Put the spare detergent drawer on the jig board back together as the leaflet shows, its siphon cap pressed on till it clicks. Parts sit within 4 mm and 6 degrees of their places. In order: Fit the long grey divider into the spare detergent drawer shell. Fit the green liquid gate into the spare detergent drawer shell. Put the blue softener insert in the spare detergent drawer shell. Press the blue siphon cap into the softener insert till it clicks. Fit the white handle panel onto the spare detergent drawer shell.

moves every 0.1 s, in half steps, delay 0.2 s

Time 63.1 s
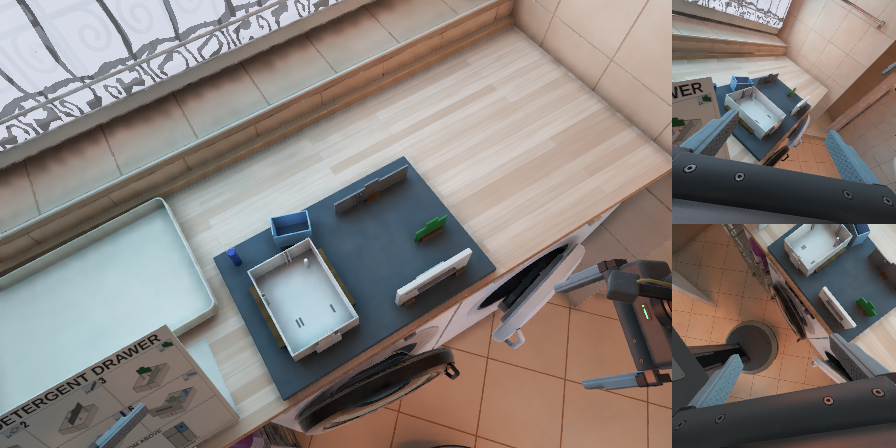C562 R567648285459591501490494599110e654594308 L431669258554531578584475452110e417669148

hold
R500494500 L500494500
R500480500e500482500 L500480500e500482500
R500462500e500464500 L500462500e500464500
R500450500e500450500 L500448500e500450500
R503450499e500450500 L501450498e500450500
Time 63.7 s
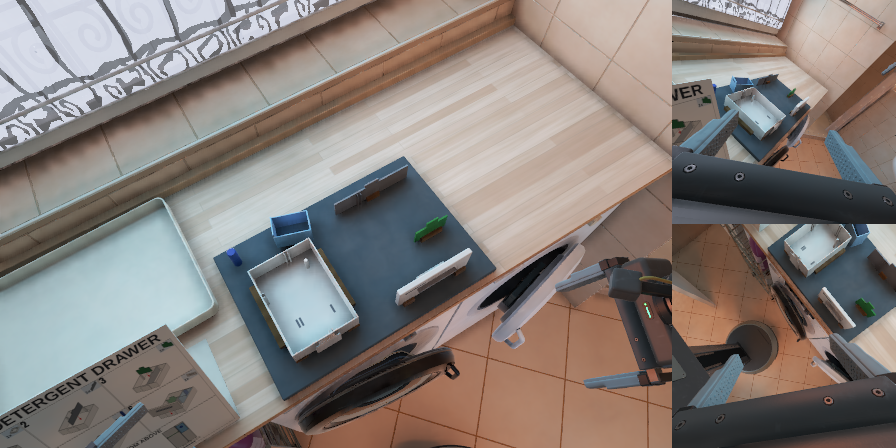C562 R567646285459591501490494599110e654593308 L430667258554531578584475452110e417669148

R503458499e499454502 L500458500e501454498
R500476500e499472502 L500478500
hold
hold
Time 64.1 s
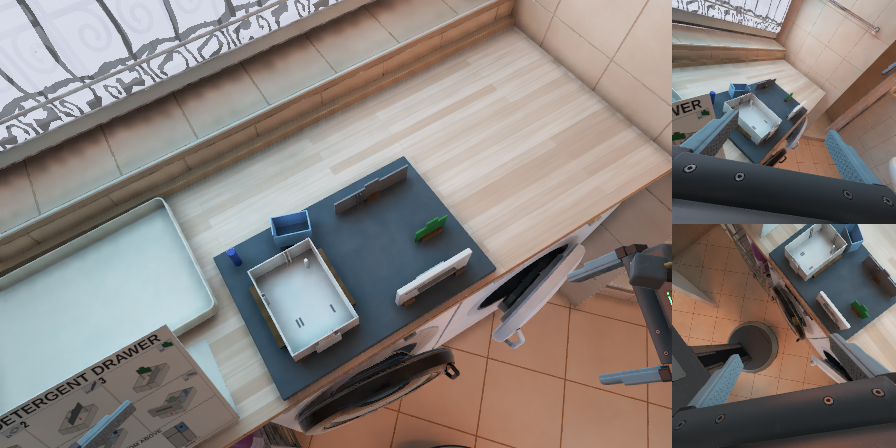C562 R567637285459591501490494599110e654583308 L431658258554531578584475452110e417659148

L500498500
hold
R503500499
B502500501
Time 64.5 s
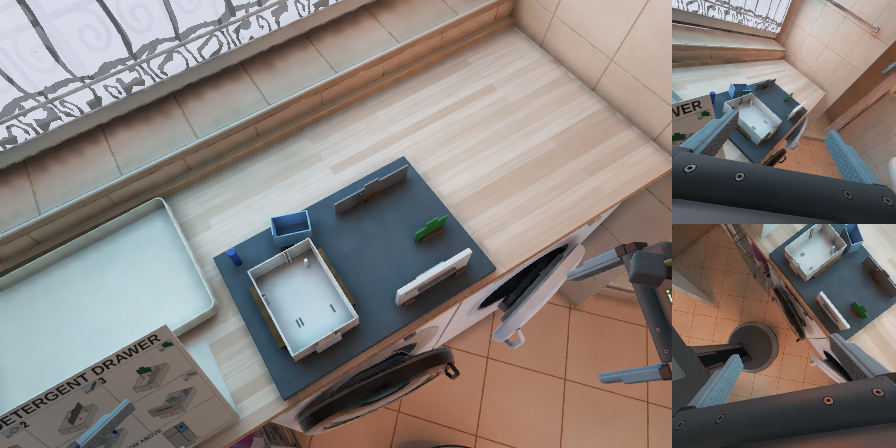C562 R567637285459591501490494599110e654582308 L430658258554531578584475452110e417658148

B512500507
L499500502 B528500516
B544501525
R487504514 B554502531
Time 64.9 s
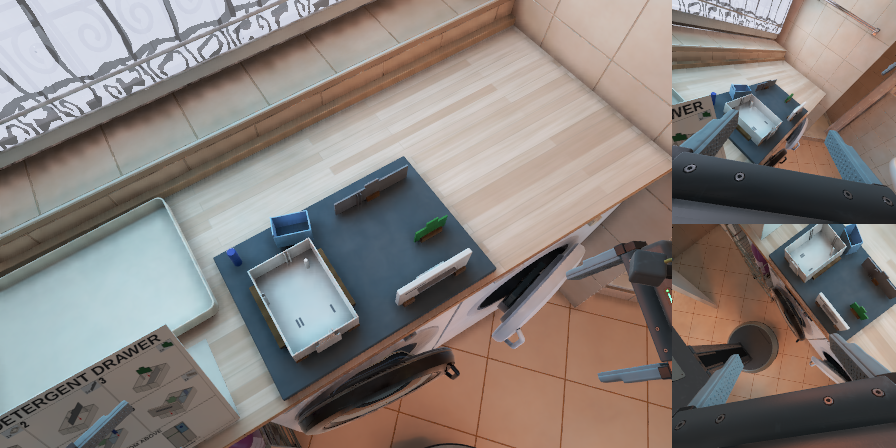C562 R565637286459591501489494599110e653582310 L429657257553531579585476452110e417658149

L487508512 B559502533
B557502530
B549501526
B536501521
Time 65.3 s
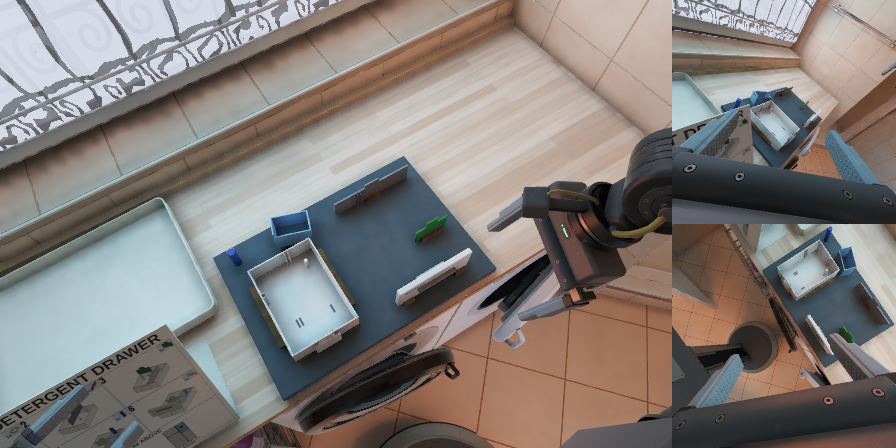C562 R543637306459591497481495598110e631582333 L410658265546531583588475460110e409658153

B519500511
R511496492 L510494494
hold
hold
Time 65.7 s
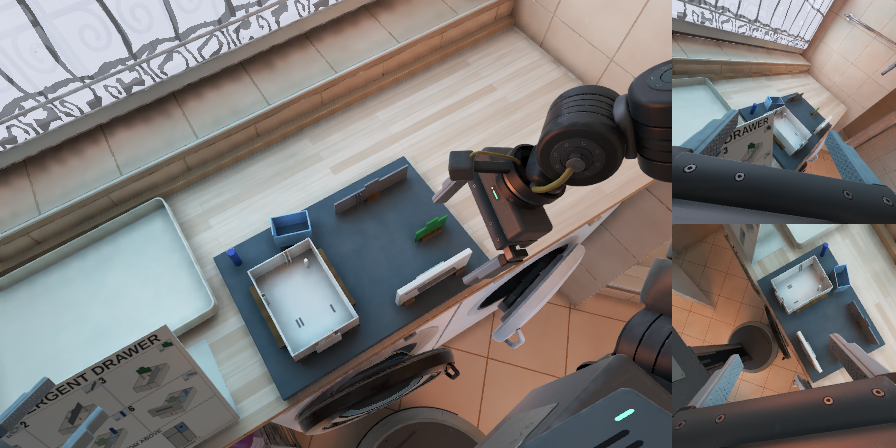C562 R530637315460591495476495597110e613582349 L399658267542531585590475464110e403658156

hold
hold
hold
hold
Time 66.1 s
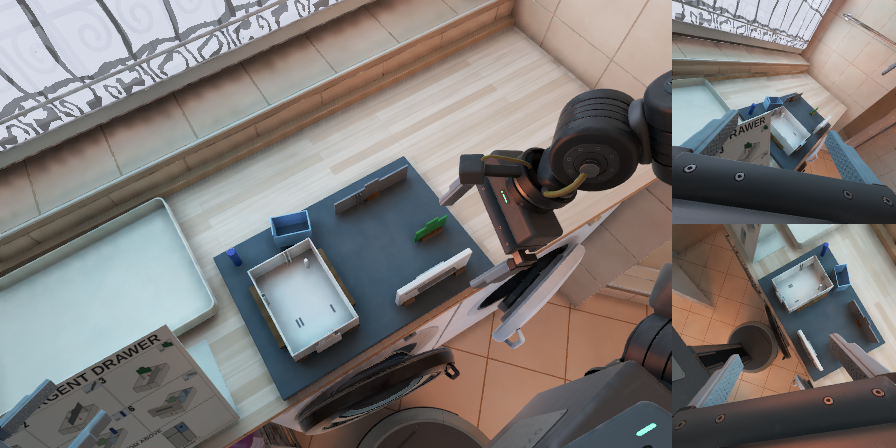C562 R532637314459591495476494597110e614582349 L401657267542531585590475464110e403658157

hold
R503502499500500500496
R496514516498498504500
R488532537496496507492
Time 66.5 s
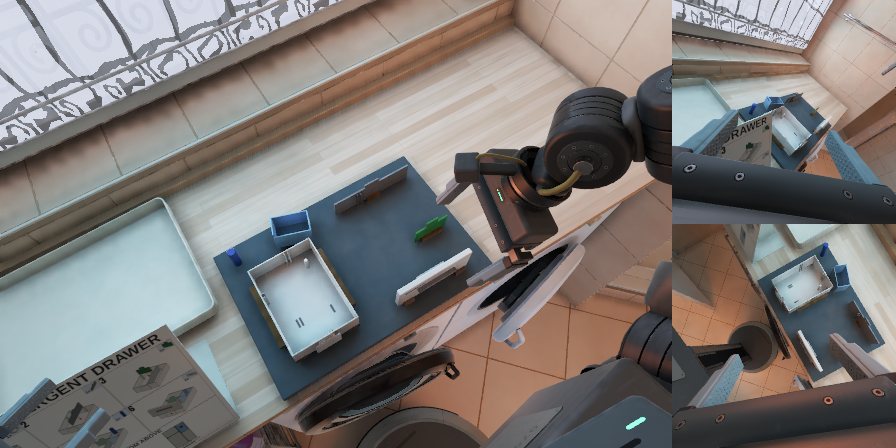C562 R531637314459591495476494597110e614582349 L400657267542531585590475464110e403658157

R481550560495494511500
R479562572494492513493
R479570581495492515500
R478574585494492517493
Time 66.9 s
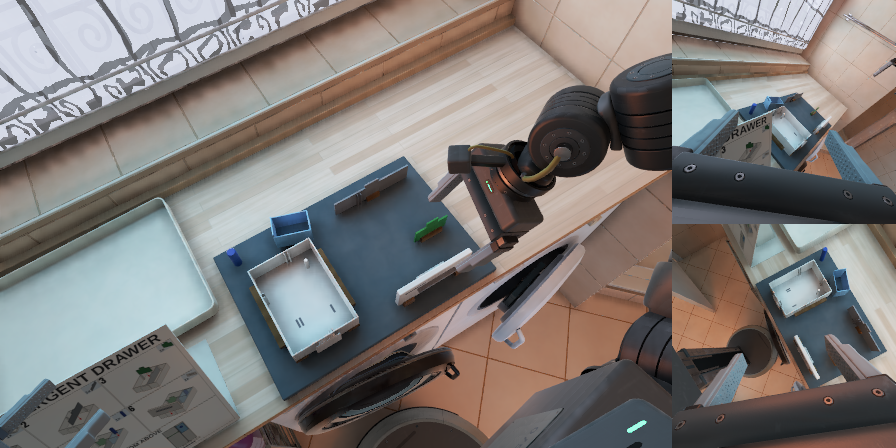C562 R529642319456590493474495596099e616589353 L400657267542531585590475464110e403658157

R476574584494492517500
R473572585494492517493e527576513
R474574588494492517500e524570510
R474574588494492517493e516562508
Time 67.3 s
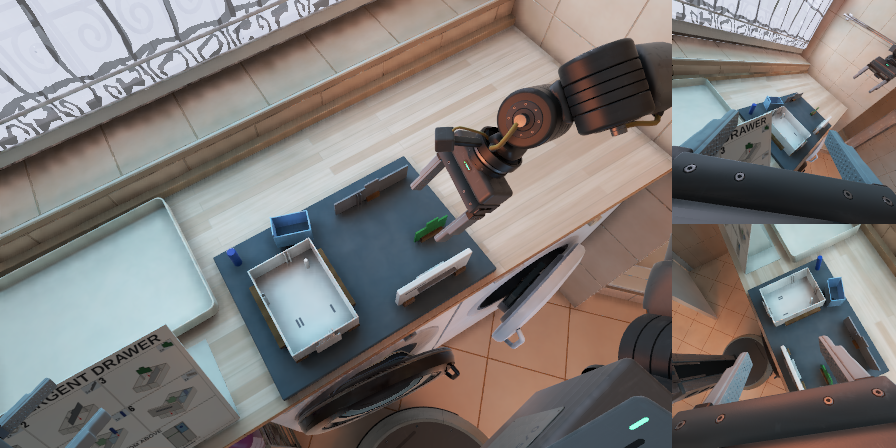C562 R524657337447584485468497595079e621606359 L400657267542531585590475464110e403658157

R476576589492492516500e506560510
R477574587492492516493e497552510
R474574588491490518500e489548513
R472574587493490519493
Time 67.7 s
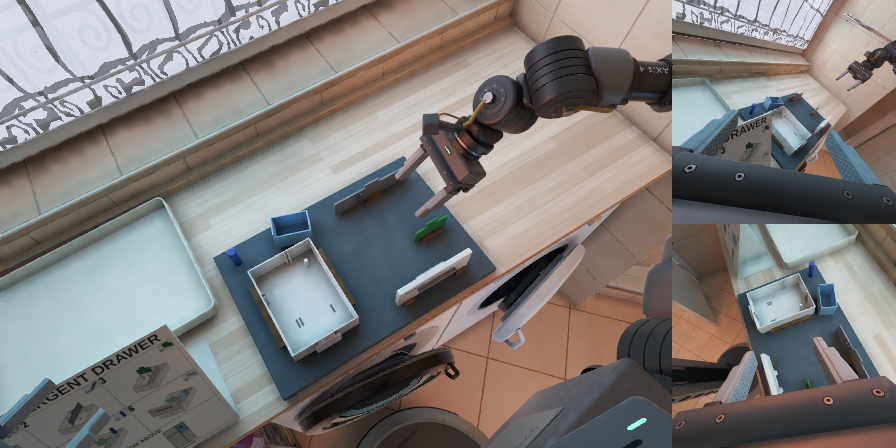C562 R520672353440577478463498593065e623619360 L400657267542531585590475464110e403658157

R473574585492492516500
R475574586492492516493
R475572586492492516500
R474574588492492516493
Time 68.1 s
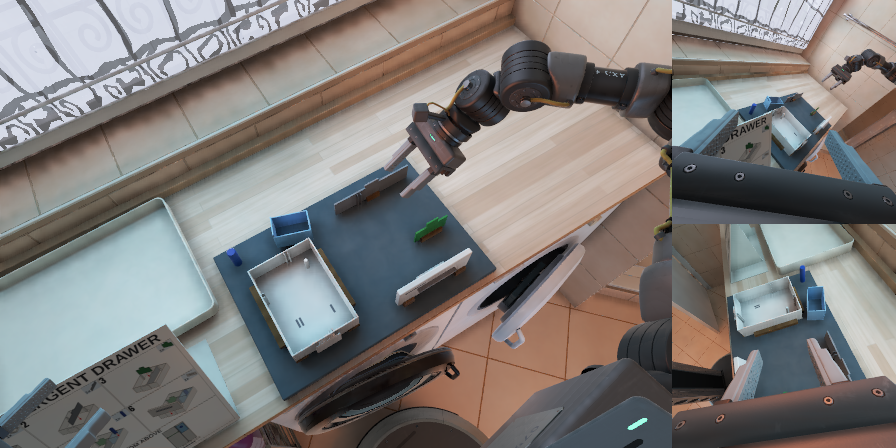C562 R515684368435570470458499591057e619627363 L400657267542531585590475464110e403658157

R475574586492492516500
R476574584492492516496
R479570572493492514500
R481570560493494510500
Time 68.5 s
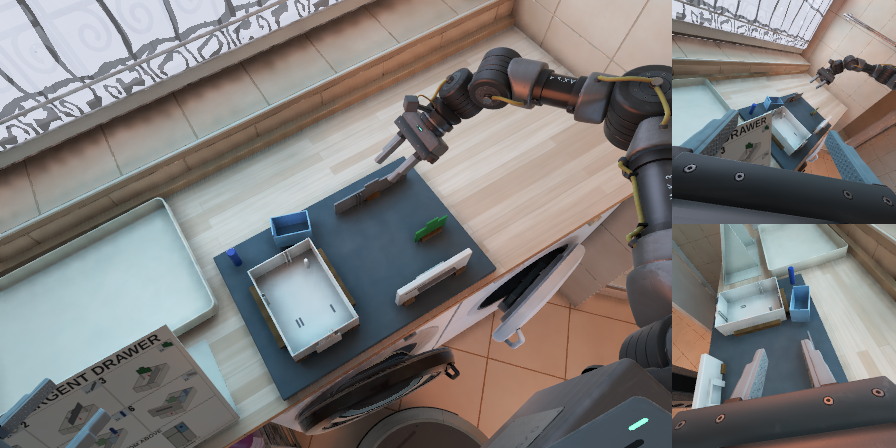C562 R510700386430560462452500588039e607636367 L400657267542531585590475464110e403658157

R487564540496496507500
R491560522
R496554509499500502500
R499546502
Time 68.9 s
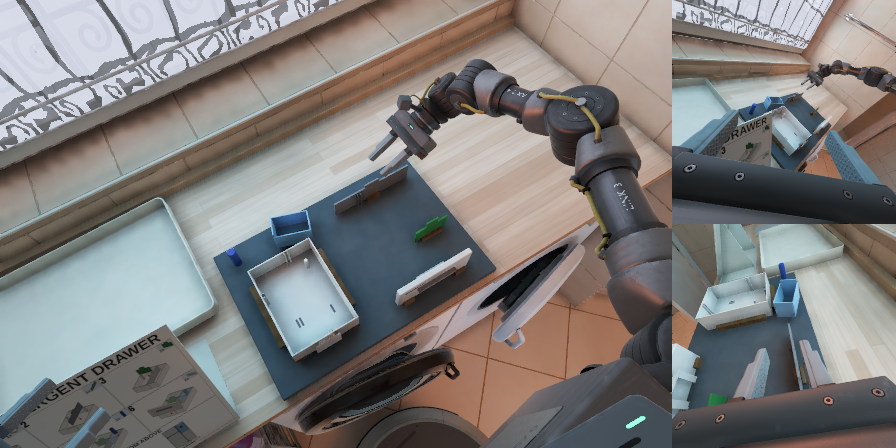C562 R508712396428554456448500586039e588646368 L400657267542531585590475464110e403658157

R500528500
hold
hold
hold
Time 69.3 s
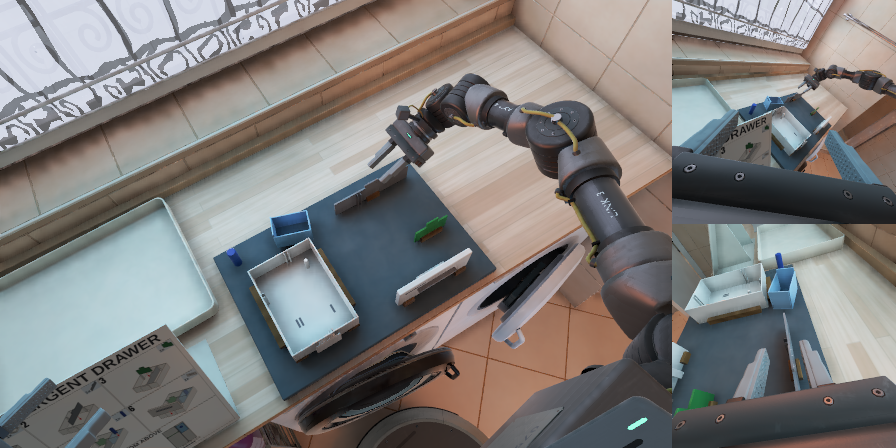C562 R507721397428553456448500586039e583653366 L400657267542531585590475464110e403658157

hold
R492518498500500500491
R485536495500500500485
R478552491
R477548493
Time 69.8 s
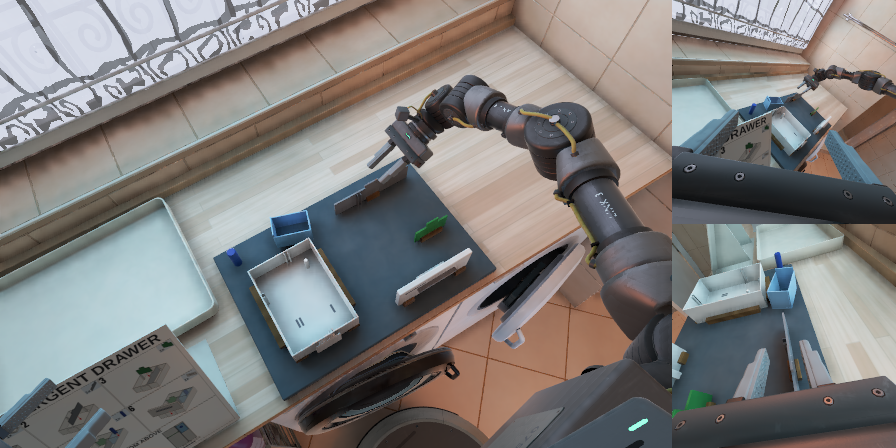C562 R506722397427553456448500586039e582653366 L400657267542531585590475464110e403658157

R481542493
R486530493
R494516495
hold
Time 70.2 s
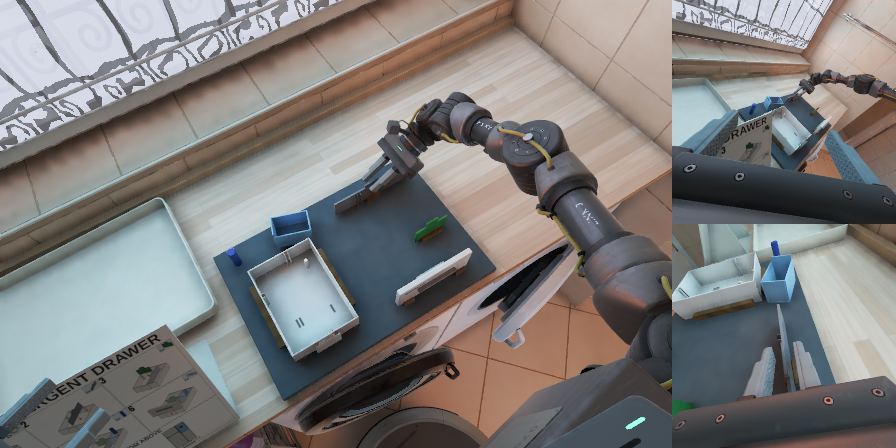C562 R502731396428553456448500586024e575661363 L400658267542531585590475464110e403658157

hold
R500498500502500501475
hold
hold
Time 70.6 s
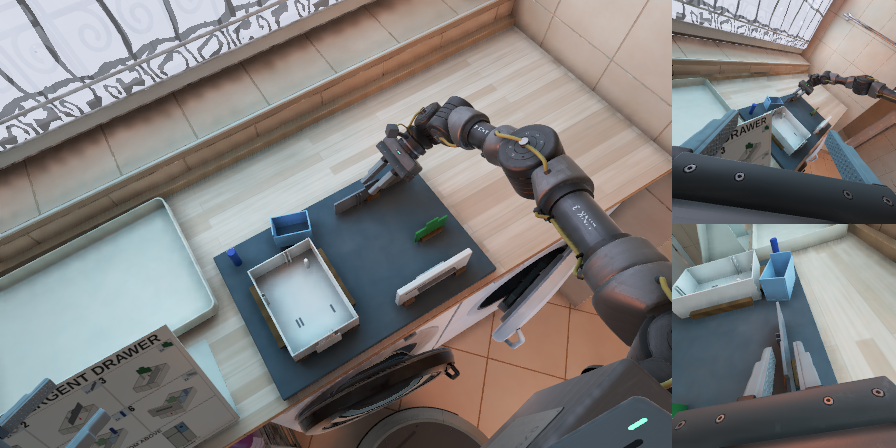C562 R502733395428553456448500586024e573663363 L400657267542531585590475464110e403658157

hold
hold
hold
R500476500
R500450500
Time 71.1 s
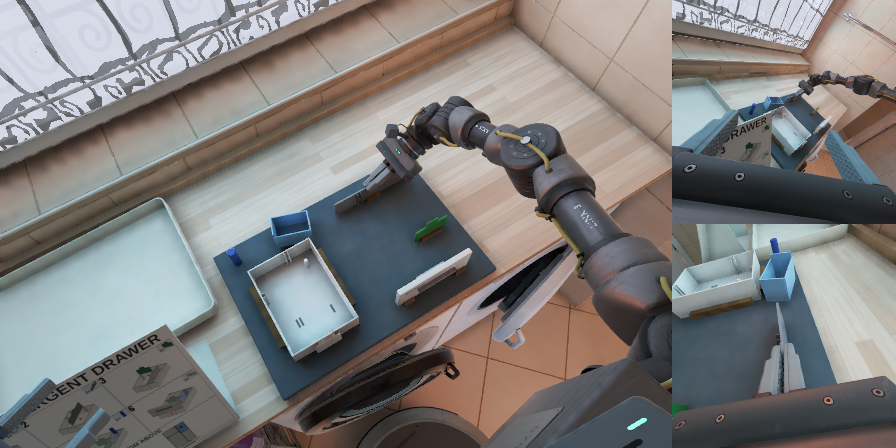C562 R502732395427553456448499586003e574662363 L400657267542531585590475464110e403658157

R497418501500502500500
R488404501500506500500
R458406504500516500500
R428424506500526500500
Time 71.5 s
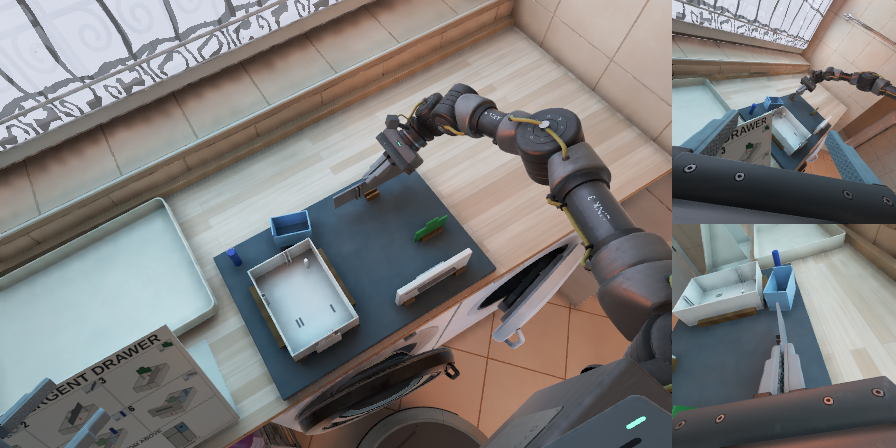C562 R501722395427553457449500586003e579656365 L400657267542531585590475464110e403658157

R400454508498534499500
R392478511500540500500
R394494505501542498500
R403498498501542498500
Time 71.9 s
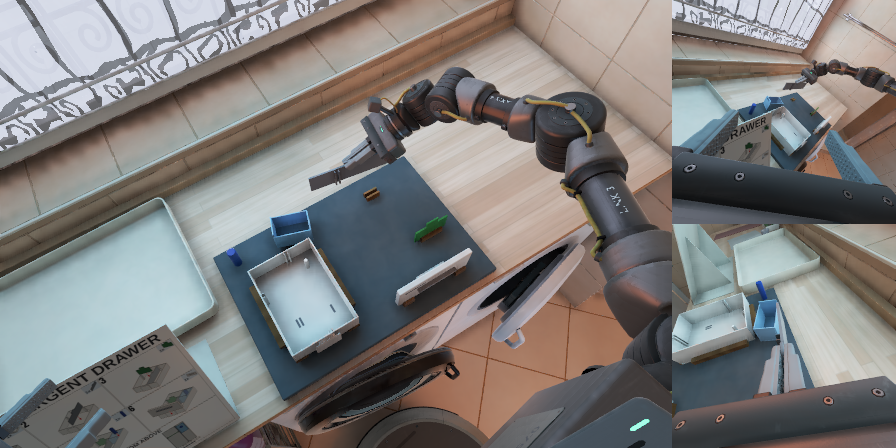C562 R488710397421554470465500594003e583649367 L400657267542531585590475464110e403658157

R416498489501542498500
R426500479500542500500
R436500470500542500500
R445500463500542500500
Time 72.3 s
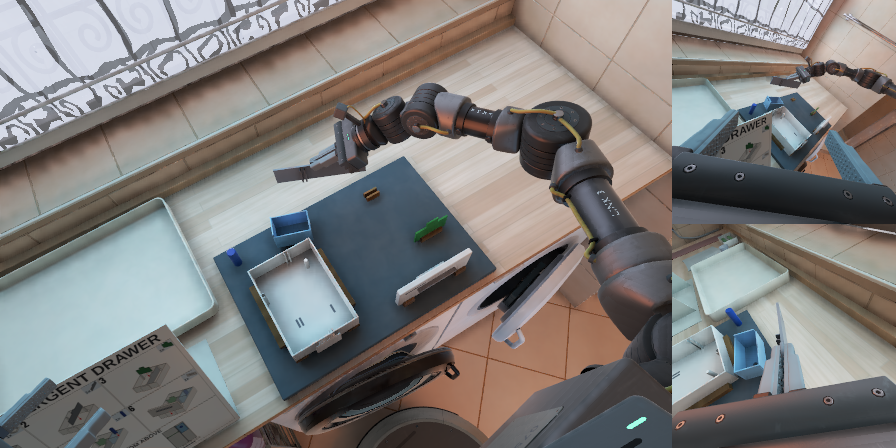C562 R469709396417555493491500600003e579652366 L400657267542531585590475464110e403658157

R453498456501542498500
R461500449501542498500
R469498442499542497500
R478500437499542497500
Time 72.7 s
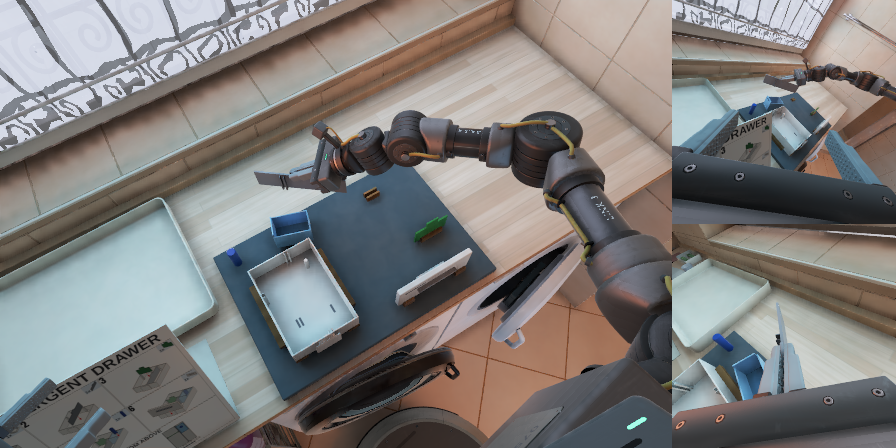C562 R459709389418555516519500598003e576657365 L400657267542531585590475464110e403658157

R485498432499542497500
R493500425501542498500
R502498416501542498500
R510500409501542498500
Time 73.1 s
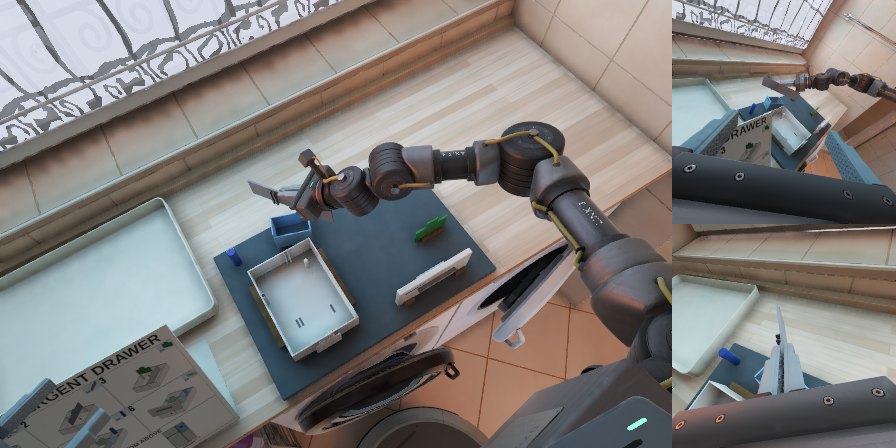C562 R455709377426557537545500589003e571660363 L400657267542531585590475464110e403658157

R518498411499538497500e437560460
R521498412498534499500e436590437
R524498420500528500500e438634400
R522498428500524500500e440666360
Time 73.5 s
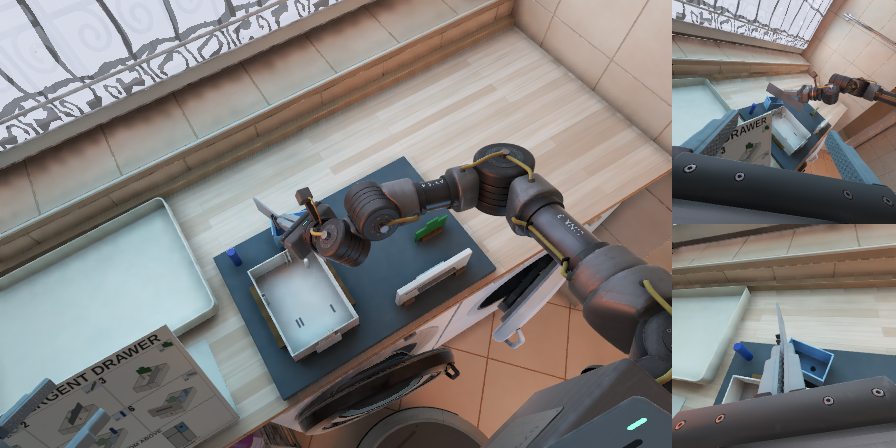C562 R457708360439557554566500575003e560667357 L400657267542531585590475464110e403658157

R525502436501522498500e455666339
R527504442501524498500e474626355
R531510433502526496500e491584388
R531514428501526498500e496554420
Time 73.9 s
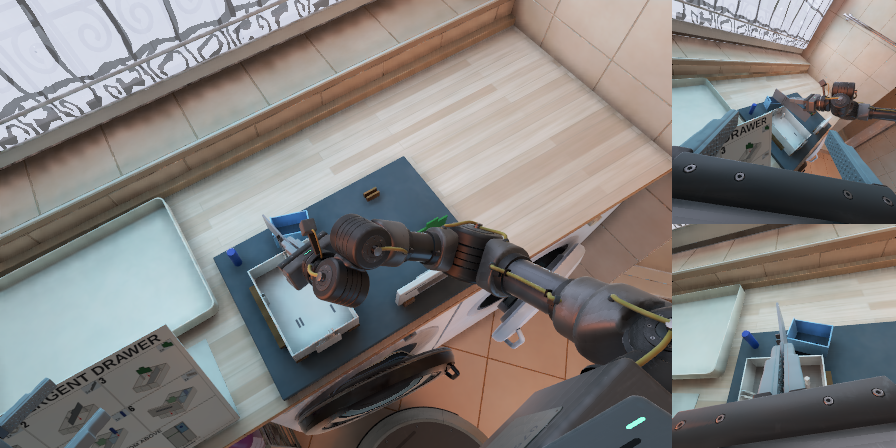C562 R461708346447558563577501564003e550695335 L400657267542531585590475464110e403658157

R524528443499518497500e500528455
R513536469498510499500
R506532492
hold
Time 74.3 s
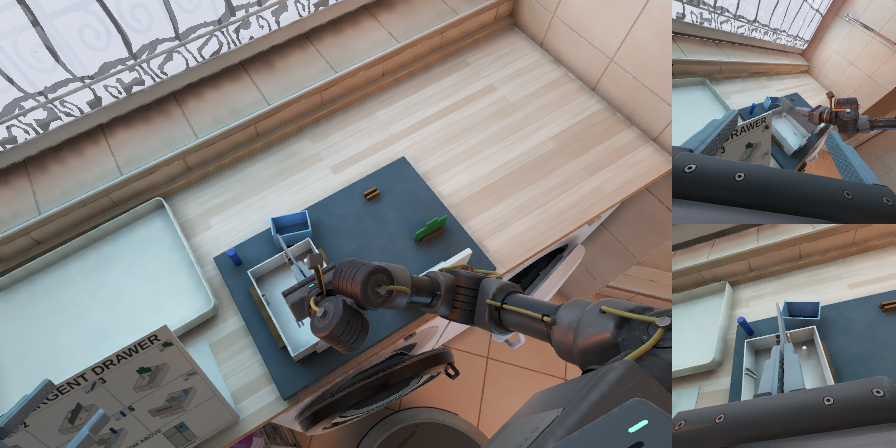C562 R466711334458558570585500552003e548707318 L400657267542531585590475464110e403658157

hold
hold
hold
hold
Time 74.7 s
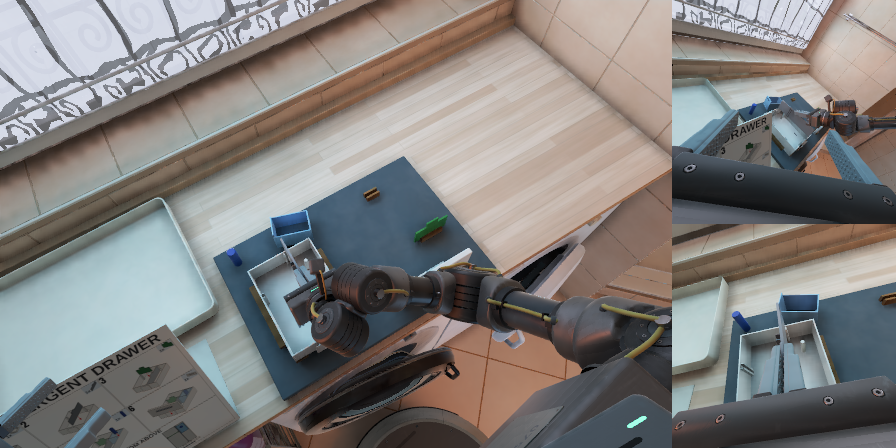C562 R467714334458558570586500551003e549707318 L400657267542531585590475464110e403658157

R498506499502500501500
R496510500
R496514500
R497512501
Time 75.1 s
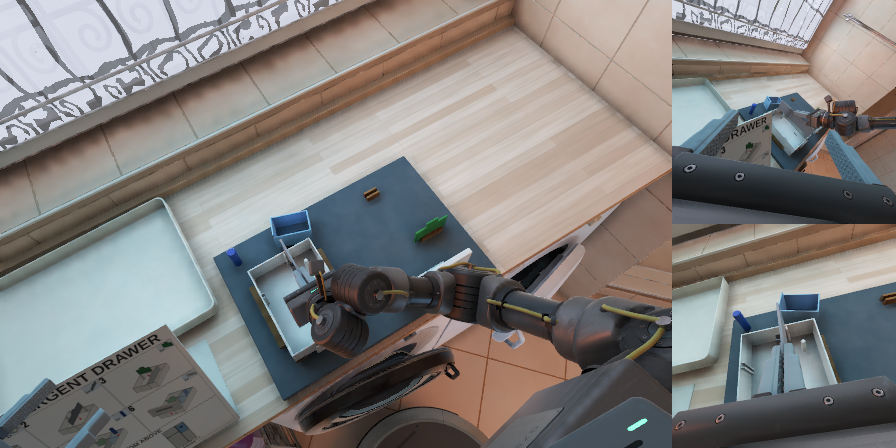C562 R466715334458558570586500551003e549707319 L400657267542531585590475464110e403658157

R500512500
R501512498
R500514500
R499514502
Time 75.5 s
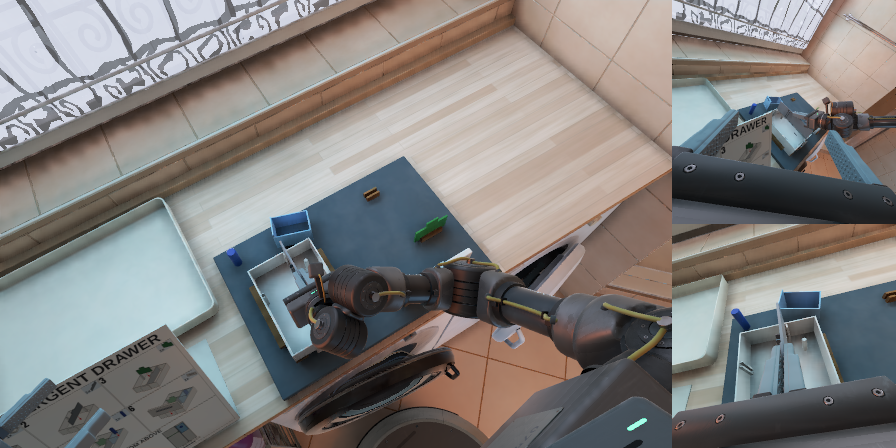C562 R466717334458558570586500551003e549706321 L400657267542531585590475464110e403658157

R498512504
R499510502
R499510502
R502514501
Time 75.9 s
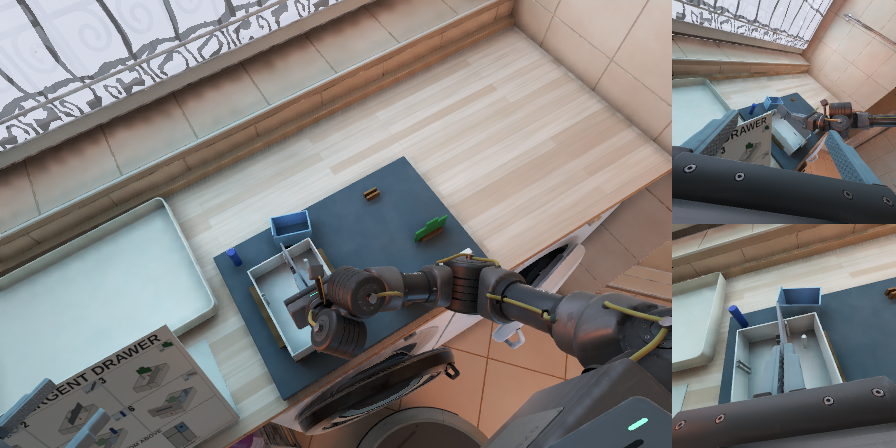C562 R466720334458558570586500551003e549704323 L400657267542531585590475464110e403658157

R501518498502500501500
R502524496505500503500
R502528496507500504500
R502532496505500503500
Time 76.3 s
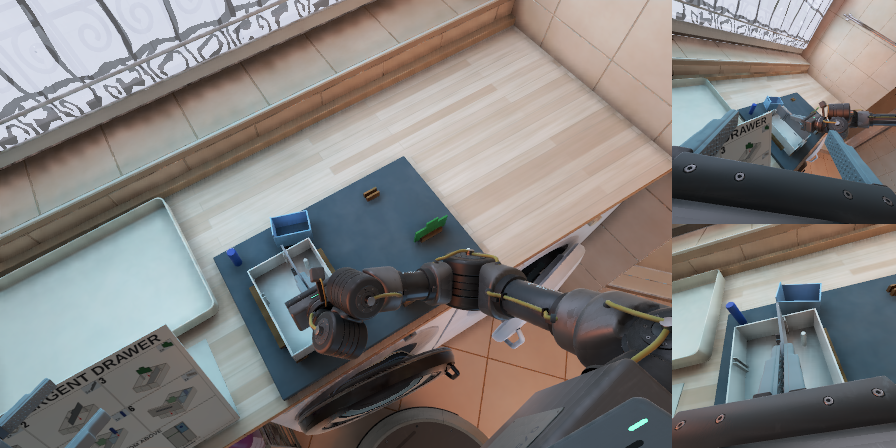C562 R466722334458557570586500551003e549703325 L400657267542531585590475464110e403658157

R501532498504500502500
R501530498
R500524500501500503500
R500520500
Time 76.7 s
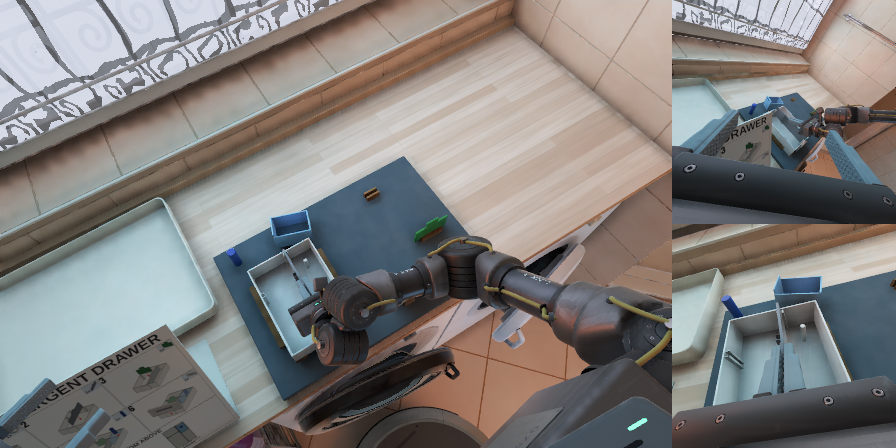C562 R466729333457553573586499551003e548698329 L400657267542531585590475464110e403658157

hold
hold
hold
hold
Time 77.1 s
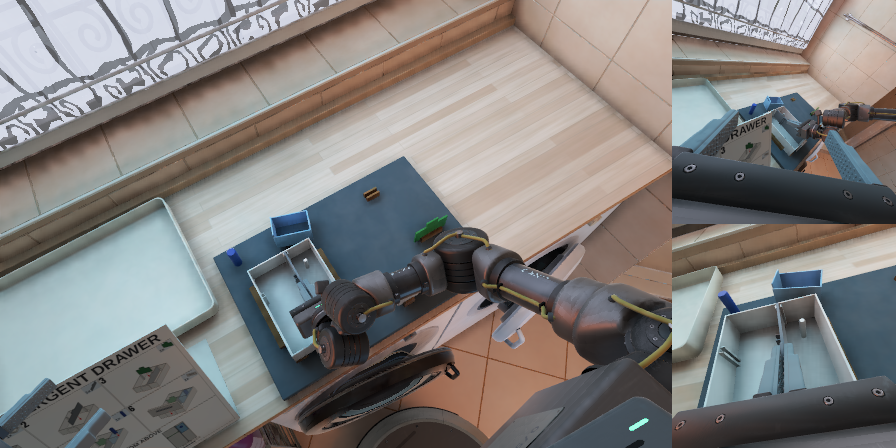C562 R466731333456553573586500551003e546695332 L400657267542531585590475464110e403658157

R502504501501500498517
hold
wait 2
R500498500
hold
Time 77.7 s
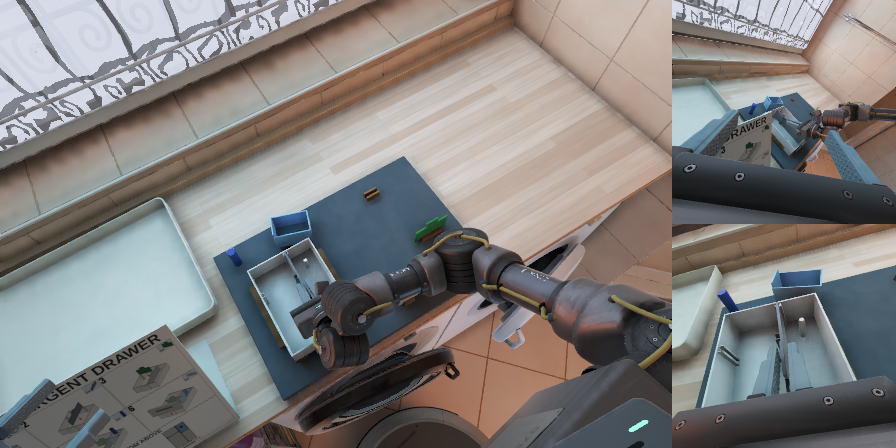C562 R466732333457553573586499551011e546695331 L400657267542531585590475464110e403658157

hold
hold
hold
hold
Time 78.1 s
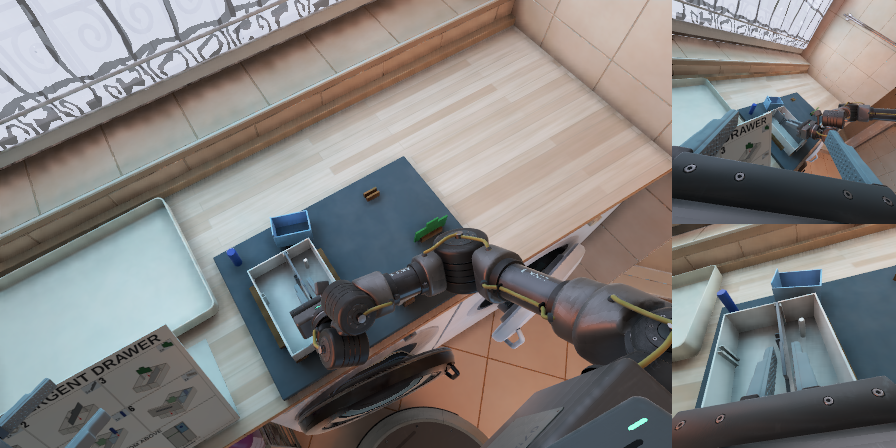C562 R466732333457553573586499551020e546696331 L400657267542531585590475464110e403658157

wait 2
R501476498
R502452501500498500500
R514434507498490499500
R531434518497480496503
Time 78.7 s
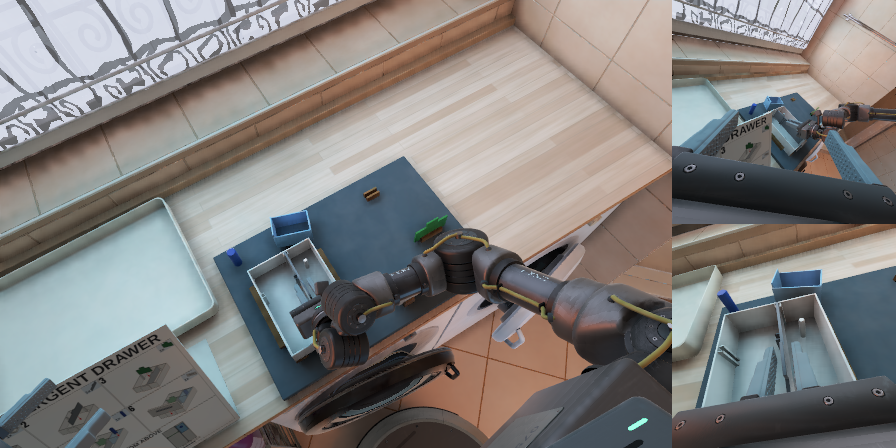C562 R466731333457553573586499551020e546696331 L400657267542531585590475464110e403658157

R548452529496470496500e587520528
R559472534495464493504e606506548
R564488537495460493500e611484564
R562496533495458493500e609444586
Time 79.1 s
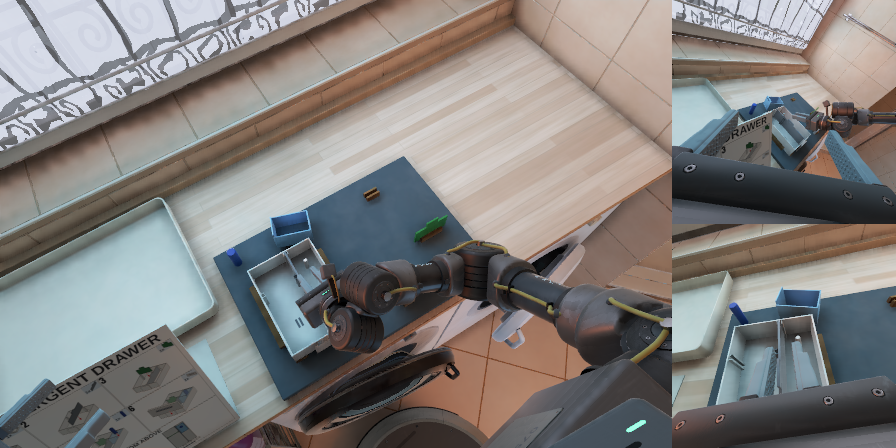C562 R469720335452555568581499558021e557703330 L400657267542531585590475464110e403658157

R562500533494458490500e614386622
R564504534494460490503e629372614
R567504536494460490500
R569504532493458492500
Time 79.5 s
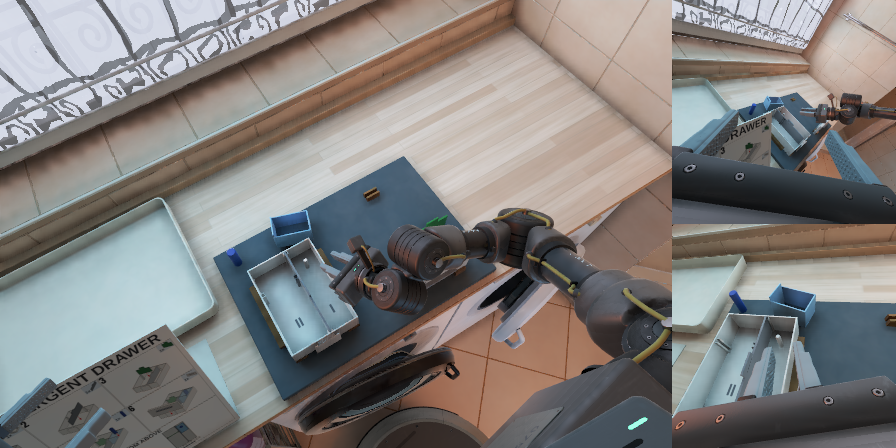C562 R481718341439559552563498577024e577694346 L400657267542531585590475464110e403658157

R567500531494458490500
R567500531496458491503
R566500533496458489500
R568502534498460490500
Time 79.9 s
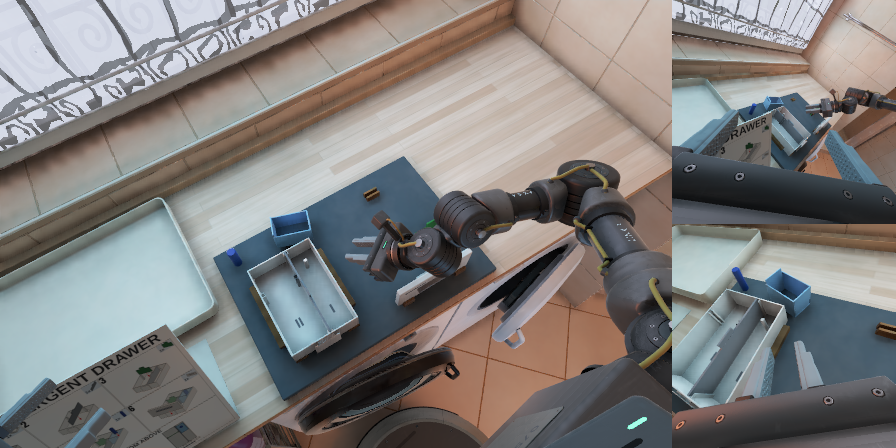C562 R493719348432565532541497591027e602678357 L400657267542531585590475464110e403658157

R568502534498460490500
R569502532498460490503
R569500532498458490500
R569502532499460488500
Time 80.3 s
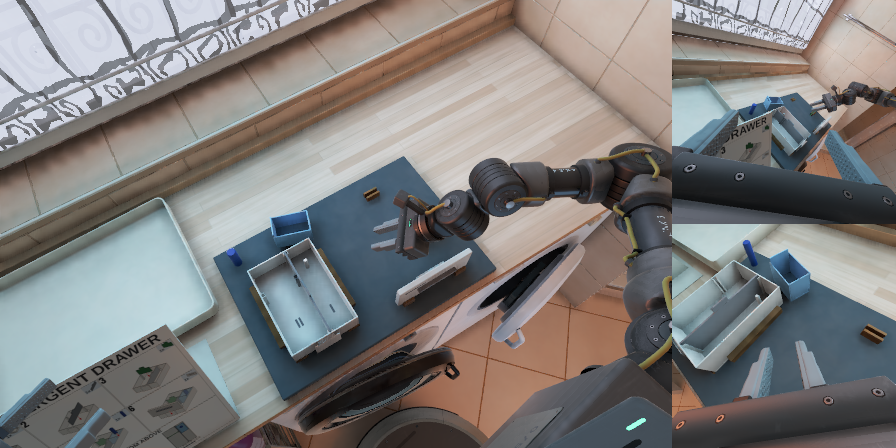C562 R508719354430571510512497599030e618668357 L400657267542531585590475464110e403658157

R571502533499460488500
R570502535501460489503
R571504533501458489500
R569504532501460489500
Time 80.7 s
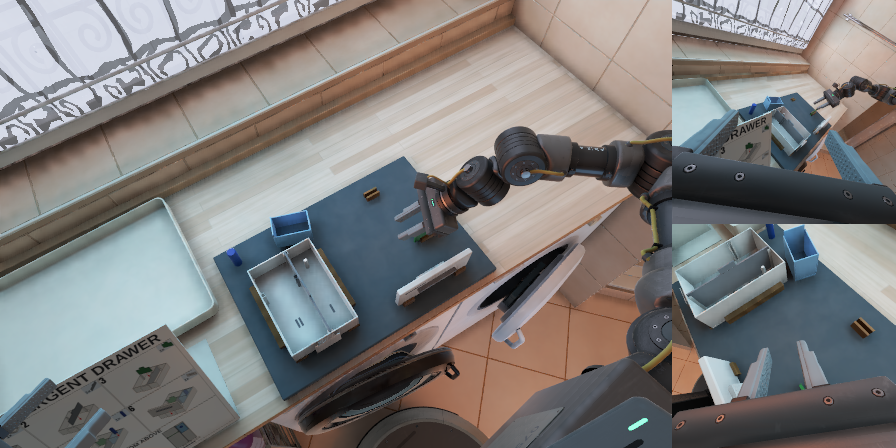C562 R521719361435576492485497599033e626660357 L400657267542531585590475464110e403658157

R567504531501462489500
R559508529501466489500
R541516521501474494500
R527522513500484496500
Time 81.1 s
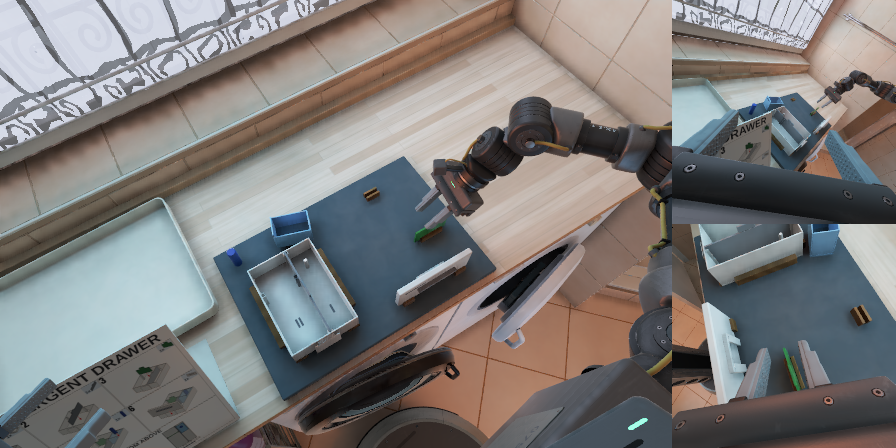C562 R534720367444580477459499591036e628655357 L400657267542531585590475464110e403658157

R513518504
R504508502501498498500
hold
hold
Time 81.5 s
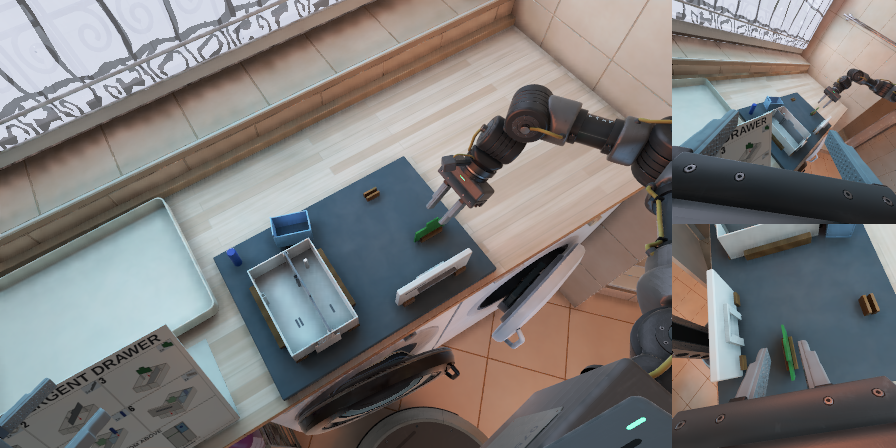C562 R540723370450581470448500586036e626654358 L400657267542531585590475464110e403658157

hold
R495518497500502500496
R490536493500502500490
R487548491
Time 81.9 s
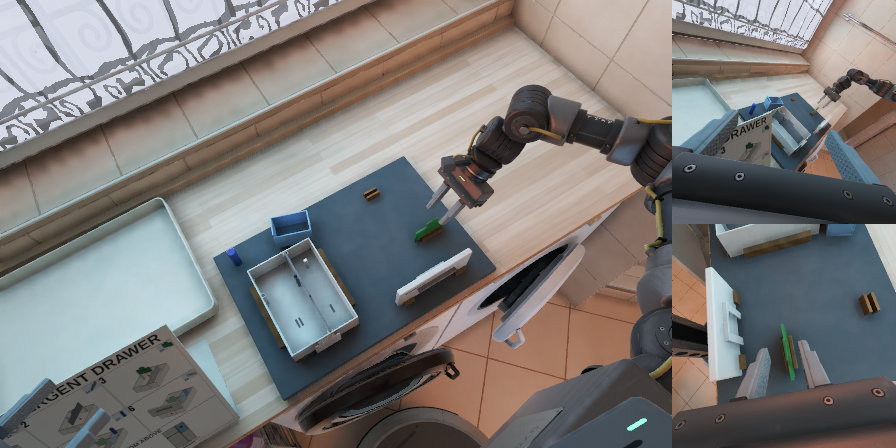C562 R540723370451582470448500585036e626655358 L400657267542531585590475464110e403658157

R487546491501502498500
R489538495
R492530494
hold
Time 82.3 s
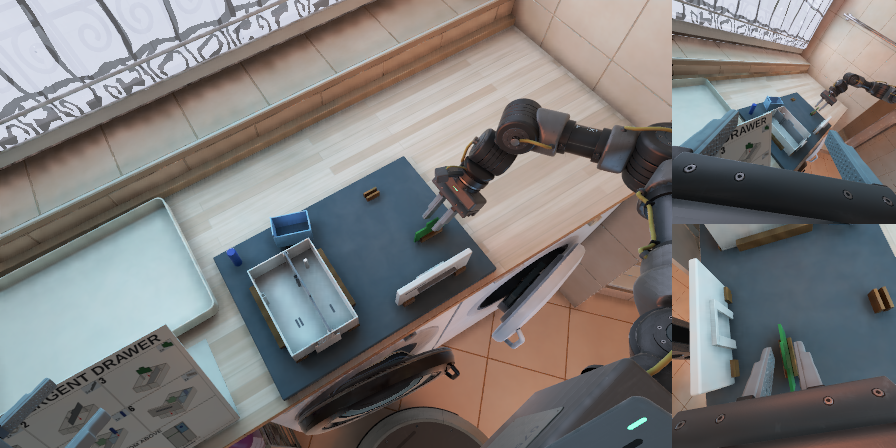C562 R538731369451582471449500586026e623658358 L400657267542531585590475464110e403658157

R499506497
hold
R500500500500500500474
hold
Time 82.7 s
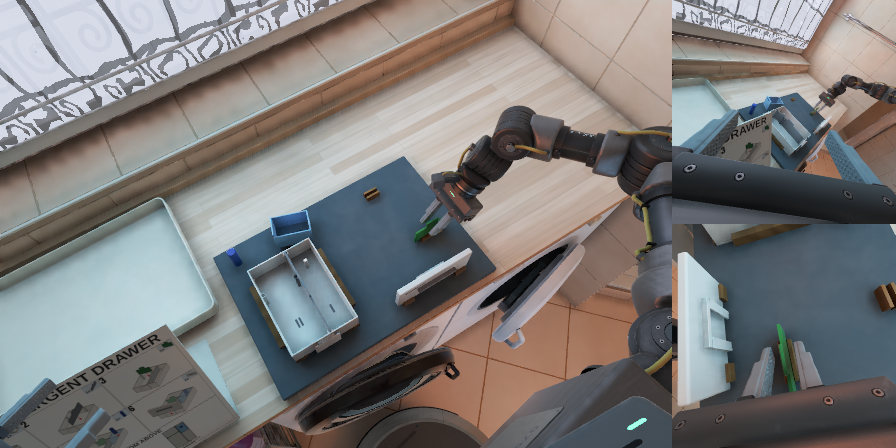C562 R537735368451582471449500586026e622660358 L400657267542531585590475464110e403658157

hold
hold
hold
hold
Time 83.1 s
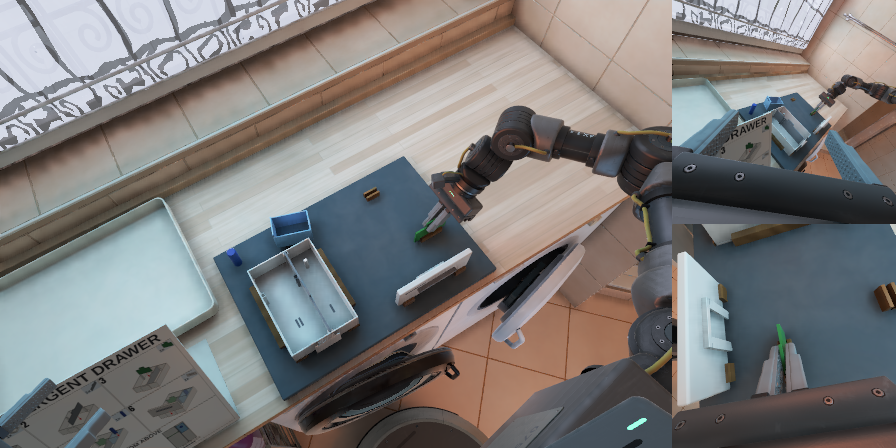C562 R537735368451582471449500586004e622660358 L400657267542531585590475464110e403658157

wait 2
R500474500
R500448500
R496414498
R487402491
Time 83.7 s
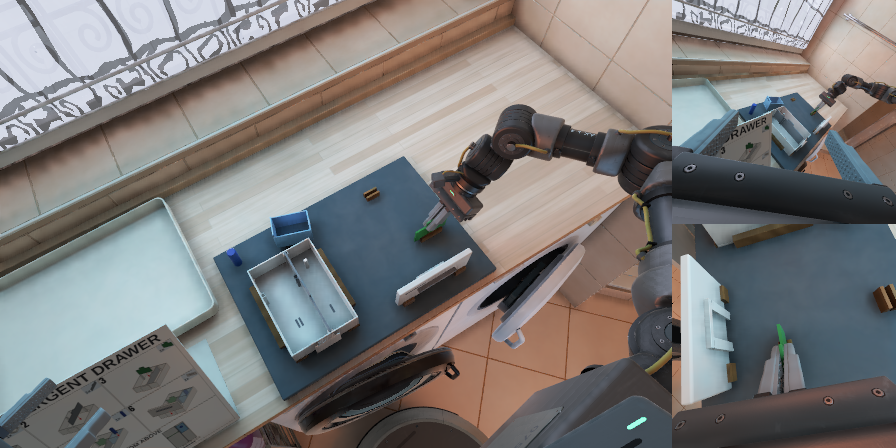C562 R537732368451582471449500586003e622660358 L400657267542531585590475464110e403658157

R456406480499498502500
R425428467498498504500e456480521
R397458455e430500523
R385480452498500504500
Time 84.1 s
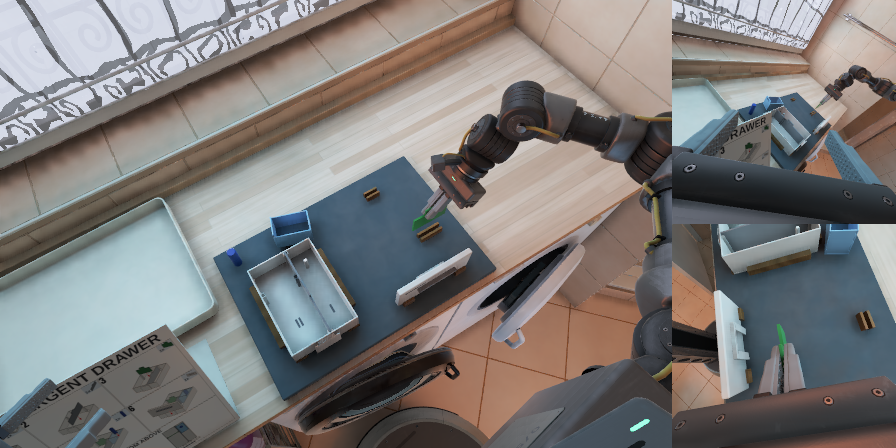C562 R532715366450582471449500586003e623654360 L401657267542531585590475464110e403658157

R384496451496500503500
R384498451
R386498450498500504500
R386498450497500505500
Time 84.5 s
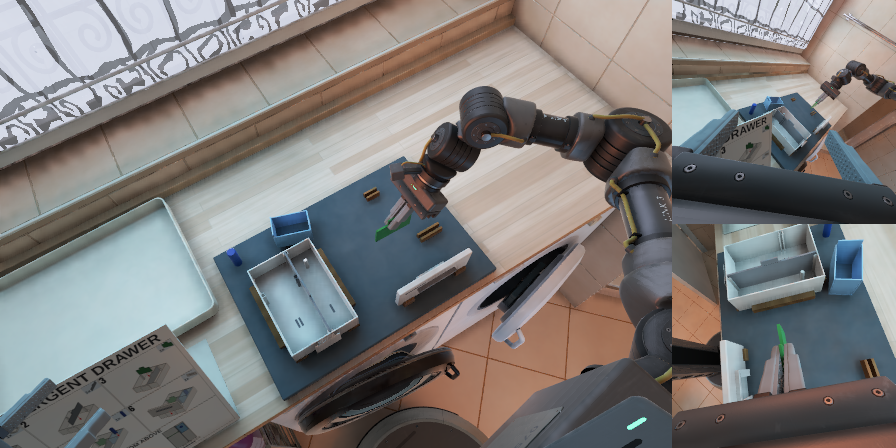C562 R511711357449580469449500586003e608655364 L400657267542531585590475464110e403658157

R383498448
R382496450498500504500
R384496451500500504500
R386496450
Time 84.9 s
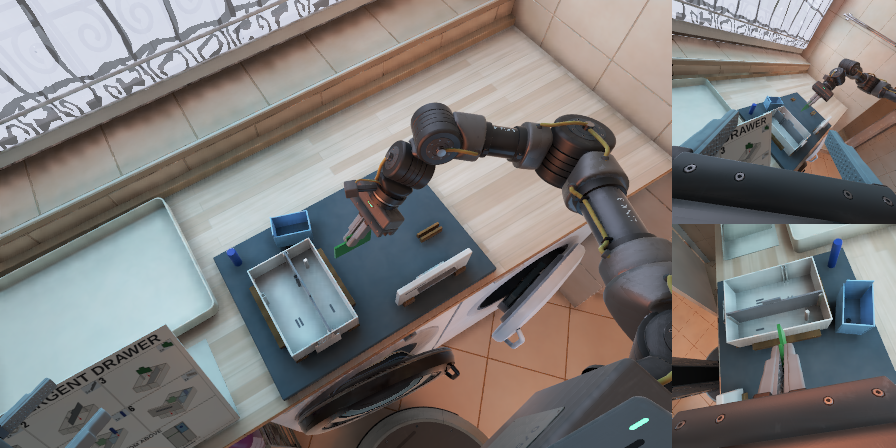C562 R489711347447579468449501586003e589659365 L400657267542531585590475464110e403658157

R388498451498500504500
R390498452498500504500
R395504454498500504500
R411512460
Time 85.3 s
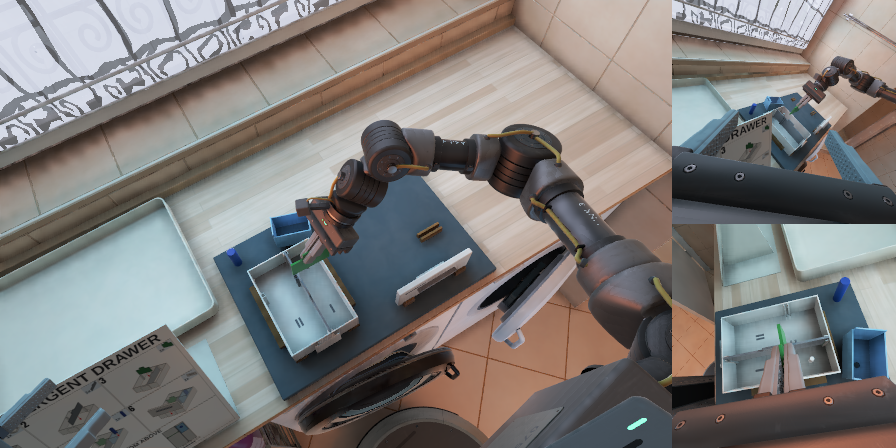C562 R467710338446577467448500586003e568661362 L400657267542531585590475464110e403658157

R441526475501502503500
R470534487
R495526497
R502512501499500502500
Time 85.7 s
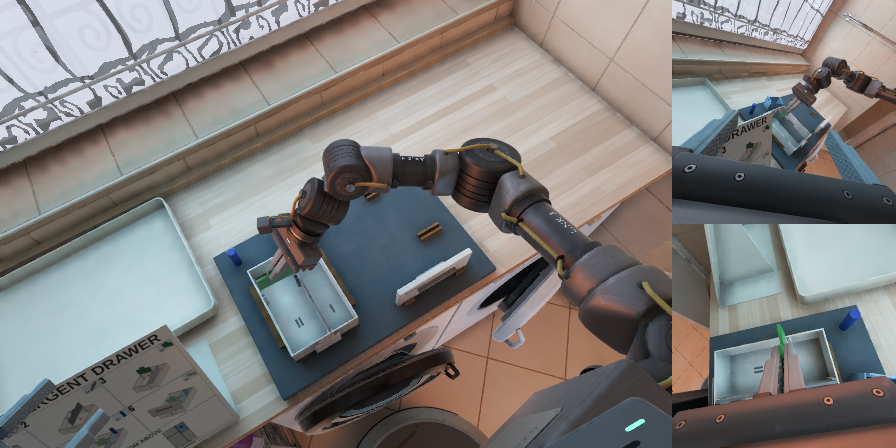C562 R451714331445577467449500586003e551662356 L400658267542531585590475464110e403658157

hold
hold
hold
R500502500
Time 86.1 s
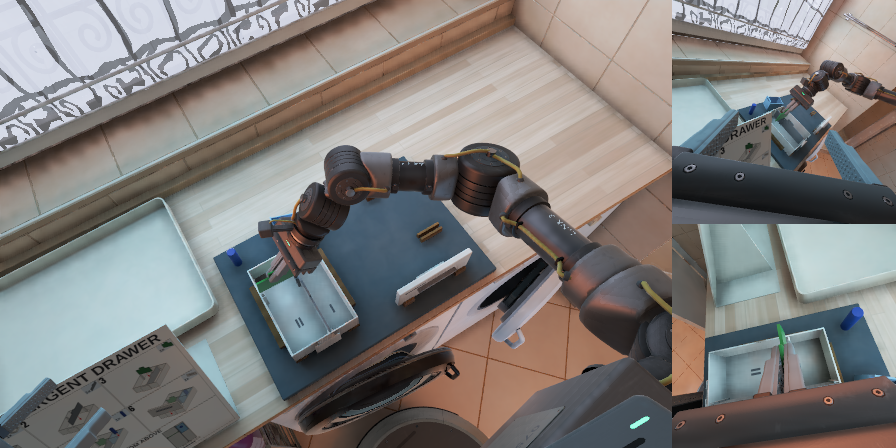C562 R451716331444576467449500586003e551664355 L400657267542531585590475464110e403658157

R502506501498500499500
R502510501
R500512500
R500514500
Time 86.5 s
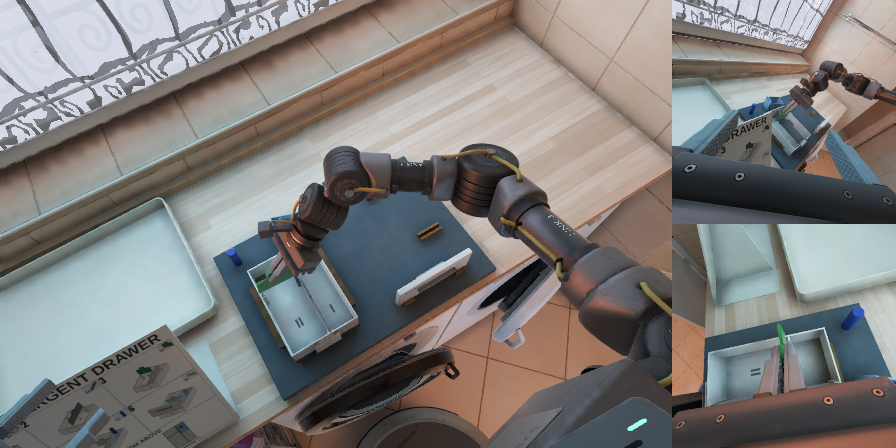C562 R451717331444576467449500586003e551664355 L400657267542531585590475464110e403658157

R500514500
R502512501
R502510501
R504510502
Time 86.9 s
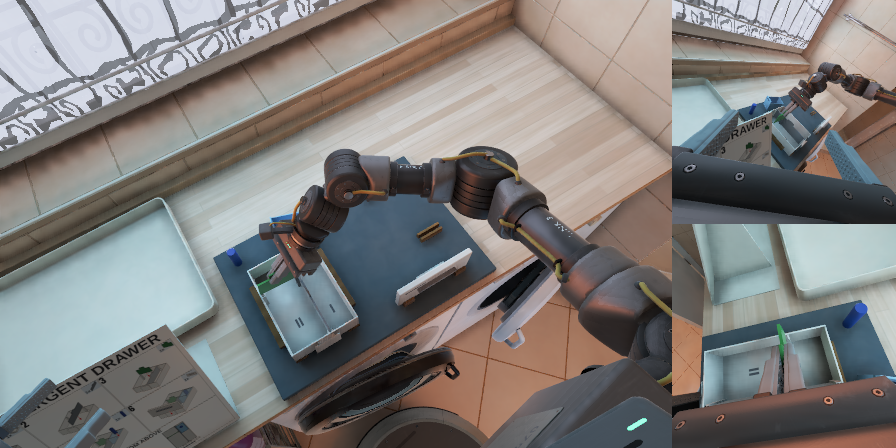C562 R451719332444576466449500586003e551665355 L400657267542531585590475464110e403658157

R502510501
R500510500501500498500
R498510499
R496516498503500495500
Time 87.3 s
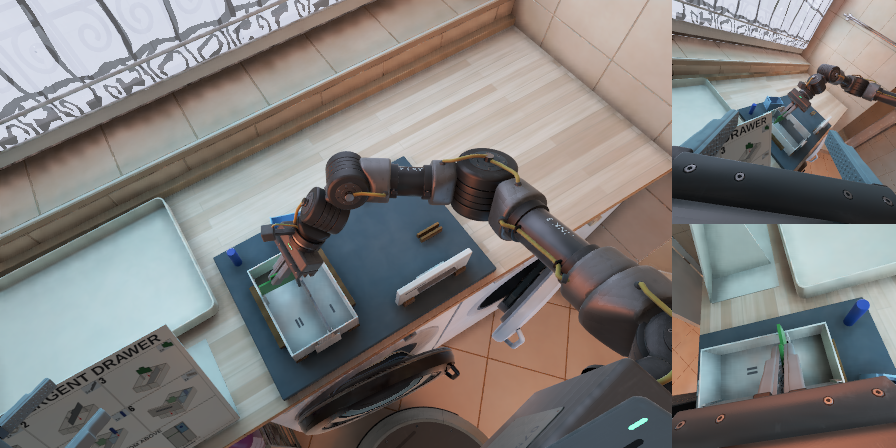C562 R452721332444576466449500586003e551666354 L400657267542531585590475464110e403658157

R497524496506500492500
R496530496507500490500
R496534498507500490500
R496534498504500491500
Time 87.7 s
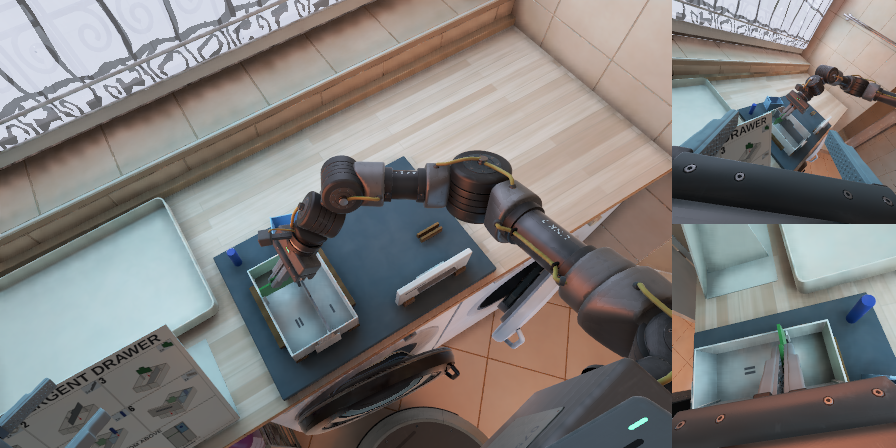C562 R451724331447578468449501586003e549666353 L400657267542531585590475464110e403658157

R500534500
R501530498
R502522501
R502512501501500498500
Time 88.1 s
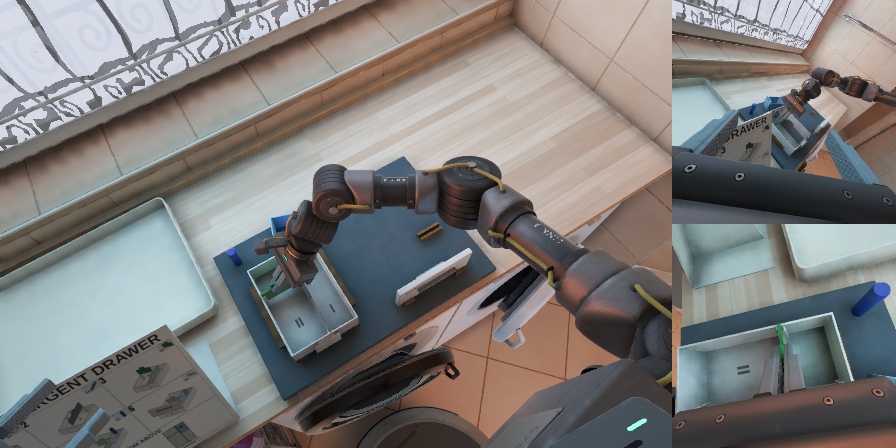C562 R450732331451582470449501586003e545667351 L400657267542531585590475464110e403658157

hold
hold
hold
hold
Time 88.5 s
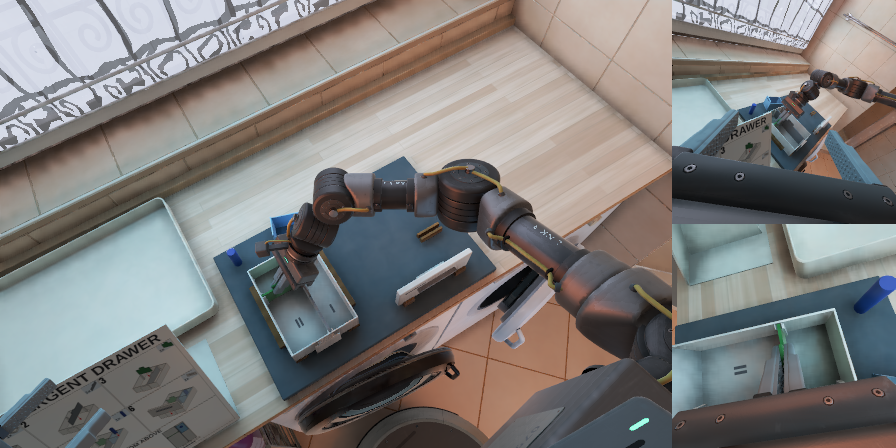C562 R451734331452582471449501586003e545668350 L400657267542531585590475464110e403658157

R500504500500500500517
hold
hold
hold
hold
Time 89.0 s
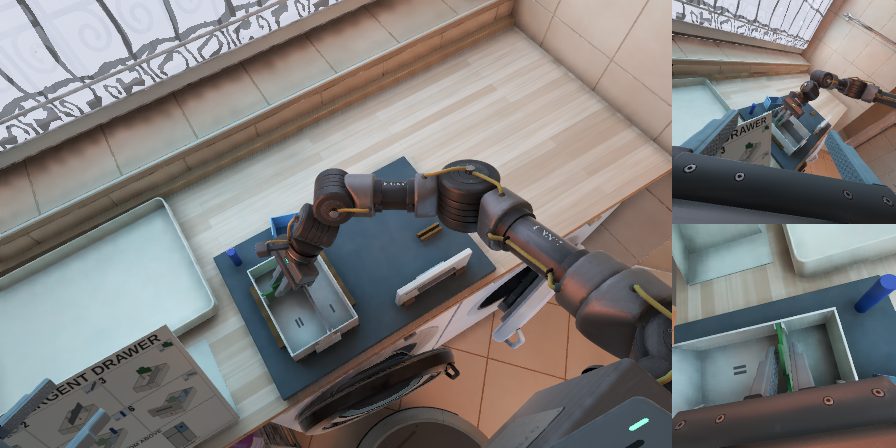C562 R451734331451582471449501586020e545668350 L400657267542531585590475464110e403658157

hold
R502474501
R500448500
R499424506501508503500
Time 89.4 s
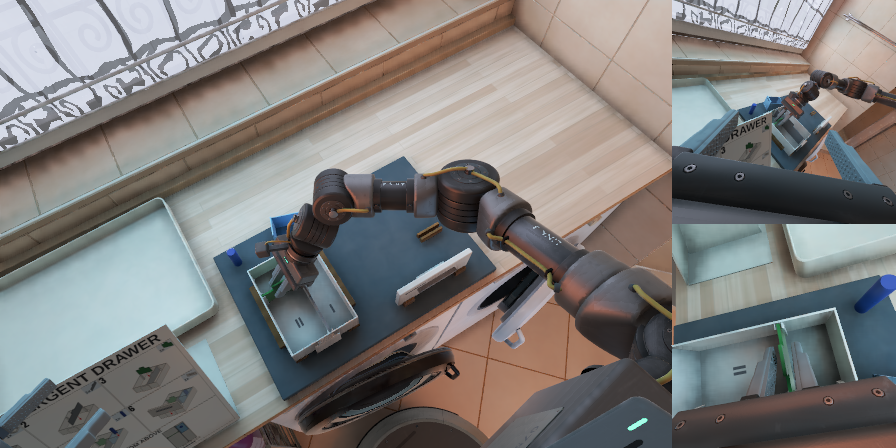C562 R450734331452582471449501586020e545668350 L400657267542531585590475464110e403658157

R497422510501518503503
R495438520500530504500
R492458525499538506500
R492480525498542508500
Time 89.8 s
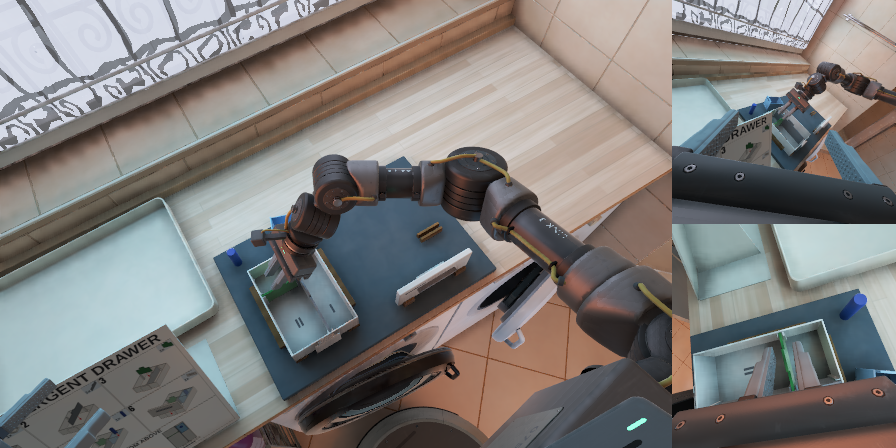C562 R450721332449582475455499589023e546663353 L400657267542531585590475464110e403658157

R491488527498542508500
R493496528499542506500
R493496528499542506503
R494498526501542507500
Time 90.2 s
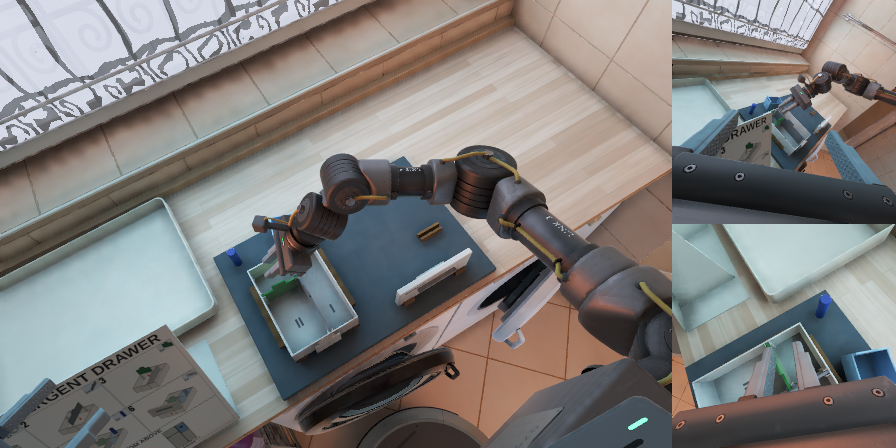C562 R449717338440579489481499598023e550664355 L400657267542531585590475464110e403658157

R494498526501542507504
R495498529501542507500
R496500527501542507500
R496500527501542507500
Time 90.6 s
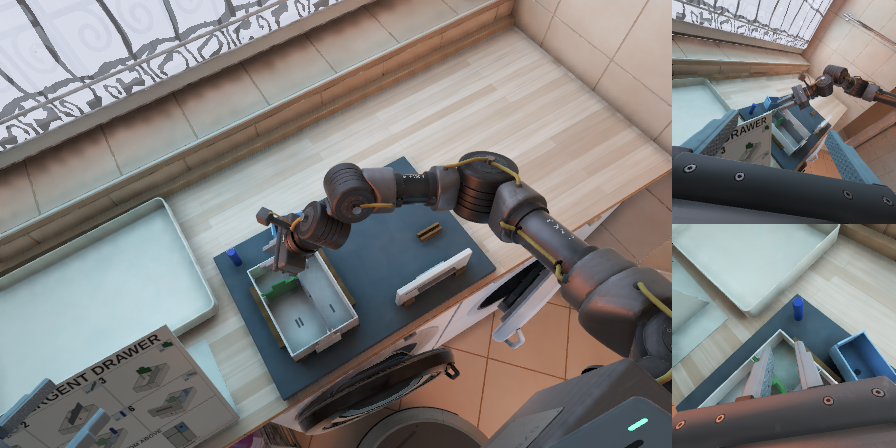C562 R447716343436576507509499600027e552668354 L400657267542531585590475464110e403658157

R496498527504544506503
R497498528504544506500
R497500528504542506500
R497500528504542506500
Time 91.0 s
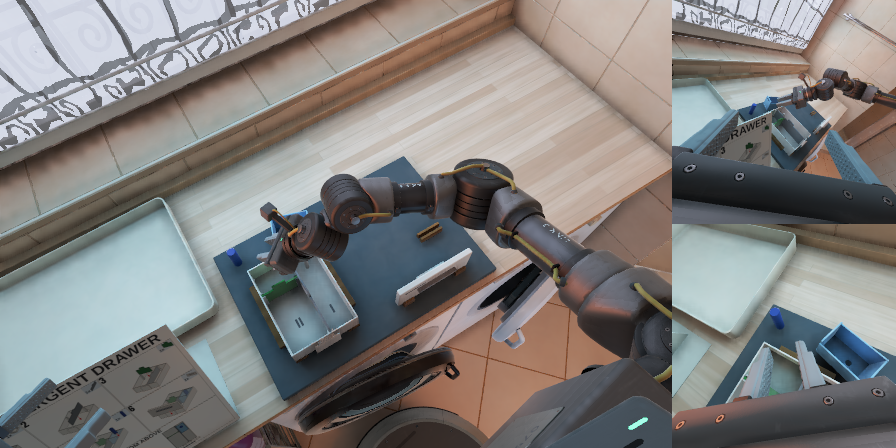C562 R446716347437574523533499594030e550670352 L400657267542531585590475464110e403658157

R499498529504542506500
R499498529504542504500
R500498527504542504504
R500500527506542505500
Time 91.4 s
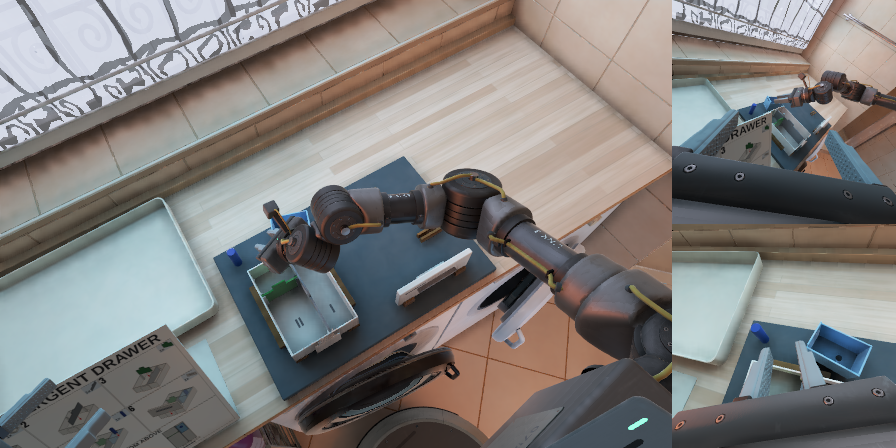C562 R446716353444570544560499580030e546673349 L400657267542531585590475464110e403658157

R501500525506544505503
R503500526507544504500
R501500525505542503500
R503500526507542504500
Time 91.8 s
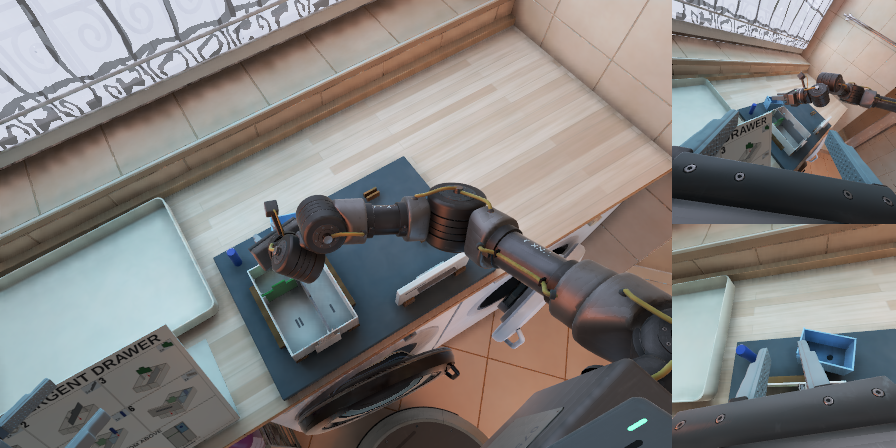C562 R446716358454567558578499562036e539675343 L400657267542531585590475464110e403658157

R502504523506542505500
R503508521506540505500
R504514520504536504503
R502524514504524502500
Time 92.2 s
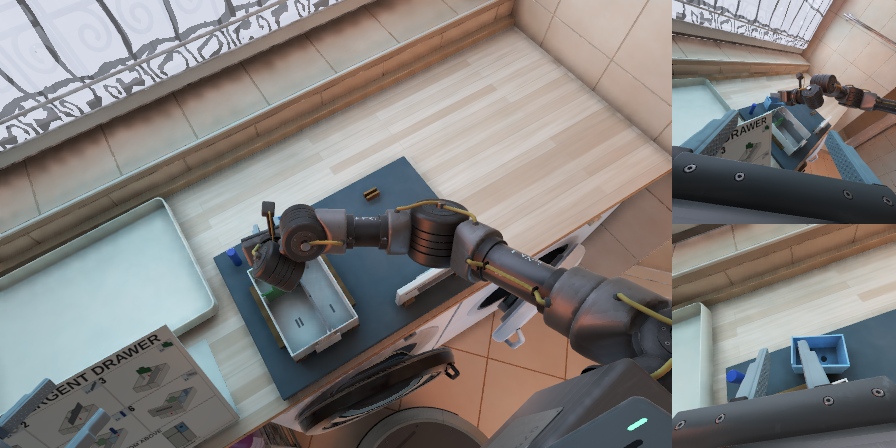C562 R446716363473563572594499535036e532676336 L400657267542531585590475464110e403658157

R501532507502512501500
R501526503
hold
hold
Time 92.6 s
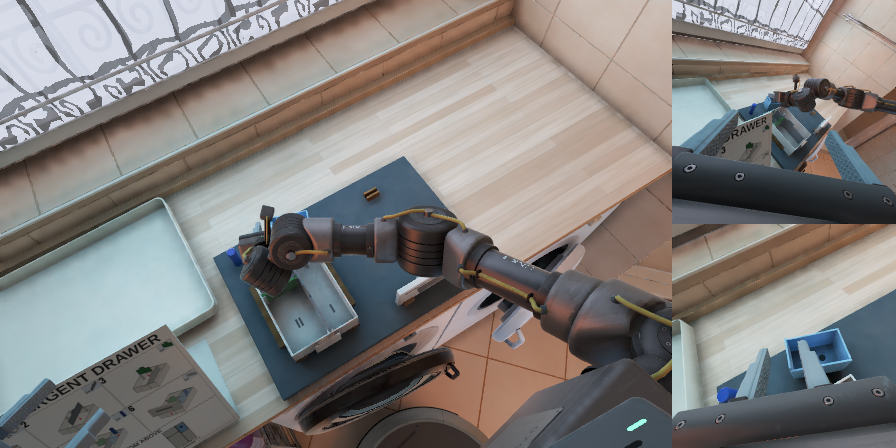C562 R446721366483562577598500521037e527675332 L400657267542531585590475464110e403658157

hold
hold
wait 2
R500518509500500500492
R497536519500500500485
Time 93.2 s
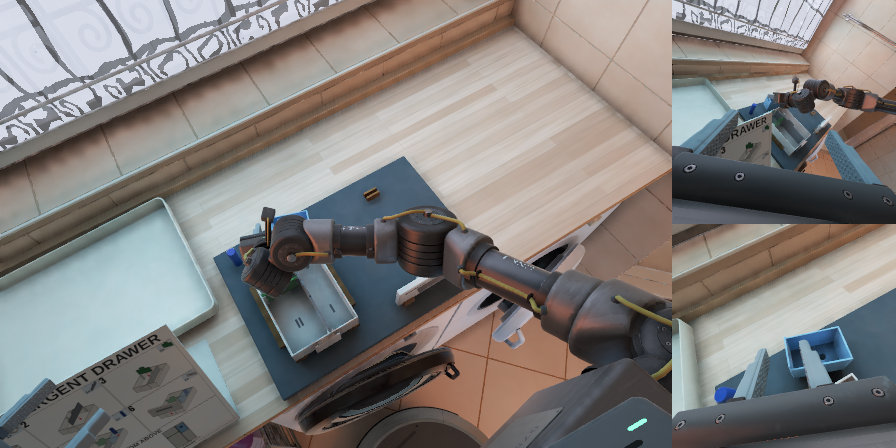C562 R447722366483562577598500521039e527675332 L400657267542531585590475464110e403658157

R495548524
R495546524
R496538518
R497528514
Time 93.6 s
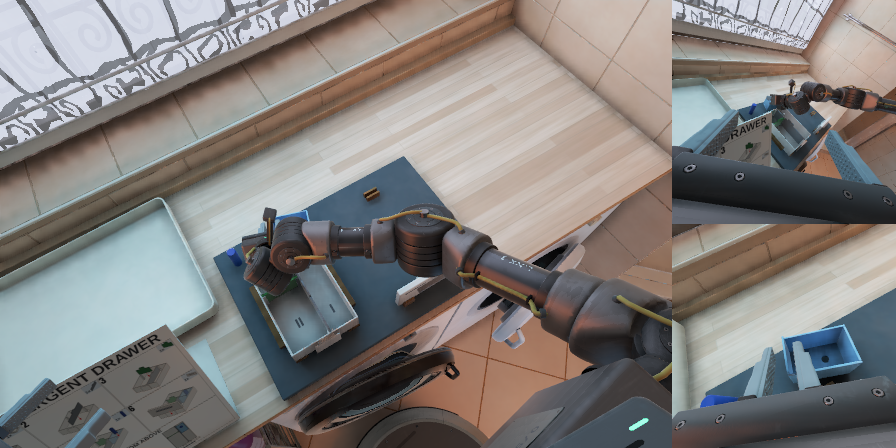C562 R446728369483562577598500521024e526674332 L400657267542531585590475464110e403658157

R499514506
hold
hold
R502500501500500500476
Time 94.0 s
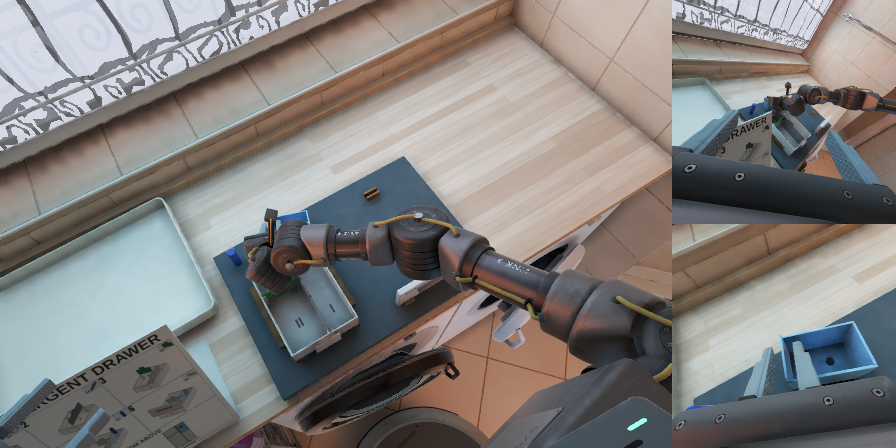C562 R445733371483562577598500521024e525674331 L400657267542531585590475464110e403658157

hold
hold
hold
hold
hold
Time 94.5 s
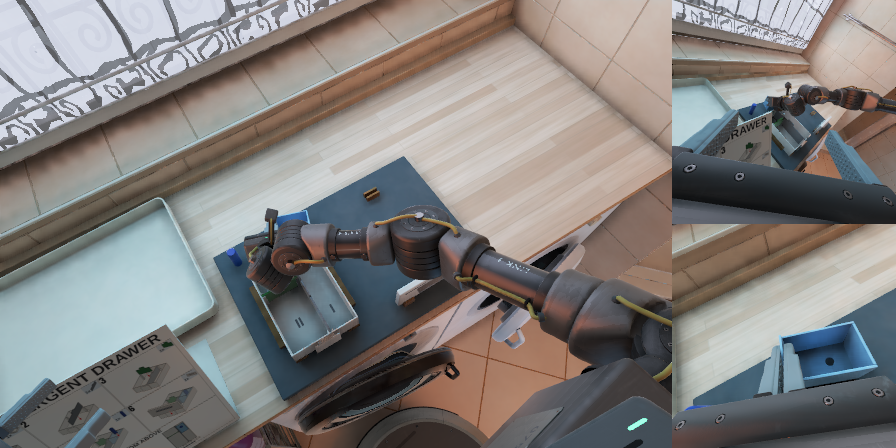C562 R445733371483562577598500521002e525674331 L400657267542531585590475464110e403658157

R500474500
R500448500
R501414498500496500500
R505404494500490500500
R509410487500476500500
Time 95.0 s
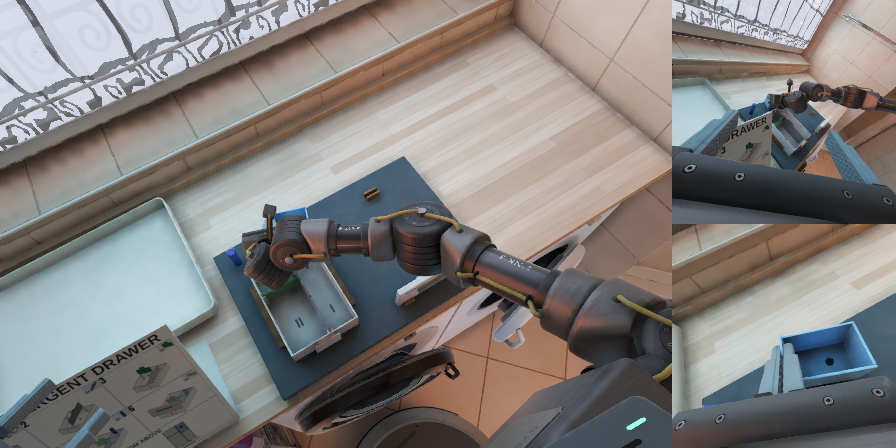C562 R445727371483562577598500522002e525673332 L400657267542531585590475464110e403658157

R514434480498466499500
R516462477499458497500
R517476475499456497500
R518488473499456497500e562504542
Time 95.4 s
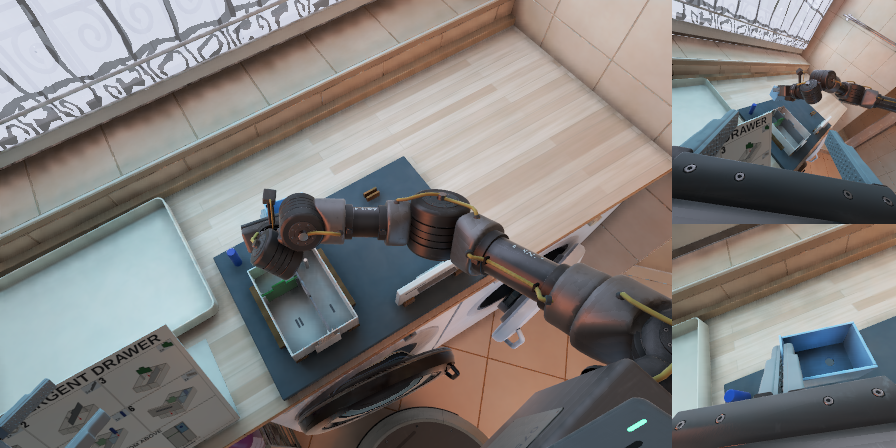C562 R447712368470562572593500538002e532672339 L400657267542531585590475464110e403658157

R516492472498456499500
R517498470498456499500
R519498471498456499500
R519498471498456499500
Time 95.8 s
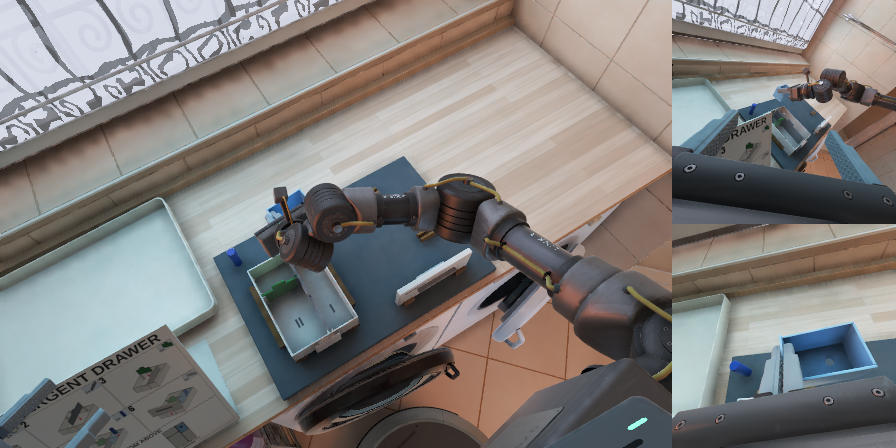C562 R450709363452563561578500562002e543673347 L400657267542531585590475464110e403658157

R519498471498456499500
R518498469498456499500
R518498469498456499500
R519496471498456499500
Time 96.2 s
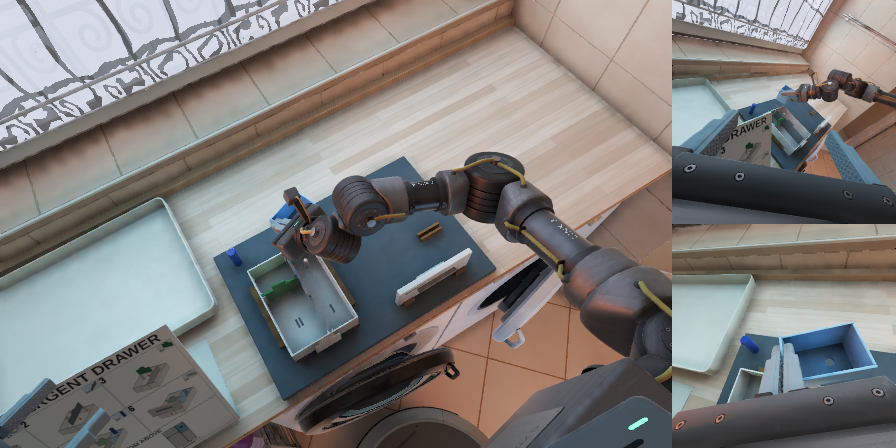C562 R453709359439563547561500580002e555669355 L400657267542531585590475464110e403658157

R521498472499456497500
R521498470499456497500
R522498469499456497500
R522496469498458499500
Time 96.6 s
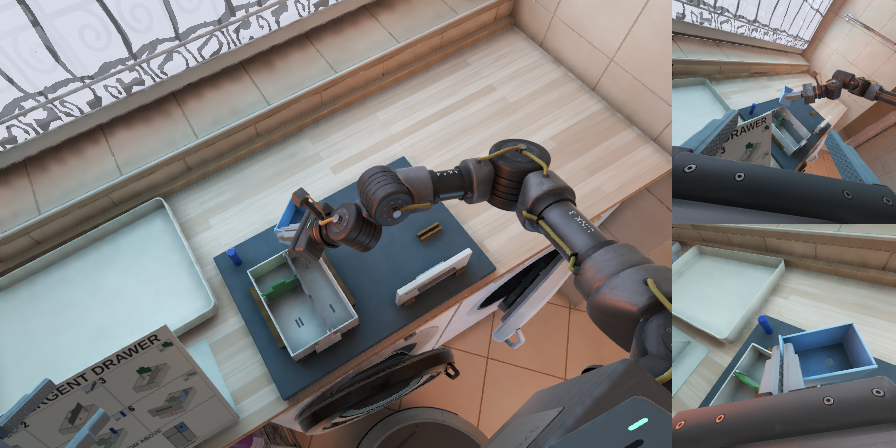C562 R457709352428565525532499595002e566667359 L400657267542531585590475464110e403658157

R522496469500458500500
R522498469500456500500
R524498470501456498500
R525498472499456497500
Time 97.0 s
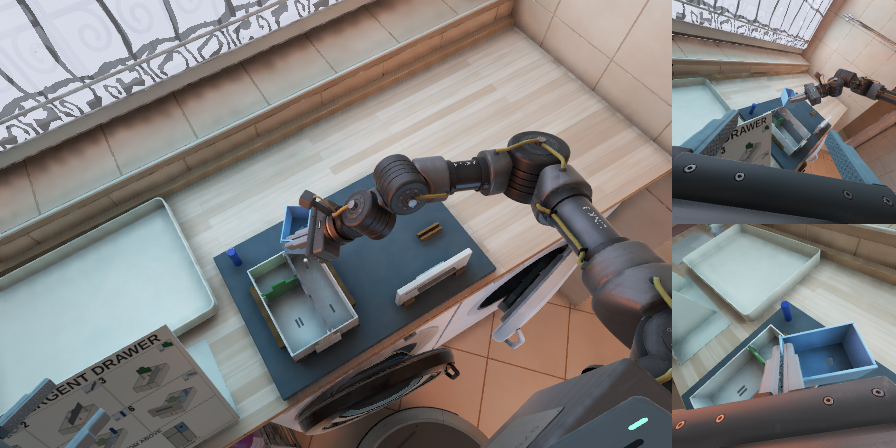C562 R461708346424565504504499600002e573665362 L400657267542531585590475464110e403658157

R526498470499456497500
R526500470499458497500
R526502470501458498500
R526506470501460498500
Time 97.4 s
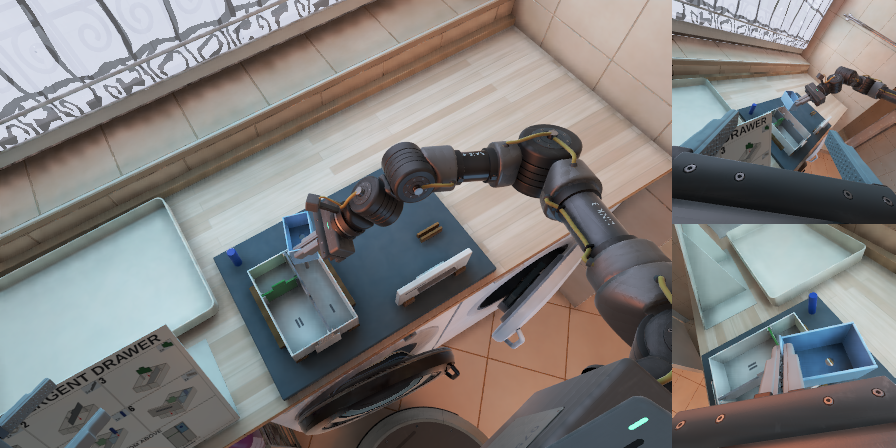C562 R466708341427566482475500597002e577663363 L400657267542531585590475464110e403658157

R523512476500464500500
R515522483498474499500
R509530491498486499500
R503524495501494498500
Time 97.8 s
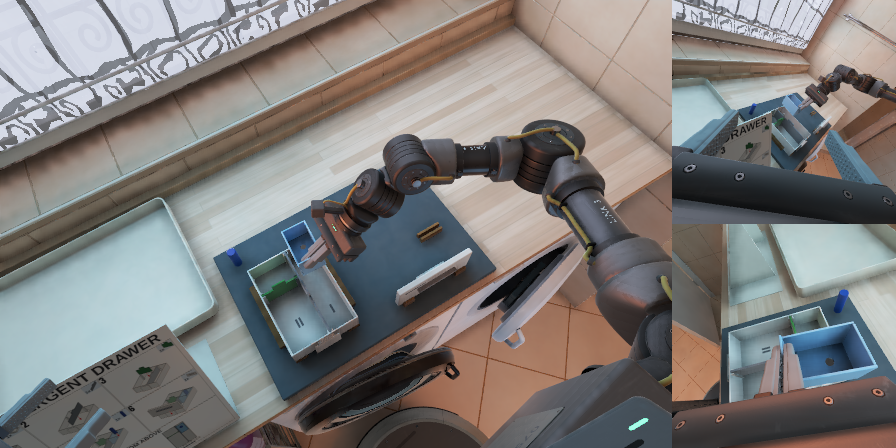C562 R471709336435567464452500588002e578661364 L400657267542531585590475464110e403658157

hold
R500502500
hold
hold
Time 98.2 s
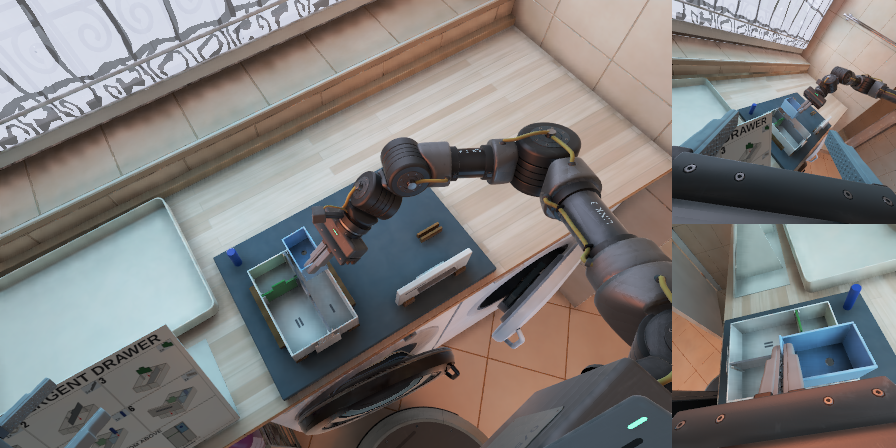C562 R471713335437567462448500585002e577662363 L400657267542531585590475464110e403658157

R502506501
R502510501500502500500
R502516501
R500518500
R498520499
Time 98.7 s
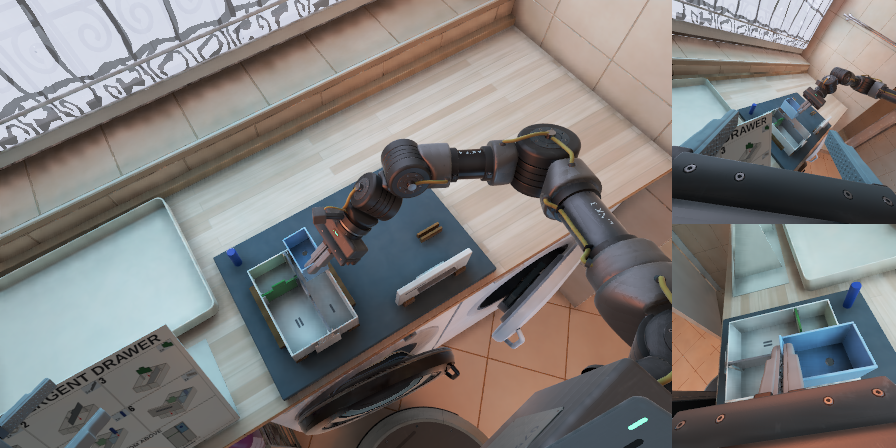C562 R471715335437567462449500586002e577662363 L400657267542531585590475464110e403658157

R496518498
R495516497
R496514496
R497512496
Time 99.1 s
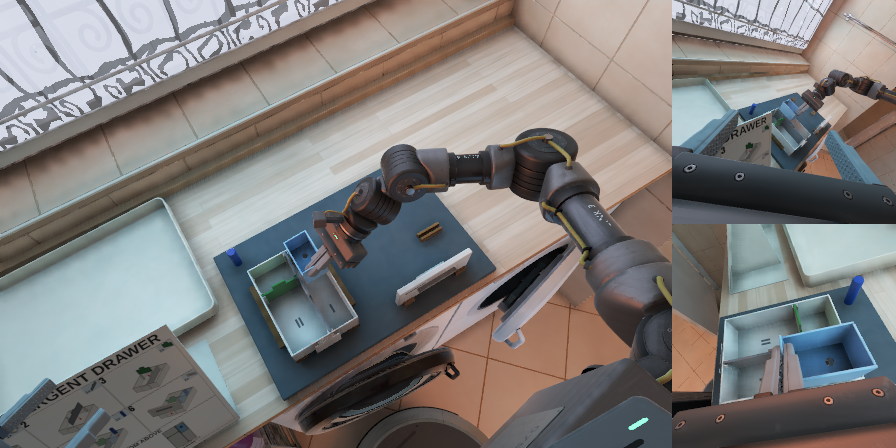C562 R471718335437567462449500586002e577664362 L400657267542531585590475464110e403658157

R501512498
R502514501
R502518501499500502500
R504520502497500505500
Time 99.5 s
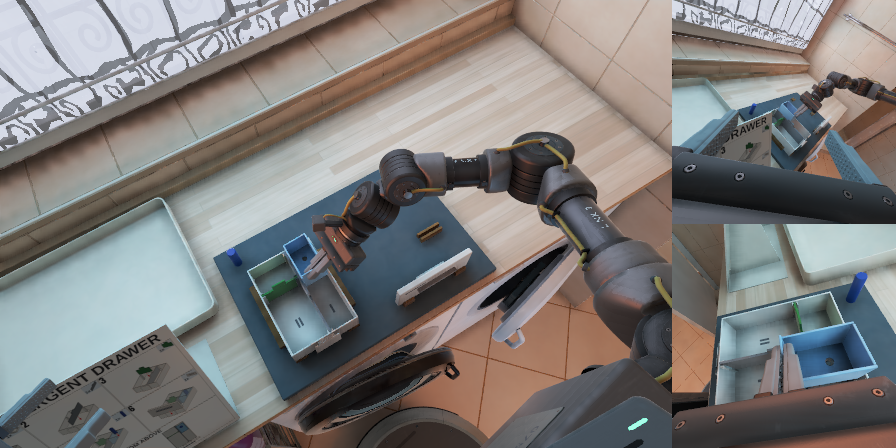C562 R470721334437567462449500586002e576666362 L400657267542531585590475464110e403658157

R505526503496500507500
R505528503496500507500
R504528502496500507500
R502528501497500505500
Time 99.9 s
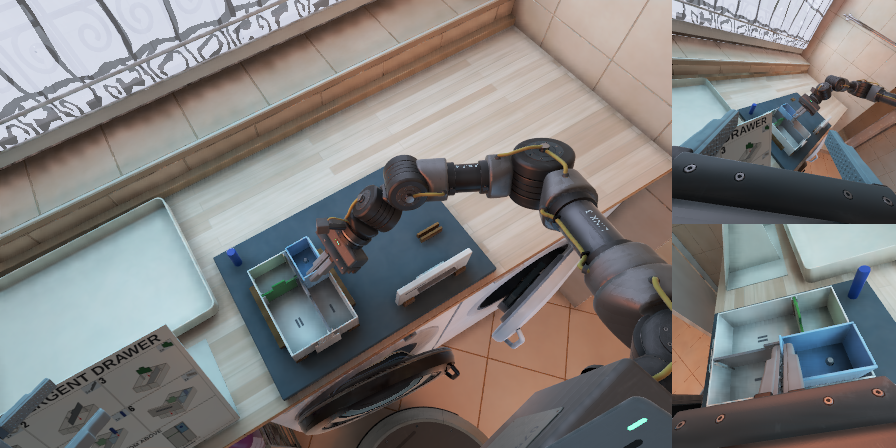C562 R471725335435565461449500586002e578669361 L400657267542531585590475464110e403658157

R500528500
R500524500
R500520500
hold
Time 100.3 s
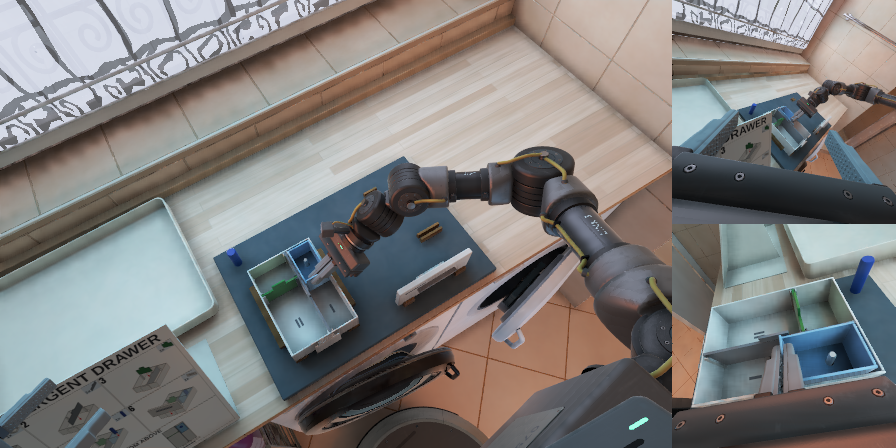C562 R471731335433562460449500586002e579673359 L400657267542531585590475464110e403658157

R501506498
hold
hold
R500504500498500499514
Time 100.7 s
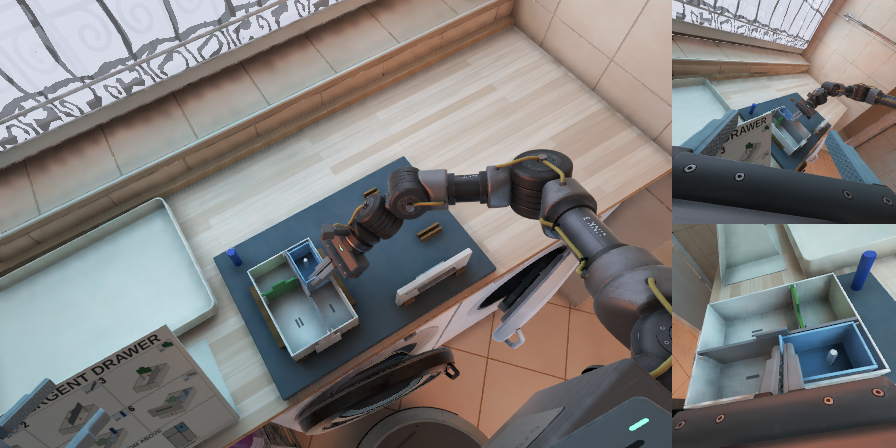C562 R471732335432562460449500586002e579674359 L400657267542531585590475464110e403658157

hold
hold
R501502498
hold
hold
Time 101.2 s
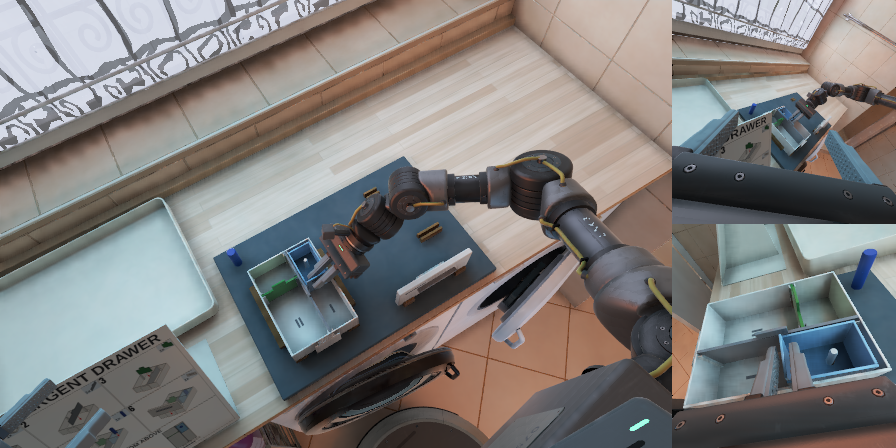C562 R471733335432562460449500586014e579674359 L400657267542531585590475464110e403658157

hold
hold
hold
R499476502
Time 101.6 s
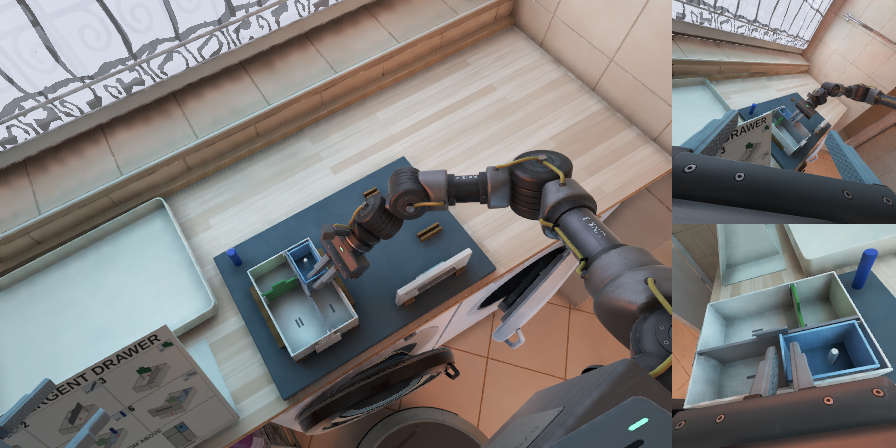C562 R471733335432562460449500586016e579674359 L400657267542531585590475464110e403658157

R496450503500502500503
R480428508502510501500
R462428513500520500508
R438448521500530500500
R425474525500536500505
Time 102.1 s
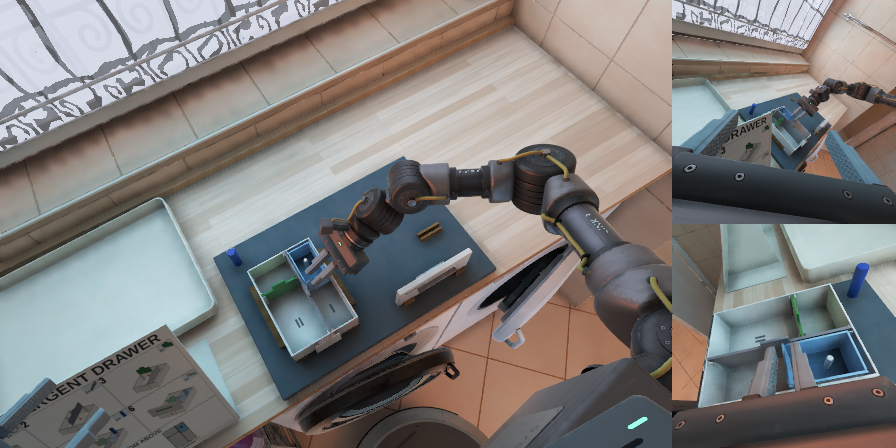C562 R470725335432562461451500587019e579671360 L400657267542531585590475464110e403658157

R416494530500542500500
R416500530500542500505
R418502530500544500500
R420502530502542501505
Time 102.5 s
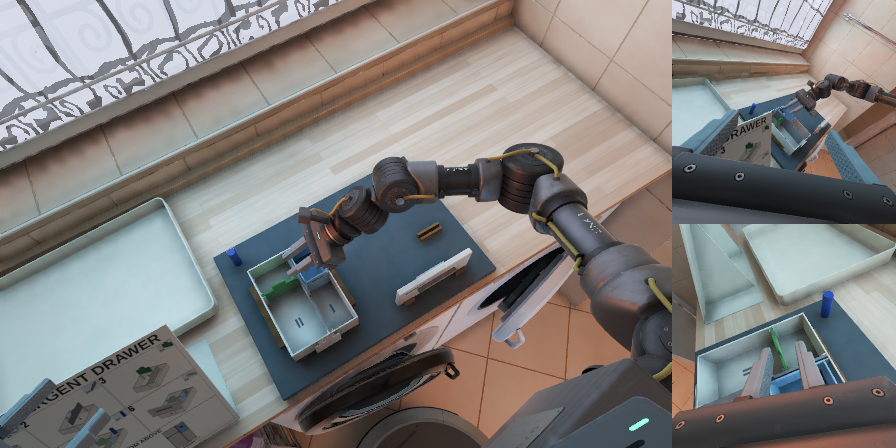C562 R457718340425562477471500596029e571671359 L400657267542531585590475464110e403658157

R420502530502542501500
R420502530502542501504
R425504530500540500500
R433508527502538501500
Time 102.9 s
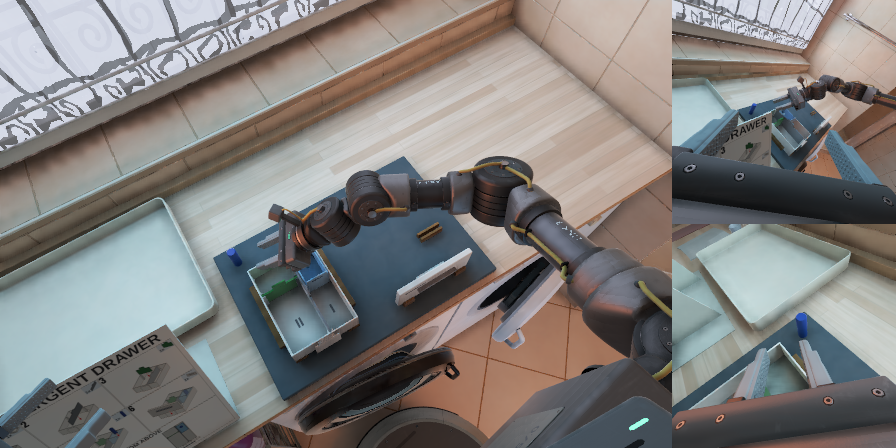C562 R442719345421562498498500600039e559673354 L400657267542531585590475464110e403658157

R453516519502528501500
R472522511502518501500
R490518506
R498508504
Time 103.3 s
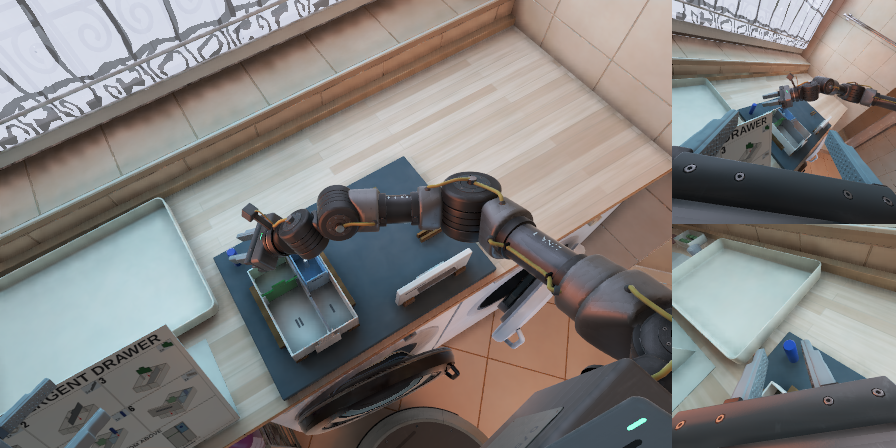C562 R429720350423562517522500598043e546675347 L400658267542531585590475464110e403658157

hold
hold
hold
R488516505
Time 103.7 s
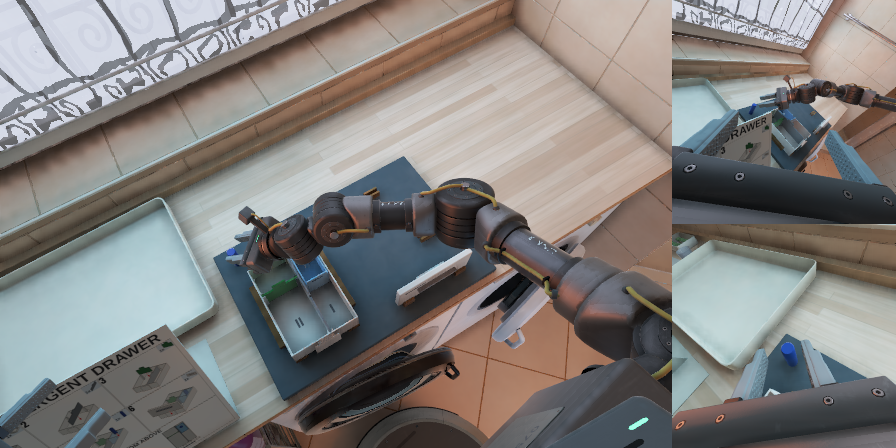C562 R427723351424561520525500597043e544676346 L400657267542531585590475464110e403658157

R479534512
R473548513
R476546508
R480538504
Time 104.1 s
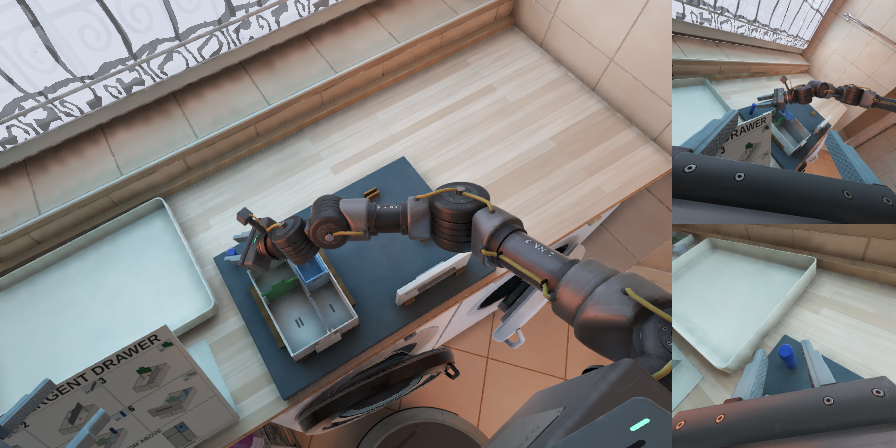C562 R425727352424561520525500597043e542676344 L400657267542531585590475464110e403658157

R487530503
R493516501
hold
R500500500
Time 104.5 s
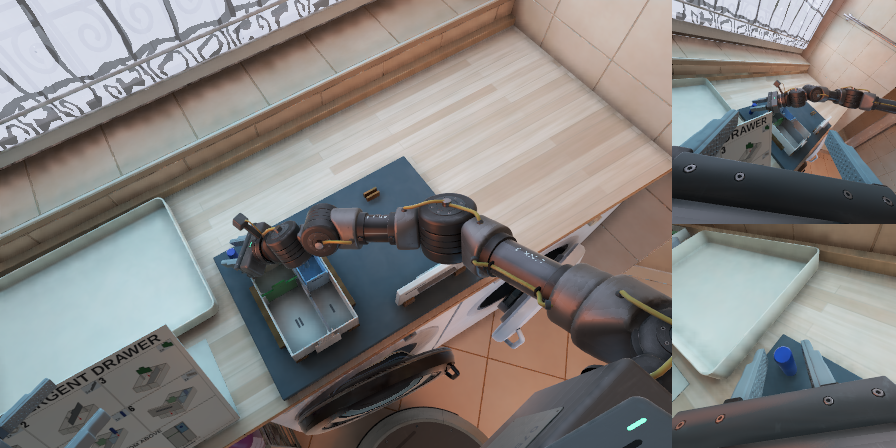C562 R421733353424561519524500597043e537678339 L400657267542531585590475464110e403658157

R500500500500500500460
R500500500498500499460
R500498500500500500460
R500498500500500500471
hold
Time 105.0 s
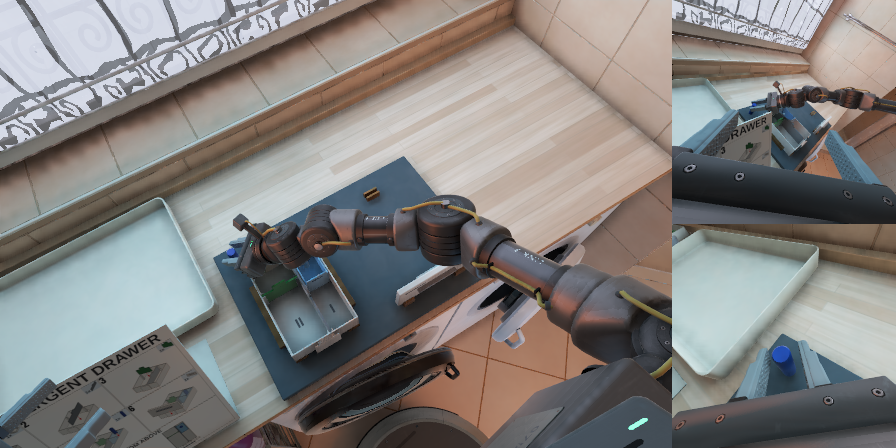C562 R421734353424562519525500597029e537678339 L400657267542531585590475464110e403658157

hold
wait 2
R500478500
R501452498
R504422500500498500500
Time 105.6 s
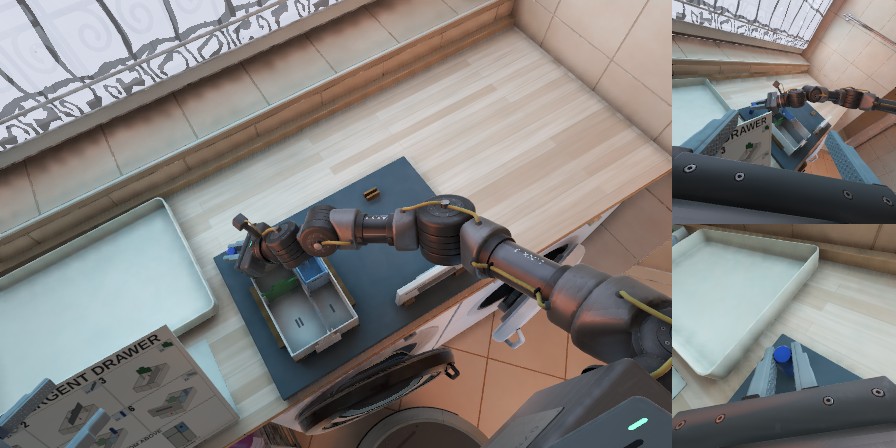C562 R421734353424562519525500597019e537678339 L400657267542531585590475464110e403658157

R514412498500492500500
R535416497500482500500
R555438492498470499500
R570464490498462499500
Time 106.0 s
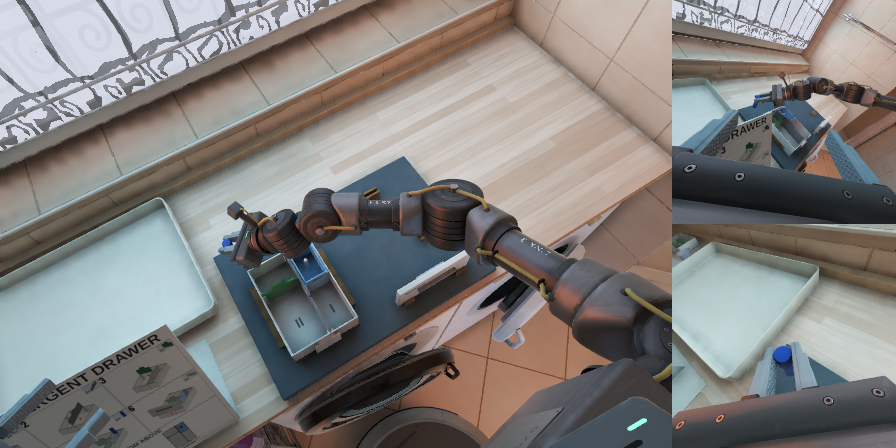C562 R422720353423561517522500598019e539673344 L400657267542531585590475464110e403658157

R576482491498458499500
R577494489500458500500
R577496489500458500500
R575498488500460500500
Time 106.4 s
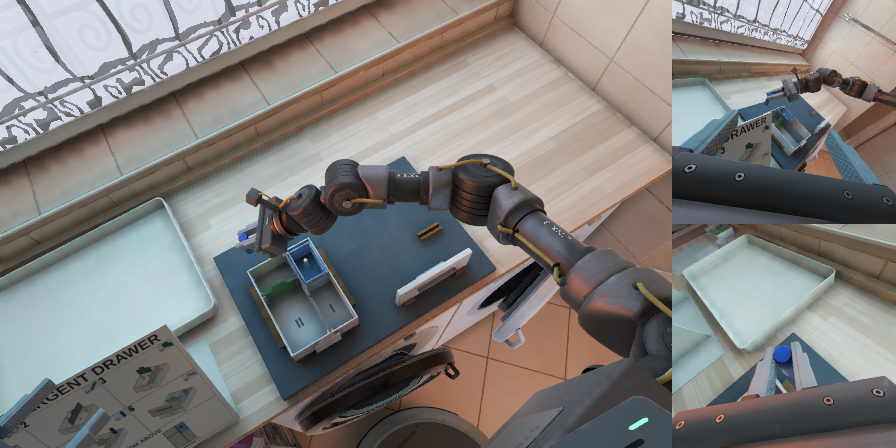C562 R435713351421562499498500600019e551668353 L400657267542531585590475464110e403658157

R577498489498460499500
R578498487498458499500
R579500490498458499500
R572504491500462500500
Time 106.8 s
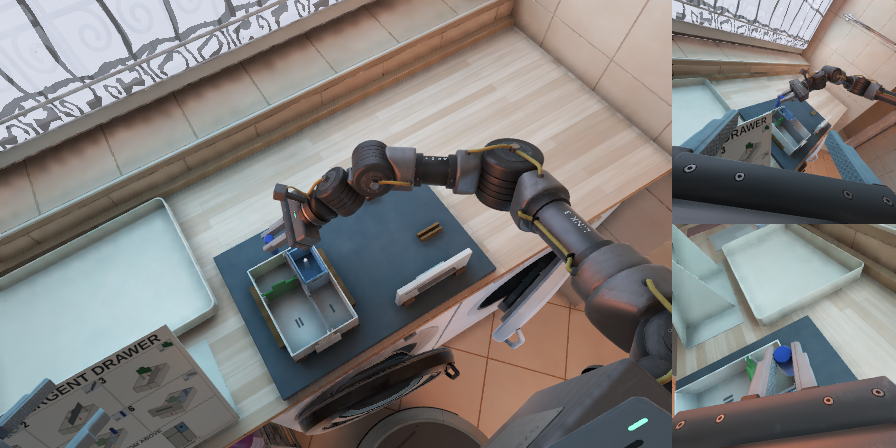C562 R449712349424562479473500596019e563666359 L400657267542531585590475464110e403658157

R562512493500468500500
R541526494500478500500
R520534496498488499500
R505528498
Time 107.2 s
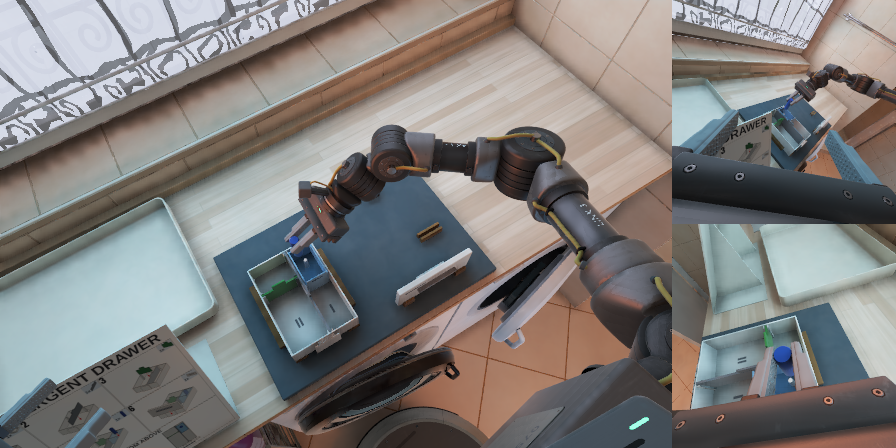C562 R462713348431562462451500587019e571663362 L400657267542531585590475464110e403658157

hold
hold
hold
R503502499502500501500
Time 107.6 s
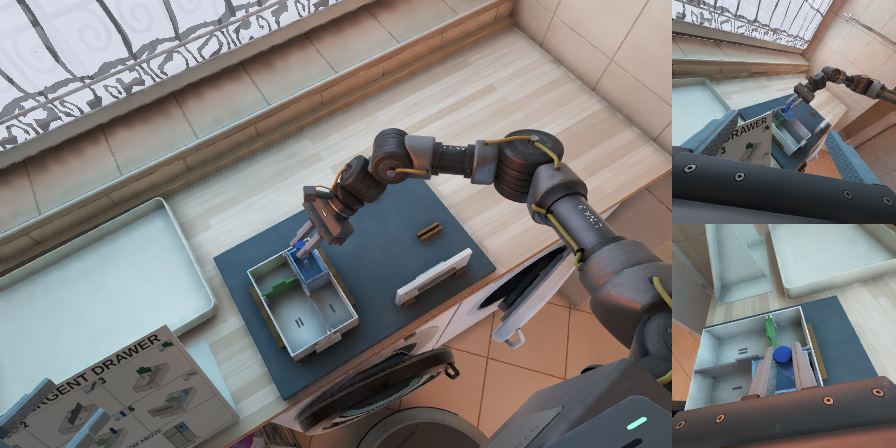C562 R464718347433562459449501586019e571664362 L400657267542531585590475464110e403658157

R502506501
R502514501
R500516500
R500520500
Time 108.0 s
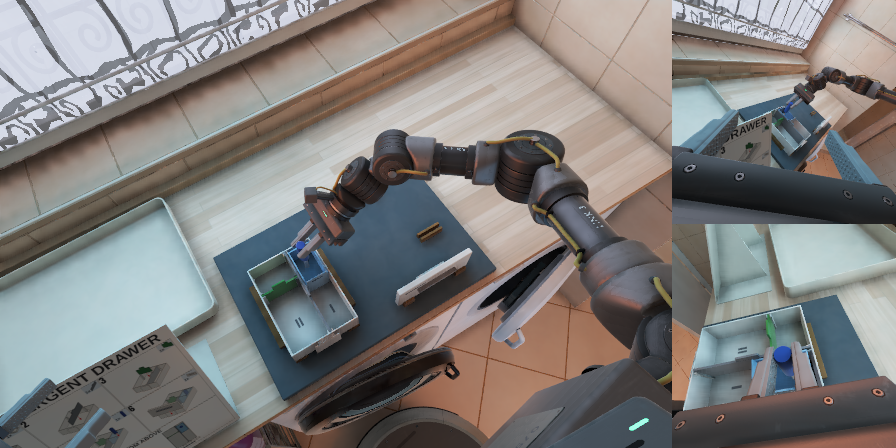C562 R464718347432562460449500586019e571664362 L400657267542531585590475464110e403658157

R500520500
R500520500
R501518498
R500516500
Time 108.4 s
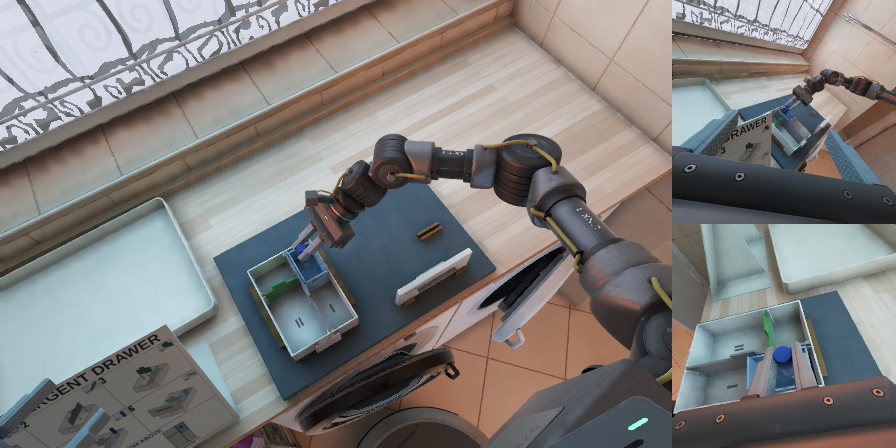C562 R464722347432562460449500586019e571666361 L400657267542531585590475464110e403658157

R500516500
R500510500
hold
hold
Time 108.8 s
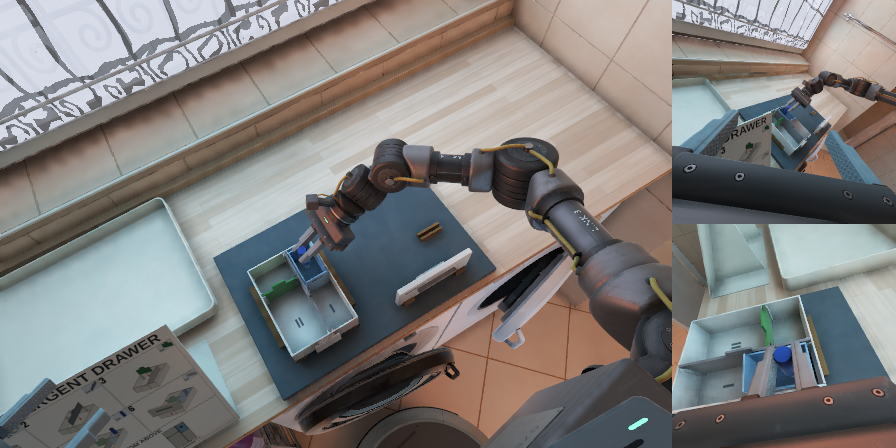C562 R464725347432562460449500586019e570667360 L400657267542531585590475464110e403658157

R502508501
R500518500
R500526500
R500528500
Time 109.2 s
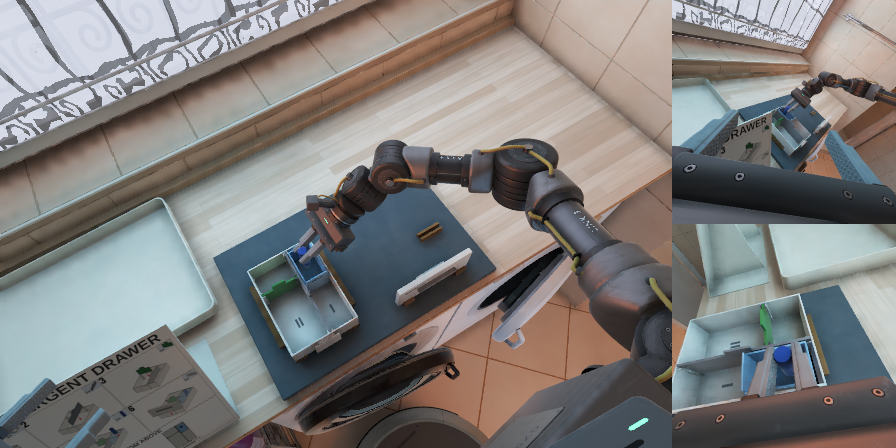C562 R464726347432562460449500586019e570668360 L400657267542531585590475464110e403658157

R500524500
R499520497
R496516498
R497518496
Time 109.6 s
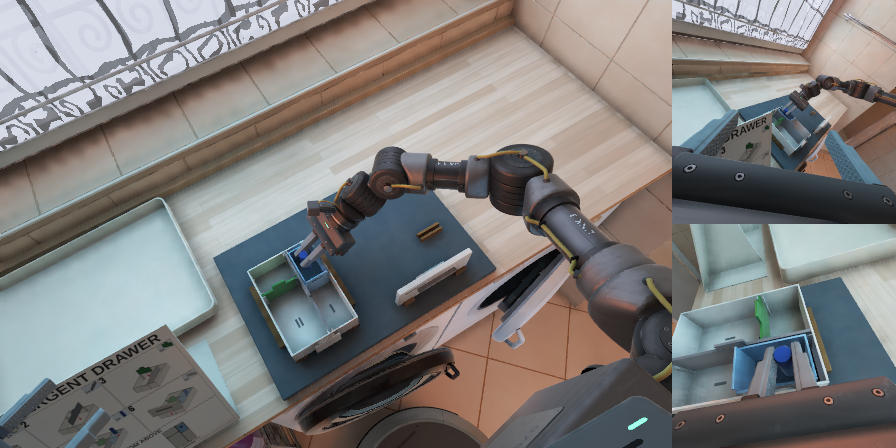C562 R464731347432562460449500586019e569670359 L400657267542531585590475464110e403658157

R496524496
R494530495
R492534494
R490536493
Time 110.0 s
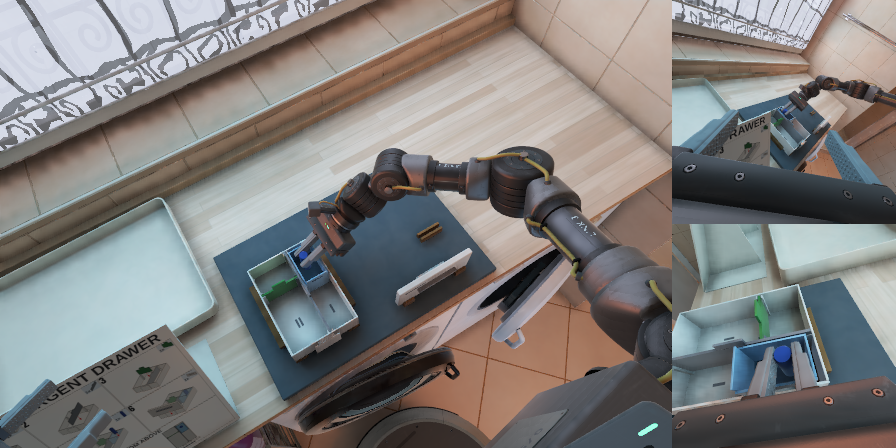C562 R464731347432561460449499586019e569671358 L401657266542531585590475464110e403658157

hold
R490538493
hold
L491504504
hold
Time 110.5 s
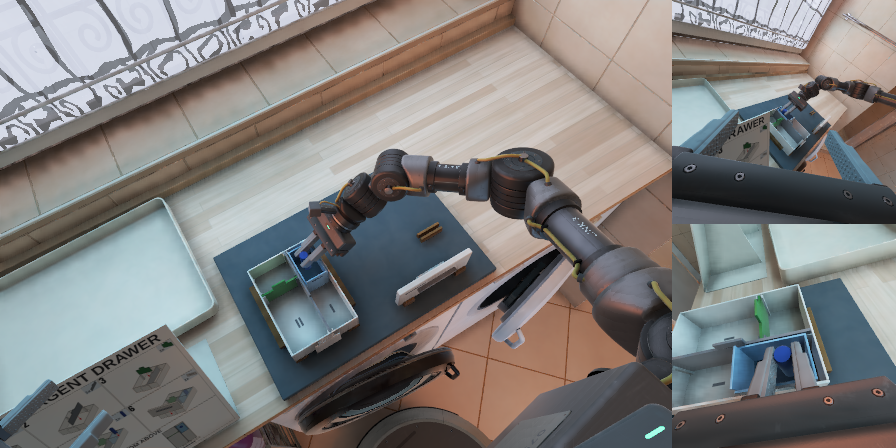C562 R464732347431561460449499586019e568671358 L402657266542531585590476464110e403658157

hold
L490506506
R492532494
R496522496
R499512497 L490504506
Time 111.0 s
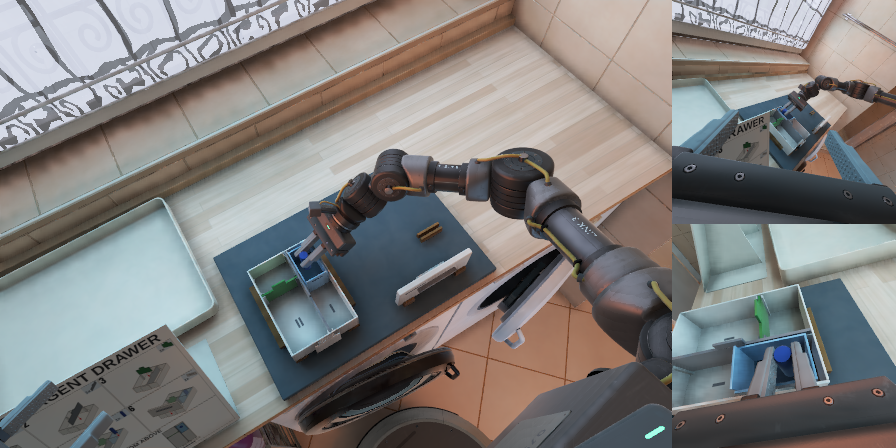C562 R464732347431560460449499586019e568671358 L402657266542531585590476464110e403658156

R500504500
R500498500
R500494500502500496500
R502492501 L501500503
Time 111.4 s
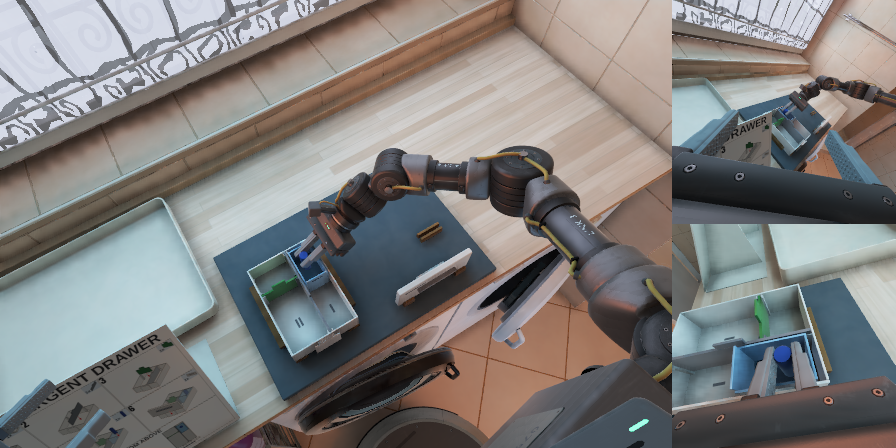C562 R464732347432561459449499586019e569671359 L400657266542531585590475464110e403658156

hold
hold
hold
R502500501
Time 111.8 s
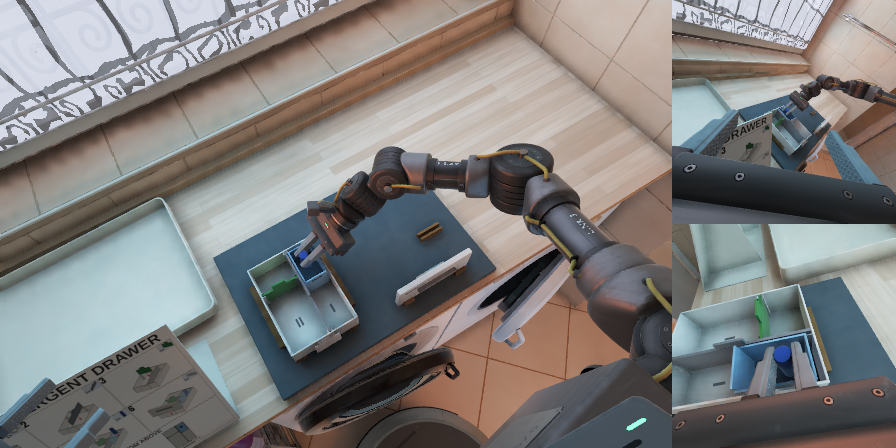C562 R464731347433562460449500586019e569670359 L400657267542531585590475464110e403658157

R502504501500500500510
R500504500500500500508 L501500498
L501500498
hold
hold
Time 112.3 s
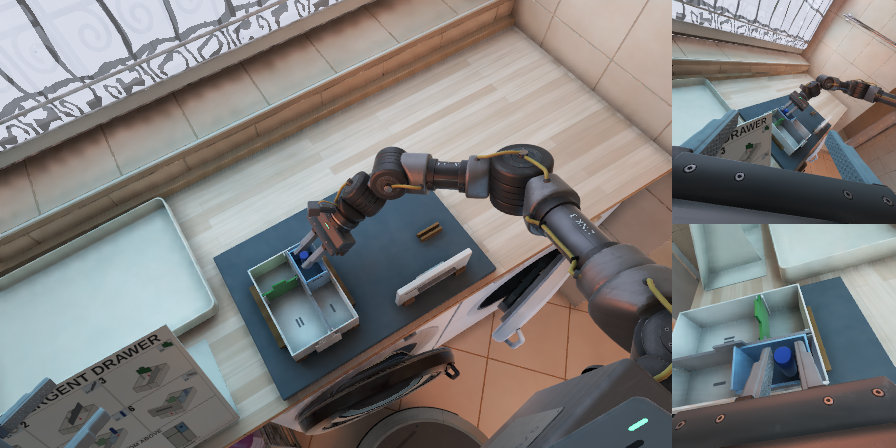C562 R464731347433562460449499586028e569670359 L400657267542531585590475464110e403658157

hold
R500476500
R504452500
R525428499
R555430494498500499503
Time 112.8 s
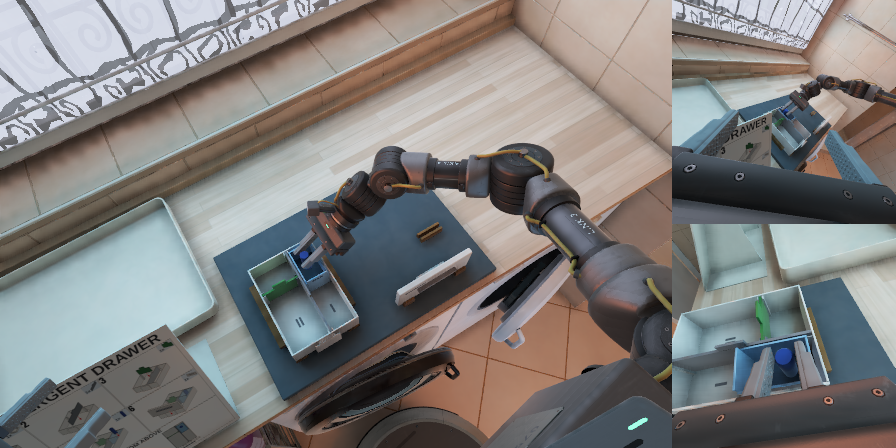C562 R464729347433562460449499586027e569670359 L400657267542531585590475464110e403658157

R587444492e594486518
R610468490
R623488487
R625494487500500500503
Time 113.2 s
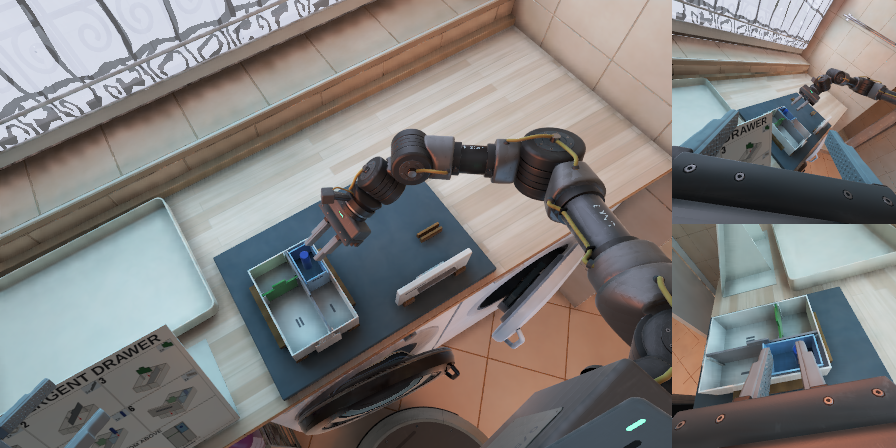C562 R475717346433562460449500586030e580664363 L400658267542531585590475464110e403658157

R623496486
R625496487
R623494487
R623496487499498502503
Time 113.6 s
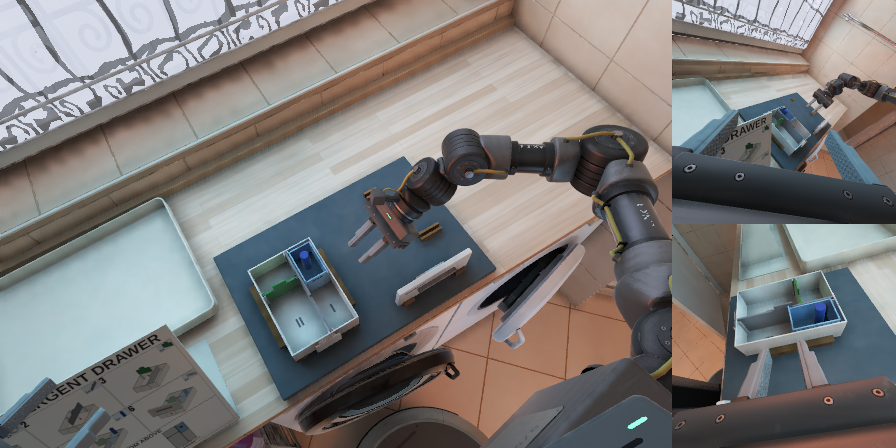C562 R496716344433563461449499586033e604663362 L400657267542531585590475464110e403658157

R624498488
R622496489
R614498490498500499500
R601502490
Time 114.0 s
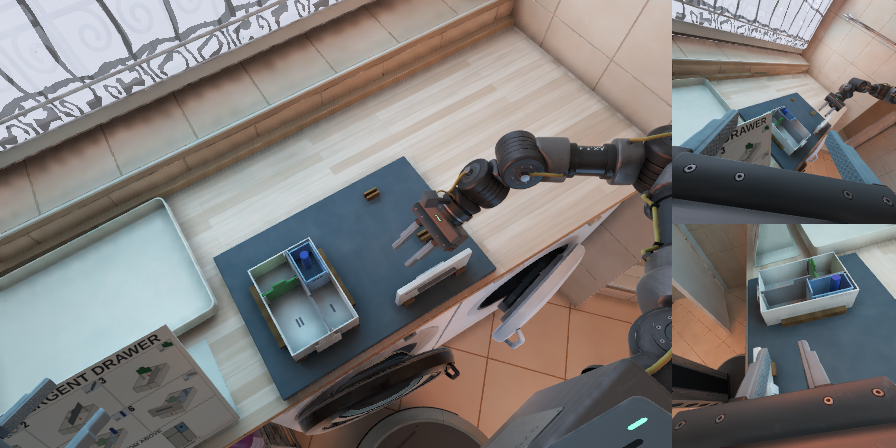C562 R522715342432562460449499586036e626658357 L400657267542531585590475464110e403658157

R573514492
R543520495
R517518497
hold
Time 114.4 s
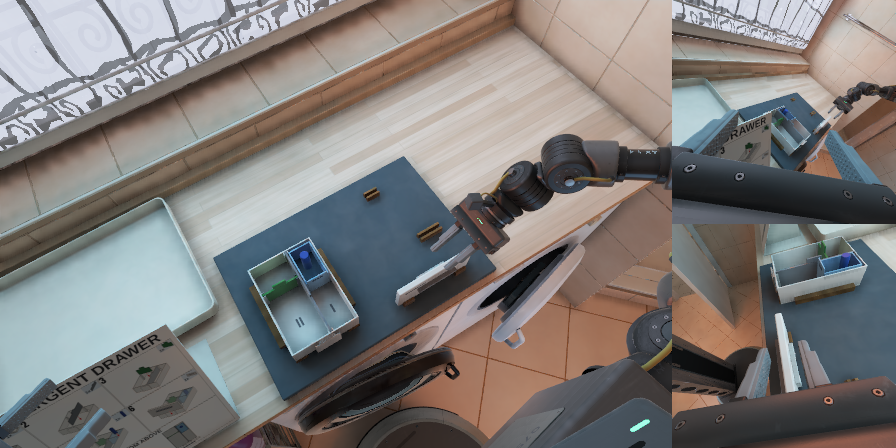C562 R539716340432562460449500586036e643651350 L401657267542531585590475464110e403658157

hold
R500500500
hold
R496510498
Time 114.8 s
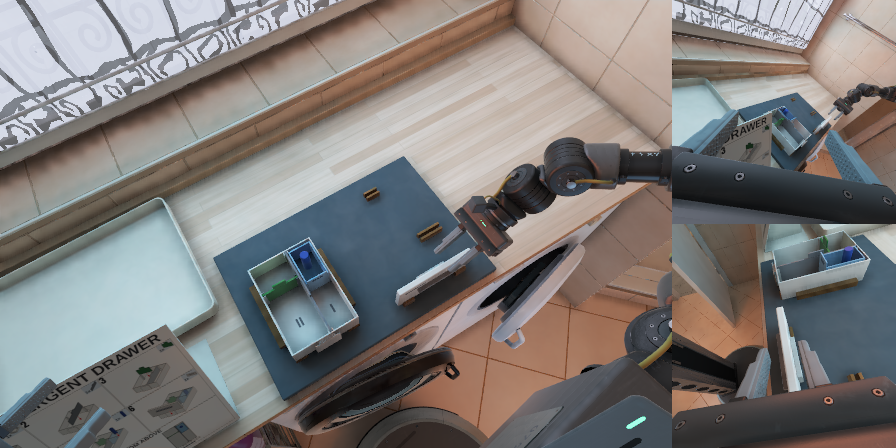C562 R541717340432562460449500586036e644651349 L400657267542531585590475464110e403658157

R488528492
R481544488
R479548487
R481542488
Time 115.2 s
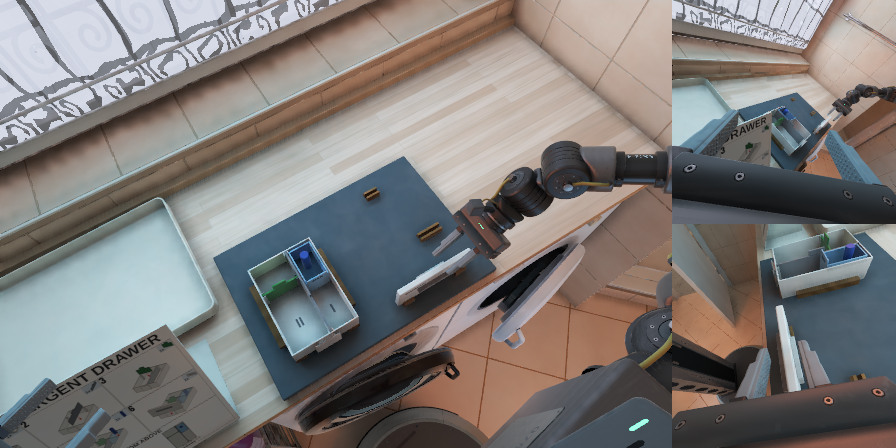C562 R540719339432562460449500586036e643652349 L400657267542531585590475464110e403658157

R487534491
R492524494
hold
hold
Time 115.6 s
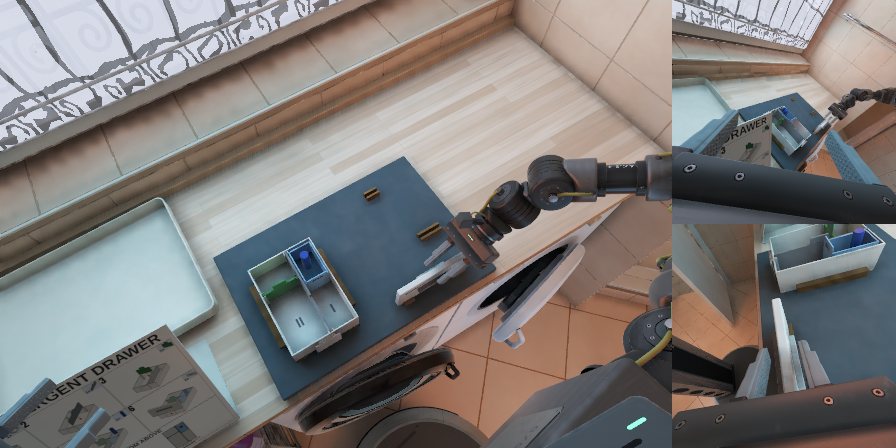C562 R536728337433562460449500586036e639658350 L400657267542531585590475464110e403658157

hold
R500500500500500500464
hold
hold
hold
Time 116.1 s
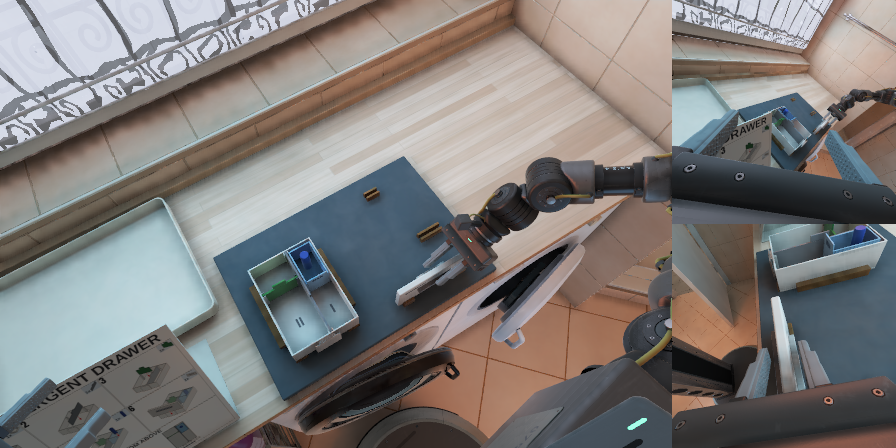C562 R536729337432562460449500586032e638659350 L400657267542531585590475464110e403658157

hold
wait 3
R500476500
R500448500
R495416497
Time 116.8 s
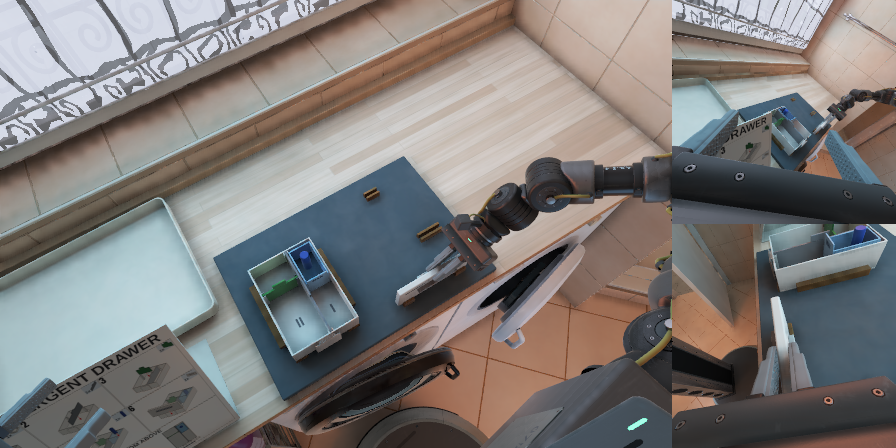C562 R536729337432562460449500586013e638659351 L400657267542531585590475464110e403658157

R486404488
R458410472e483478516
R430434452e453502528
R408464438e426526537
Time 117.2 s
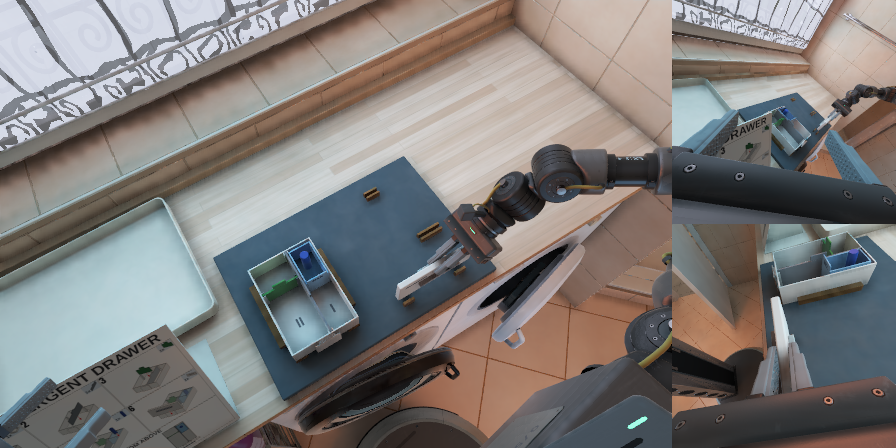C562 R535716336432562460449500586013e641653351 L400657267542531585590475464110e403658157

R399484434
R397496433
R398496431
R400496432
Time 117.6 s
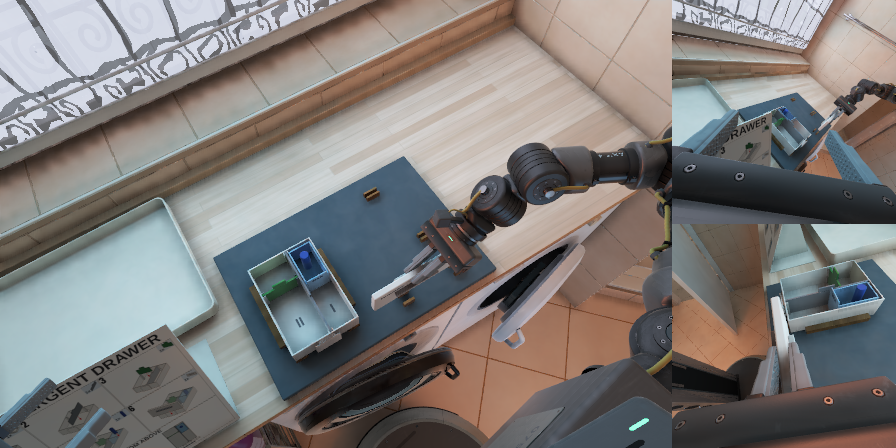C562 R520707326433562460449500586013e628656357 L400658267542531585590475464110e403658157

R400498432
R398498431
R399500434e369524504
R410504439e382522495
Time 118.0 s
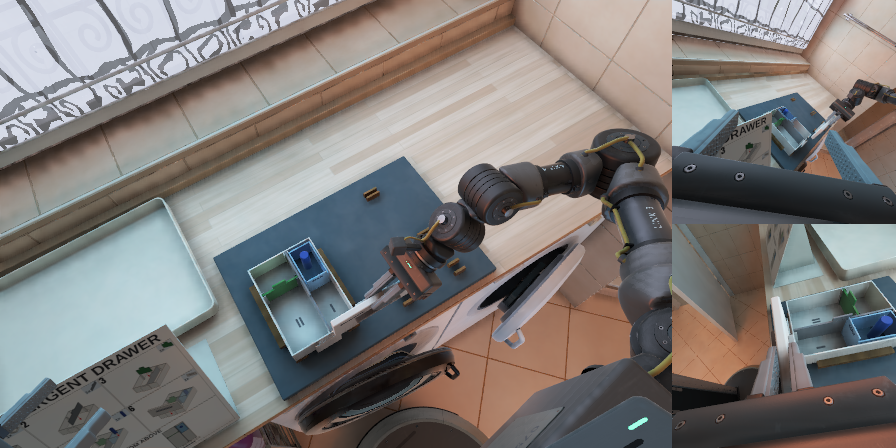C562 R503707315433562460449500586013e606665361 L400657267542531585590475464110e403658157

R423512448e399522488
R453524465
R477534484
R496528498500500500500
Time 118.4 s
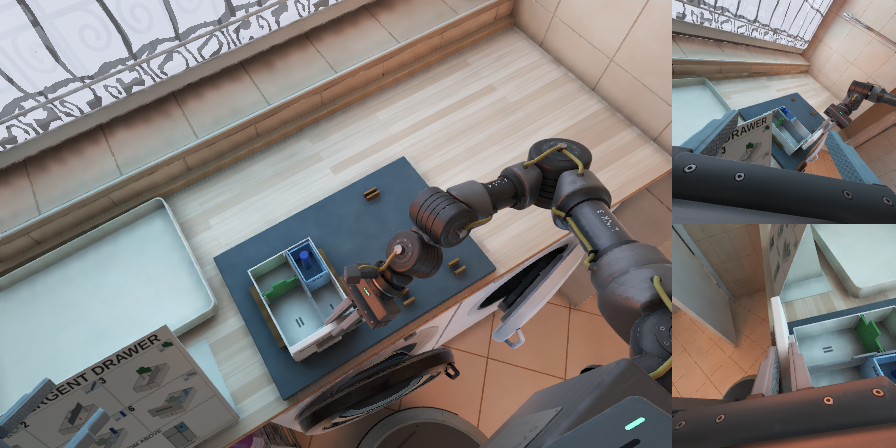C562 R484708303433562460449500586013e583670361 L400658267542531585590475464110e403658157

R502512501
hold
hold
hold
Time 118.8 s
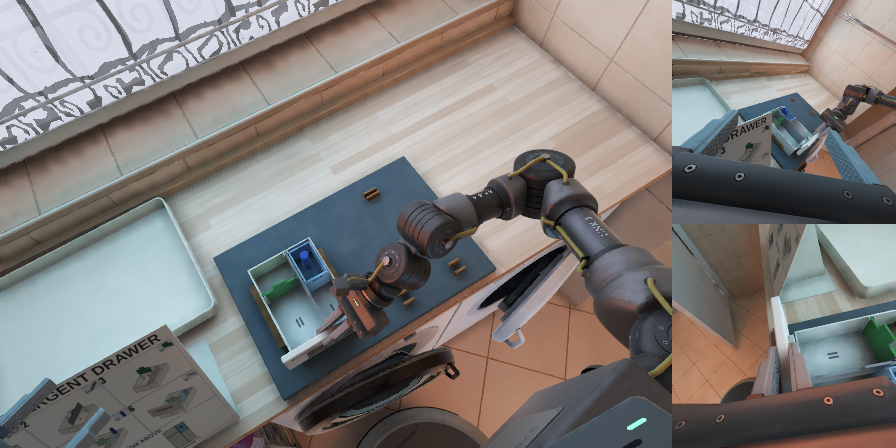C562 R479713300433562460449500586013e580674359 L400657267542531585590475464110e403658157

R500500500
R500504500
R502510501
R503516499
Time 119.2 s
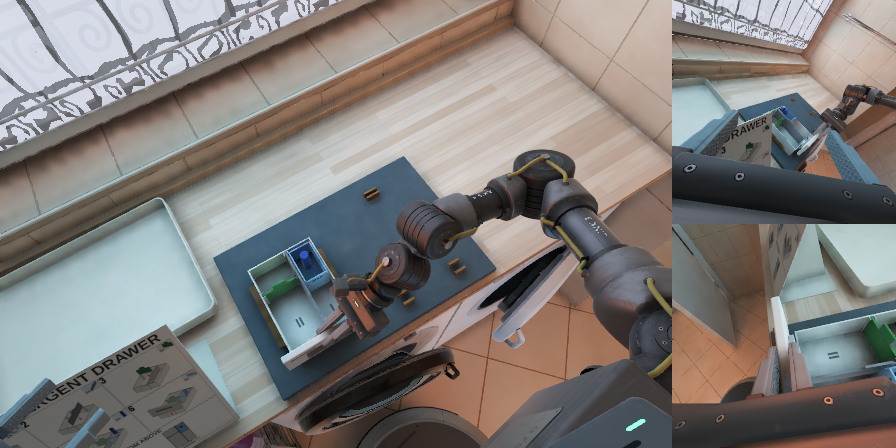C562 R479713299433562460449500586013e580674359 L400657267542531585590475464110e403658157

R501518498
R500518500
R500518500
R500518500
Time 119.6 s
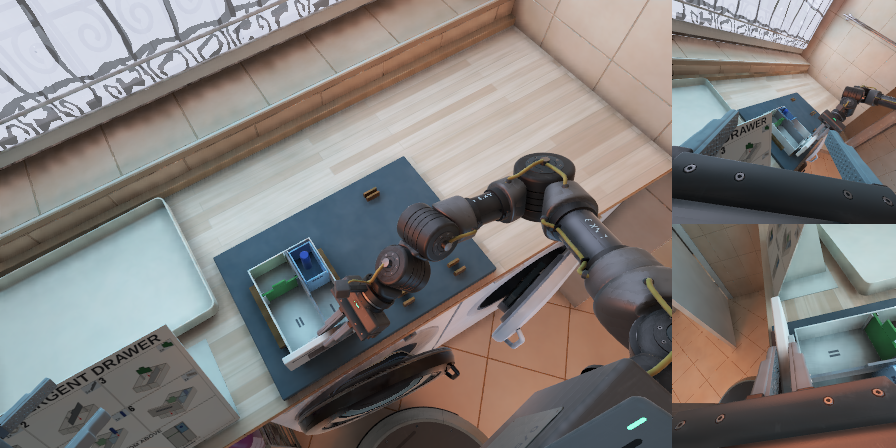C562 R479716299433562460449500586013e580676358 L400657267542531585590475464110e403658157

R500520500
R500524500498500499500
R500528500
R500528500
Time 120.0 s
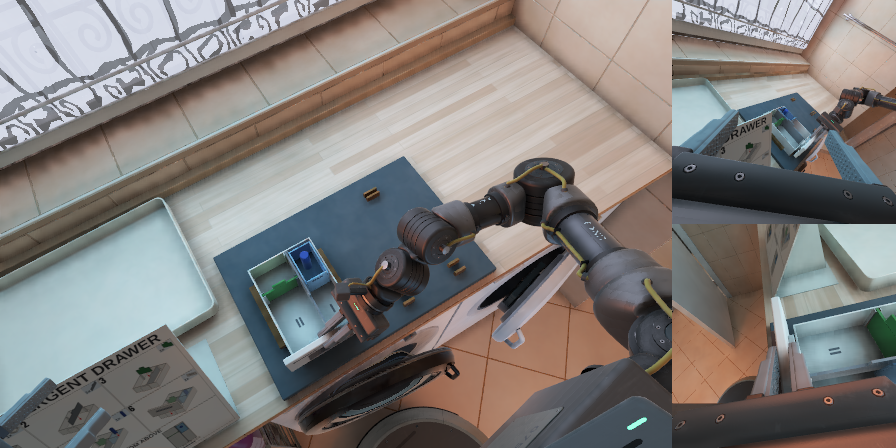C562 R479719300433562460449500586013e581678357 L400657267542531585590475464110e403658157

R500528500
R500526500
R500524500
R500518500
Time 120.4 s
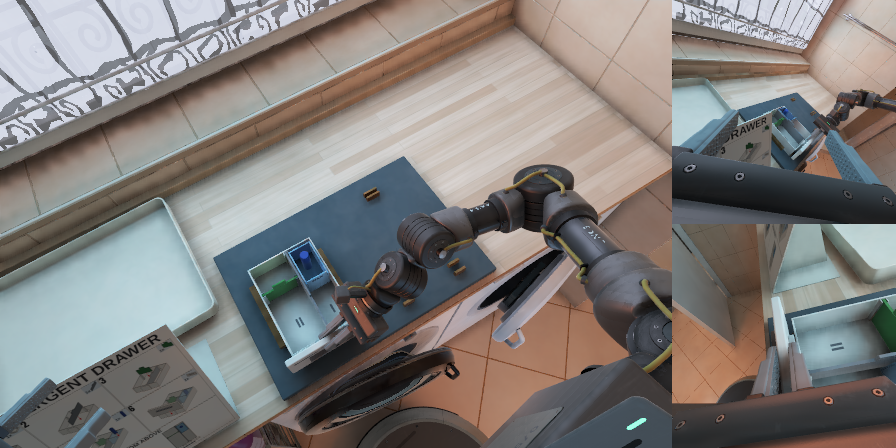C562 R479725300433562459449501586013e582681355 L400657267542531585590475464110e403658157

R501512498
hold
hold
R500500500
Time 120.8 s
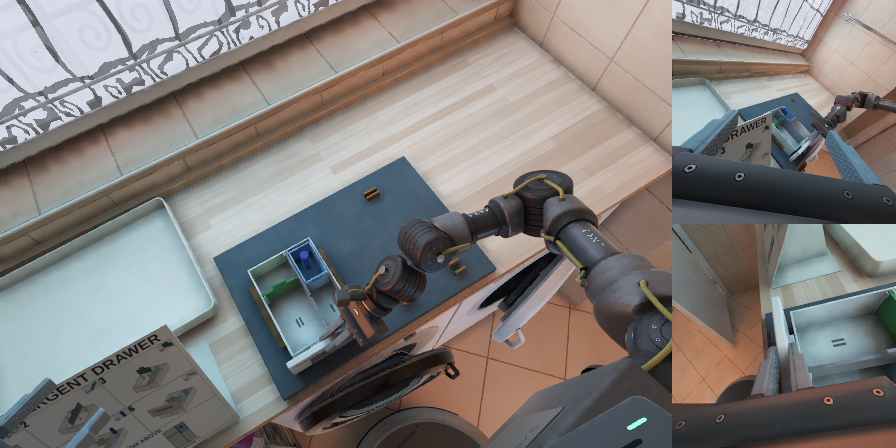C562 R479729300433562460449501586013e582684354 L400657267542531585590475464110e403658157

hold
R500500500500500500515
hold
hold
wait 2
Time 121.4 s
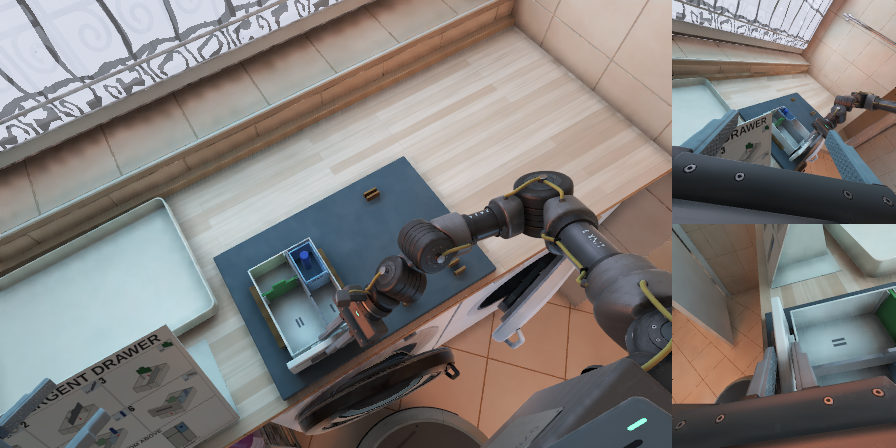C562 R479729300433562460449501586020e583684354 L400657267542531585590475464110e403658157

hold
R500474500
R502446501500500500504
R508414502
R520398501500500500520
R538390504
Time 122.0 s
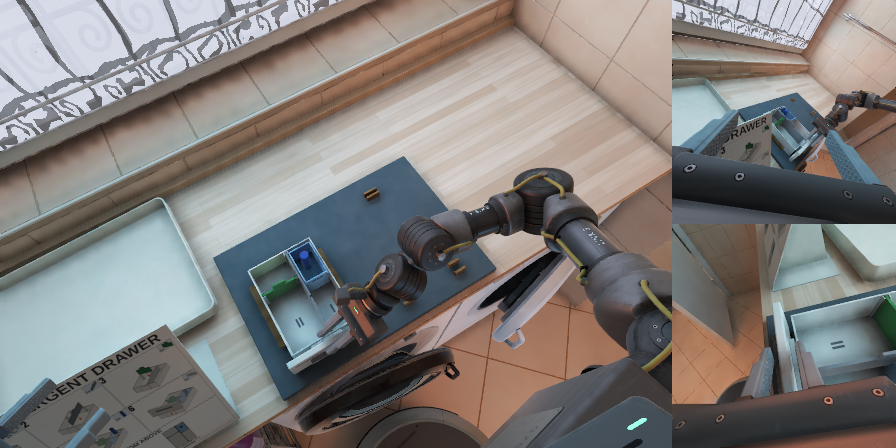C562 R479724300433562460449501586028e582682355 L400657267542531585590475464110e403658157

R560398505500498500517
R572408507
R572422507500498500508
R560438505
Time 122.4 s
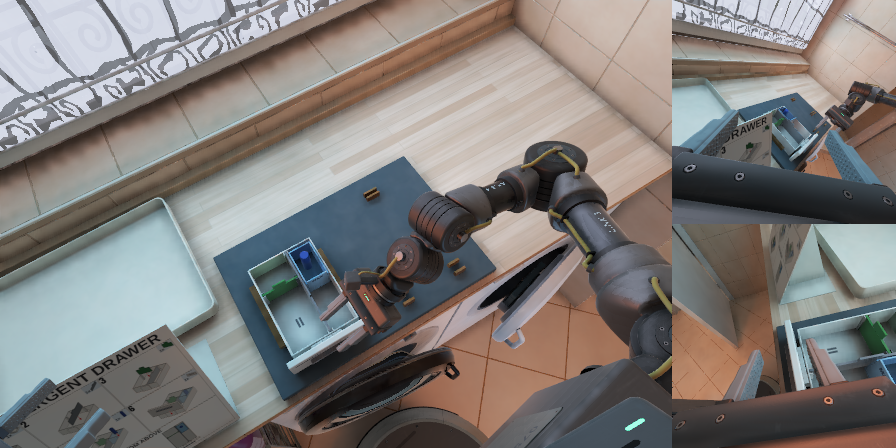C562 R486705300433562460449500586062e584669361 L400658267542531585590475464110e403658157

R543456504
R521476502
R508492502
Re502490501
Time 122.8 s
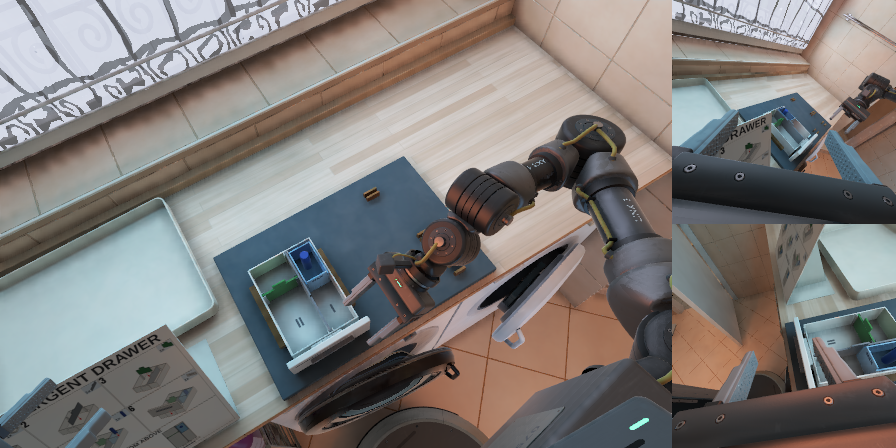C562 R497692301433562460449500586070e593659365 L400657267542531585590475464110e403658157

hold
hold
hold
hold
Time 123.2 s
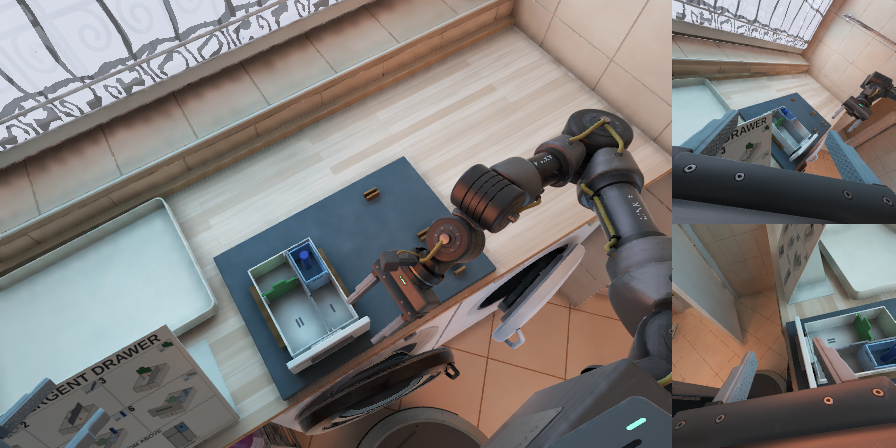C562 R498691302433562459448500586070e595657365 L400657267542531585590475464110e403658157

hold
hold
hold
hold
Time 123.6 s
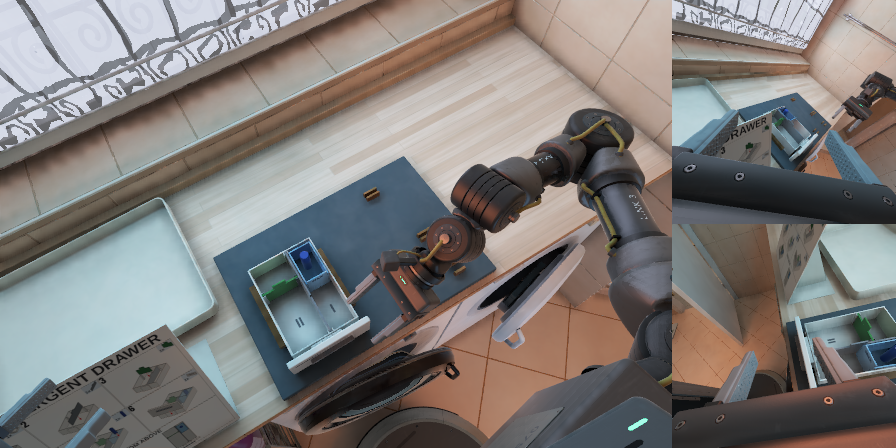C562 R498691302433562459448500586070e595657365 L400657267542531585590475464110e403658157

hold
hold
hold
hold
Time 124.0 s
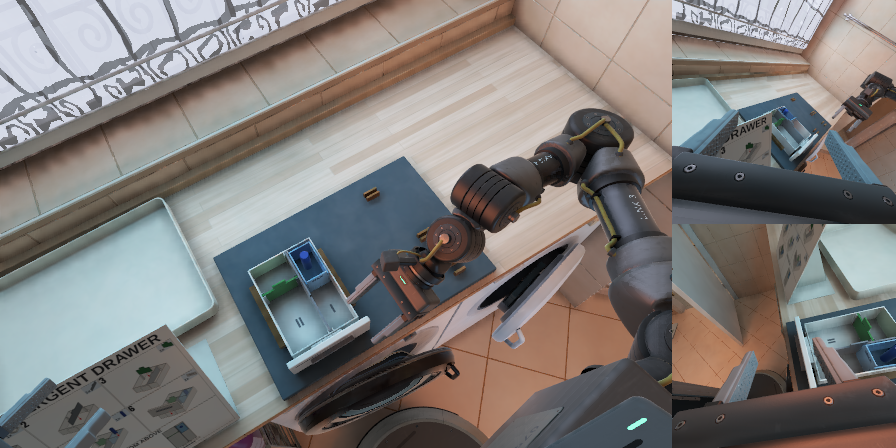C562 R498691302433562459448500586070e595657365 L400657267542531585590475464110e403658157

done
